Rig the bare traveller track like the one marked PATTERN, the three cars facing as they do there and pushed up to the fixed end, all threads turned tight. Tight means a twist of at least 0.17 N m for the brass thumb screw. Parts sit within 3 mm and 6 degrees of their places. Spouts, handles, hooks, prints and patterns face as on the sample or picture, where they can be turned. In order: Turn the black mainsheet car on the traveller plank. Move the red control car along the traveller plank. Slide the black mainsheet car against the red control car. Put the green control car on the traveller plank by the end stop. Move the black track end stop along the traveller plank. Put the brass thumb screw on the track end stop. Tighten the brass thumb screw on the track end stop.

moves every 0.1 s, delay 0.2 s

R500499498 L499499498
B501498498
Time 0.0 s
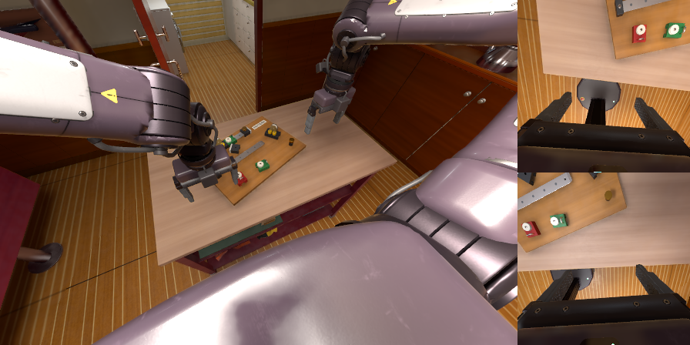C555 R554600364500600500590500544110e595512304 L471603306500600500590500544110e435489250 E474555

B503492492
B506484483
L503500501 B509476474
B512469467
B514463461
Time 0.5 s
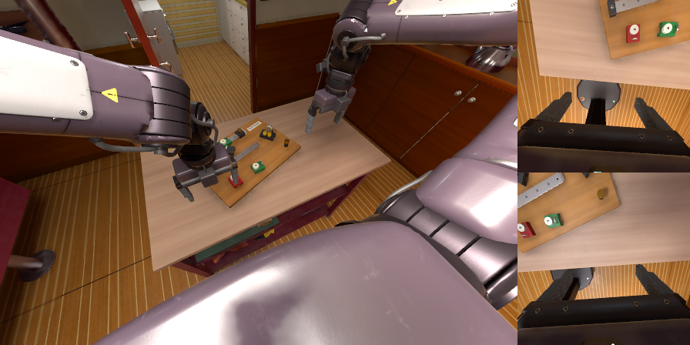C555 R555599365500600500590500544110e595513305 L471603307500600500590500544110e435489249 E474555

B515457455
B516452449
B517449446
B518447443
B519445442
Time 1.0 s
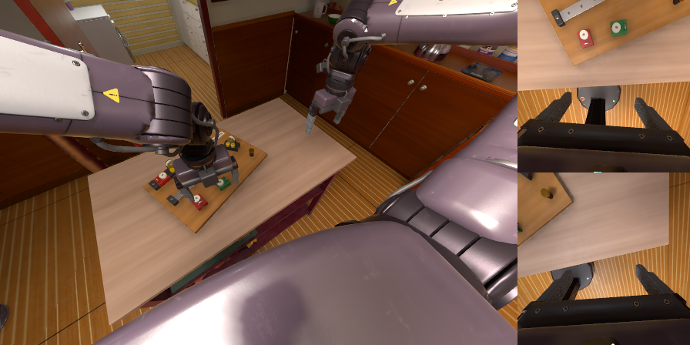C555 R555600364500600500590500544110e592513303 L471603306500600500590500544110e433489246 E474555

B519444441
B518446442
B517448445
B517452449
B516456453
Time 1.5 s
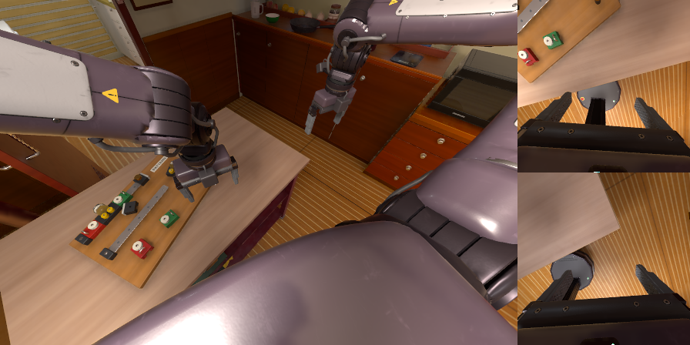C555 R554600364500600499590500544110e591513302 L471603306500600500590500544110e432488245 E474555

B514461458
B512467465
B509474472
B507482480
B504489489
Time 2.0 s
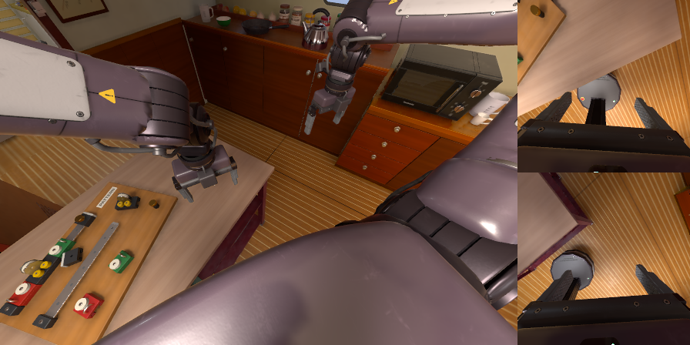C555 R554600364500600500590500544110e592512303 L470603305500600500590501544110e432488247 E474555

hold
hold
hold
L500500499
hold
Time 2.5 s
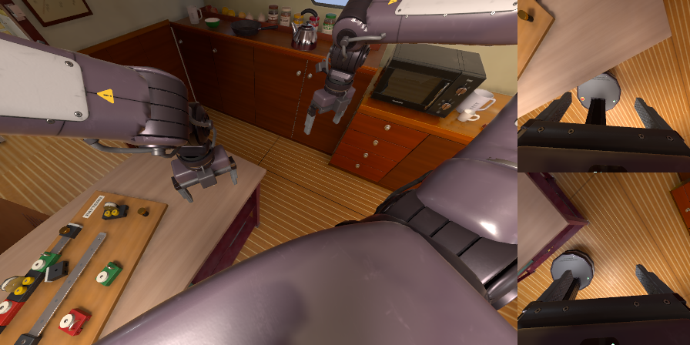C555 R554599364500600500590500544110e595512304 L470603306500600500590500544110e434488249 E474555

hold
R500499499
hold
hold
hold
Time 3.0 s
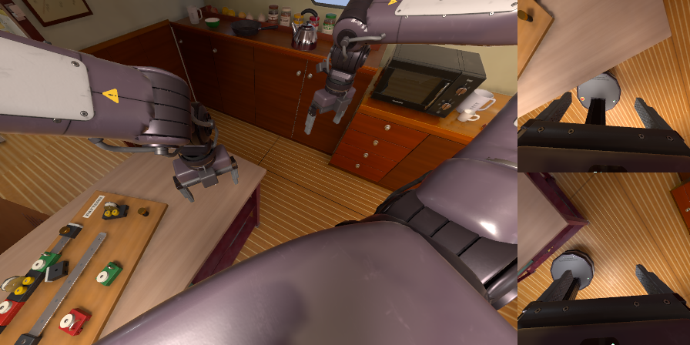C555 R554600364500600500590500544110e595512304 L471603306500600500590500544110e435489250 E474555

E503500
E520500
E548499
E581498
E611497
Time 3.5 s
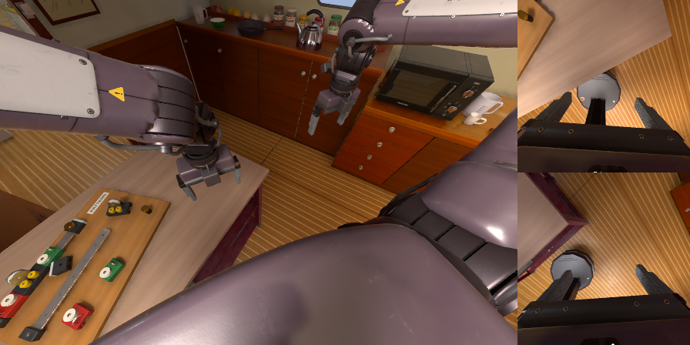C555 R560600362500600500592500540110e598512300 L474603307500600500592500540110e436489253 E476555

E634497
E646497
E647497
E637497
E616497
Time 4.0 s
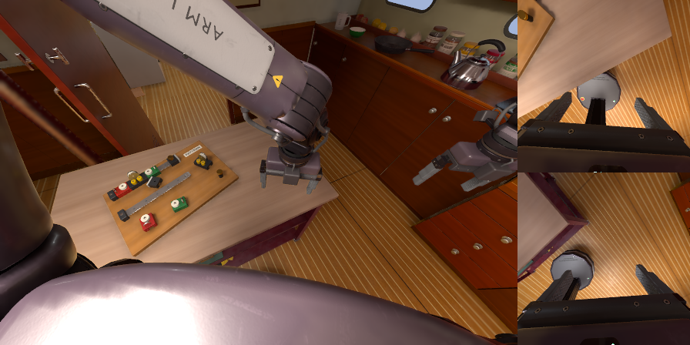C554 R621600309500600500599500484110e619513236 L519603309500600500599500484110e457489284 E509554

E586498
E551498
hold
hold
hold
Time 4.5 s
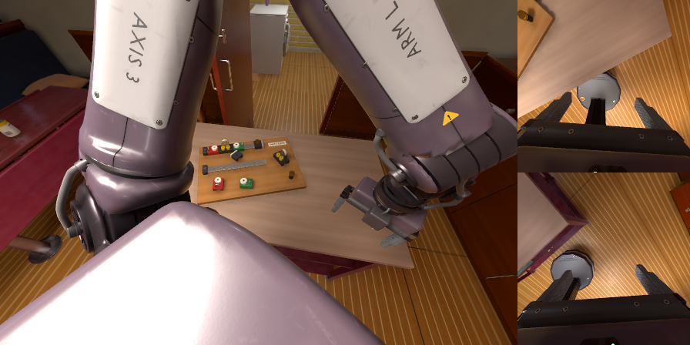C553 R644600227500600500572500431110e601513167 L560603285500600500572500431110e495489299 E544553

hold
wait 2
L497501504500495500460
L496503510500488500460
L494507519500478500460
L491510527500468499460
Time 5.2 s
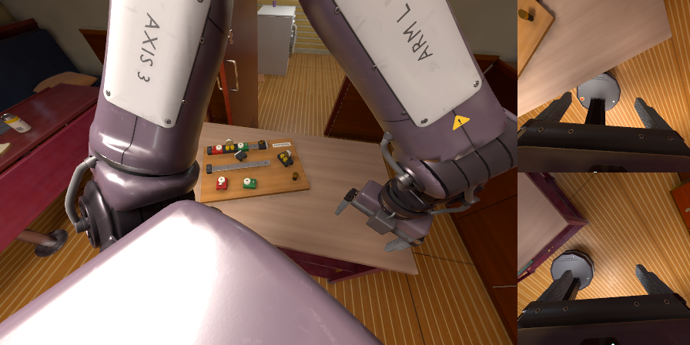C553 R644600224500600500571500429110e600513166 L561604284500600500573500432110e496489300 E545553

L489512534500460499462e496515532
L488514538500455500500e494525544
L488515539500453500500e492531546
L488515540500452500500e489533542
L488515540500452500500e487535539
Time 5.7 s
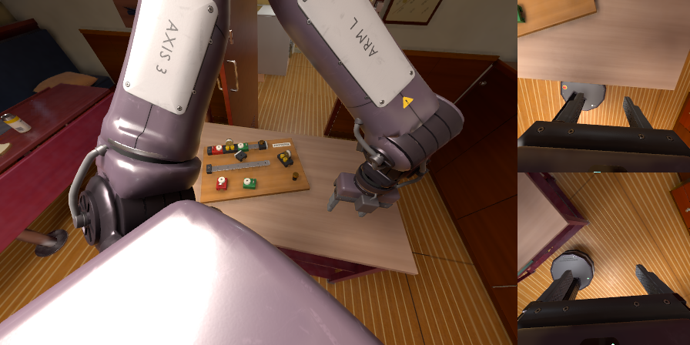C553 R644600224500600500571500429110e600513166 L557610300500600500599500489062e493497315 E545553

L488515539501452500500e487532532
L487515540501452500500e486532528
L488514540500452500500e485530523
L487515540500452500500
L488515539501452500500
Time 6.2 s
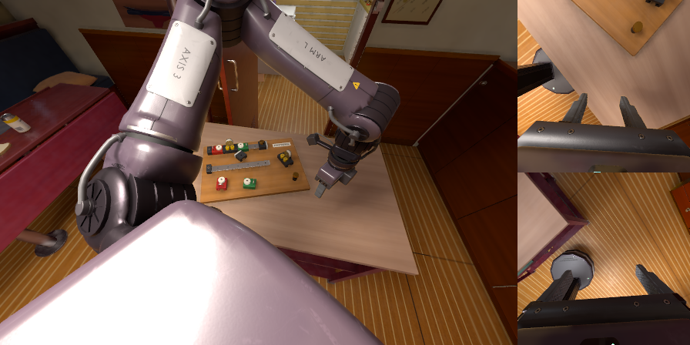C553 R644600224500600500571500429110e600513165 L551618322500600500569500573056e484514335 E545553

L489515539501452500500e488527515
L488515540500452500500
L487515540500452500500
L488514540501453500500
L488514539501453500500
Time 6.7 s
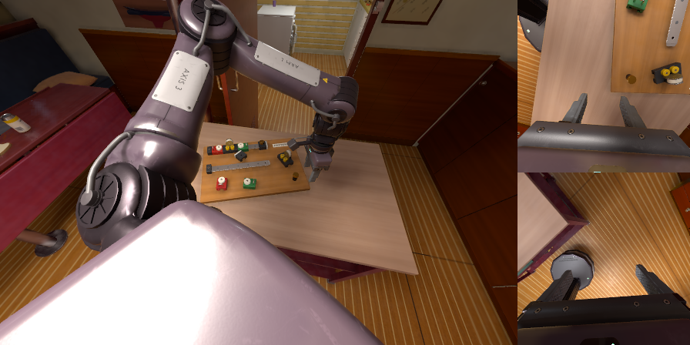C553 R644600224500600500571500429110e600513165 L546626342500600500492500600056e476528344 E545553

L488515539500452500500
L489515539500452500500
L488515540501452500500
L488515540501452500500e507515501
L489514538501453500500
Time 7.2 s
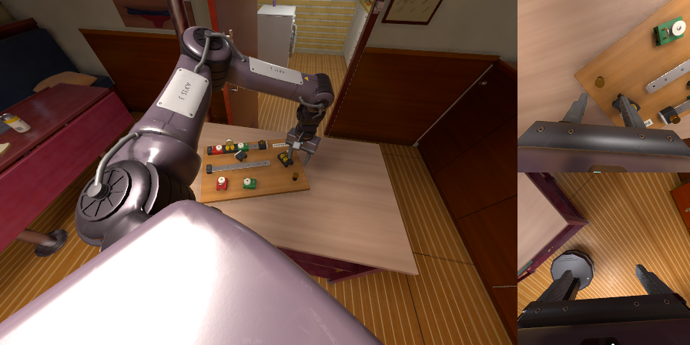C553 R644600224500600500571500429110e600513165 L540635364500600499416500554056e473539347 E545553

L490512534501458500500
L490511529500464500500
L493508520500474500500
L496504512501485500500
L498501505501493500500
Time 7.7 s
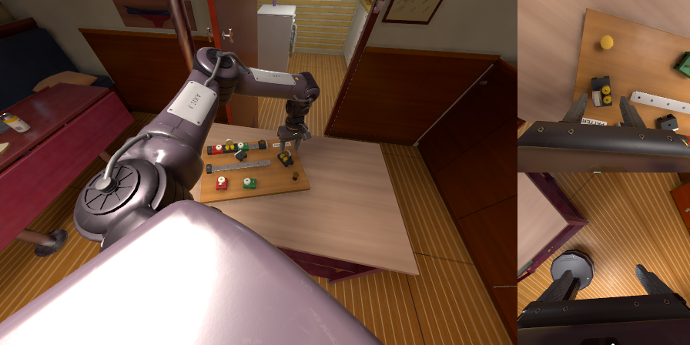C553 R644600224500600500571500429110e600513164 L534643386500600499406499465056e476547347 E545553

hold
hold
hold
hold
hold
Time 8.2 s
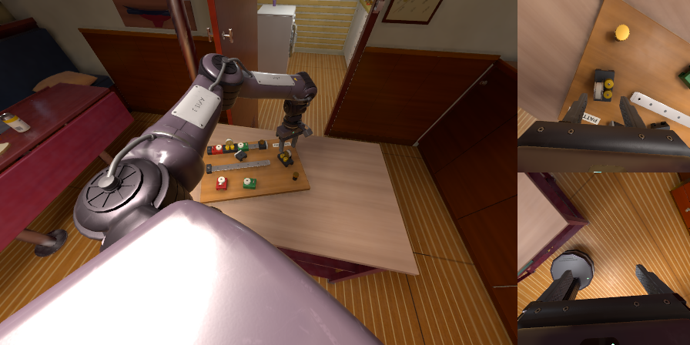C553 R644600224500600500571500429110e600513164 L533644390500600500412500452056e477549347 E545553

L498499499
L497498498
hold
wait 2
L501504498500501499500
L502509498
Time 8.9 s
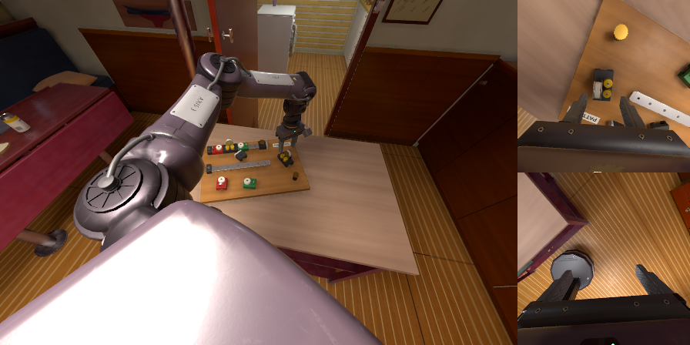C553 R644600224500600500571500429110e600513165 L533644389500600500412500452056e476549347 E545553

L500519498
L499529499
L499532499
L499529499
L498521499
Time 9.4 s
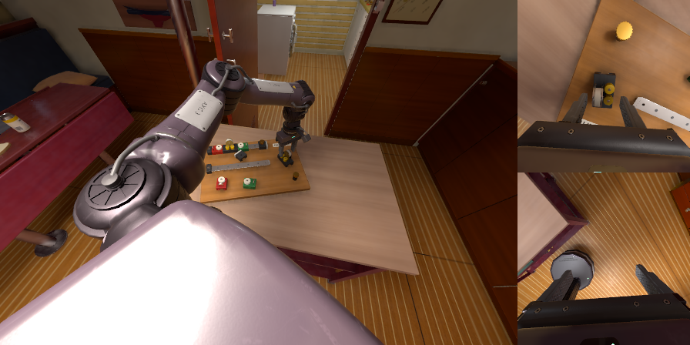C553 R644600224500600500571500429110e600513165 L533652389500600500412500453056e479553347 E545553

L498513499500500500476
L499506499
L499502499
hold
hold
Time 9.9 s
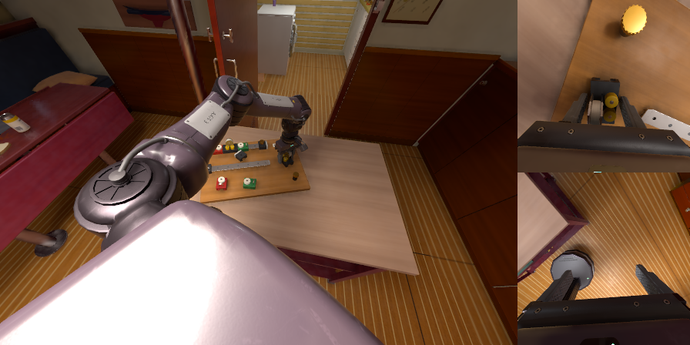C553 R644600224500600500571500429110e600513164 L533663389500600499412500453056e482559346 E545553

hold
hold
L499493499501499500500
L499487499501495500500
L503486499500480500500
L506491498500465500500
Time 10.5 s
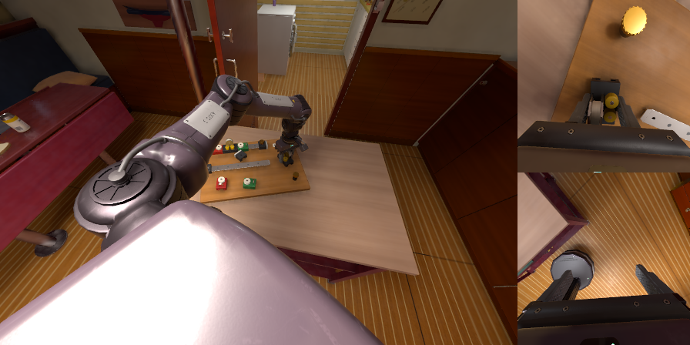C553 R644600224500600500571500429110e600513164 L533661389500600500413500451044e481559346 E545553

L509499497500456500500
L509505498500452500500e517512493
L508507498500453500500
L508507498501456500500
L505505497500466500500
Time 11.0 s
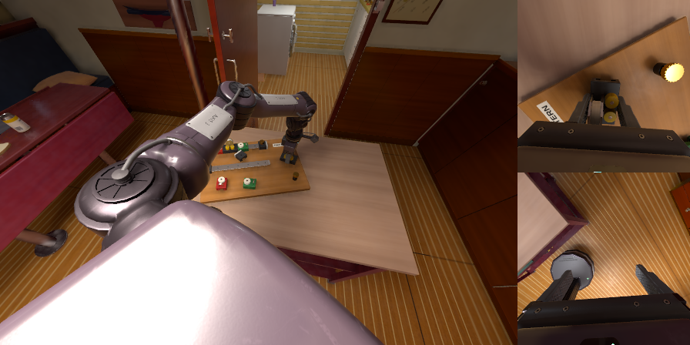C553 R644600224500600500571500429110e600513164 L537660389500600500459500409044e484562345 E545553

L502503497500478500512
L500501498500489499500
L499500499
hold
hold
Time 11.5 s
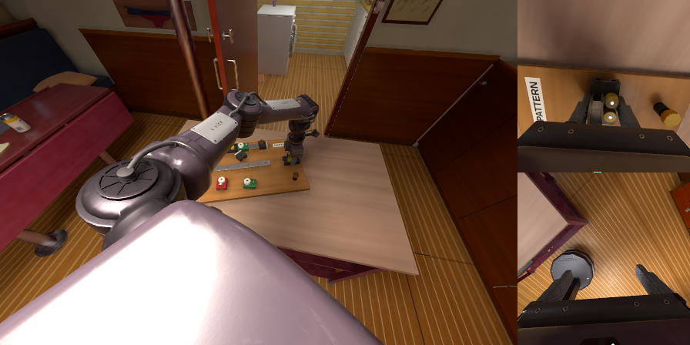C553 R644600224500600500571500429110e600513165 L541663388500600500513500401044e488566343 E545553

hold
hold
hold
hold
L498493499
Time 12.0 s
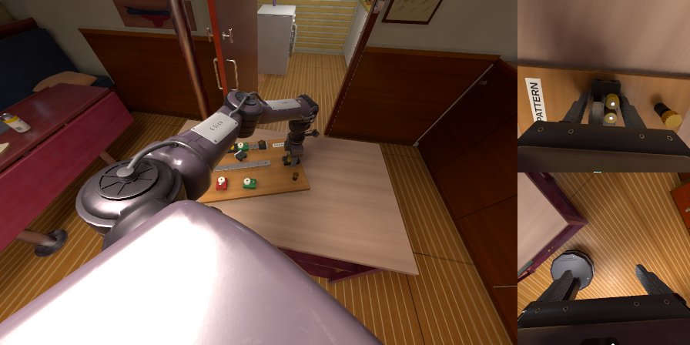C553 R644600224500600500571500429110e600513164 L540663388500600500513500401056e488566343 E545553

L498485499
L498472499
L499460498e495477505
L498452498500499500500e495466505
L493453496500497500500e492465504
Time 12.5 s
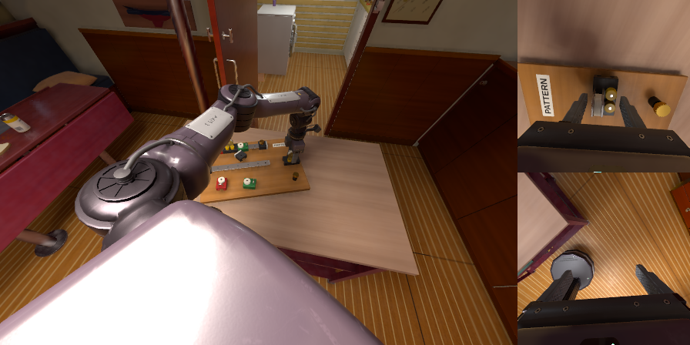C553 R644600223500600500571500429110e600513164 L540654388500600500513500401056e485563344 E545553

Re502499504 L477470490500489501500e473472506
L460491483500481500500e454484507
L449503478499476500500
L450502479499475499500
L450504479499475500500
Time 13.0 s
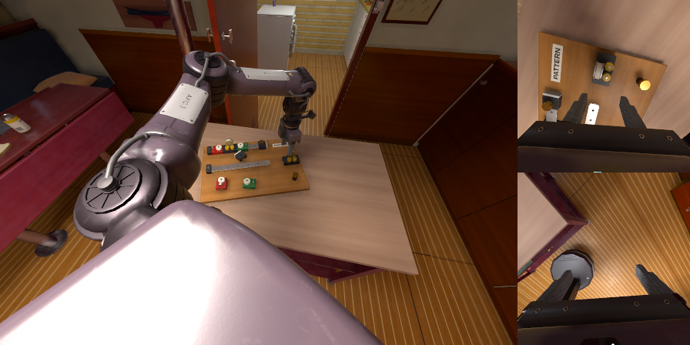C553 R643600224500600500571500429110e599513165 L528639383500600501533501406056e469548348 E545553

L452503479500476501500
L453503479500476500500
L452503479500475500500
L451503478499475500500
L451503479499476500500
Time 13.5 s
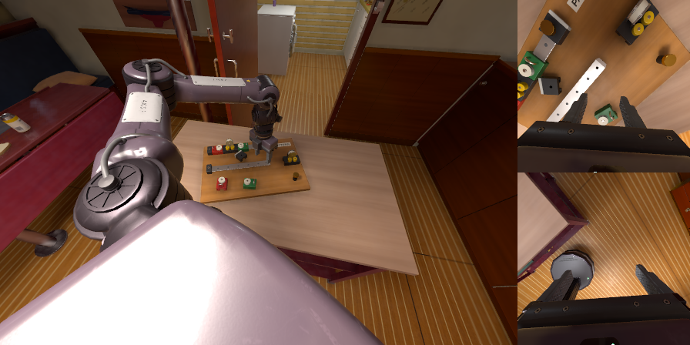C553 R644600224500600500571500429110e600513165 L502641372500600501573500431056e440550345 E545553

L452503479500476500500
L452503479500476500500
L452503478500476500500
L454504479500476500500
L460509482499479500500e475504470
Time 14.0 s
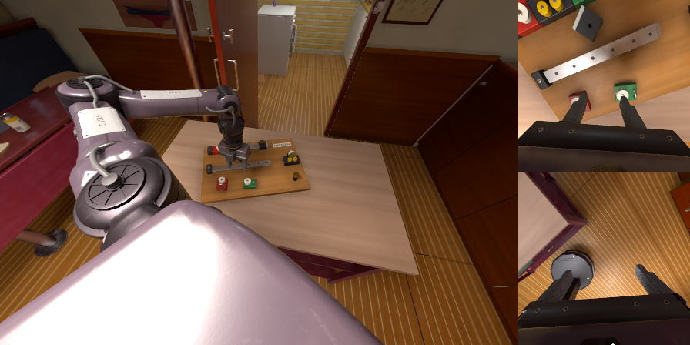C553 R644600224500600500571500429110e601513165 L476643361500600500596500472056e415553331 E545553

L468514486499484501500e483504478
L483515492500492501500
L495514498500498500500
L499509500
L500502499
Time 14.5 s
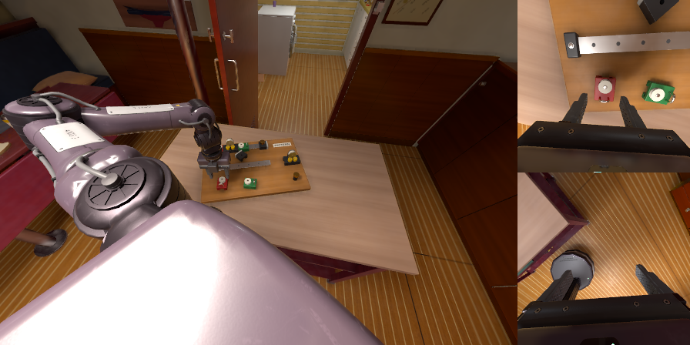C553 R644600224500600500571500429110e601513166 L460650354500600500600500501056e402554317 E545553

hold
hold
hold
hold
L501499500
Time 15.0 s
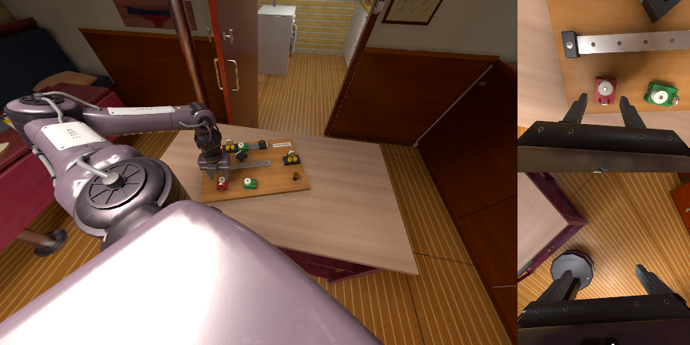C553 R644600224500600500571500429110e601513165 L460651354500600500600500500056e402554317 E545553

hold
hold
hold
L501502499
L501507499501499500500
L500518499
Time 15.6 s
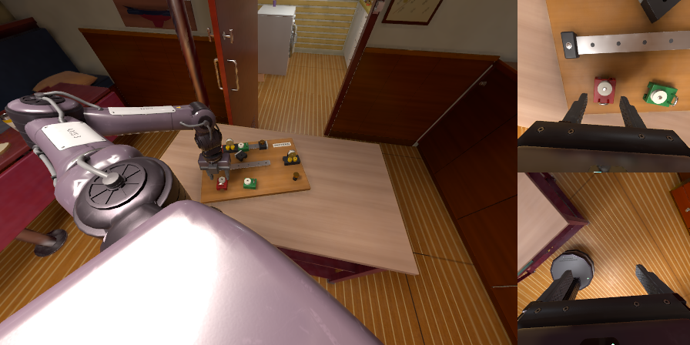C553 R644600224500600500571500429110e601513165 L460651354500600500600500500056e402554318 E545553

L500526499
L500524499500500500500
L499517499500500500476
L499509499
hold
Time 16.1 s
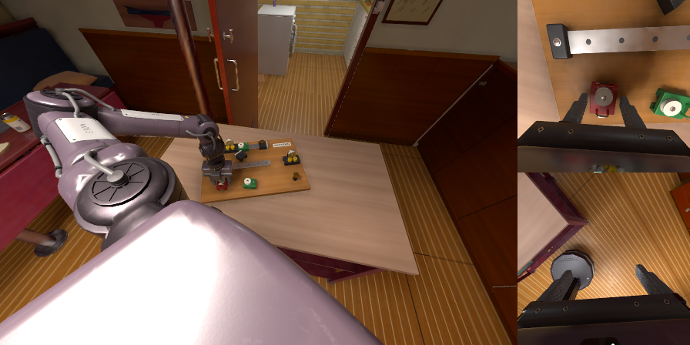C553 R644600224500600500571500429110e601513165 L461662354500600500600500501056e405554321 E545553

L500499499
hold
L500499500
hold
hold
hold
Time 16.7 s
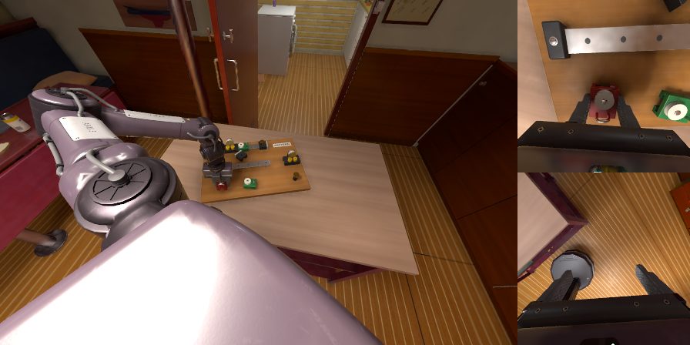C553 R644600224500600500571500429110e601513165 L460663354500600500600500501044e406554323 E545553

L500492499
L501484500500501500500
L507474503500505500500
L515467507500510500500
L529472514500519500500
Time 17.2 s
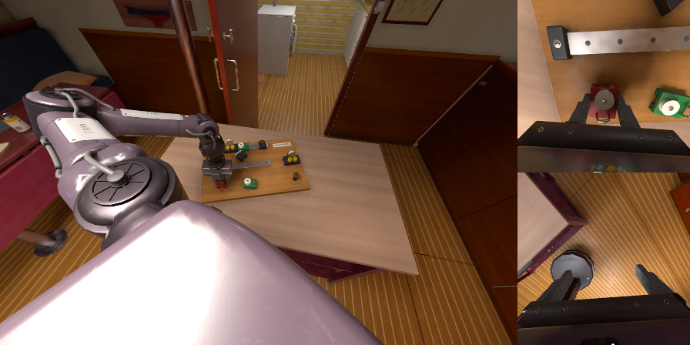C553 R644600224500600500571500429110e601513165 L461659354500600500600500500044e405553321 E545553

L541483519500526500500
L546492523500530500500
L547497524500531500500e543498535
L547498523500531500500e546495532
L546497523501531500500e548494528
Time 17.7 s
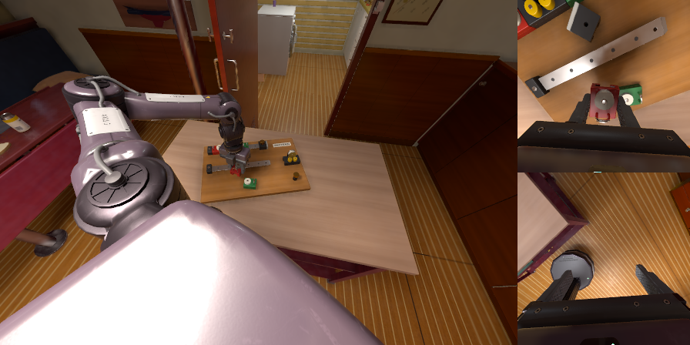C553 R644600224500600500571500429110e601513165 L481649364500600500590500457044e416553332 E545553

L546496523501531500500
L547497522500531499500
L547498523500531499500
L545499523501530500500
L540508520501527500500
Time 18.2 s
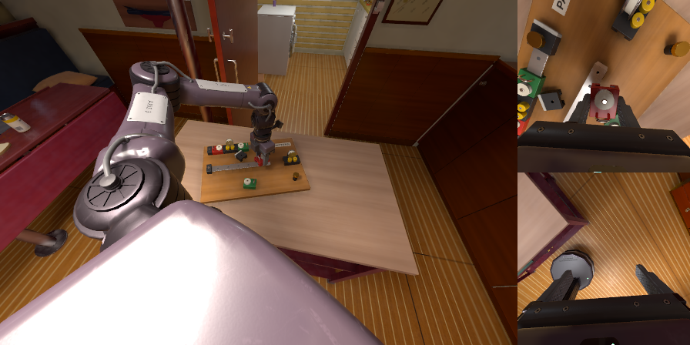C553 R644600224500600500571500429110e600513165 L507648377500600499550499414044e442551346 E545553

L531520516500523500500
L516528509500513500500e533511500
Re501499504 L502529502501504499500e516512499
L495523499
L495516499
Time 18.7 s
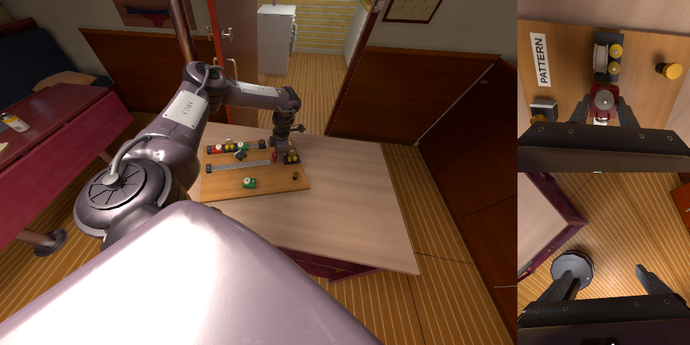C553 R643599224500600500571500429110e599512164 L523656386499600500513500401044e467552348 E545553

L497509498
hold
hold
L495500499
L490501499
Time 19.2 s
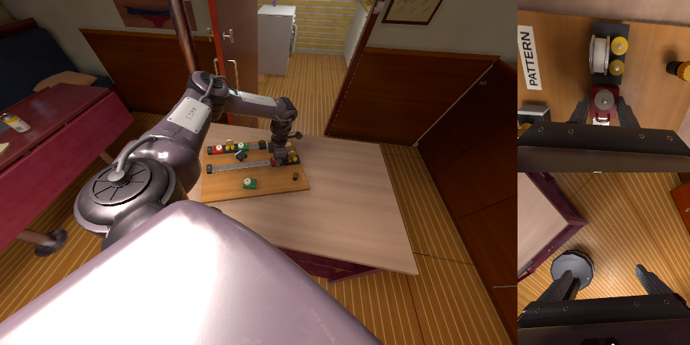C553 R644600224500600500571500429110e600513165 L522663386500600500514500401044e468558348 E545553

L485501498
L481501496
L475501496
L472501496
L476501496
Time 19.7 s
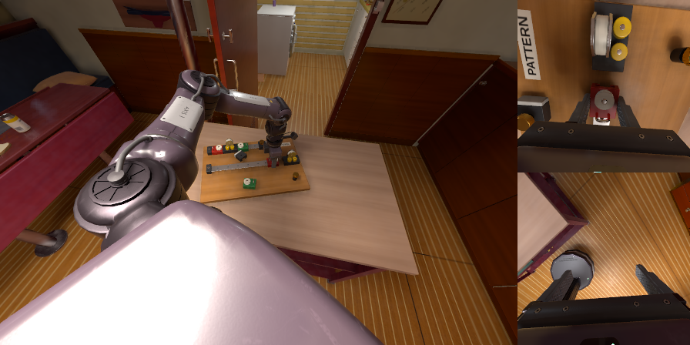C553 R644600224500600500571500429110e600513165 L516663385500600501513500401044e462557348 E545553

L482501496500500501510
L490501498500500501508
L496501499499500500500
hold
hold
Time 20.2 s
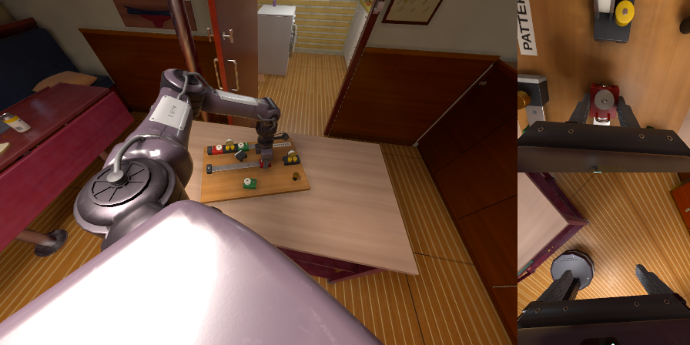C553 R644600224500600500571500429110e600513165 L508663384500600500513500401051e454556348 E545553

hold
hold
hold
hold
L499493499
L500484499500500500505
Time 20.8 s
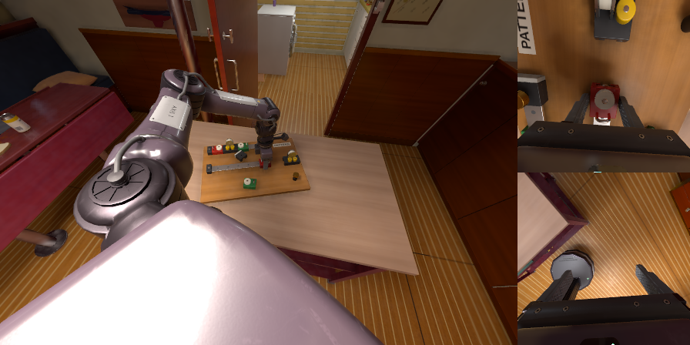C553 R644600224500600500571500429110e600513165 L508664384500600500513500401052e454557348 E545553

L505472500
L512462501e506484502
L524462502e520483502
L537468504
L546479506
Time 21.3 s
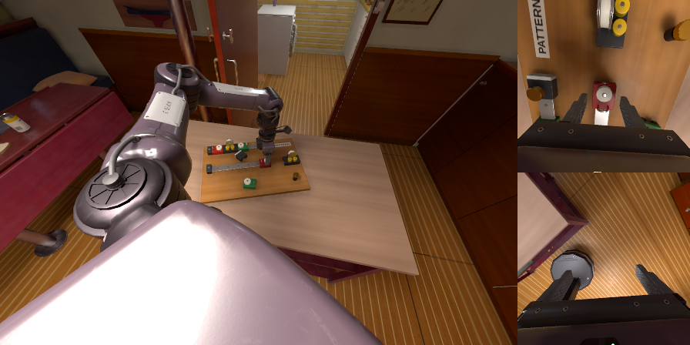C553 R644600224500600500571500429110e600513165 L509655384500600500514500401057e453552348 E545553

L550488507
L547495506
L541498504
L523504502
L506510500
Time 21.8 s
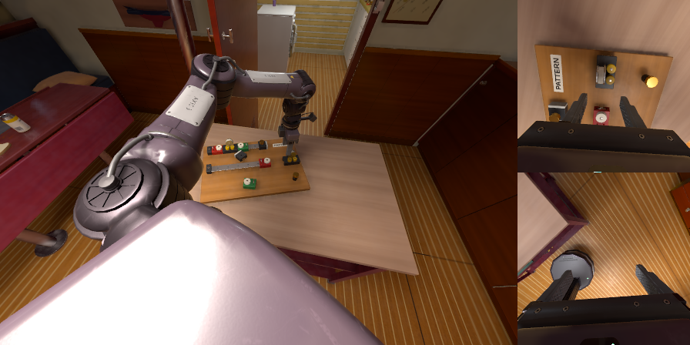C553 R644600224500600500571500429110e600513165 L532642387500600499513499401057e476549347 E545553

L498508500
hold
hold
hold
hold
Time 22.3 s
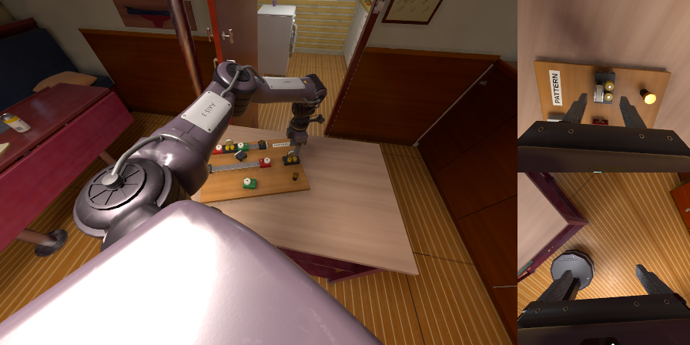C553 R644600223500600500571500429110e600513164 L541645388500600500513500401057e485552345 E545553

hold
hold
L497499499
hold
hold
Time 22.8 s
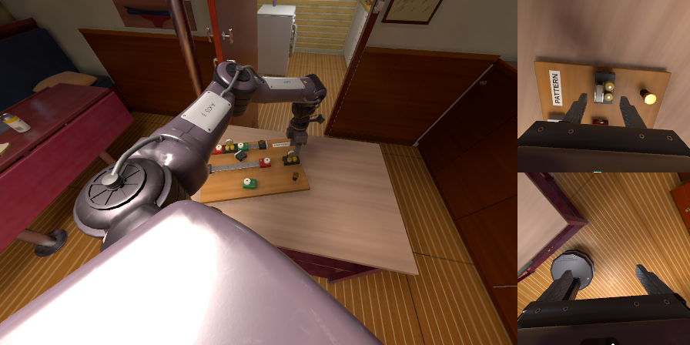C553 R644600224500600500571500429110e600513165 L541645388500600500513500401057e484552345 E545553

hold
L498501497
L498505497
L498517498
L498528499
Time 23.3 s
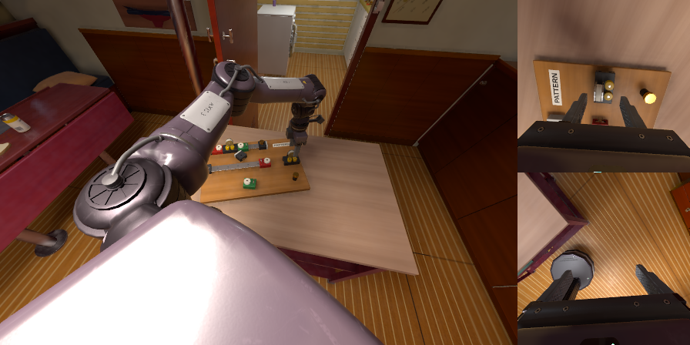C553 R644600224500600500571500429110e600513165 L540646388500600500513500401057e484552346 E545553

L498532499
L499528499
L498521498
L498513498501500500476
L498506499
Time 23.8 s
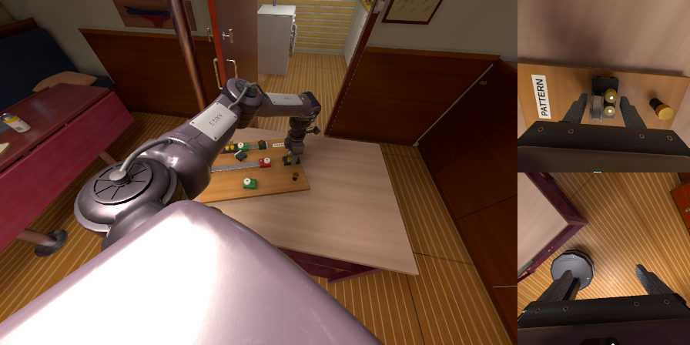C553 R644600224500600500571500429110e600513164 L540660388500600499513500401057e487560344 E545553

L498502499
hold
hold
hold
hold
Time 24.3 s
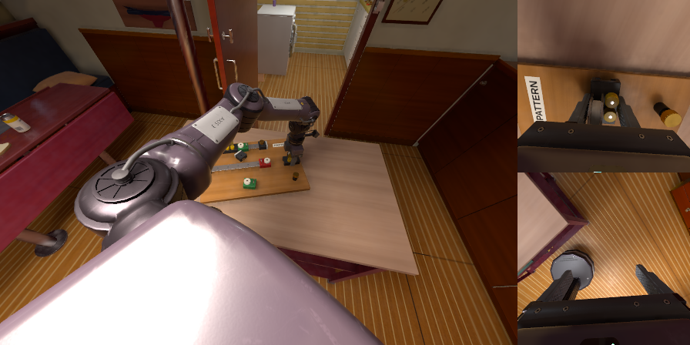C553 R644600224500600500571500429110e600513164 L540663388500600500513500401044e488562343 E545553

hold
L492499498
L484499497
L474499496
L467499495e470491508
L469499496e475492506
L475499496
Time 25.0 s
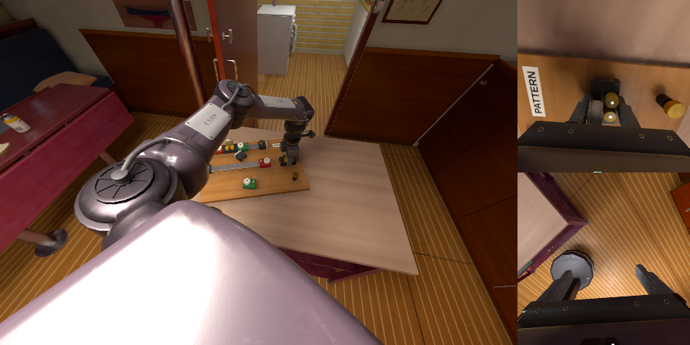C553 R643600224500600500571500429110e599513164 L536663387500600500513500401044e480561346 E545553

L481499497
L483499497
L478499497
L471499495
L467499495
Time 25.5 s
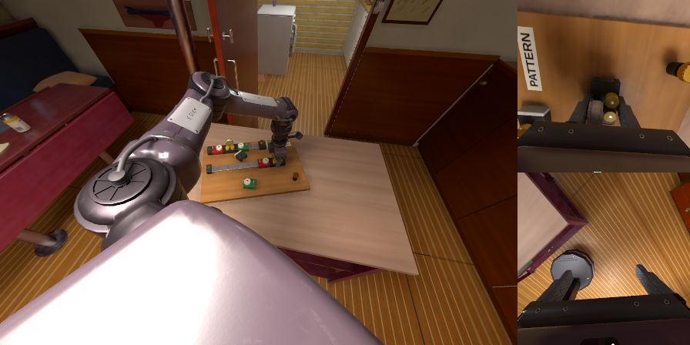C553 R644600224500600500571500429110e600513165 L522663385500600501513501401044e467558348 E545553

L468499495
L475499496
L483499497500500500510
L492499498500500500507
hold
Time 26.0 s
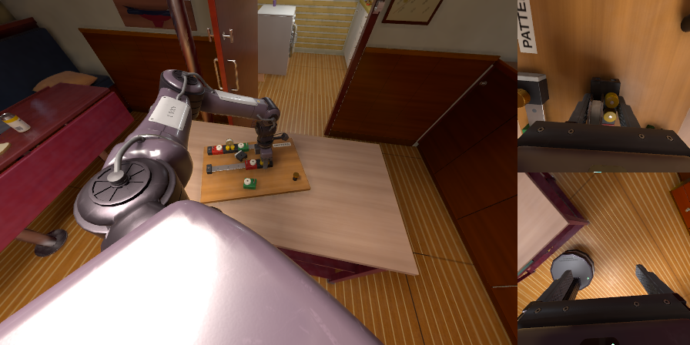C553 R644600224500600500571500429110e600513165 L507663383500600500513500401044e453557348 E545553

hold
hold
hold
hold
L499499499
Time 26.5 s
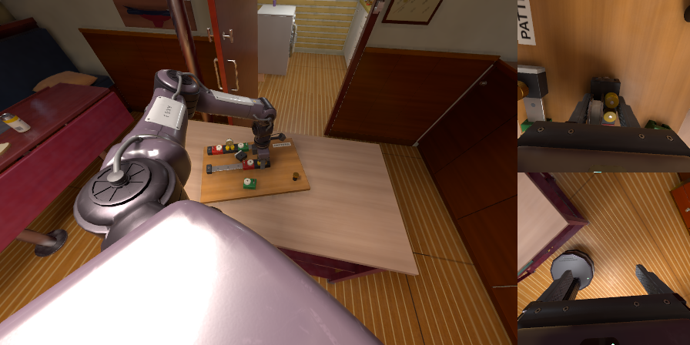C553 R644600224500600500571500429110e600513165 L504663383500600500513500401047e450556347 E545553

hold
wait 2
L499493499
L499485499500500500505
L500471499
L499460499
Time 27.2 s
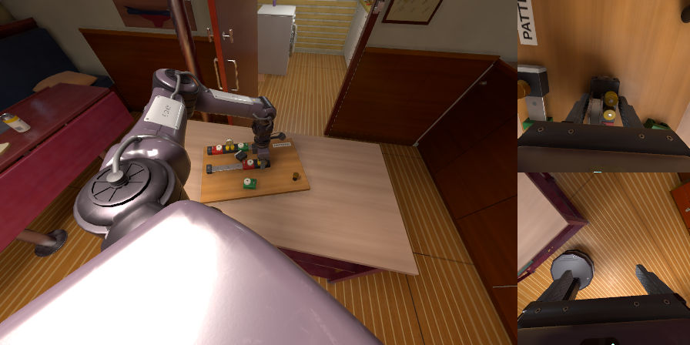C553 R644600224500600500571500429110e600513165 L504661383500600500513500401051e450556347 E545553

L499453498e492481498
L496454493500502500500
L489475477500506500500
L481500461499509500500
L477512454499510500500
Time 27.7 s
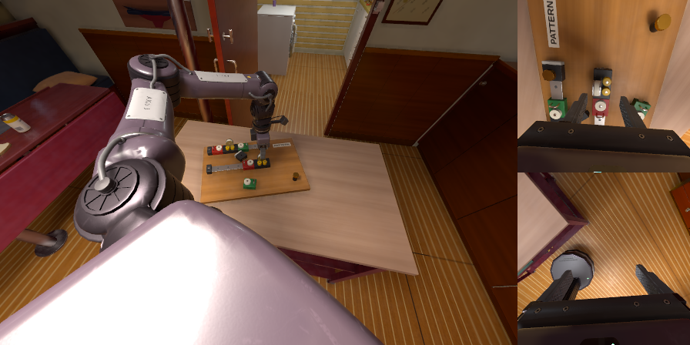C553 R644600224500600500571500429110e600513165 L503640381501600501511501401056e443548346 E545553

L476513454500511500500
L479513457500510500500
L483514463499509500500
L490514478
L497513493
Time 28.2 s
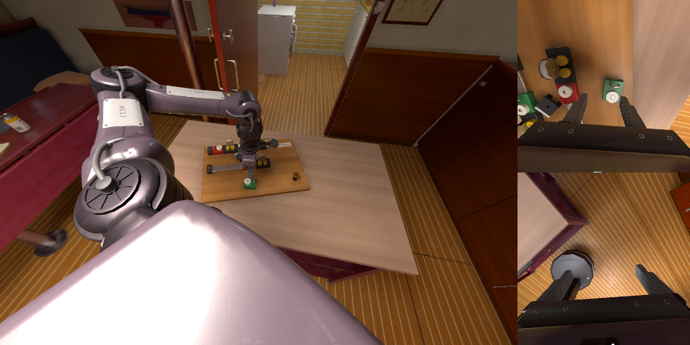C553 R644600224500600500571500429110e601513165 L492647357500600500492501400056e426551339 E545553

L500508500500500500500
hold
hold
hold
L500502499500501500500
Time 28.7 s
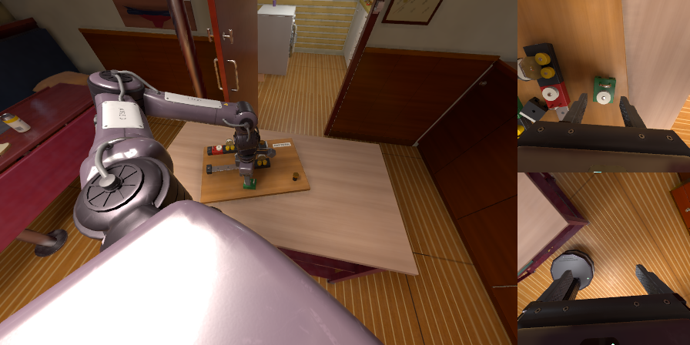C553 R644600224500600500571500429110e600513165 L490651354500600500489500401056e424553338 E545553

L500507499
L500518499
L500527499
L499525499
L499516500501500500476e508501505
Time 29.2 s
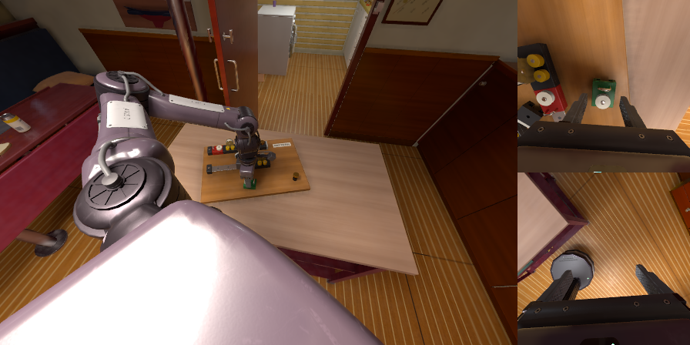C553 R644600224500600500571500429110e600513165 L491657354500600500488500401056e426553339 E545553

L499508499e507498504
Le504499502
L499500499
hold
hold
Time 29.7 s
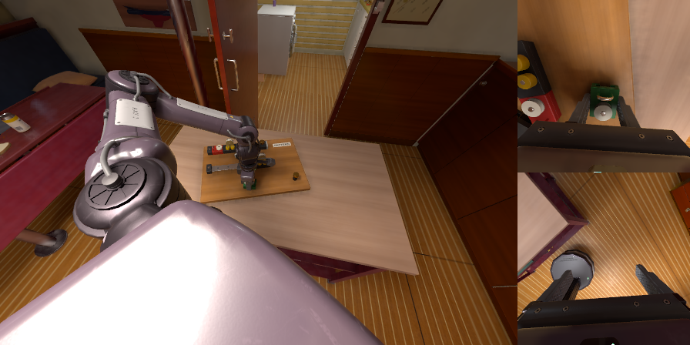C553 R644600224500600500571500429110e600513165 L491663354500600500488500401044e429554341 E545553

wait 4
L500500500
hold
hold
L500494500
L500487501
L504475504500499500500
L509466509500498500500
L519468518500496500500
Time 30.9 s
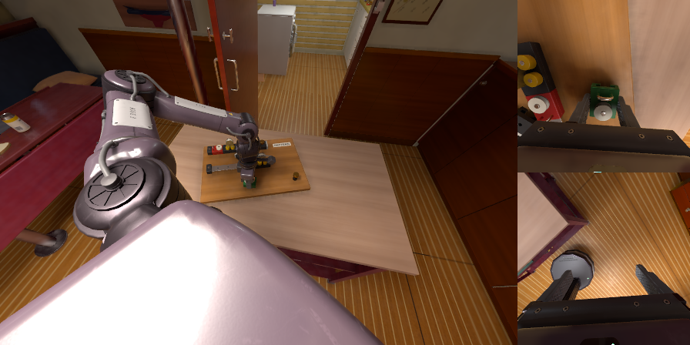C553 R644600224500600500571500429110e600513165 L491659355500600500489500401044e428553340 E545553

L528476526500494500500
L534483532500493500500
L536488534500492500500e542493515
L535491534500492500500e547493512
L534491533501492500500
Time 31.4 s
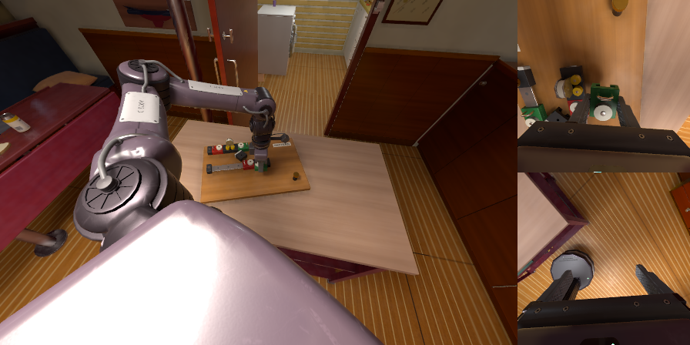C553 R644600224500600500571500429110e600513165 L505646368500600500499500400044e438550344 E545553

L533492533501492500500
L531498530500493500500
L517520518500496500500
L503539505
L495541499
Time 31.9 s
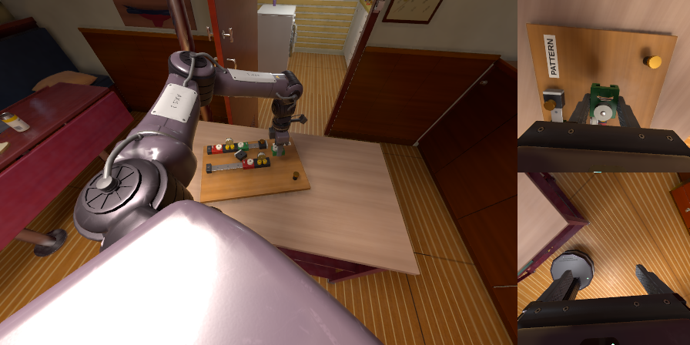C553 R644599224500600500571500429110e600513165 L523643385500600499513499401044e462548348 E545553

L494532499501500499500
L496522499
L498514499
L499506499
hold
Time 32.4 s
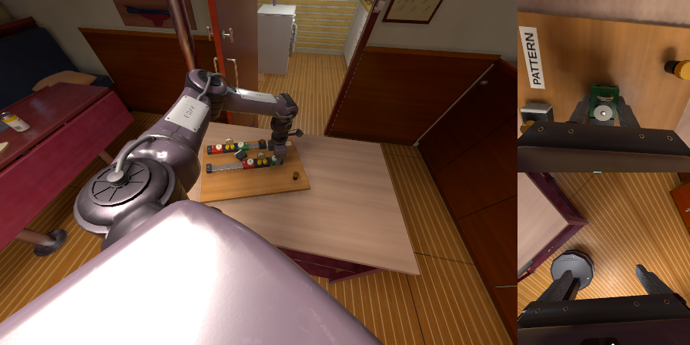C553 R644599223500600500571500429110e600513164 L522661386500600500513500401044e467557348 E545553

hold
hold
L494501498
L490501497
L485501497
L481501497
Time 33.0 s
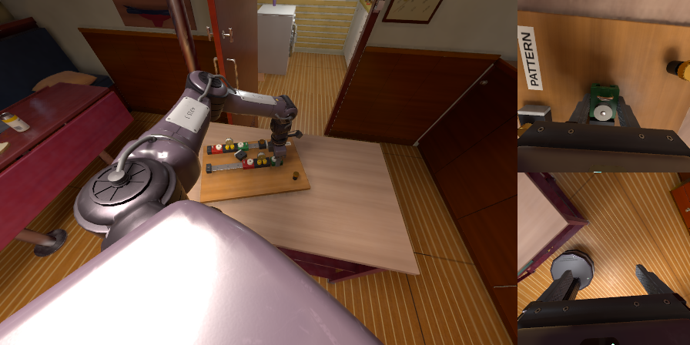C553 R644599224500600500571500429110e600513165 L522662386500600500513500401044e466558348 E545553

L474501496
L468501495
L464501494
L463501494
L463501494
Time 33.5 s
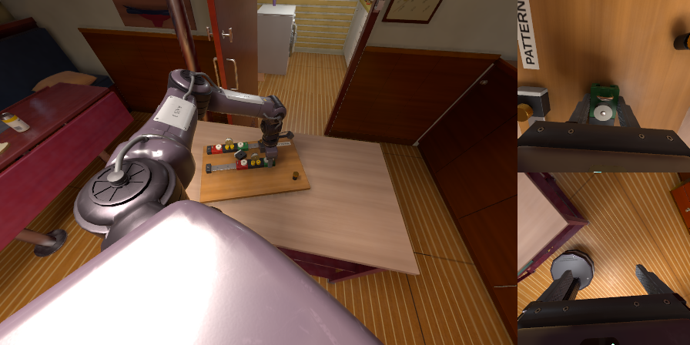C553 R644599224500600500571500429110e599513165 L511662384500600500513500401044e456557348 E545553

L463501494
L464501494
L467501495
L474501496
L481501497
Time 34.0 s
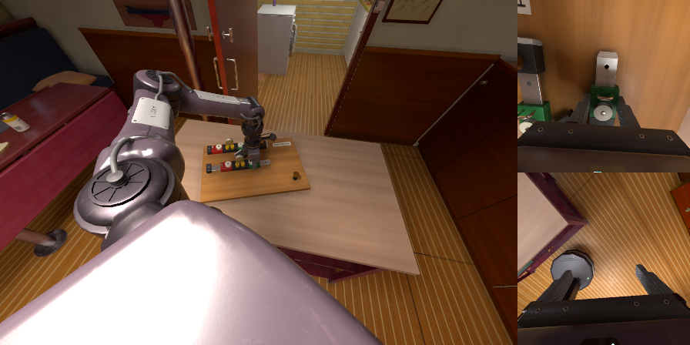C553 R644599224500600500571500429110e600513165 L493662382501600500513500401044e439555345 E545553

L486501497
L489501498500500501510
L493501498500500501508
L496501499
L498500499500500500500
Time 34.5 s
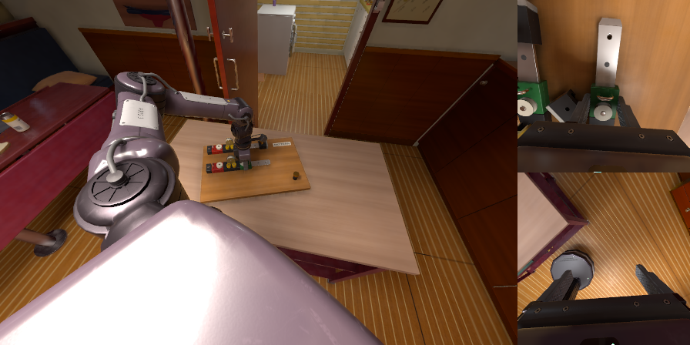C553 R644599224500600500571500429110e600513165 L484662381500600500513500401044e432555342 E545553

L499499499
hold
hold
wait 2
L499493500
L500484500500500500505
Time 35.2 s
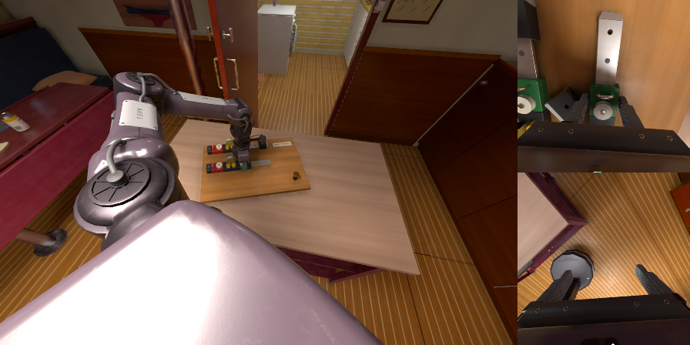C553 R644599224500600500571500429110e600513165 L484662380500600500513500401052e432555342 E545553

L500471499e494491498
L499462501500503500500e493489497
L495466511500520500500e498491499
L491476521500538500500e504494502
L489482527499547500500e509495505
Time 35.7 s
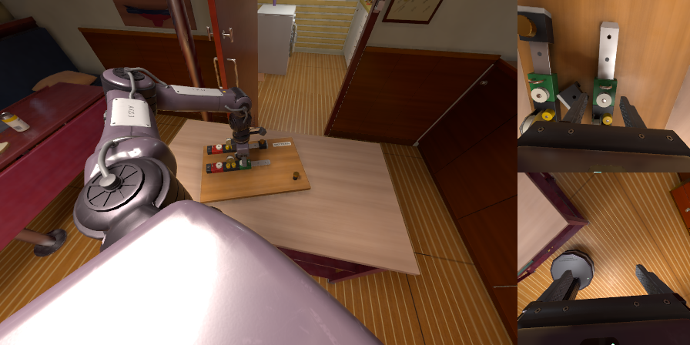C553 R644599224500600500571500429110e600513165 L484651381500600500511500401057e429552340 E545553

L490487527500547500500e512494505
L492503521500538500500
L494518514501526500500
L496521506501513500500
L498516500500504500500
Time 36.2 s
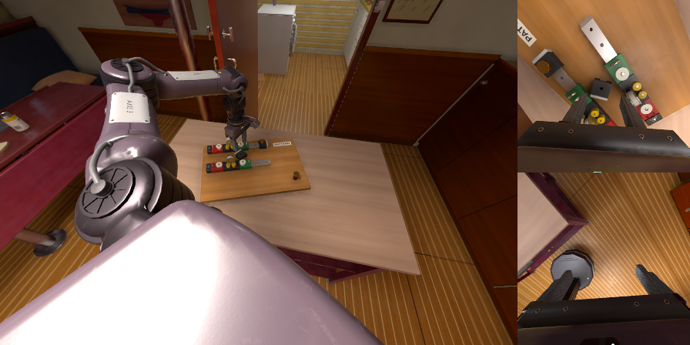C553 R644598224500600500571500429110e600512165 L479643394500600500439500420057e432549342 E545553

L499508498
L500502499
hold
hold
hold
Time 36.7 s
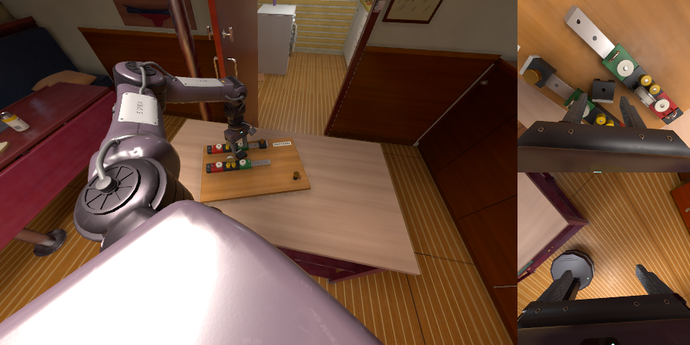C553 R644598224500600500571500429110e600512165 L478651396500600500430500428057e435551343 E545553

hold
L500499498
hold
L500498498
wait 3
L500503499500501500500
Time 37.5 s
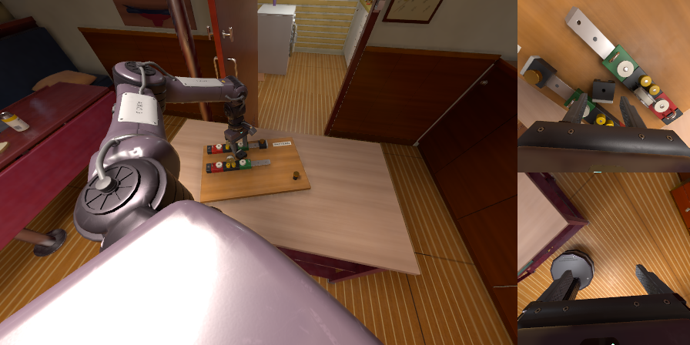C553 R644598224500600500571500429110e600512165 L478651395500600500430500428057e435550343 E545553

L500508499
L500516499
L500522499501500500500
L499520499
L500513499500500500476
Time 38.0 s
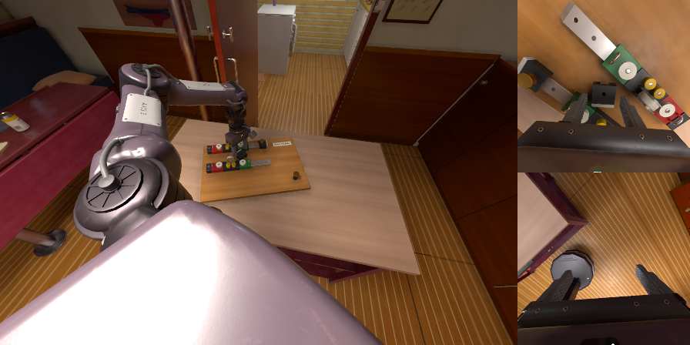C553 R644598224500600500571500429110e600512165 L478656395500600500430500429057e436552344 E545553

L500507499500500500500
hold
hold
hold
L499499499
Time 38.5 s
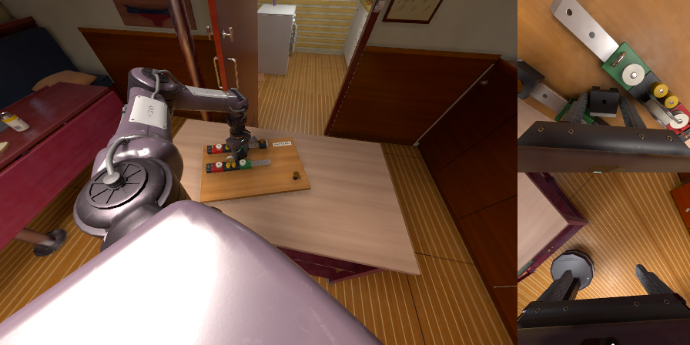C553 R644598224500600500571500429110e600512165 L478662395500600500430500429054e439554344 E545553

hold
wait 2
L500493498
L500485498500501500500
L504472498500507500500
L509463497500514500500
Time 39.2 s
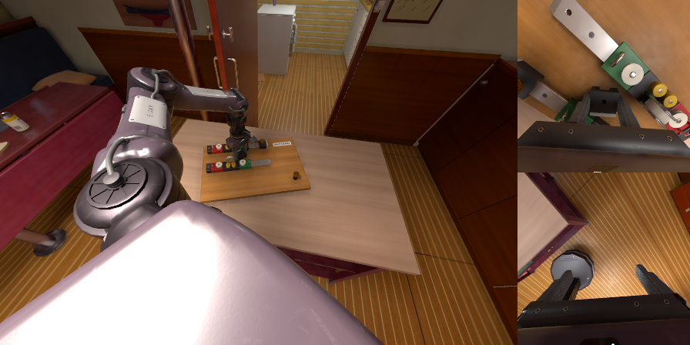C553 R644598224500600500571500429110e600512165 L478661395500600500430500429044e438554344 E545553

L520467495500528500500e509486502
L529478493500541500500e518487506
L533488492500547500500e523491507
L534497491500548500500e524494507
L533500492500548500500e525494506
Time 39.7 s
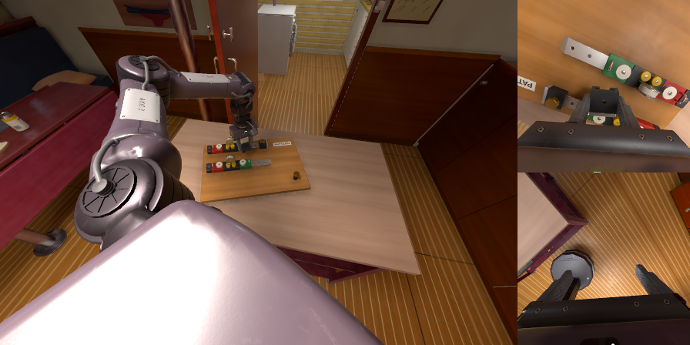C553 R644599224500600500571500429110e600513165 L487646394500600500407500463044e439548345 E545553

L533499492500548500500e526499506
L532498492500548499500
L532499491500548499500
L532499492500548500500
L532501492500547500500e530501502
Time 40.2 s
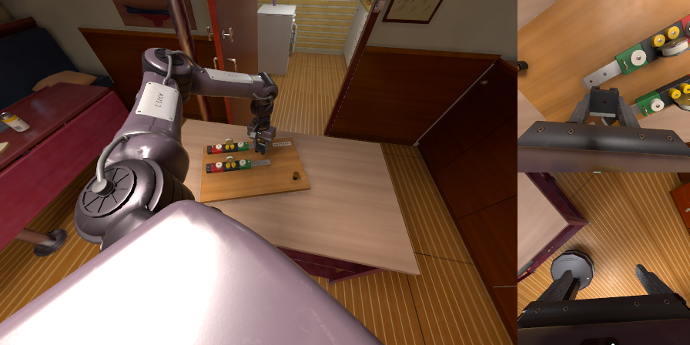C553 R644599224500600500571500429110e600512165 L503646390500600500410500544044e451546347 E545553

L528511492500542499500e530507501
L521522493500535500500e527512501
L511528496501521499500e517519500
L500530498
L496523499
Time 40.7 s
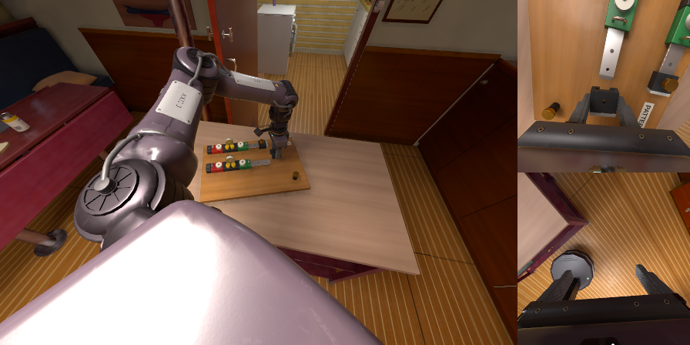C553 R644599224500600500571500429110e599513165 L521651386500600500480500598044e465547348 E545553

L497515500500500500500
L498508499
hold
hold
hold
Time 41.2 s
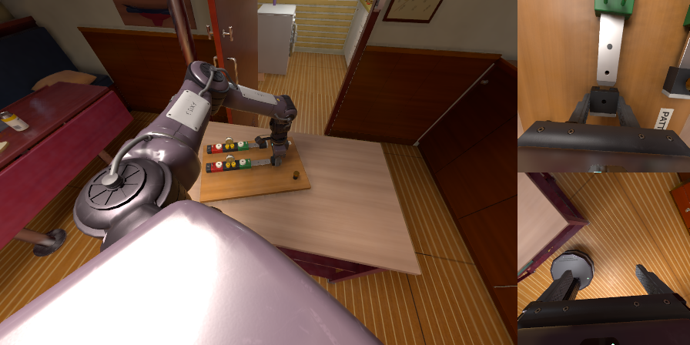C553 R644598224500600500571500429110e600512165 L521661385500600500486500599044e468553348 E545553

L494500499
L489500499
L484500498
L481500497
L481500497
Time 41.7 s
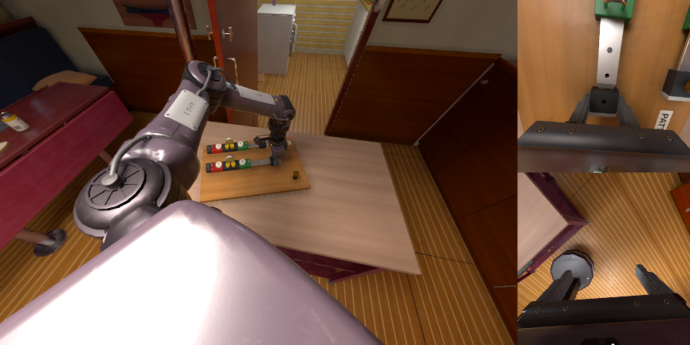C553 R644598224500600500571500429110e599512165 L519661385500600500486500599044e466553348 E545553

L483500497
L487500497
L490500498500501500510
L494500499500501500507
hold
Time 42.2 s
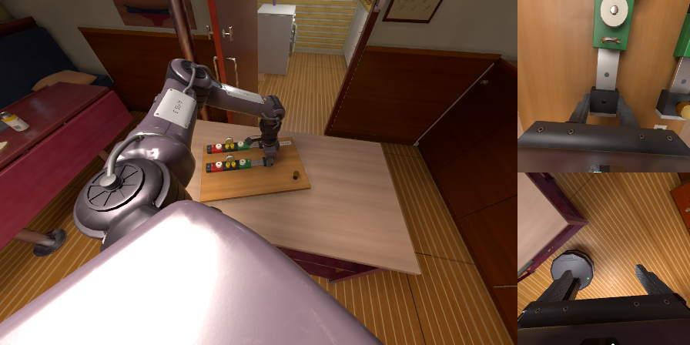C553 R644598224500600500571500429110e600512165 L511661384500600500486500599044e458552348 E545553

hold
hold
hold
L500499499
hold
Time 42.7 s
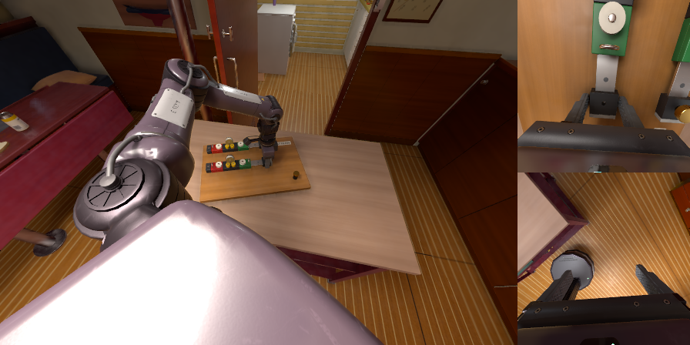C553 R644598224500600500571500429110e599512165 L510661384500600500487500599052e457552348 E545553

hold
hold
L499492499
L500483499500499500488
L501471498500494500500
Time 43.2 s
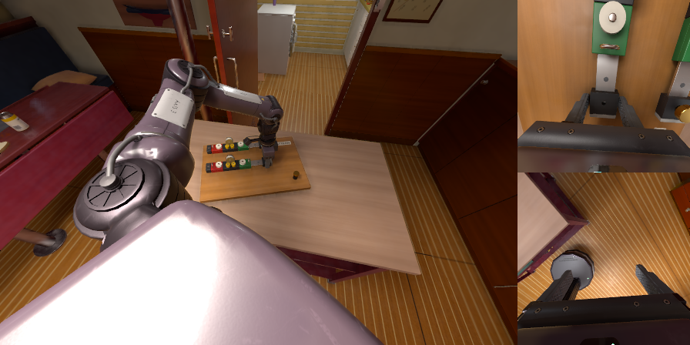C553 R644598224500600500571500429110e599512165 L510661384500600500487500599051e457552348 E545553

L503461496500486500500
L508462493500472500500
L512470491500459500500
L514484489500453500500e508500501
L515496489500451500500e511502502
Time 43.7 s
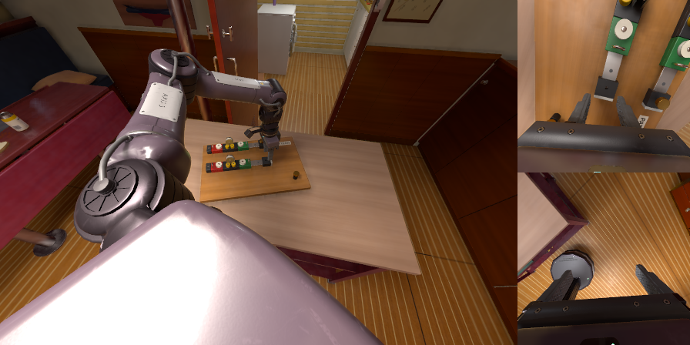C553 R644598224500600500571500429110e600512165 L512646382500600500464500593039e453547348 E545553

Re501500503 L514503489500451500500
L514504489500450500500e514508501
L514504488499450500500
L515503489500450500500
Re502499504 L513505488500450500500e515505501
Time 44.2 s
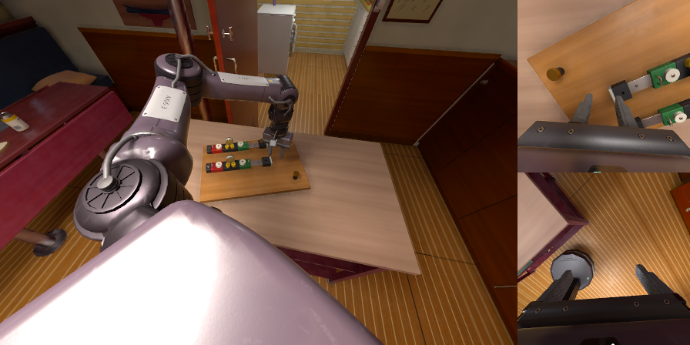C553 R644598224500600500571500429110e599512165 L520643377500600500404500527039e456548348 E545553

L514504488500450500500e515501501
L515504489500450500500e516504501
L514505489500450500500e516504501
L514504489500451500500e516503500
L514504489500450500500e515506499
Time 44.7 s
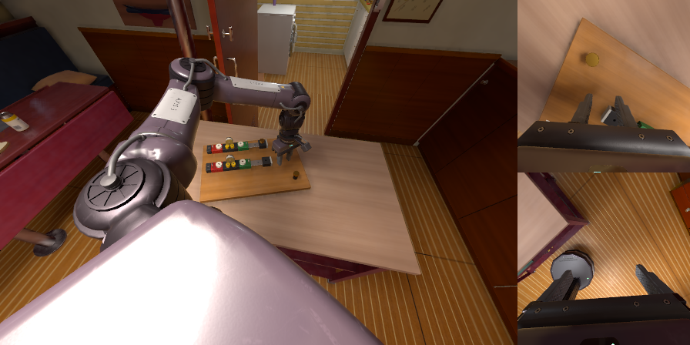C553 R644598224500600500571500429110e599512165 L528645371500600500422500438039e462551349 E545553

L514505489500450500500e517506500
L514504489500450500500e517503499
L513504489500452500500e514506498
L512504490500456500500e515502498
L509503493500467500500e513501498
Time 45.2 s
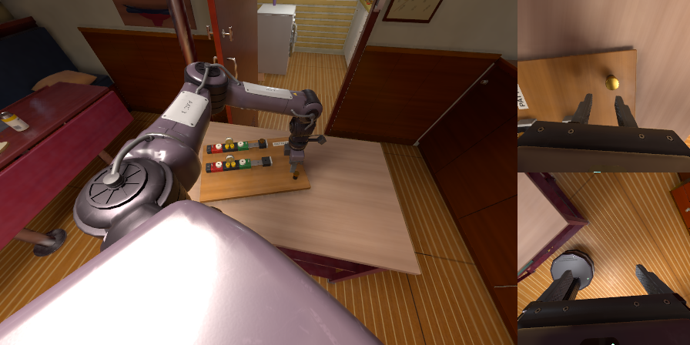C553 R644598224500600500571500429110e599512165 L537648365500600500505500400039e470553348 E545553

L506500495500478500500e510503499
L501501497500489500500e505503499
hold
hold
hold
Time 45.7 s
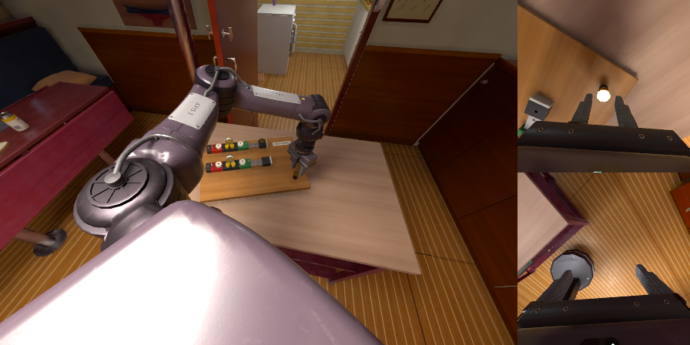C553 R644598224500600500571500429110e599512165 L541649362499600500556500417039e474554348 E545553

hold
hold
L498499500
hold
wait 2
L499505500
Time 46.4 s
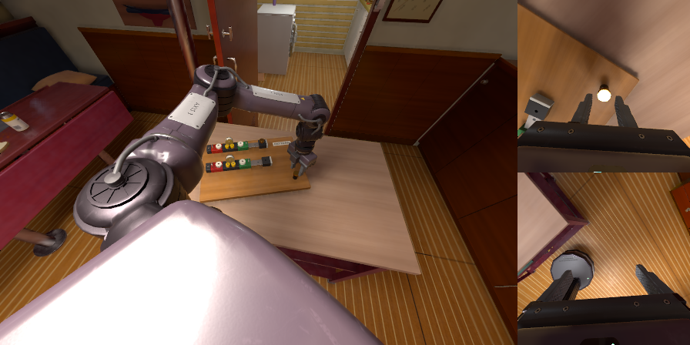C553 R644598224500600500571500429110e599512165 L541649362500600500556500417039e474554348 E545553

L500510500
L499513500
L499513500500500499479
L499509500
hold
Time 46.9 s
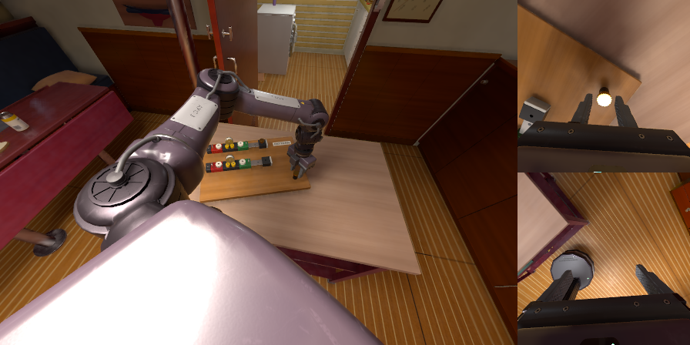C553 R644598224500600500571500429110e599512165 L541654362500600500556500417039e475556348 E545553

L499500499
hold
hold
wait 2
L498494500500500500490
L498486500
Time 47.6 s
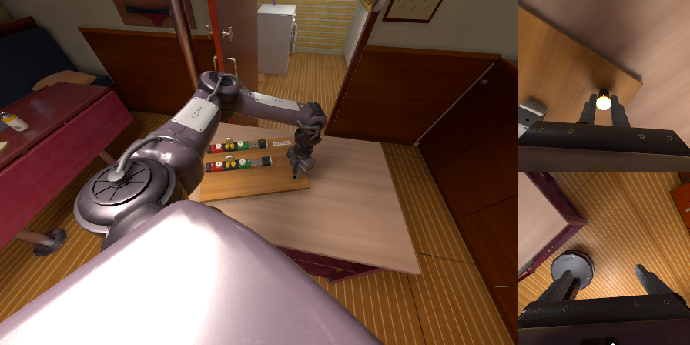C553 R644598224500600500571500429110e599512165 L542656362500600500556500417024e475557347 E545553

L498475500
Re502499504 L495469502501497500500e498480501
Re502499504 L482476511501483500500e488481502
L466488521500468500500e475492502
L458495527499461500500
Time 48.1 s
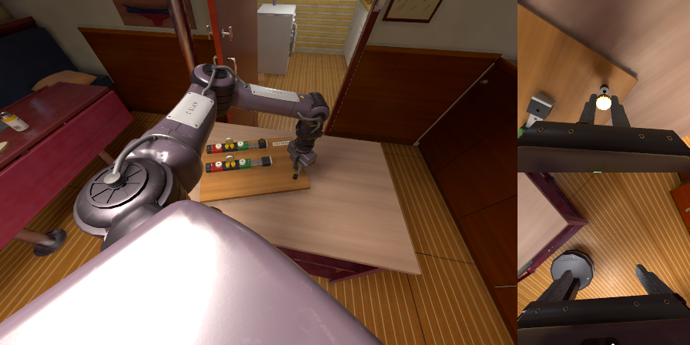C553 R644598224500600500571500429110e599512165 L541647362500600500557500418023e472552348 E545553

L456496529499459500500
L456497528500459500500
L458498527501460500500
L466503522500467500500
L475509515500476501500
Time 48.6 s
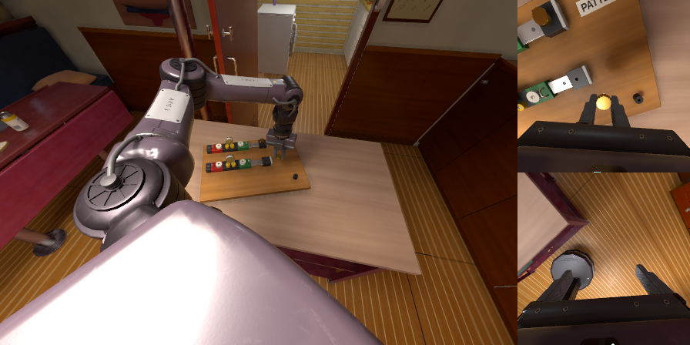C553 R644597224500600500571500429110e600512164 L520643376500600500597500475023e455551348 E545553

L487512508500487501500
L495513502
L500507499
L500501499501500500500
hold
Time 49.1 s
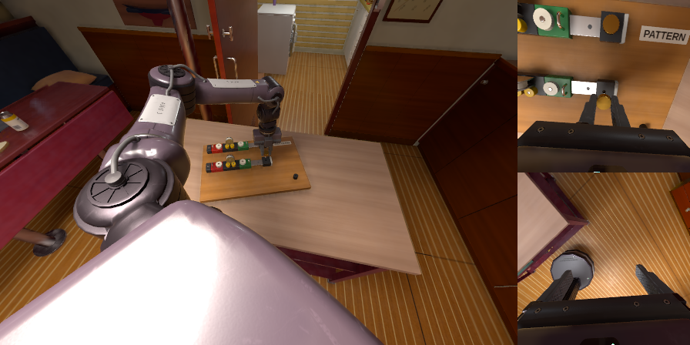C553 R644597224500600500571500429110e600512165 L509648384499600499599501513023e450554347 E545553

L499499499
hold
L499502498e504499501
L499504498e504498500
L500504499
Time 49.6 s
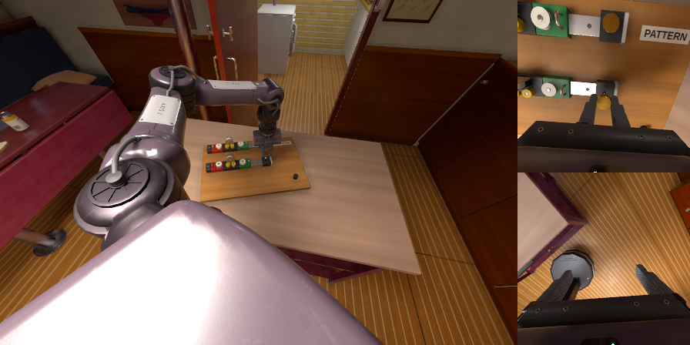C553 R644597224500600500571500429110e600512165 L509648384499600500599501514023e450554347 E545553

L499505499
L499505498
L499504499500500499500
L500504499
L499505499
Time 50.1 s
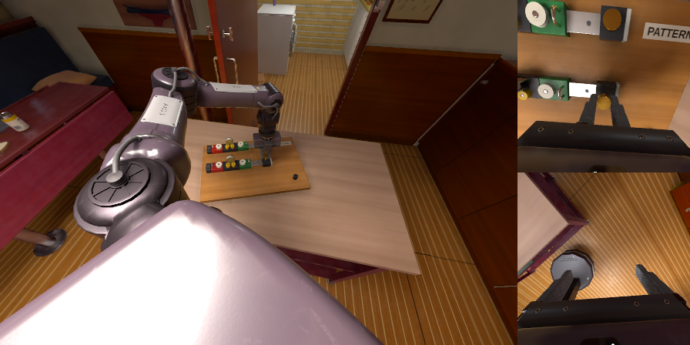C553 R644598224500600500571500429110e600513165 L509652384499600500599501514023e451555347 E545553

L499505499
L499505499
L498503499
L499499499500500500500
hold
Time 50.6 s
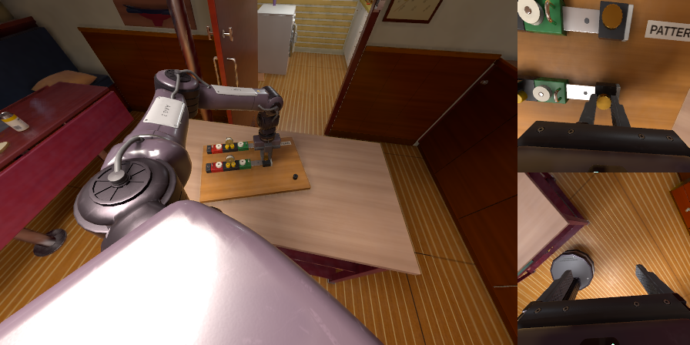C553 R644598224500600500571500429110e600513165 L509655384500600500599500513024e451556347 E545553

hold
hold
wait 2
L499499499500523500500
L499499499500546500500
L499499499500554500500
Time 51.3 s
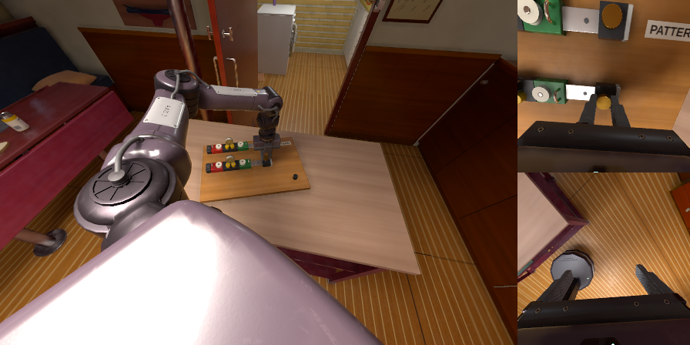C553 R644598224500600500571500429110e600513165 L509655384500600500599500513023e451556347 E545553

L499499499500554500500e507492502
L499499499500554500500
L499499499500554500500
L499499499500554500500
L499499499500554500500e507491501
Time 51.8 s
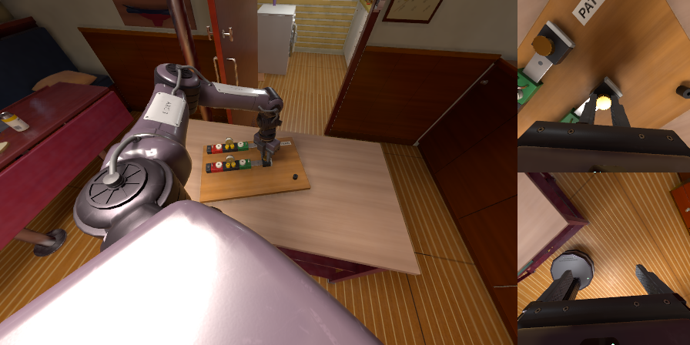C553 R644598224500600500571500429110e600513165 L509655384500600500568500426023e452553348 E545553

L499499499500555500500
L499499499500555500500
L499499499500554500500
L499499499500554500500e503499501
L499499499500554500500e503504500
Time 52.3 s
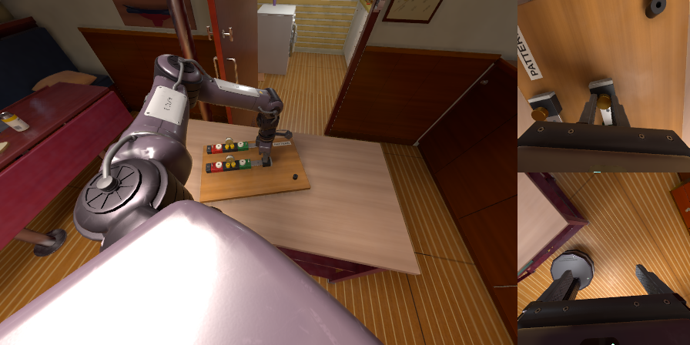C553 R644598224500600500571500429110e600513165 L509655384500600500481500402023e454549348 E545553

L499499499500554500500
L499499499500555500500e503500501
L499499499500555500500
L499499499500554500500e503501501
L499499499500554500500
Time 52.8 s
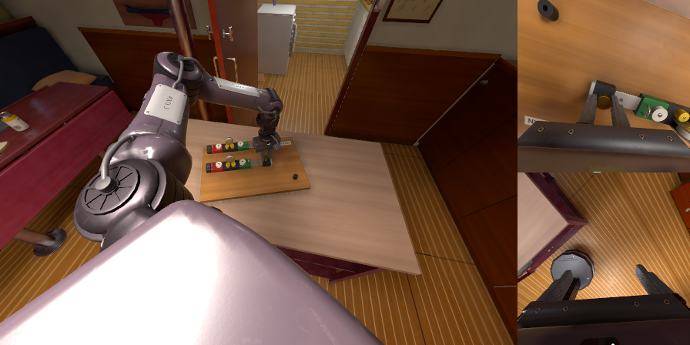C553 R644598224500600500571500429110e600513165 L509655384500600500403500476023e454549348 E545553

L499499499500554500500e505502500
L499499499500555500500
L499499499500555500500e503502501
L499499499500554500500
L499499499500554500500e503501501
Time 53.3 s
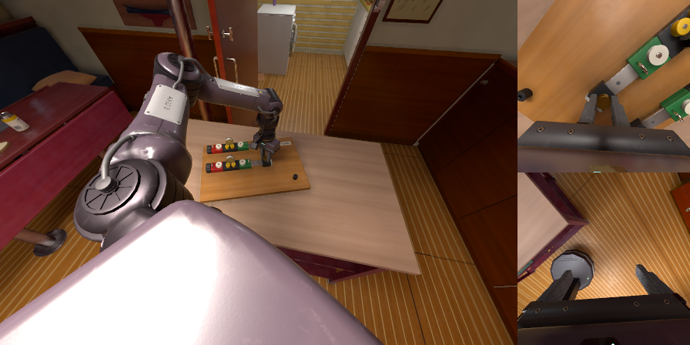C553 R644598224500600500571500429110e600513165 L509655384501600500430500571023e454548348 E545553

L499499499500554500500
L499499499500554500500e505504500
L499499499500555500510
L499499499500555500508
L499499499500551500500
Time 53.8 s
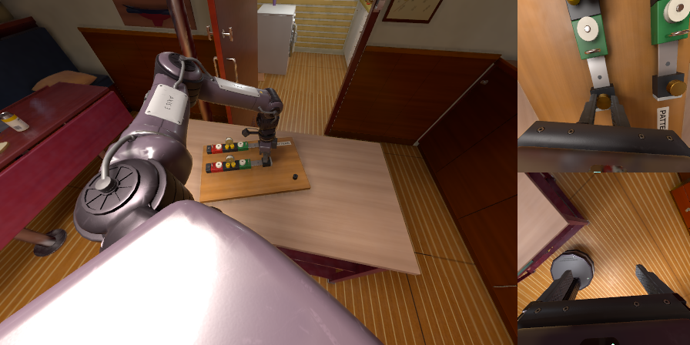C553 R644598224500600500571500429110e600513164 L509655384500600500525500597023e454549348 E545553

L499499499500531500500
L499499499500511500500
hold
hold
hold
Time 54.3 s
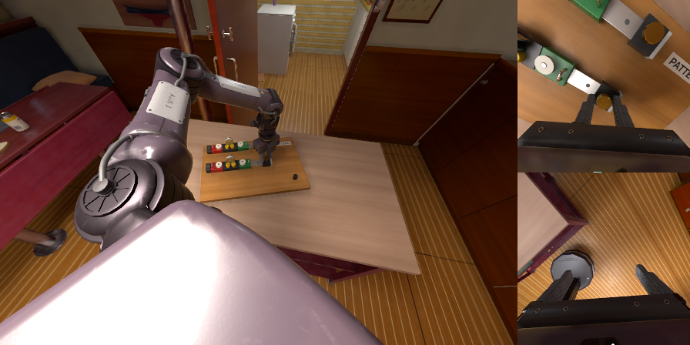C553 R644598224500600500571500429110e600513165 L509655384500600500582500558031e455546348 E545553

hold
L500499499500477500500
L500499499500454500500
L498500499500446500500
L499500499501445500500
L499499499501445500500e500505500
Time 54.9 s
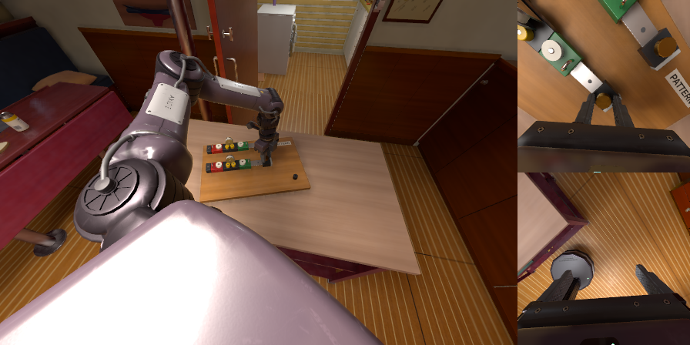C553 R644598224500600500571500429110e600513165 L509655384500600499558501582031e455548348 E545553

L499499499500446500500
L499500499500446500500
L499500499500446500500
L499499500500446500500
L499499500500446500500
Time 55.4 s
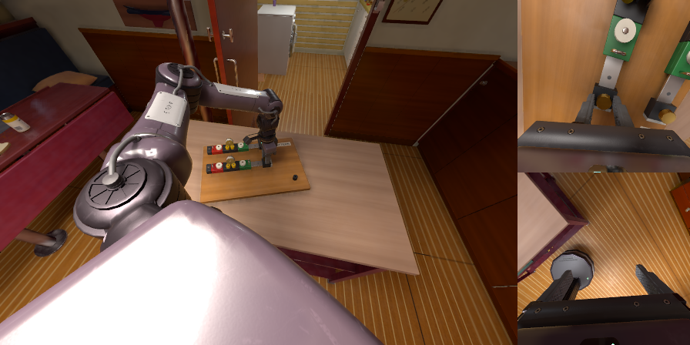C553 R644599224500600500571500429110e600513165 L509656384500600500459500591031e453554348 E545553

L499499499500445500500
L500499499500445500500
L499499499500446500500
L499499499500446500500e501504500
L499500499500446500500
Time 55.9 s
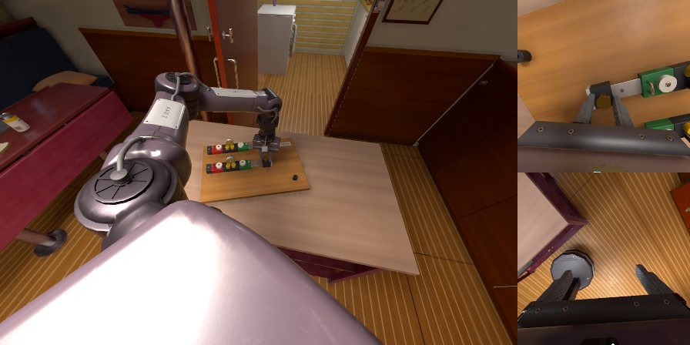C553 R644599224500600500571500429110e600513165 L509656384500600500401500511031e451558347 E545553

L500499499500446500500
L499499499500446501500
L499499499500446500500
L500499499500446500500e503504500
L499500499500445500500
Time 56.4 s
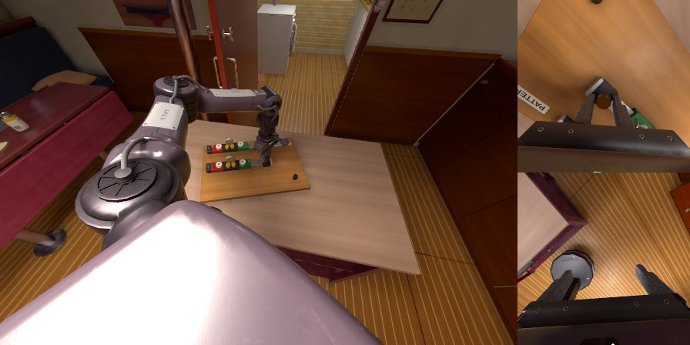C553 R644598224500600500571500429110e600513165 L509655384500600500440500420031e450560347 E545553

L500499499500445500500
L499500499500446500500
L499499499500446500500
L499499499500446500500
L499499499500445500500e503504500
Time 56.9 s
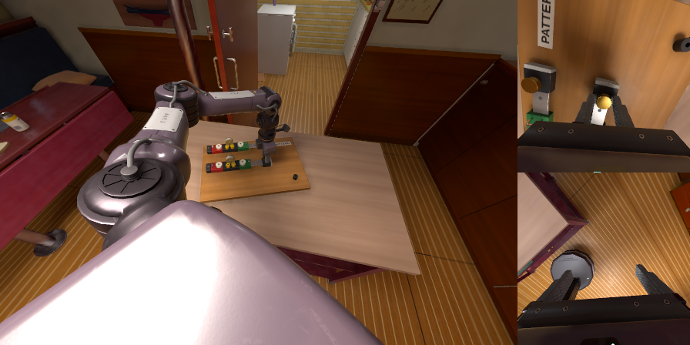C553 R644598224500600500571500429110e600513165 L509655384500600500538500407031e449563346 E545553

L499500499500446500487
L500499500500446500500
L499499499500449500500
L499500498500469500500
L499500499500489500500
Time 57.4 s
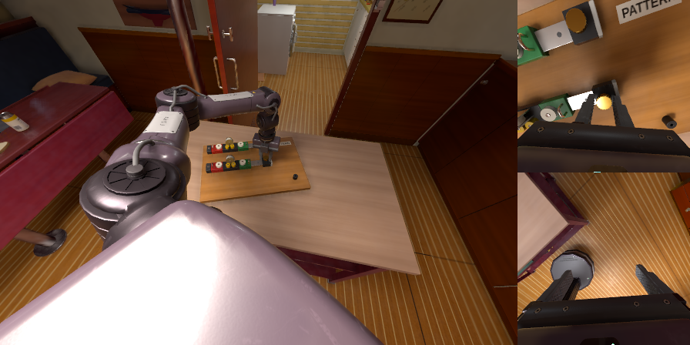C553 R644598224500600500571500429110e600513165 L509655384500600500599500485031e449566346 E545553

hold
hold
hold
L499500499500501500490
hold
hold
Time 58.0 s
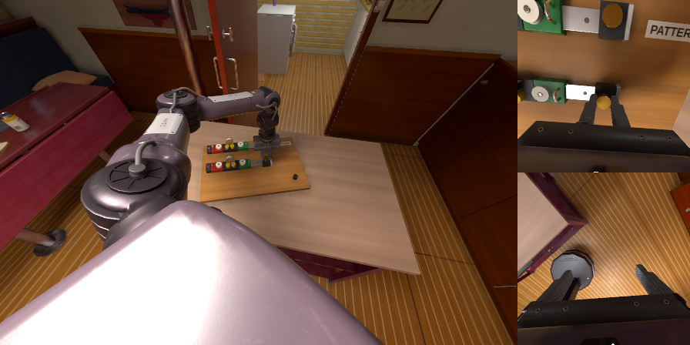C553 R644598224500600500571500429110e600513165 L509655384500600500599500514024e449567346 E545553

L499500499500523500500
L499500499500546500500e504493502
L499500499500553500500
L499500499500554500500
L499500499500554500500
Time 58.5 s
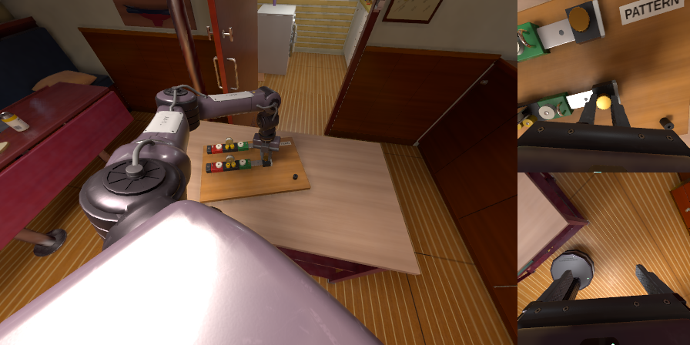C553 R644598224500600500571500429110e600513165 L509655384500600500595500469023e449566346 E545553

L499500499500554500500
L499500499500555500500
L499500499500555500500e505493502
L499500499500554500500
L499500499500554500500
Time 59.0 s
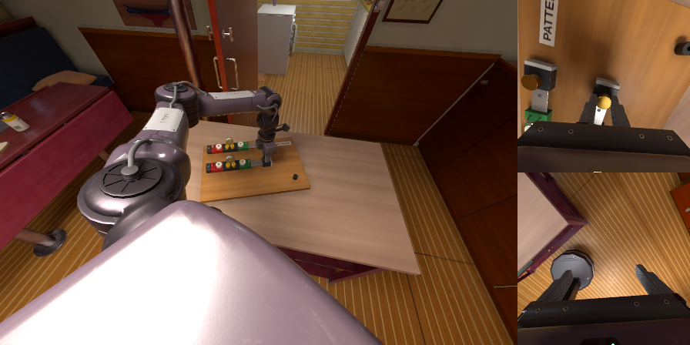C553 R644598224500600500571500429110e600513165 L509655384500600500522500403023e449563346 E545553

L499500499500554500500
L499500499500554500500
L499500499500554500500
L499500499500555500500e506492502
L499500499500555500500
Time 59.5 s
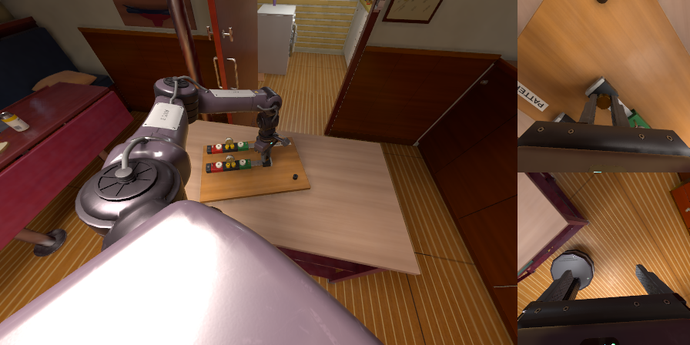C553 R644598224500600500571500429110e600513165 L509655384500600500436500424023e450560347 E545553

L499500499500554500500
L499500499500554500500
L499500499500555500500
L499500499500555500500
L499500499500554500500e508492503
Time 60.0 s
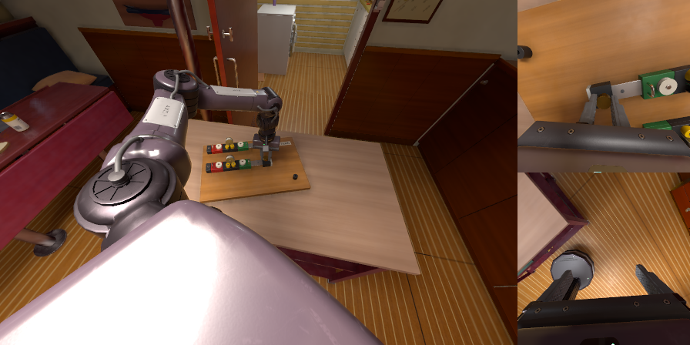C553 R644598224500600500571500429110e600513165 L509655384500600500404500527023e451556347 E545553

L499500499500554500500
L499500499500554500500
L499500499500554500500
L499500499500554500500
L499500499500554500500
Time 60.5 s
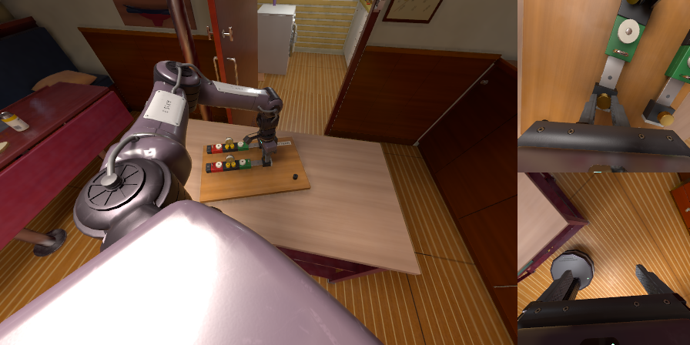C553 R644598224500600500571500429110e600513165 L509655384500600500474500597023e452552348 E545553

L499500499500555500510
L499500499500555500508e509489501
L499500499500550500500
L499500499500531500500
L499500499500511500500
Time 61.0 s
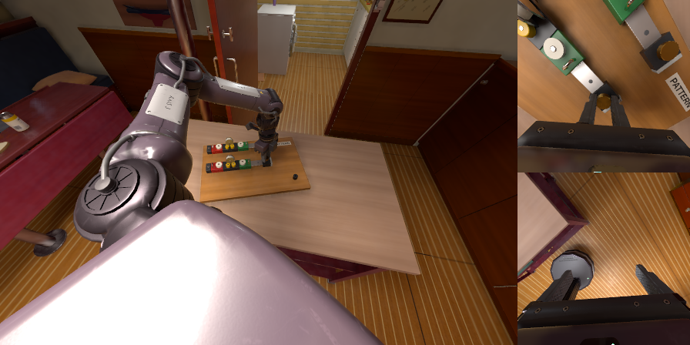C553 R644598224500600500571500429110e600513165 L509655384500600500569500572023e455548348 E545553

hold
hold
hold
hold
hold
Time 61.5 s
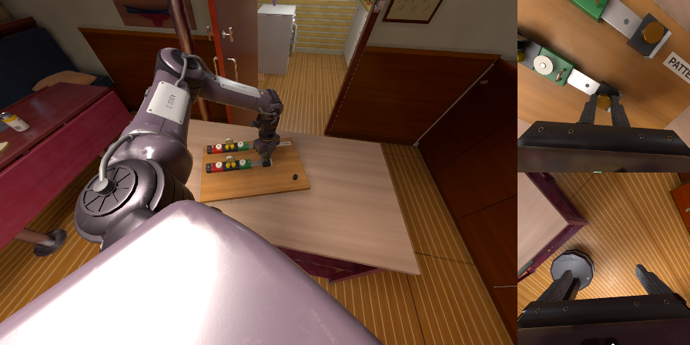C553 R644598224500600500571500429110e600513165 L509655384500600500582500558030e456547348 E545553

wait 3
L499499499500477500500
L499499499500454500500
L499499500500446500500
L500499499500446500500
L499499499500446500500
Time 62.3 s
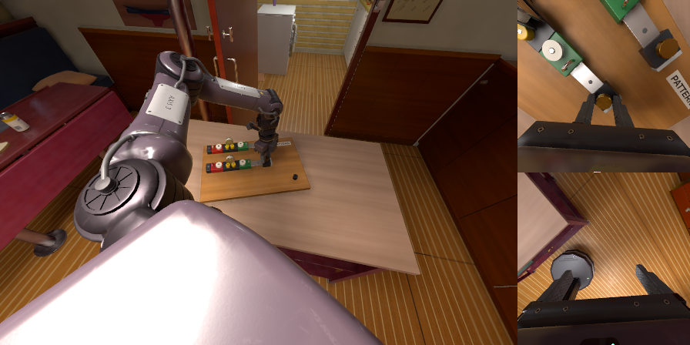C553 R644598224500600500571500429110e600513165 L509656384500600500565500576031e454549348 E545553

L499499499500446500500
L499500500500446500500
L499500499500446500500e501505500
L499499499500445501500
L500499499500446500500
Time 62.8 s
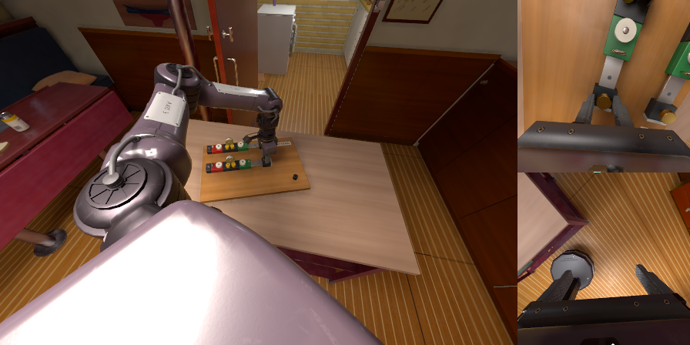C553 R644598224500600500571500429110e600513165 L509655384500600499459501591031e452554348 E545553

L500500499501446500500
L499499499500446500500
L499499499500446500500
L499499499500445500500
L500499499500445500500e503503500
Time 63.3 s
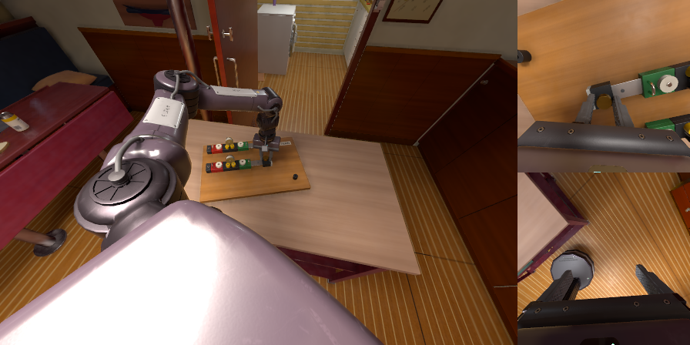C553 R644598224500600500571500429110e600513165 L509655384500600500401501511031e451557347 E545553

L499500500500446501500
L499499500500446500500
L499500499500446500500
L499499499500446500500
L499499498500446500500
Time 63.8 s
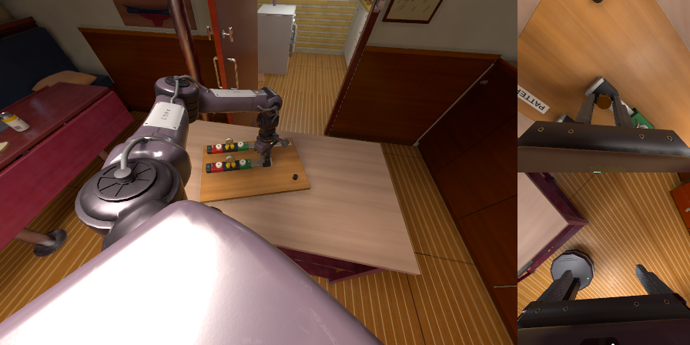C553 R644598224500600500571500429110e600513165 L509655384500600500440500420031e450560347 E545553

L499499499500446500500
L500500499500446500500e503503500
L500500499500445500500
L500499499500445500500
L499499499500446500500
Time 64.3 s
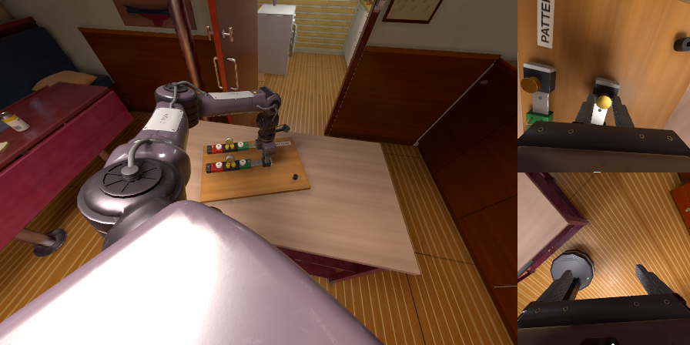C553 R644598224500600500571500429110e600513165 L509655384500600500538500408031e450563346 E545553

L499499499500446500487
L499499499500446500500
L499499499500450500500
L499500499500468500500
hold
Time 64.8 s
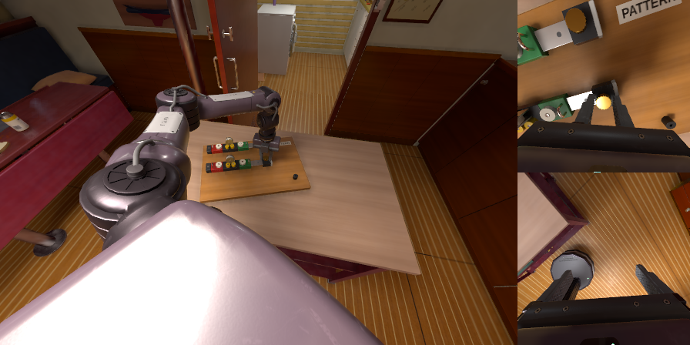C553 R644598224500600500571500429110e600513165 L509655384500600500599500486031e449566346 E545553

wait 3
L499500499500500500490
hold
hold
L499500499500523500500e505496502
L499500499500546500500
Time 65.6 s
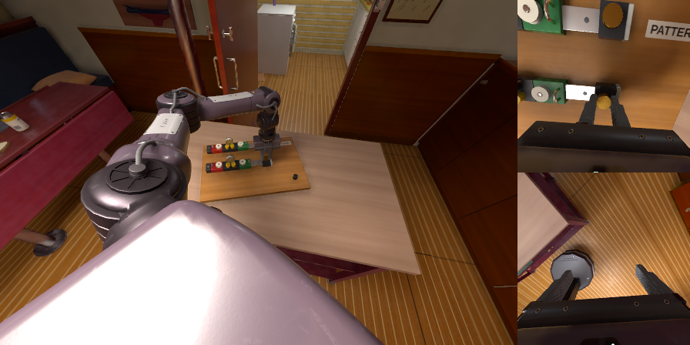C553 R644598224500600500571500429110e600513165 L509655384500600500599500514024e449567346 E545553

L499500499500554500500
L499500499500554500500
L499500499500554500500
L499500499500554500500e505494502
L499500499500554500500
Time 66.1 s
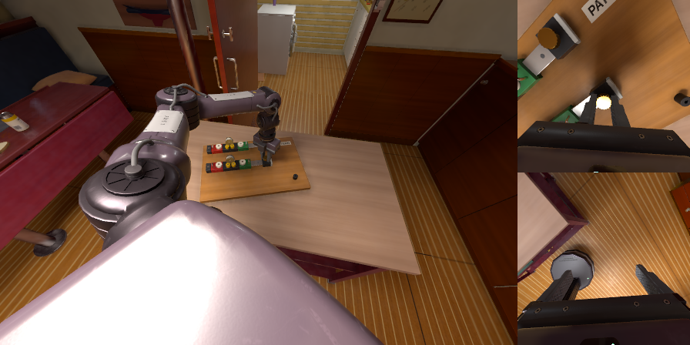C553 R644598224500600500571500429110e600513165 L509655384500600500575500434023e449565346 E545553

L499500499500555500500
L499500499500554500500
L499500499500554500500e505493502
L499500499500555500500
L499500499500554500500
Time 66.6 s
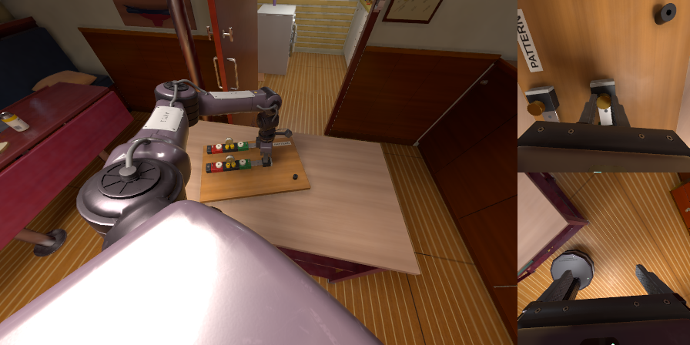C553 R644598224500600500571500429110e600513165 L509655384500600500482500402023e450562347 E545553

L499500499500554500500
L499500499500554500500
L499500499500554500500
L499500499500555500500e508492503
L499500499500555500500
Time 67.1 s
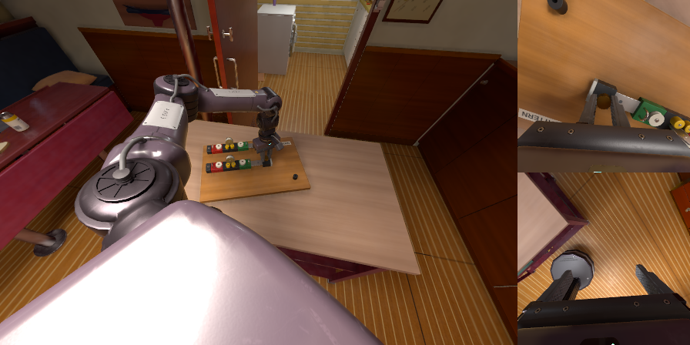C553 R644598224500600500571500429110e600513165 L509655384500600500406500465023e450559347 E545553

L499500499500554500500
L499500499500554500500
L499500499500554500500
L499500499500554500500
L499500499500555500500
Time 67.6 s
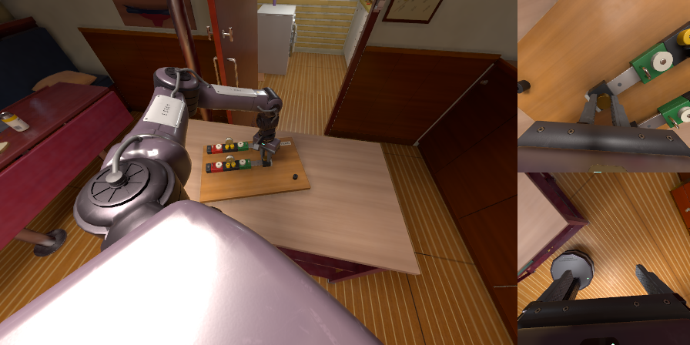C553 R644598224500600500571500429110e600513165 L509655384500600500422500563023e451555348 E545553

L499500499500555500500e508491502
L499500499500554500500
L499500499500554500500
L499500499500554500510
L499500499500554500508
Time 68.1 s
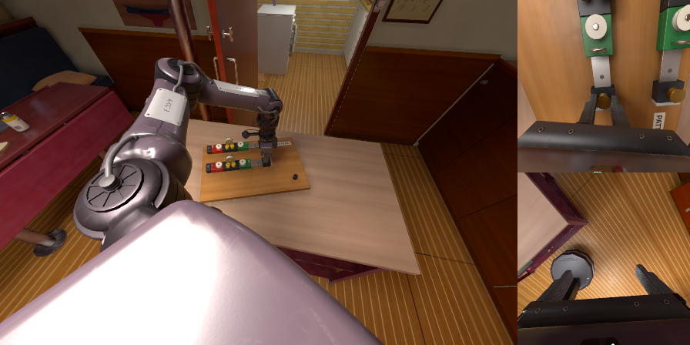C553 R644598224500600500571500429110e600513165 L509655384500600500515500599023e453551348 E545553

L499500499500551500500
L499499499500532500500
hold
L500499500
hold
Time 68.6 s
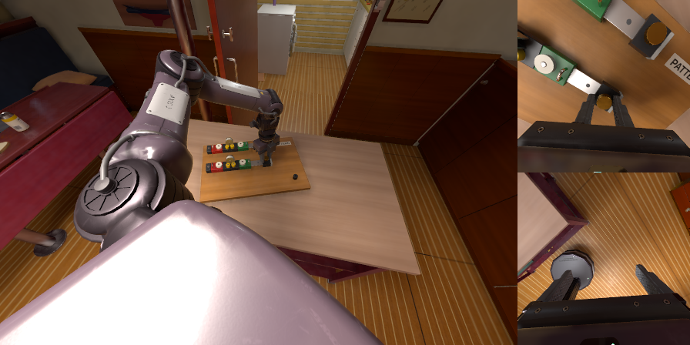C553 R644598224500600500571500429110e600513165 L509655384500600500581500559031e455548348 E545553

hold
hold
L499499499500477500500
L499499499500454500500e499505501
L499500499500447500500
L499499499500446500500
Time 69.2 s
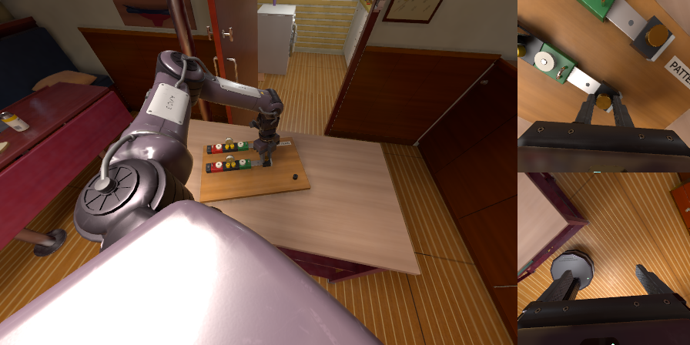C553 R644598224500600500571500429110e600513165 L509655384500600500572500569031e455548348 E545553

L499499499500445500500
L499499500501446500500
L499500500501446500500
L499500499500446500500
L499499499500446500500e503504501
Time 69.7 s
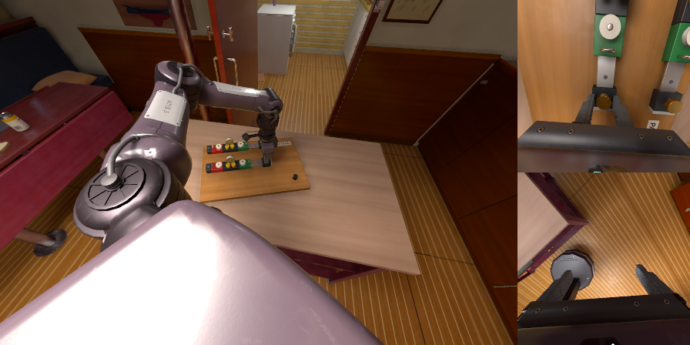C553 R644598224500600500571500429110e600513165 L509655384500600500478500597031e453553348 E545553

L499499499500446500500
L500499499500445500500
L499500499500445500500
L499499499500446500500
L499499499500446500500
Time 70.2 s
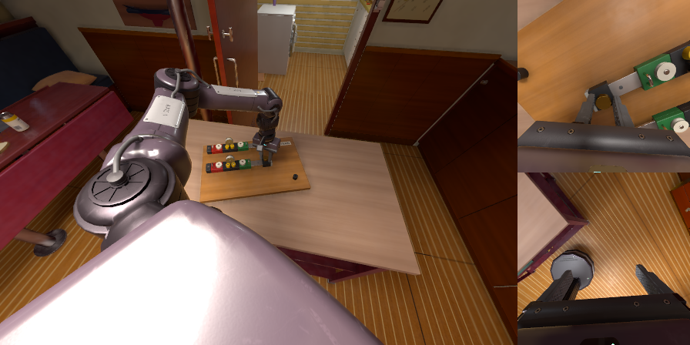C553 R644598224500600500571500429110e600513165 L509656384500600500409500540031e451556347 E545553

L500499499500446500500
L499500499500446500500
L499500499500446500500e504504501
L499499499500445500500
L500499499500445500500
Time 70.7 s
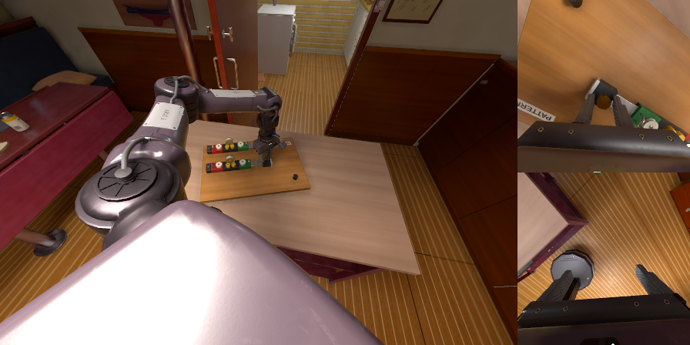C553 R644598224500600500571500429110e600513165 L509656384500600500425500434031e450560347 E545553

L499499499500446500500
L499499499500446500500
L499499499500446500500
L499500499500446500500e504505500
L500500500500446500500
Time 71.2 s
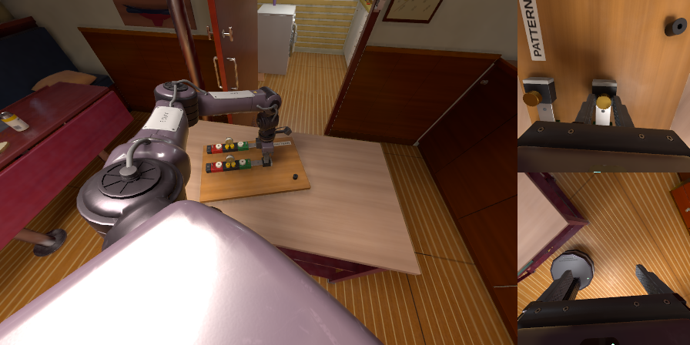C553 R644598224500600500571500429110e600513165 L509655384500600500519500402031e449563346 E545553

L500499499500446500500
L499499499500445500487
L499499499500445500500e503504500
L499500499500450500500
L500499499500469500500
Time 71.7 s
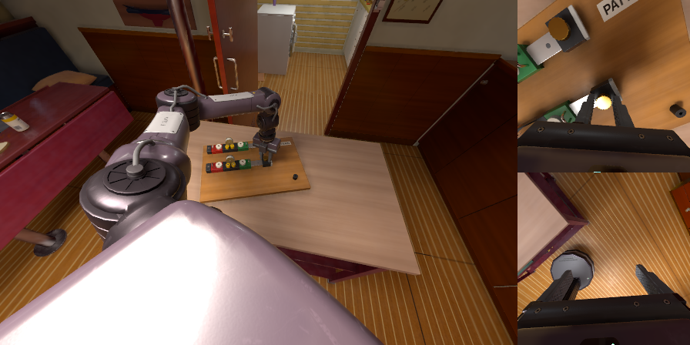C553 R644598224500600500571500429110e600513165 L509656384500600500590500456031e449566346 E545553

L499499499500489500500
L499499499
hold
hold
L499499499500500500490
hold
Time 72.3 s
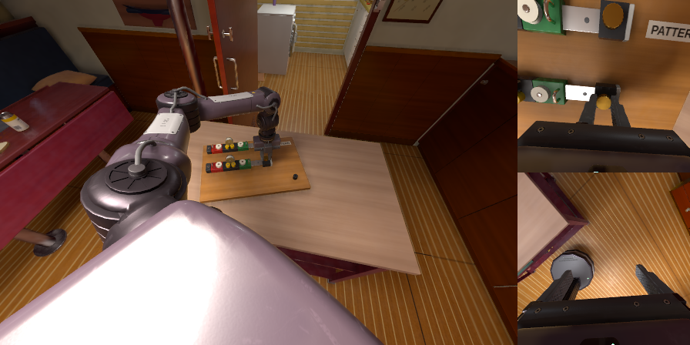C553 R644598224500600500571500429110e600513165 L509655384500600500599500514024e449567346 E545553

hold
L499499499500523500500
L499499499500546500500
L499499499500554500500
L499499499500554500500e504493502
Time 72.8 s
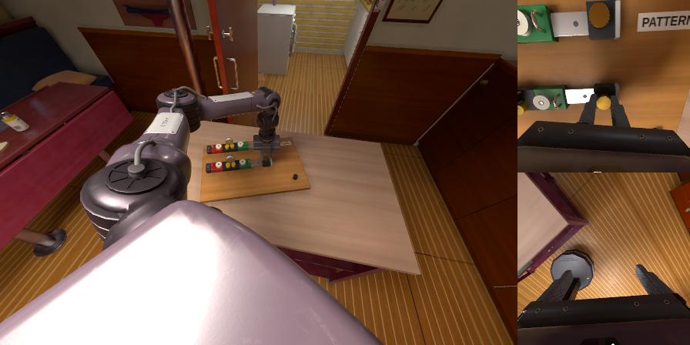C553 R644598224500600500571500429110e600513165 L509655384500600500600500490023e449567346 E545553

L499499499500554500500
L499499499500554500500
L499499499500555500500
L499499499500555500500
L499499499500554500500
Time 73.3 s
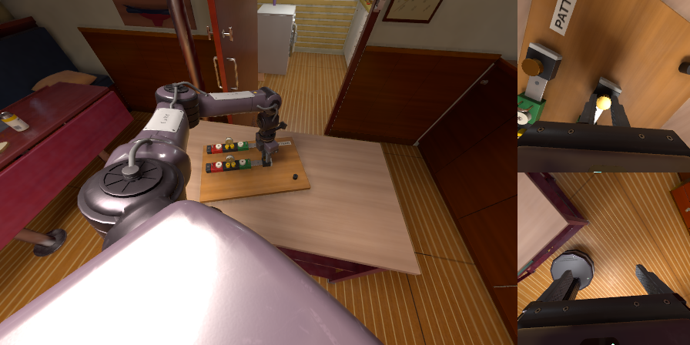C553 R644598224500600500571500429110e600513165 L509655384500600500543500410023e449564346 E545553

L499499499500554500500e505493502
L499499499500554500500
L499499499500554500500
L499499499500554500500
L499499499500554500500
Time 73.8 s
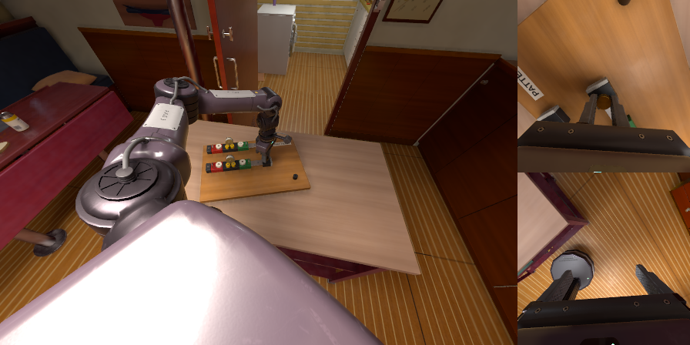C553 R644598224500600500571500429110e600513165 L509655384500600500444500417023e450560347 E545553

L499499499500555500500e506493502
L499499500500555500500
L499499500500554500500
L499499500500554500500
L499499500500554500500e508493503
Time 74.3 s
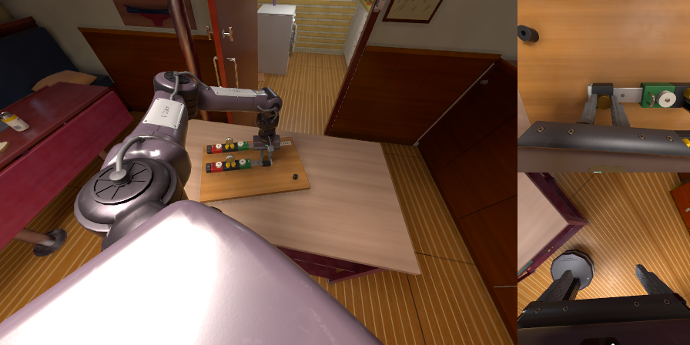C553 R644598224500600500571500429110e600513165 L509655384500600500400500506023e451557347 E545553

L499499499500554500500
L499499499500555500500
L499499499500555500500
L499499499500554500500
L499499499500554500500e508491502
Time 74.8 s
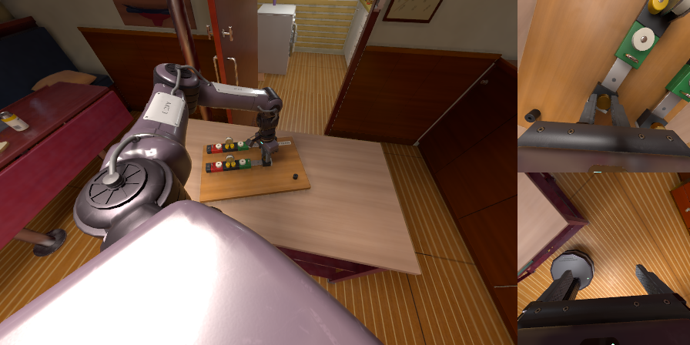C553 R644598224500600500571500429110e600512165 L509655384500600500455500589023e452553348 E545553

L500499499500555500500
L500499499500554500510
L500499499500554500508
L499499499500551500500
L499499499500532500500
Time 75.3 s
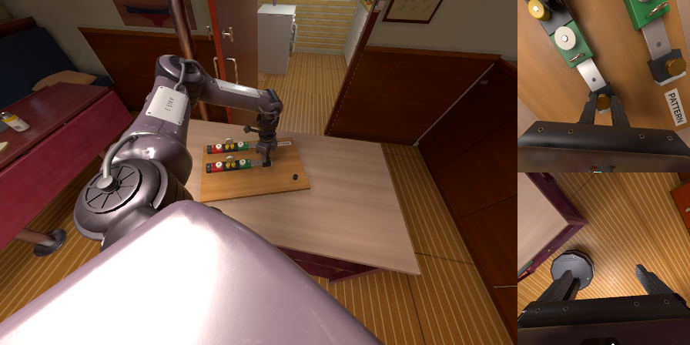C553 R644598224500600500571500429110e600513165 L509656384500600500553500585023e454550348 E545553

hold
hold
hold
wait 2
L500499499500477500500
L500499499500454500500
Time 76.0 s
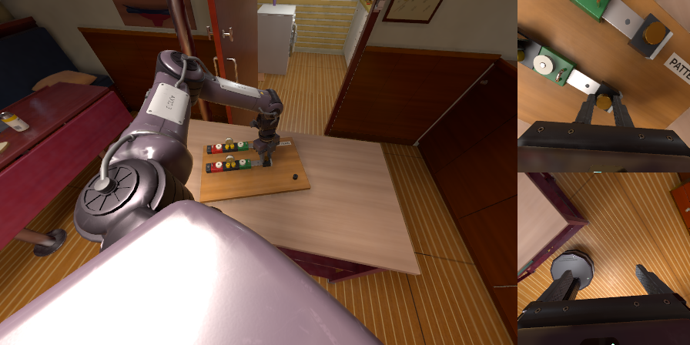C553 R644598224500600500571500429110e600513165 L509656384500600500581500559031e455548348 E545553

L498500499500447500500e499508500
L498500499500446500500
L499499499500446500500
L499499500500445500500
L499499500501446500500
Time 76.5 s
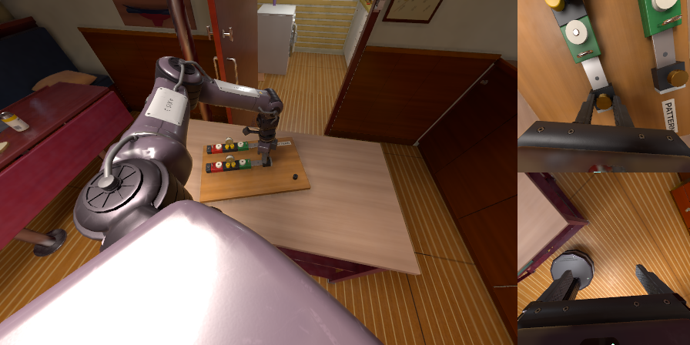C553 R644598224500600500571500429110e600513165 L509656384500600499519501598031e454551348 E545553

L499500499500446500500e502505501
L500500499500446500500
L500499499500445500500
L499499499500445500500
L499499499500446500500
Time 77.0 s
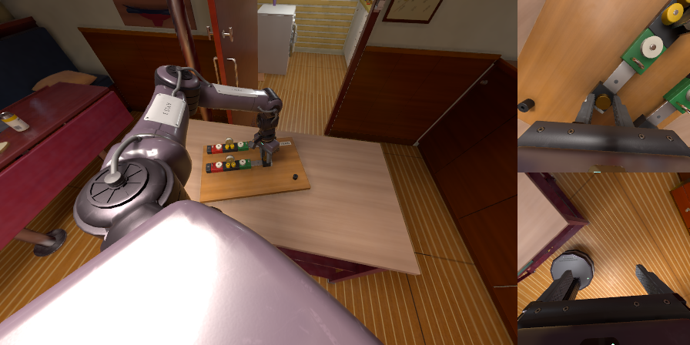C553 R644598224500600500571500429110e600513165 L509656384500600500425500566031e452555348 E545553

L499499499500446500500
L499499499500446501500
L500500499500446500500e503504500
L500500499500446500500
L499499499500446500500
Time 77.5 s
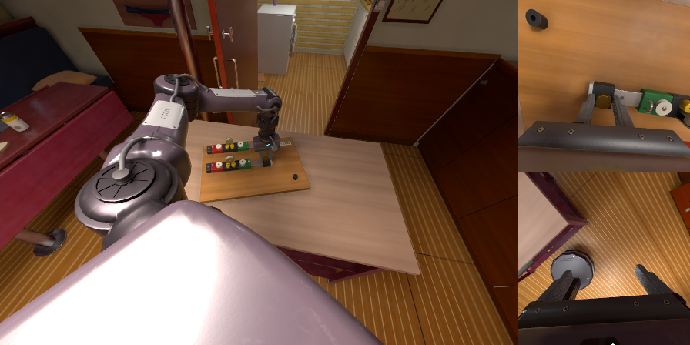C553 R644598224500600500571500429110e600513165 L509656384500600500405500470031e451559347 E545553

L499499499500445500500
L499499499500445500500
L499499499500446500500
L499499499500446500500
L499500499500446500500e504502501
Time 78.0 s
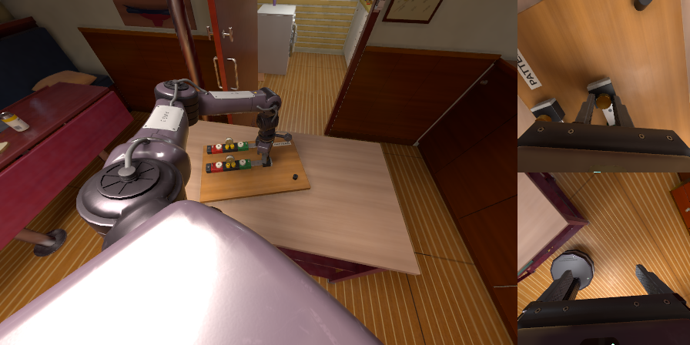C553 R644598224500600500571500429110e600513165 L509656384500600500478500402031e450562347 E545553

L499500500500446500500
L500499499500446500500
L499499499500445500500
L499499499500445500487
L499499499500446500500
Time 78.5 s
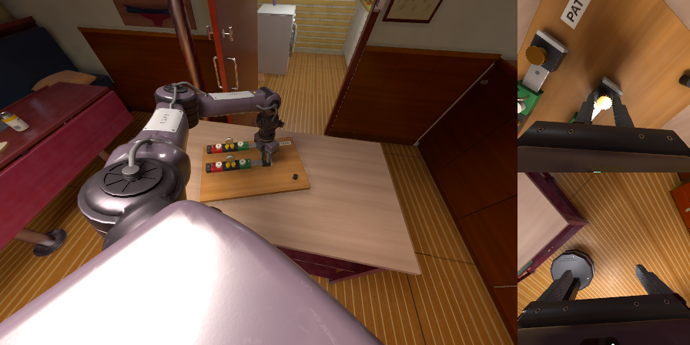C553 R644598224500600500571500429110e600513165 L509655384500600500572500431031e449564346 E545553

L500499499500450500500
L500500499500469500500
L499500499500489500500
hold
hold
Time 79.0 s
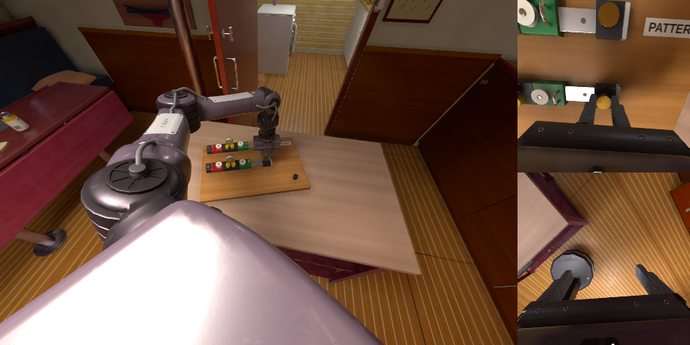C553 R644598224500600500571500429110e600513165 L509655384500600500599500513024e449567346 E545553

L499500499500500500490
hold
hold
L499500499500523500500
L499500499500545500500e504494502
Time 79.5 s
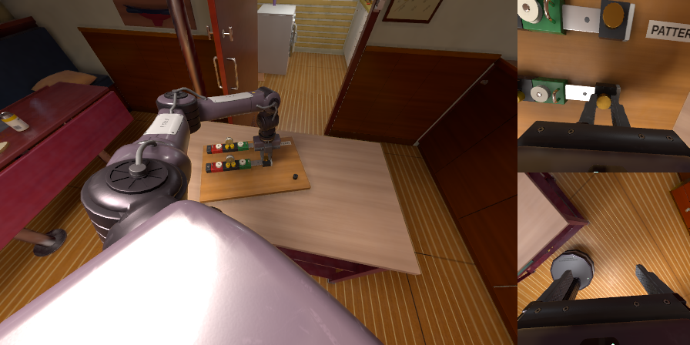C553 R644598224500600500571500429110e600513165 L509655384500600500599500515023e449567346 E545553

L499500499500552500500
L499500499500552500500
L499500499500552500500
L499500499500552500500
L499500499500553500500e505494502
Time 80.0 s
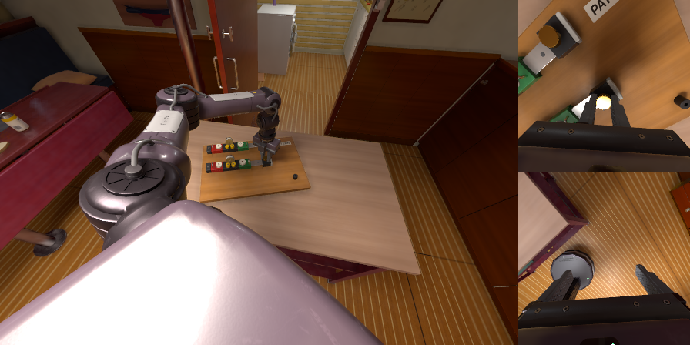C553 R644598224500600500571500429110e600513165 L509655384500600500577500437023e449565346 E545553

L499500499500553500500
L499500499500552500500
L499500499500552500500
L499500499500553500500
L499500499500552500500e505492502
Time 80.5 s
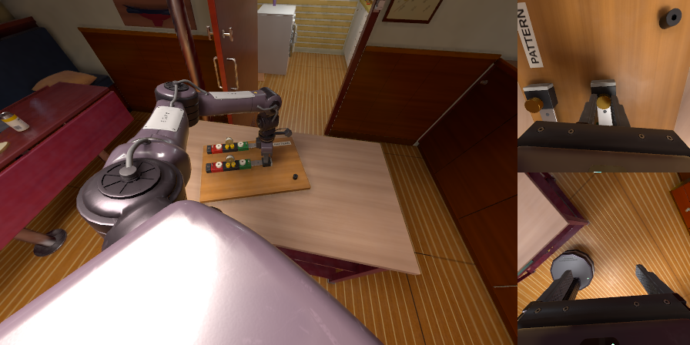C553 R644598224500600500571500429110e600513165 L509656384500600500489500401023e450562347 E545553

L499500499500552500500
L499500499500553500500
L499500499500553500500
L499500499500552500500
L499500499500552500500
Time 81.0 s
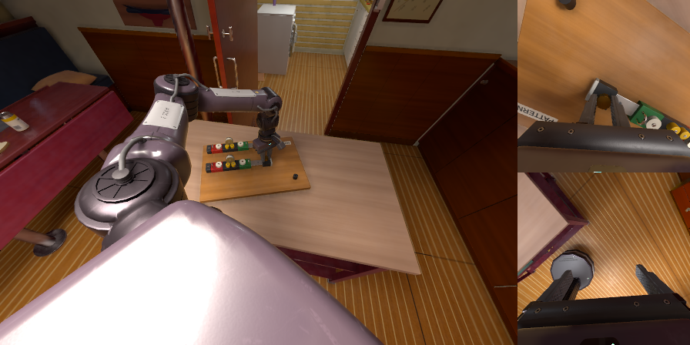C553 R644598224500600500571500429110e600513165 L509655384500600500410500456023e450559347 E545553

L499500499500552500500
L499500499500553500500e507493502
L499500499500553500500
L499500499500553500500
L499500499500552500500
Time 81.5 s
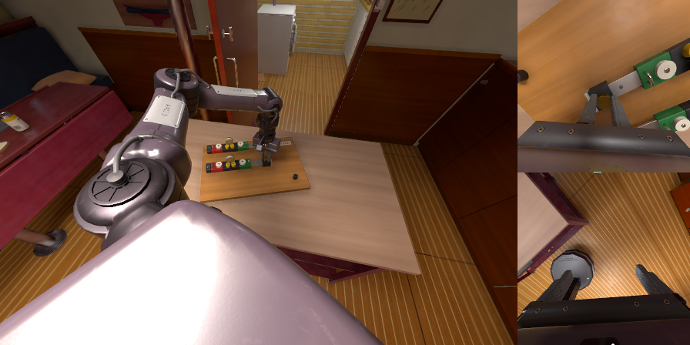C553 R644598224500600500571500429110e600513165 L509655384500600500415500552023e451556348 E545553

L499500499500552500500
L499500499500552500500
L499500499500553500500e508491502
L499500499500549500500
L499500499500530500500
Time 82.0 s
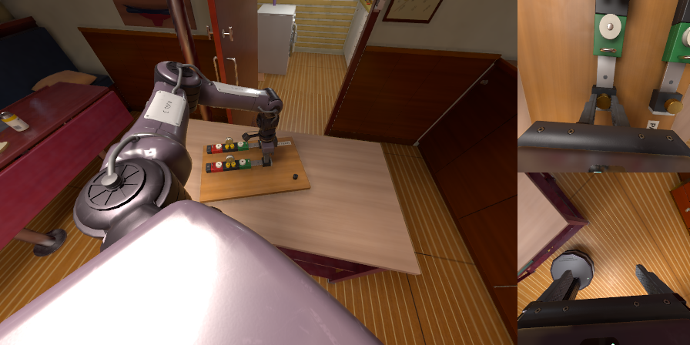C553 R644598224500600500571500429110e600513165 L509655384500600500497500600023e453553348 E545553

L499500499500510500500
hold
L499500499500500500500
L499500499500502500500
L499500499500511500500
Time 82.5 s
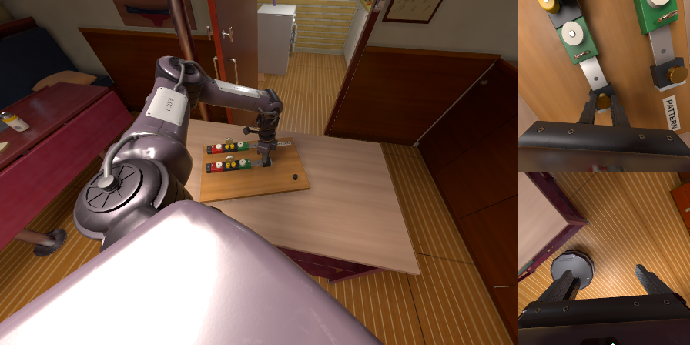C553 R644598224500600500571500429110e600513165 L509656384500600500534500594023e454550348 E545553

L499500499500522500500
L499500499500527500500
L499500499500527500500
L499500499500526500500
L499500499500524500500
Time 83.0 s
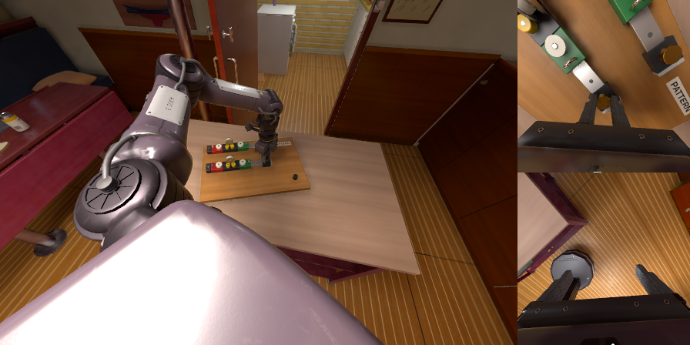C553 R644598224500600500571500429110e600513165 L509656384500600500562500578023e454549348 E545553

L499500499500515500500
hold
hold
hold
hold
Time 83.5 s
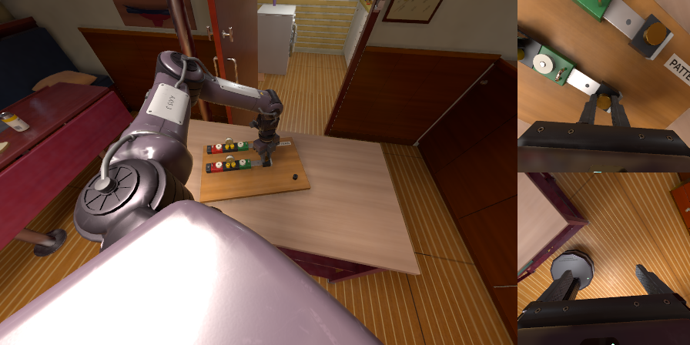C553 R644598224500600500571500429110e600513165 L509656384500600500580500560023e455548348 E545553

L499500499500512500500
L499500499500521500500e510490500
L499500499500517500500
hold
hold
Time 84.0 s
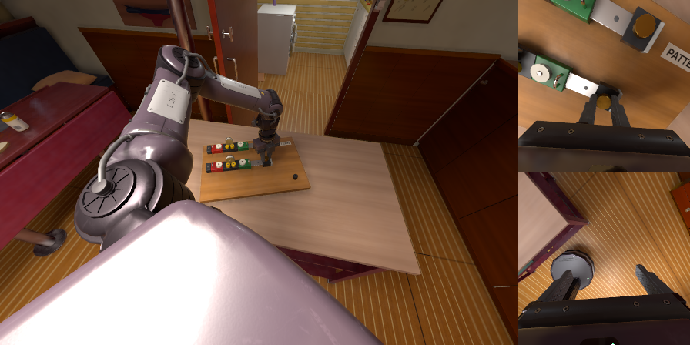C553 R644598224500600500571500429110e600512165 L509655384500600500589500545023e456545348 E545553

hold
L499500499500502500516
hold
hold
hold
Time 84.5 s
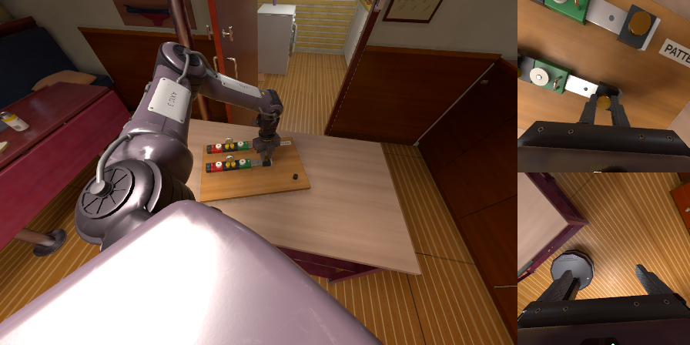C553 R644598224500600500571500429110e600512165 L509655384500600500591500542023e457544348 E545553

hold
hold
L500497500
L500492499
L500486499
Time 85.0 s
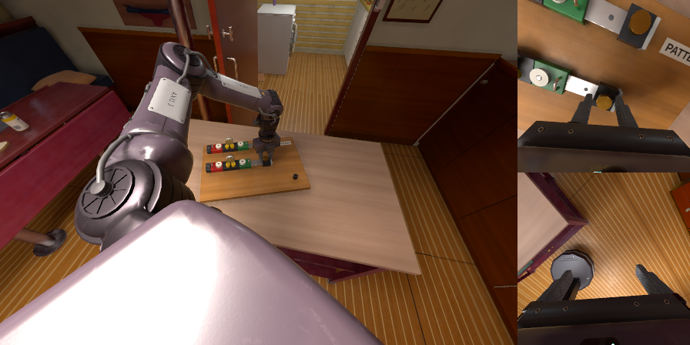C553 R644598224500600500571500429110e600512165 L509655384500600500591500541039e457544348 E545553

L500474499
L502463500500500500540e498481497
L507460500500500500540
L511463501500500500540
L510472501500500500540
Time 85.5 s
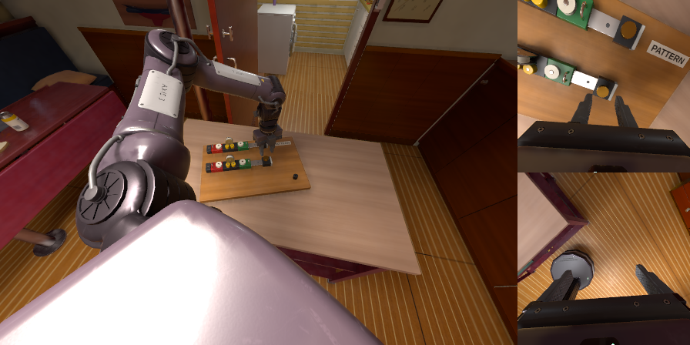C553 R644598224500600500571500429110e600512165 L510642384500600500591500541039e454539347 E545553

L506483501500500500540
L502492500499500500540
L500497499500500500531
hold
L499500499
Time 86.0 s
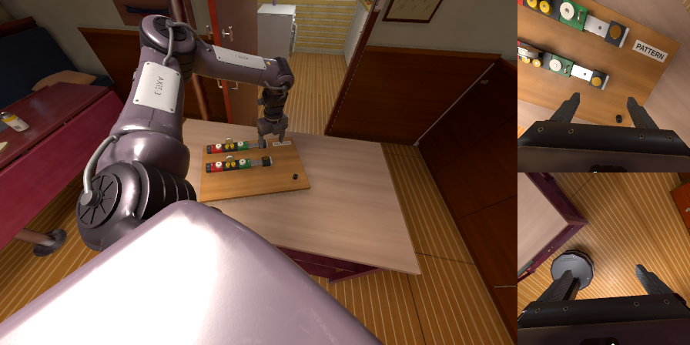C553 R644598224500600500571500429110e599512165 L514632385500600500591500541082e456534346 E545553

hold
hold
hold
hold
hold
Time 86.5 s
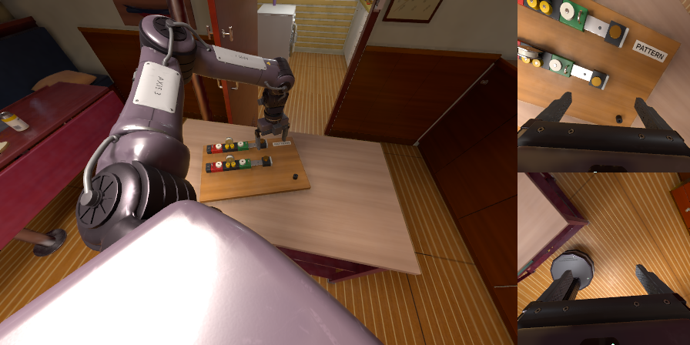C553 R644598224500600500571500429110e600512165 L514632384500600500591500541110e456534346 E545553

hold
hold
hold
hold
hold
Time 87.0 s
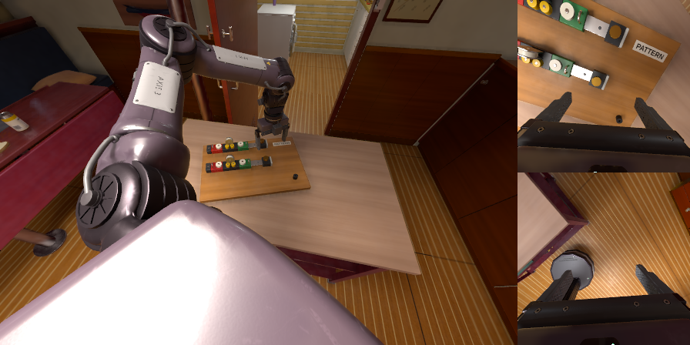C553 R644598224500600500571500429110e600512165 L514632384500600500591500541110e456534346 E545553

done
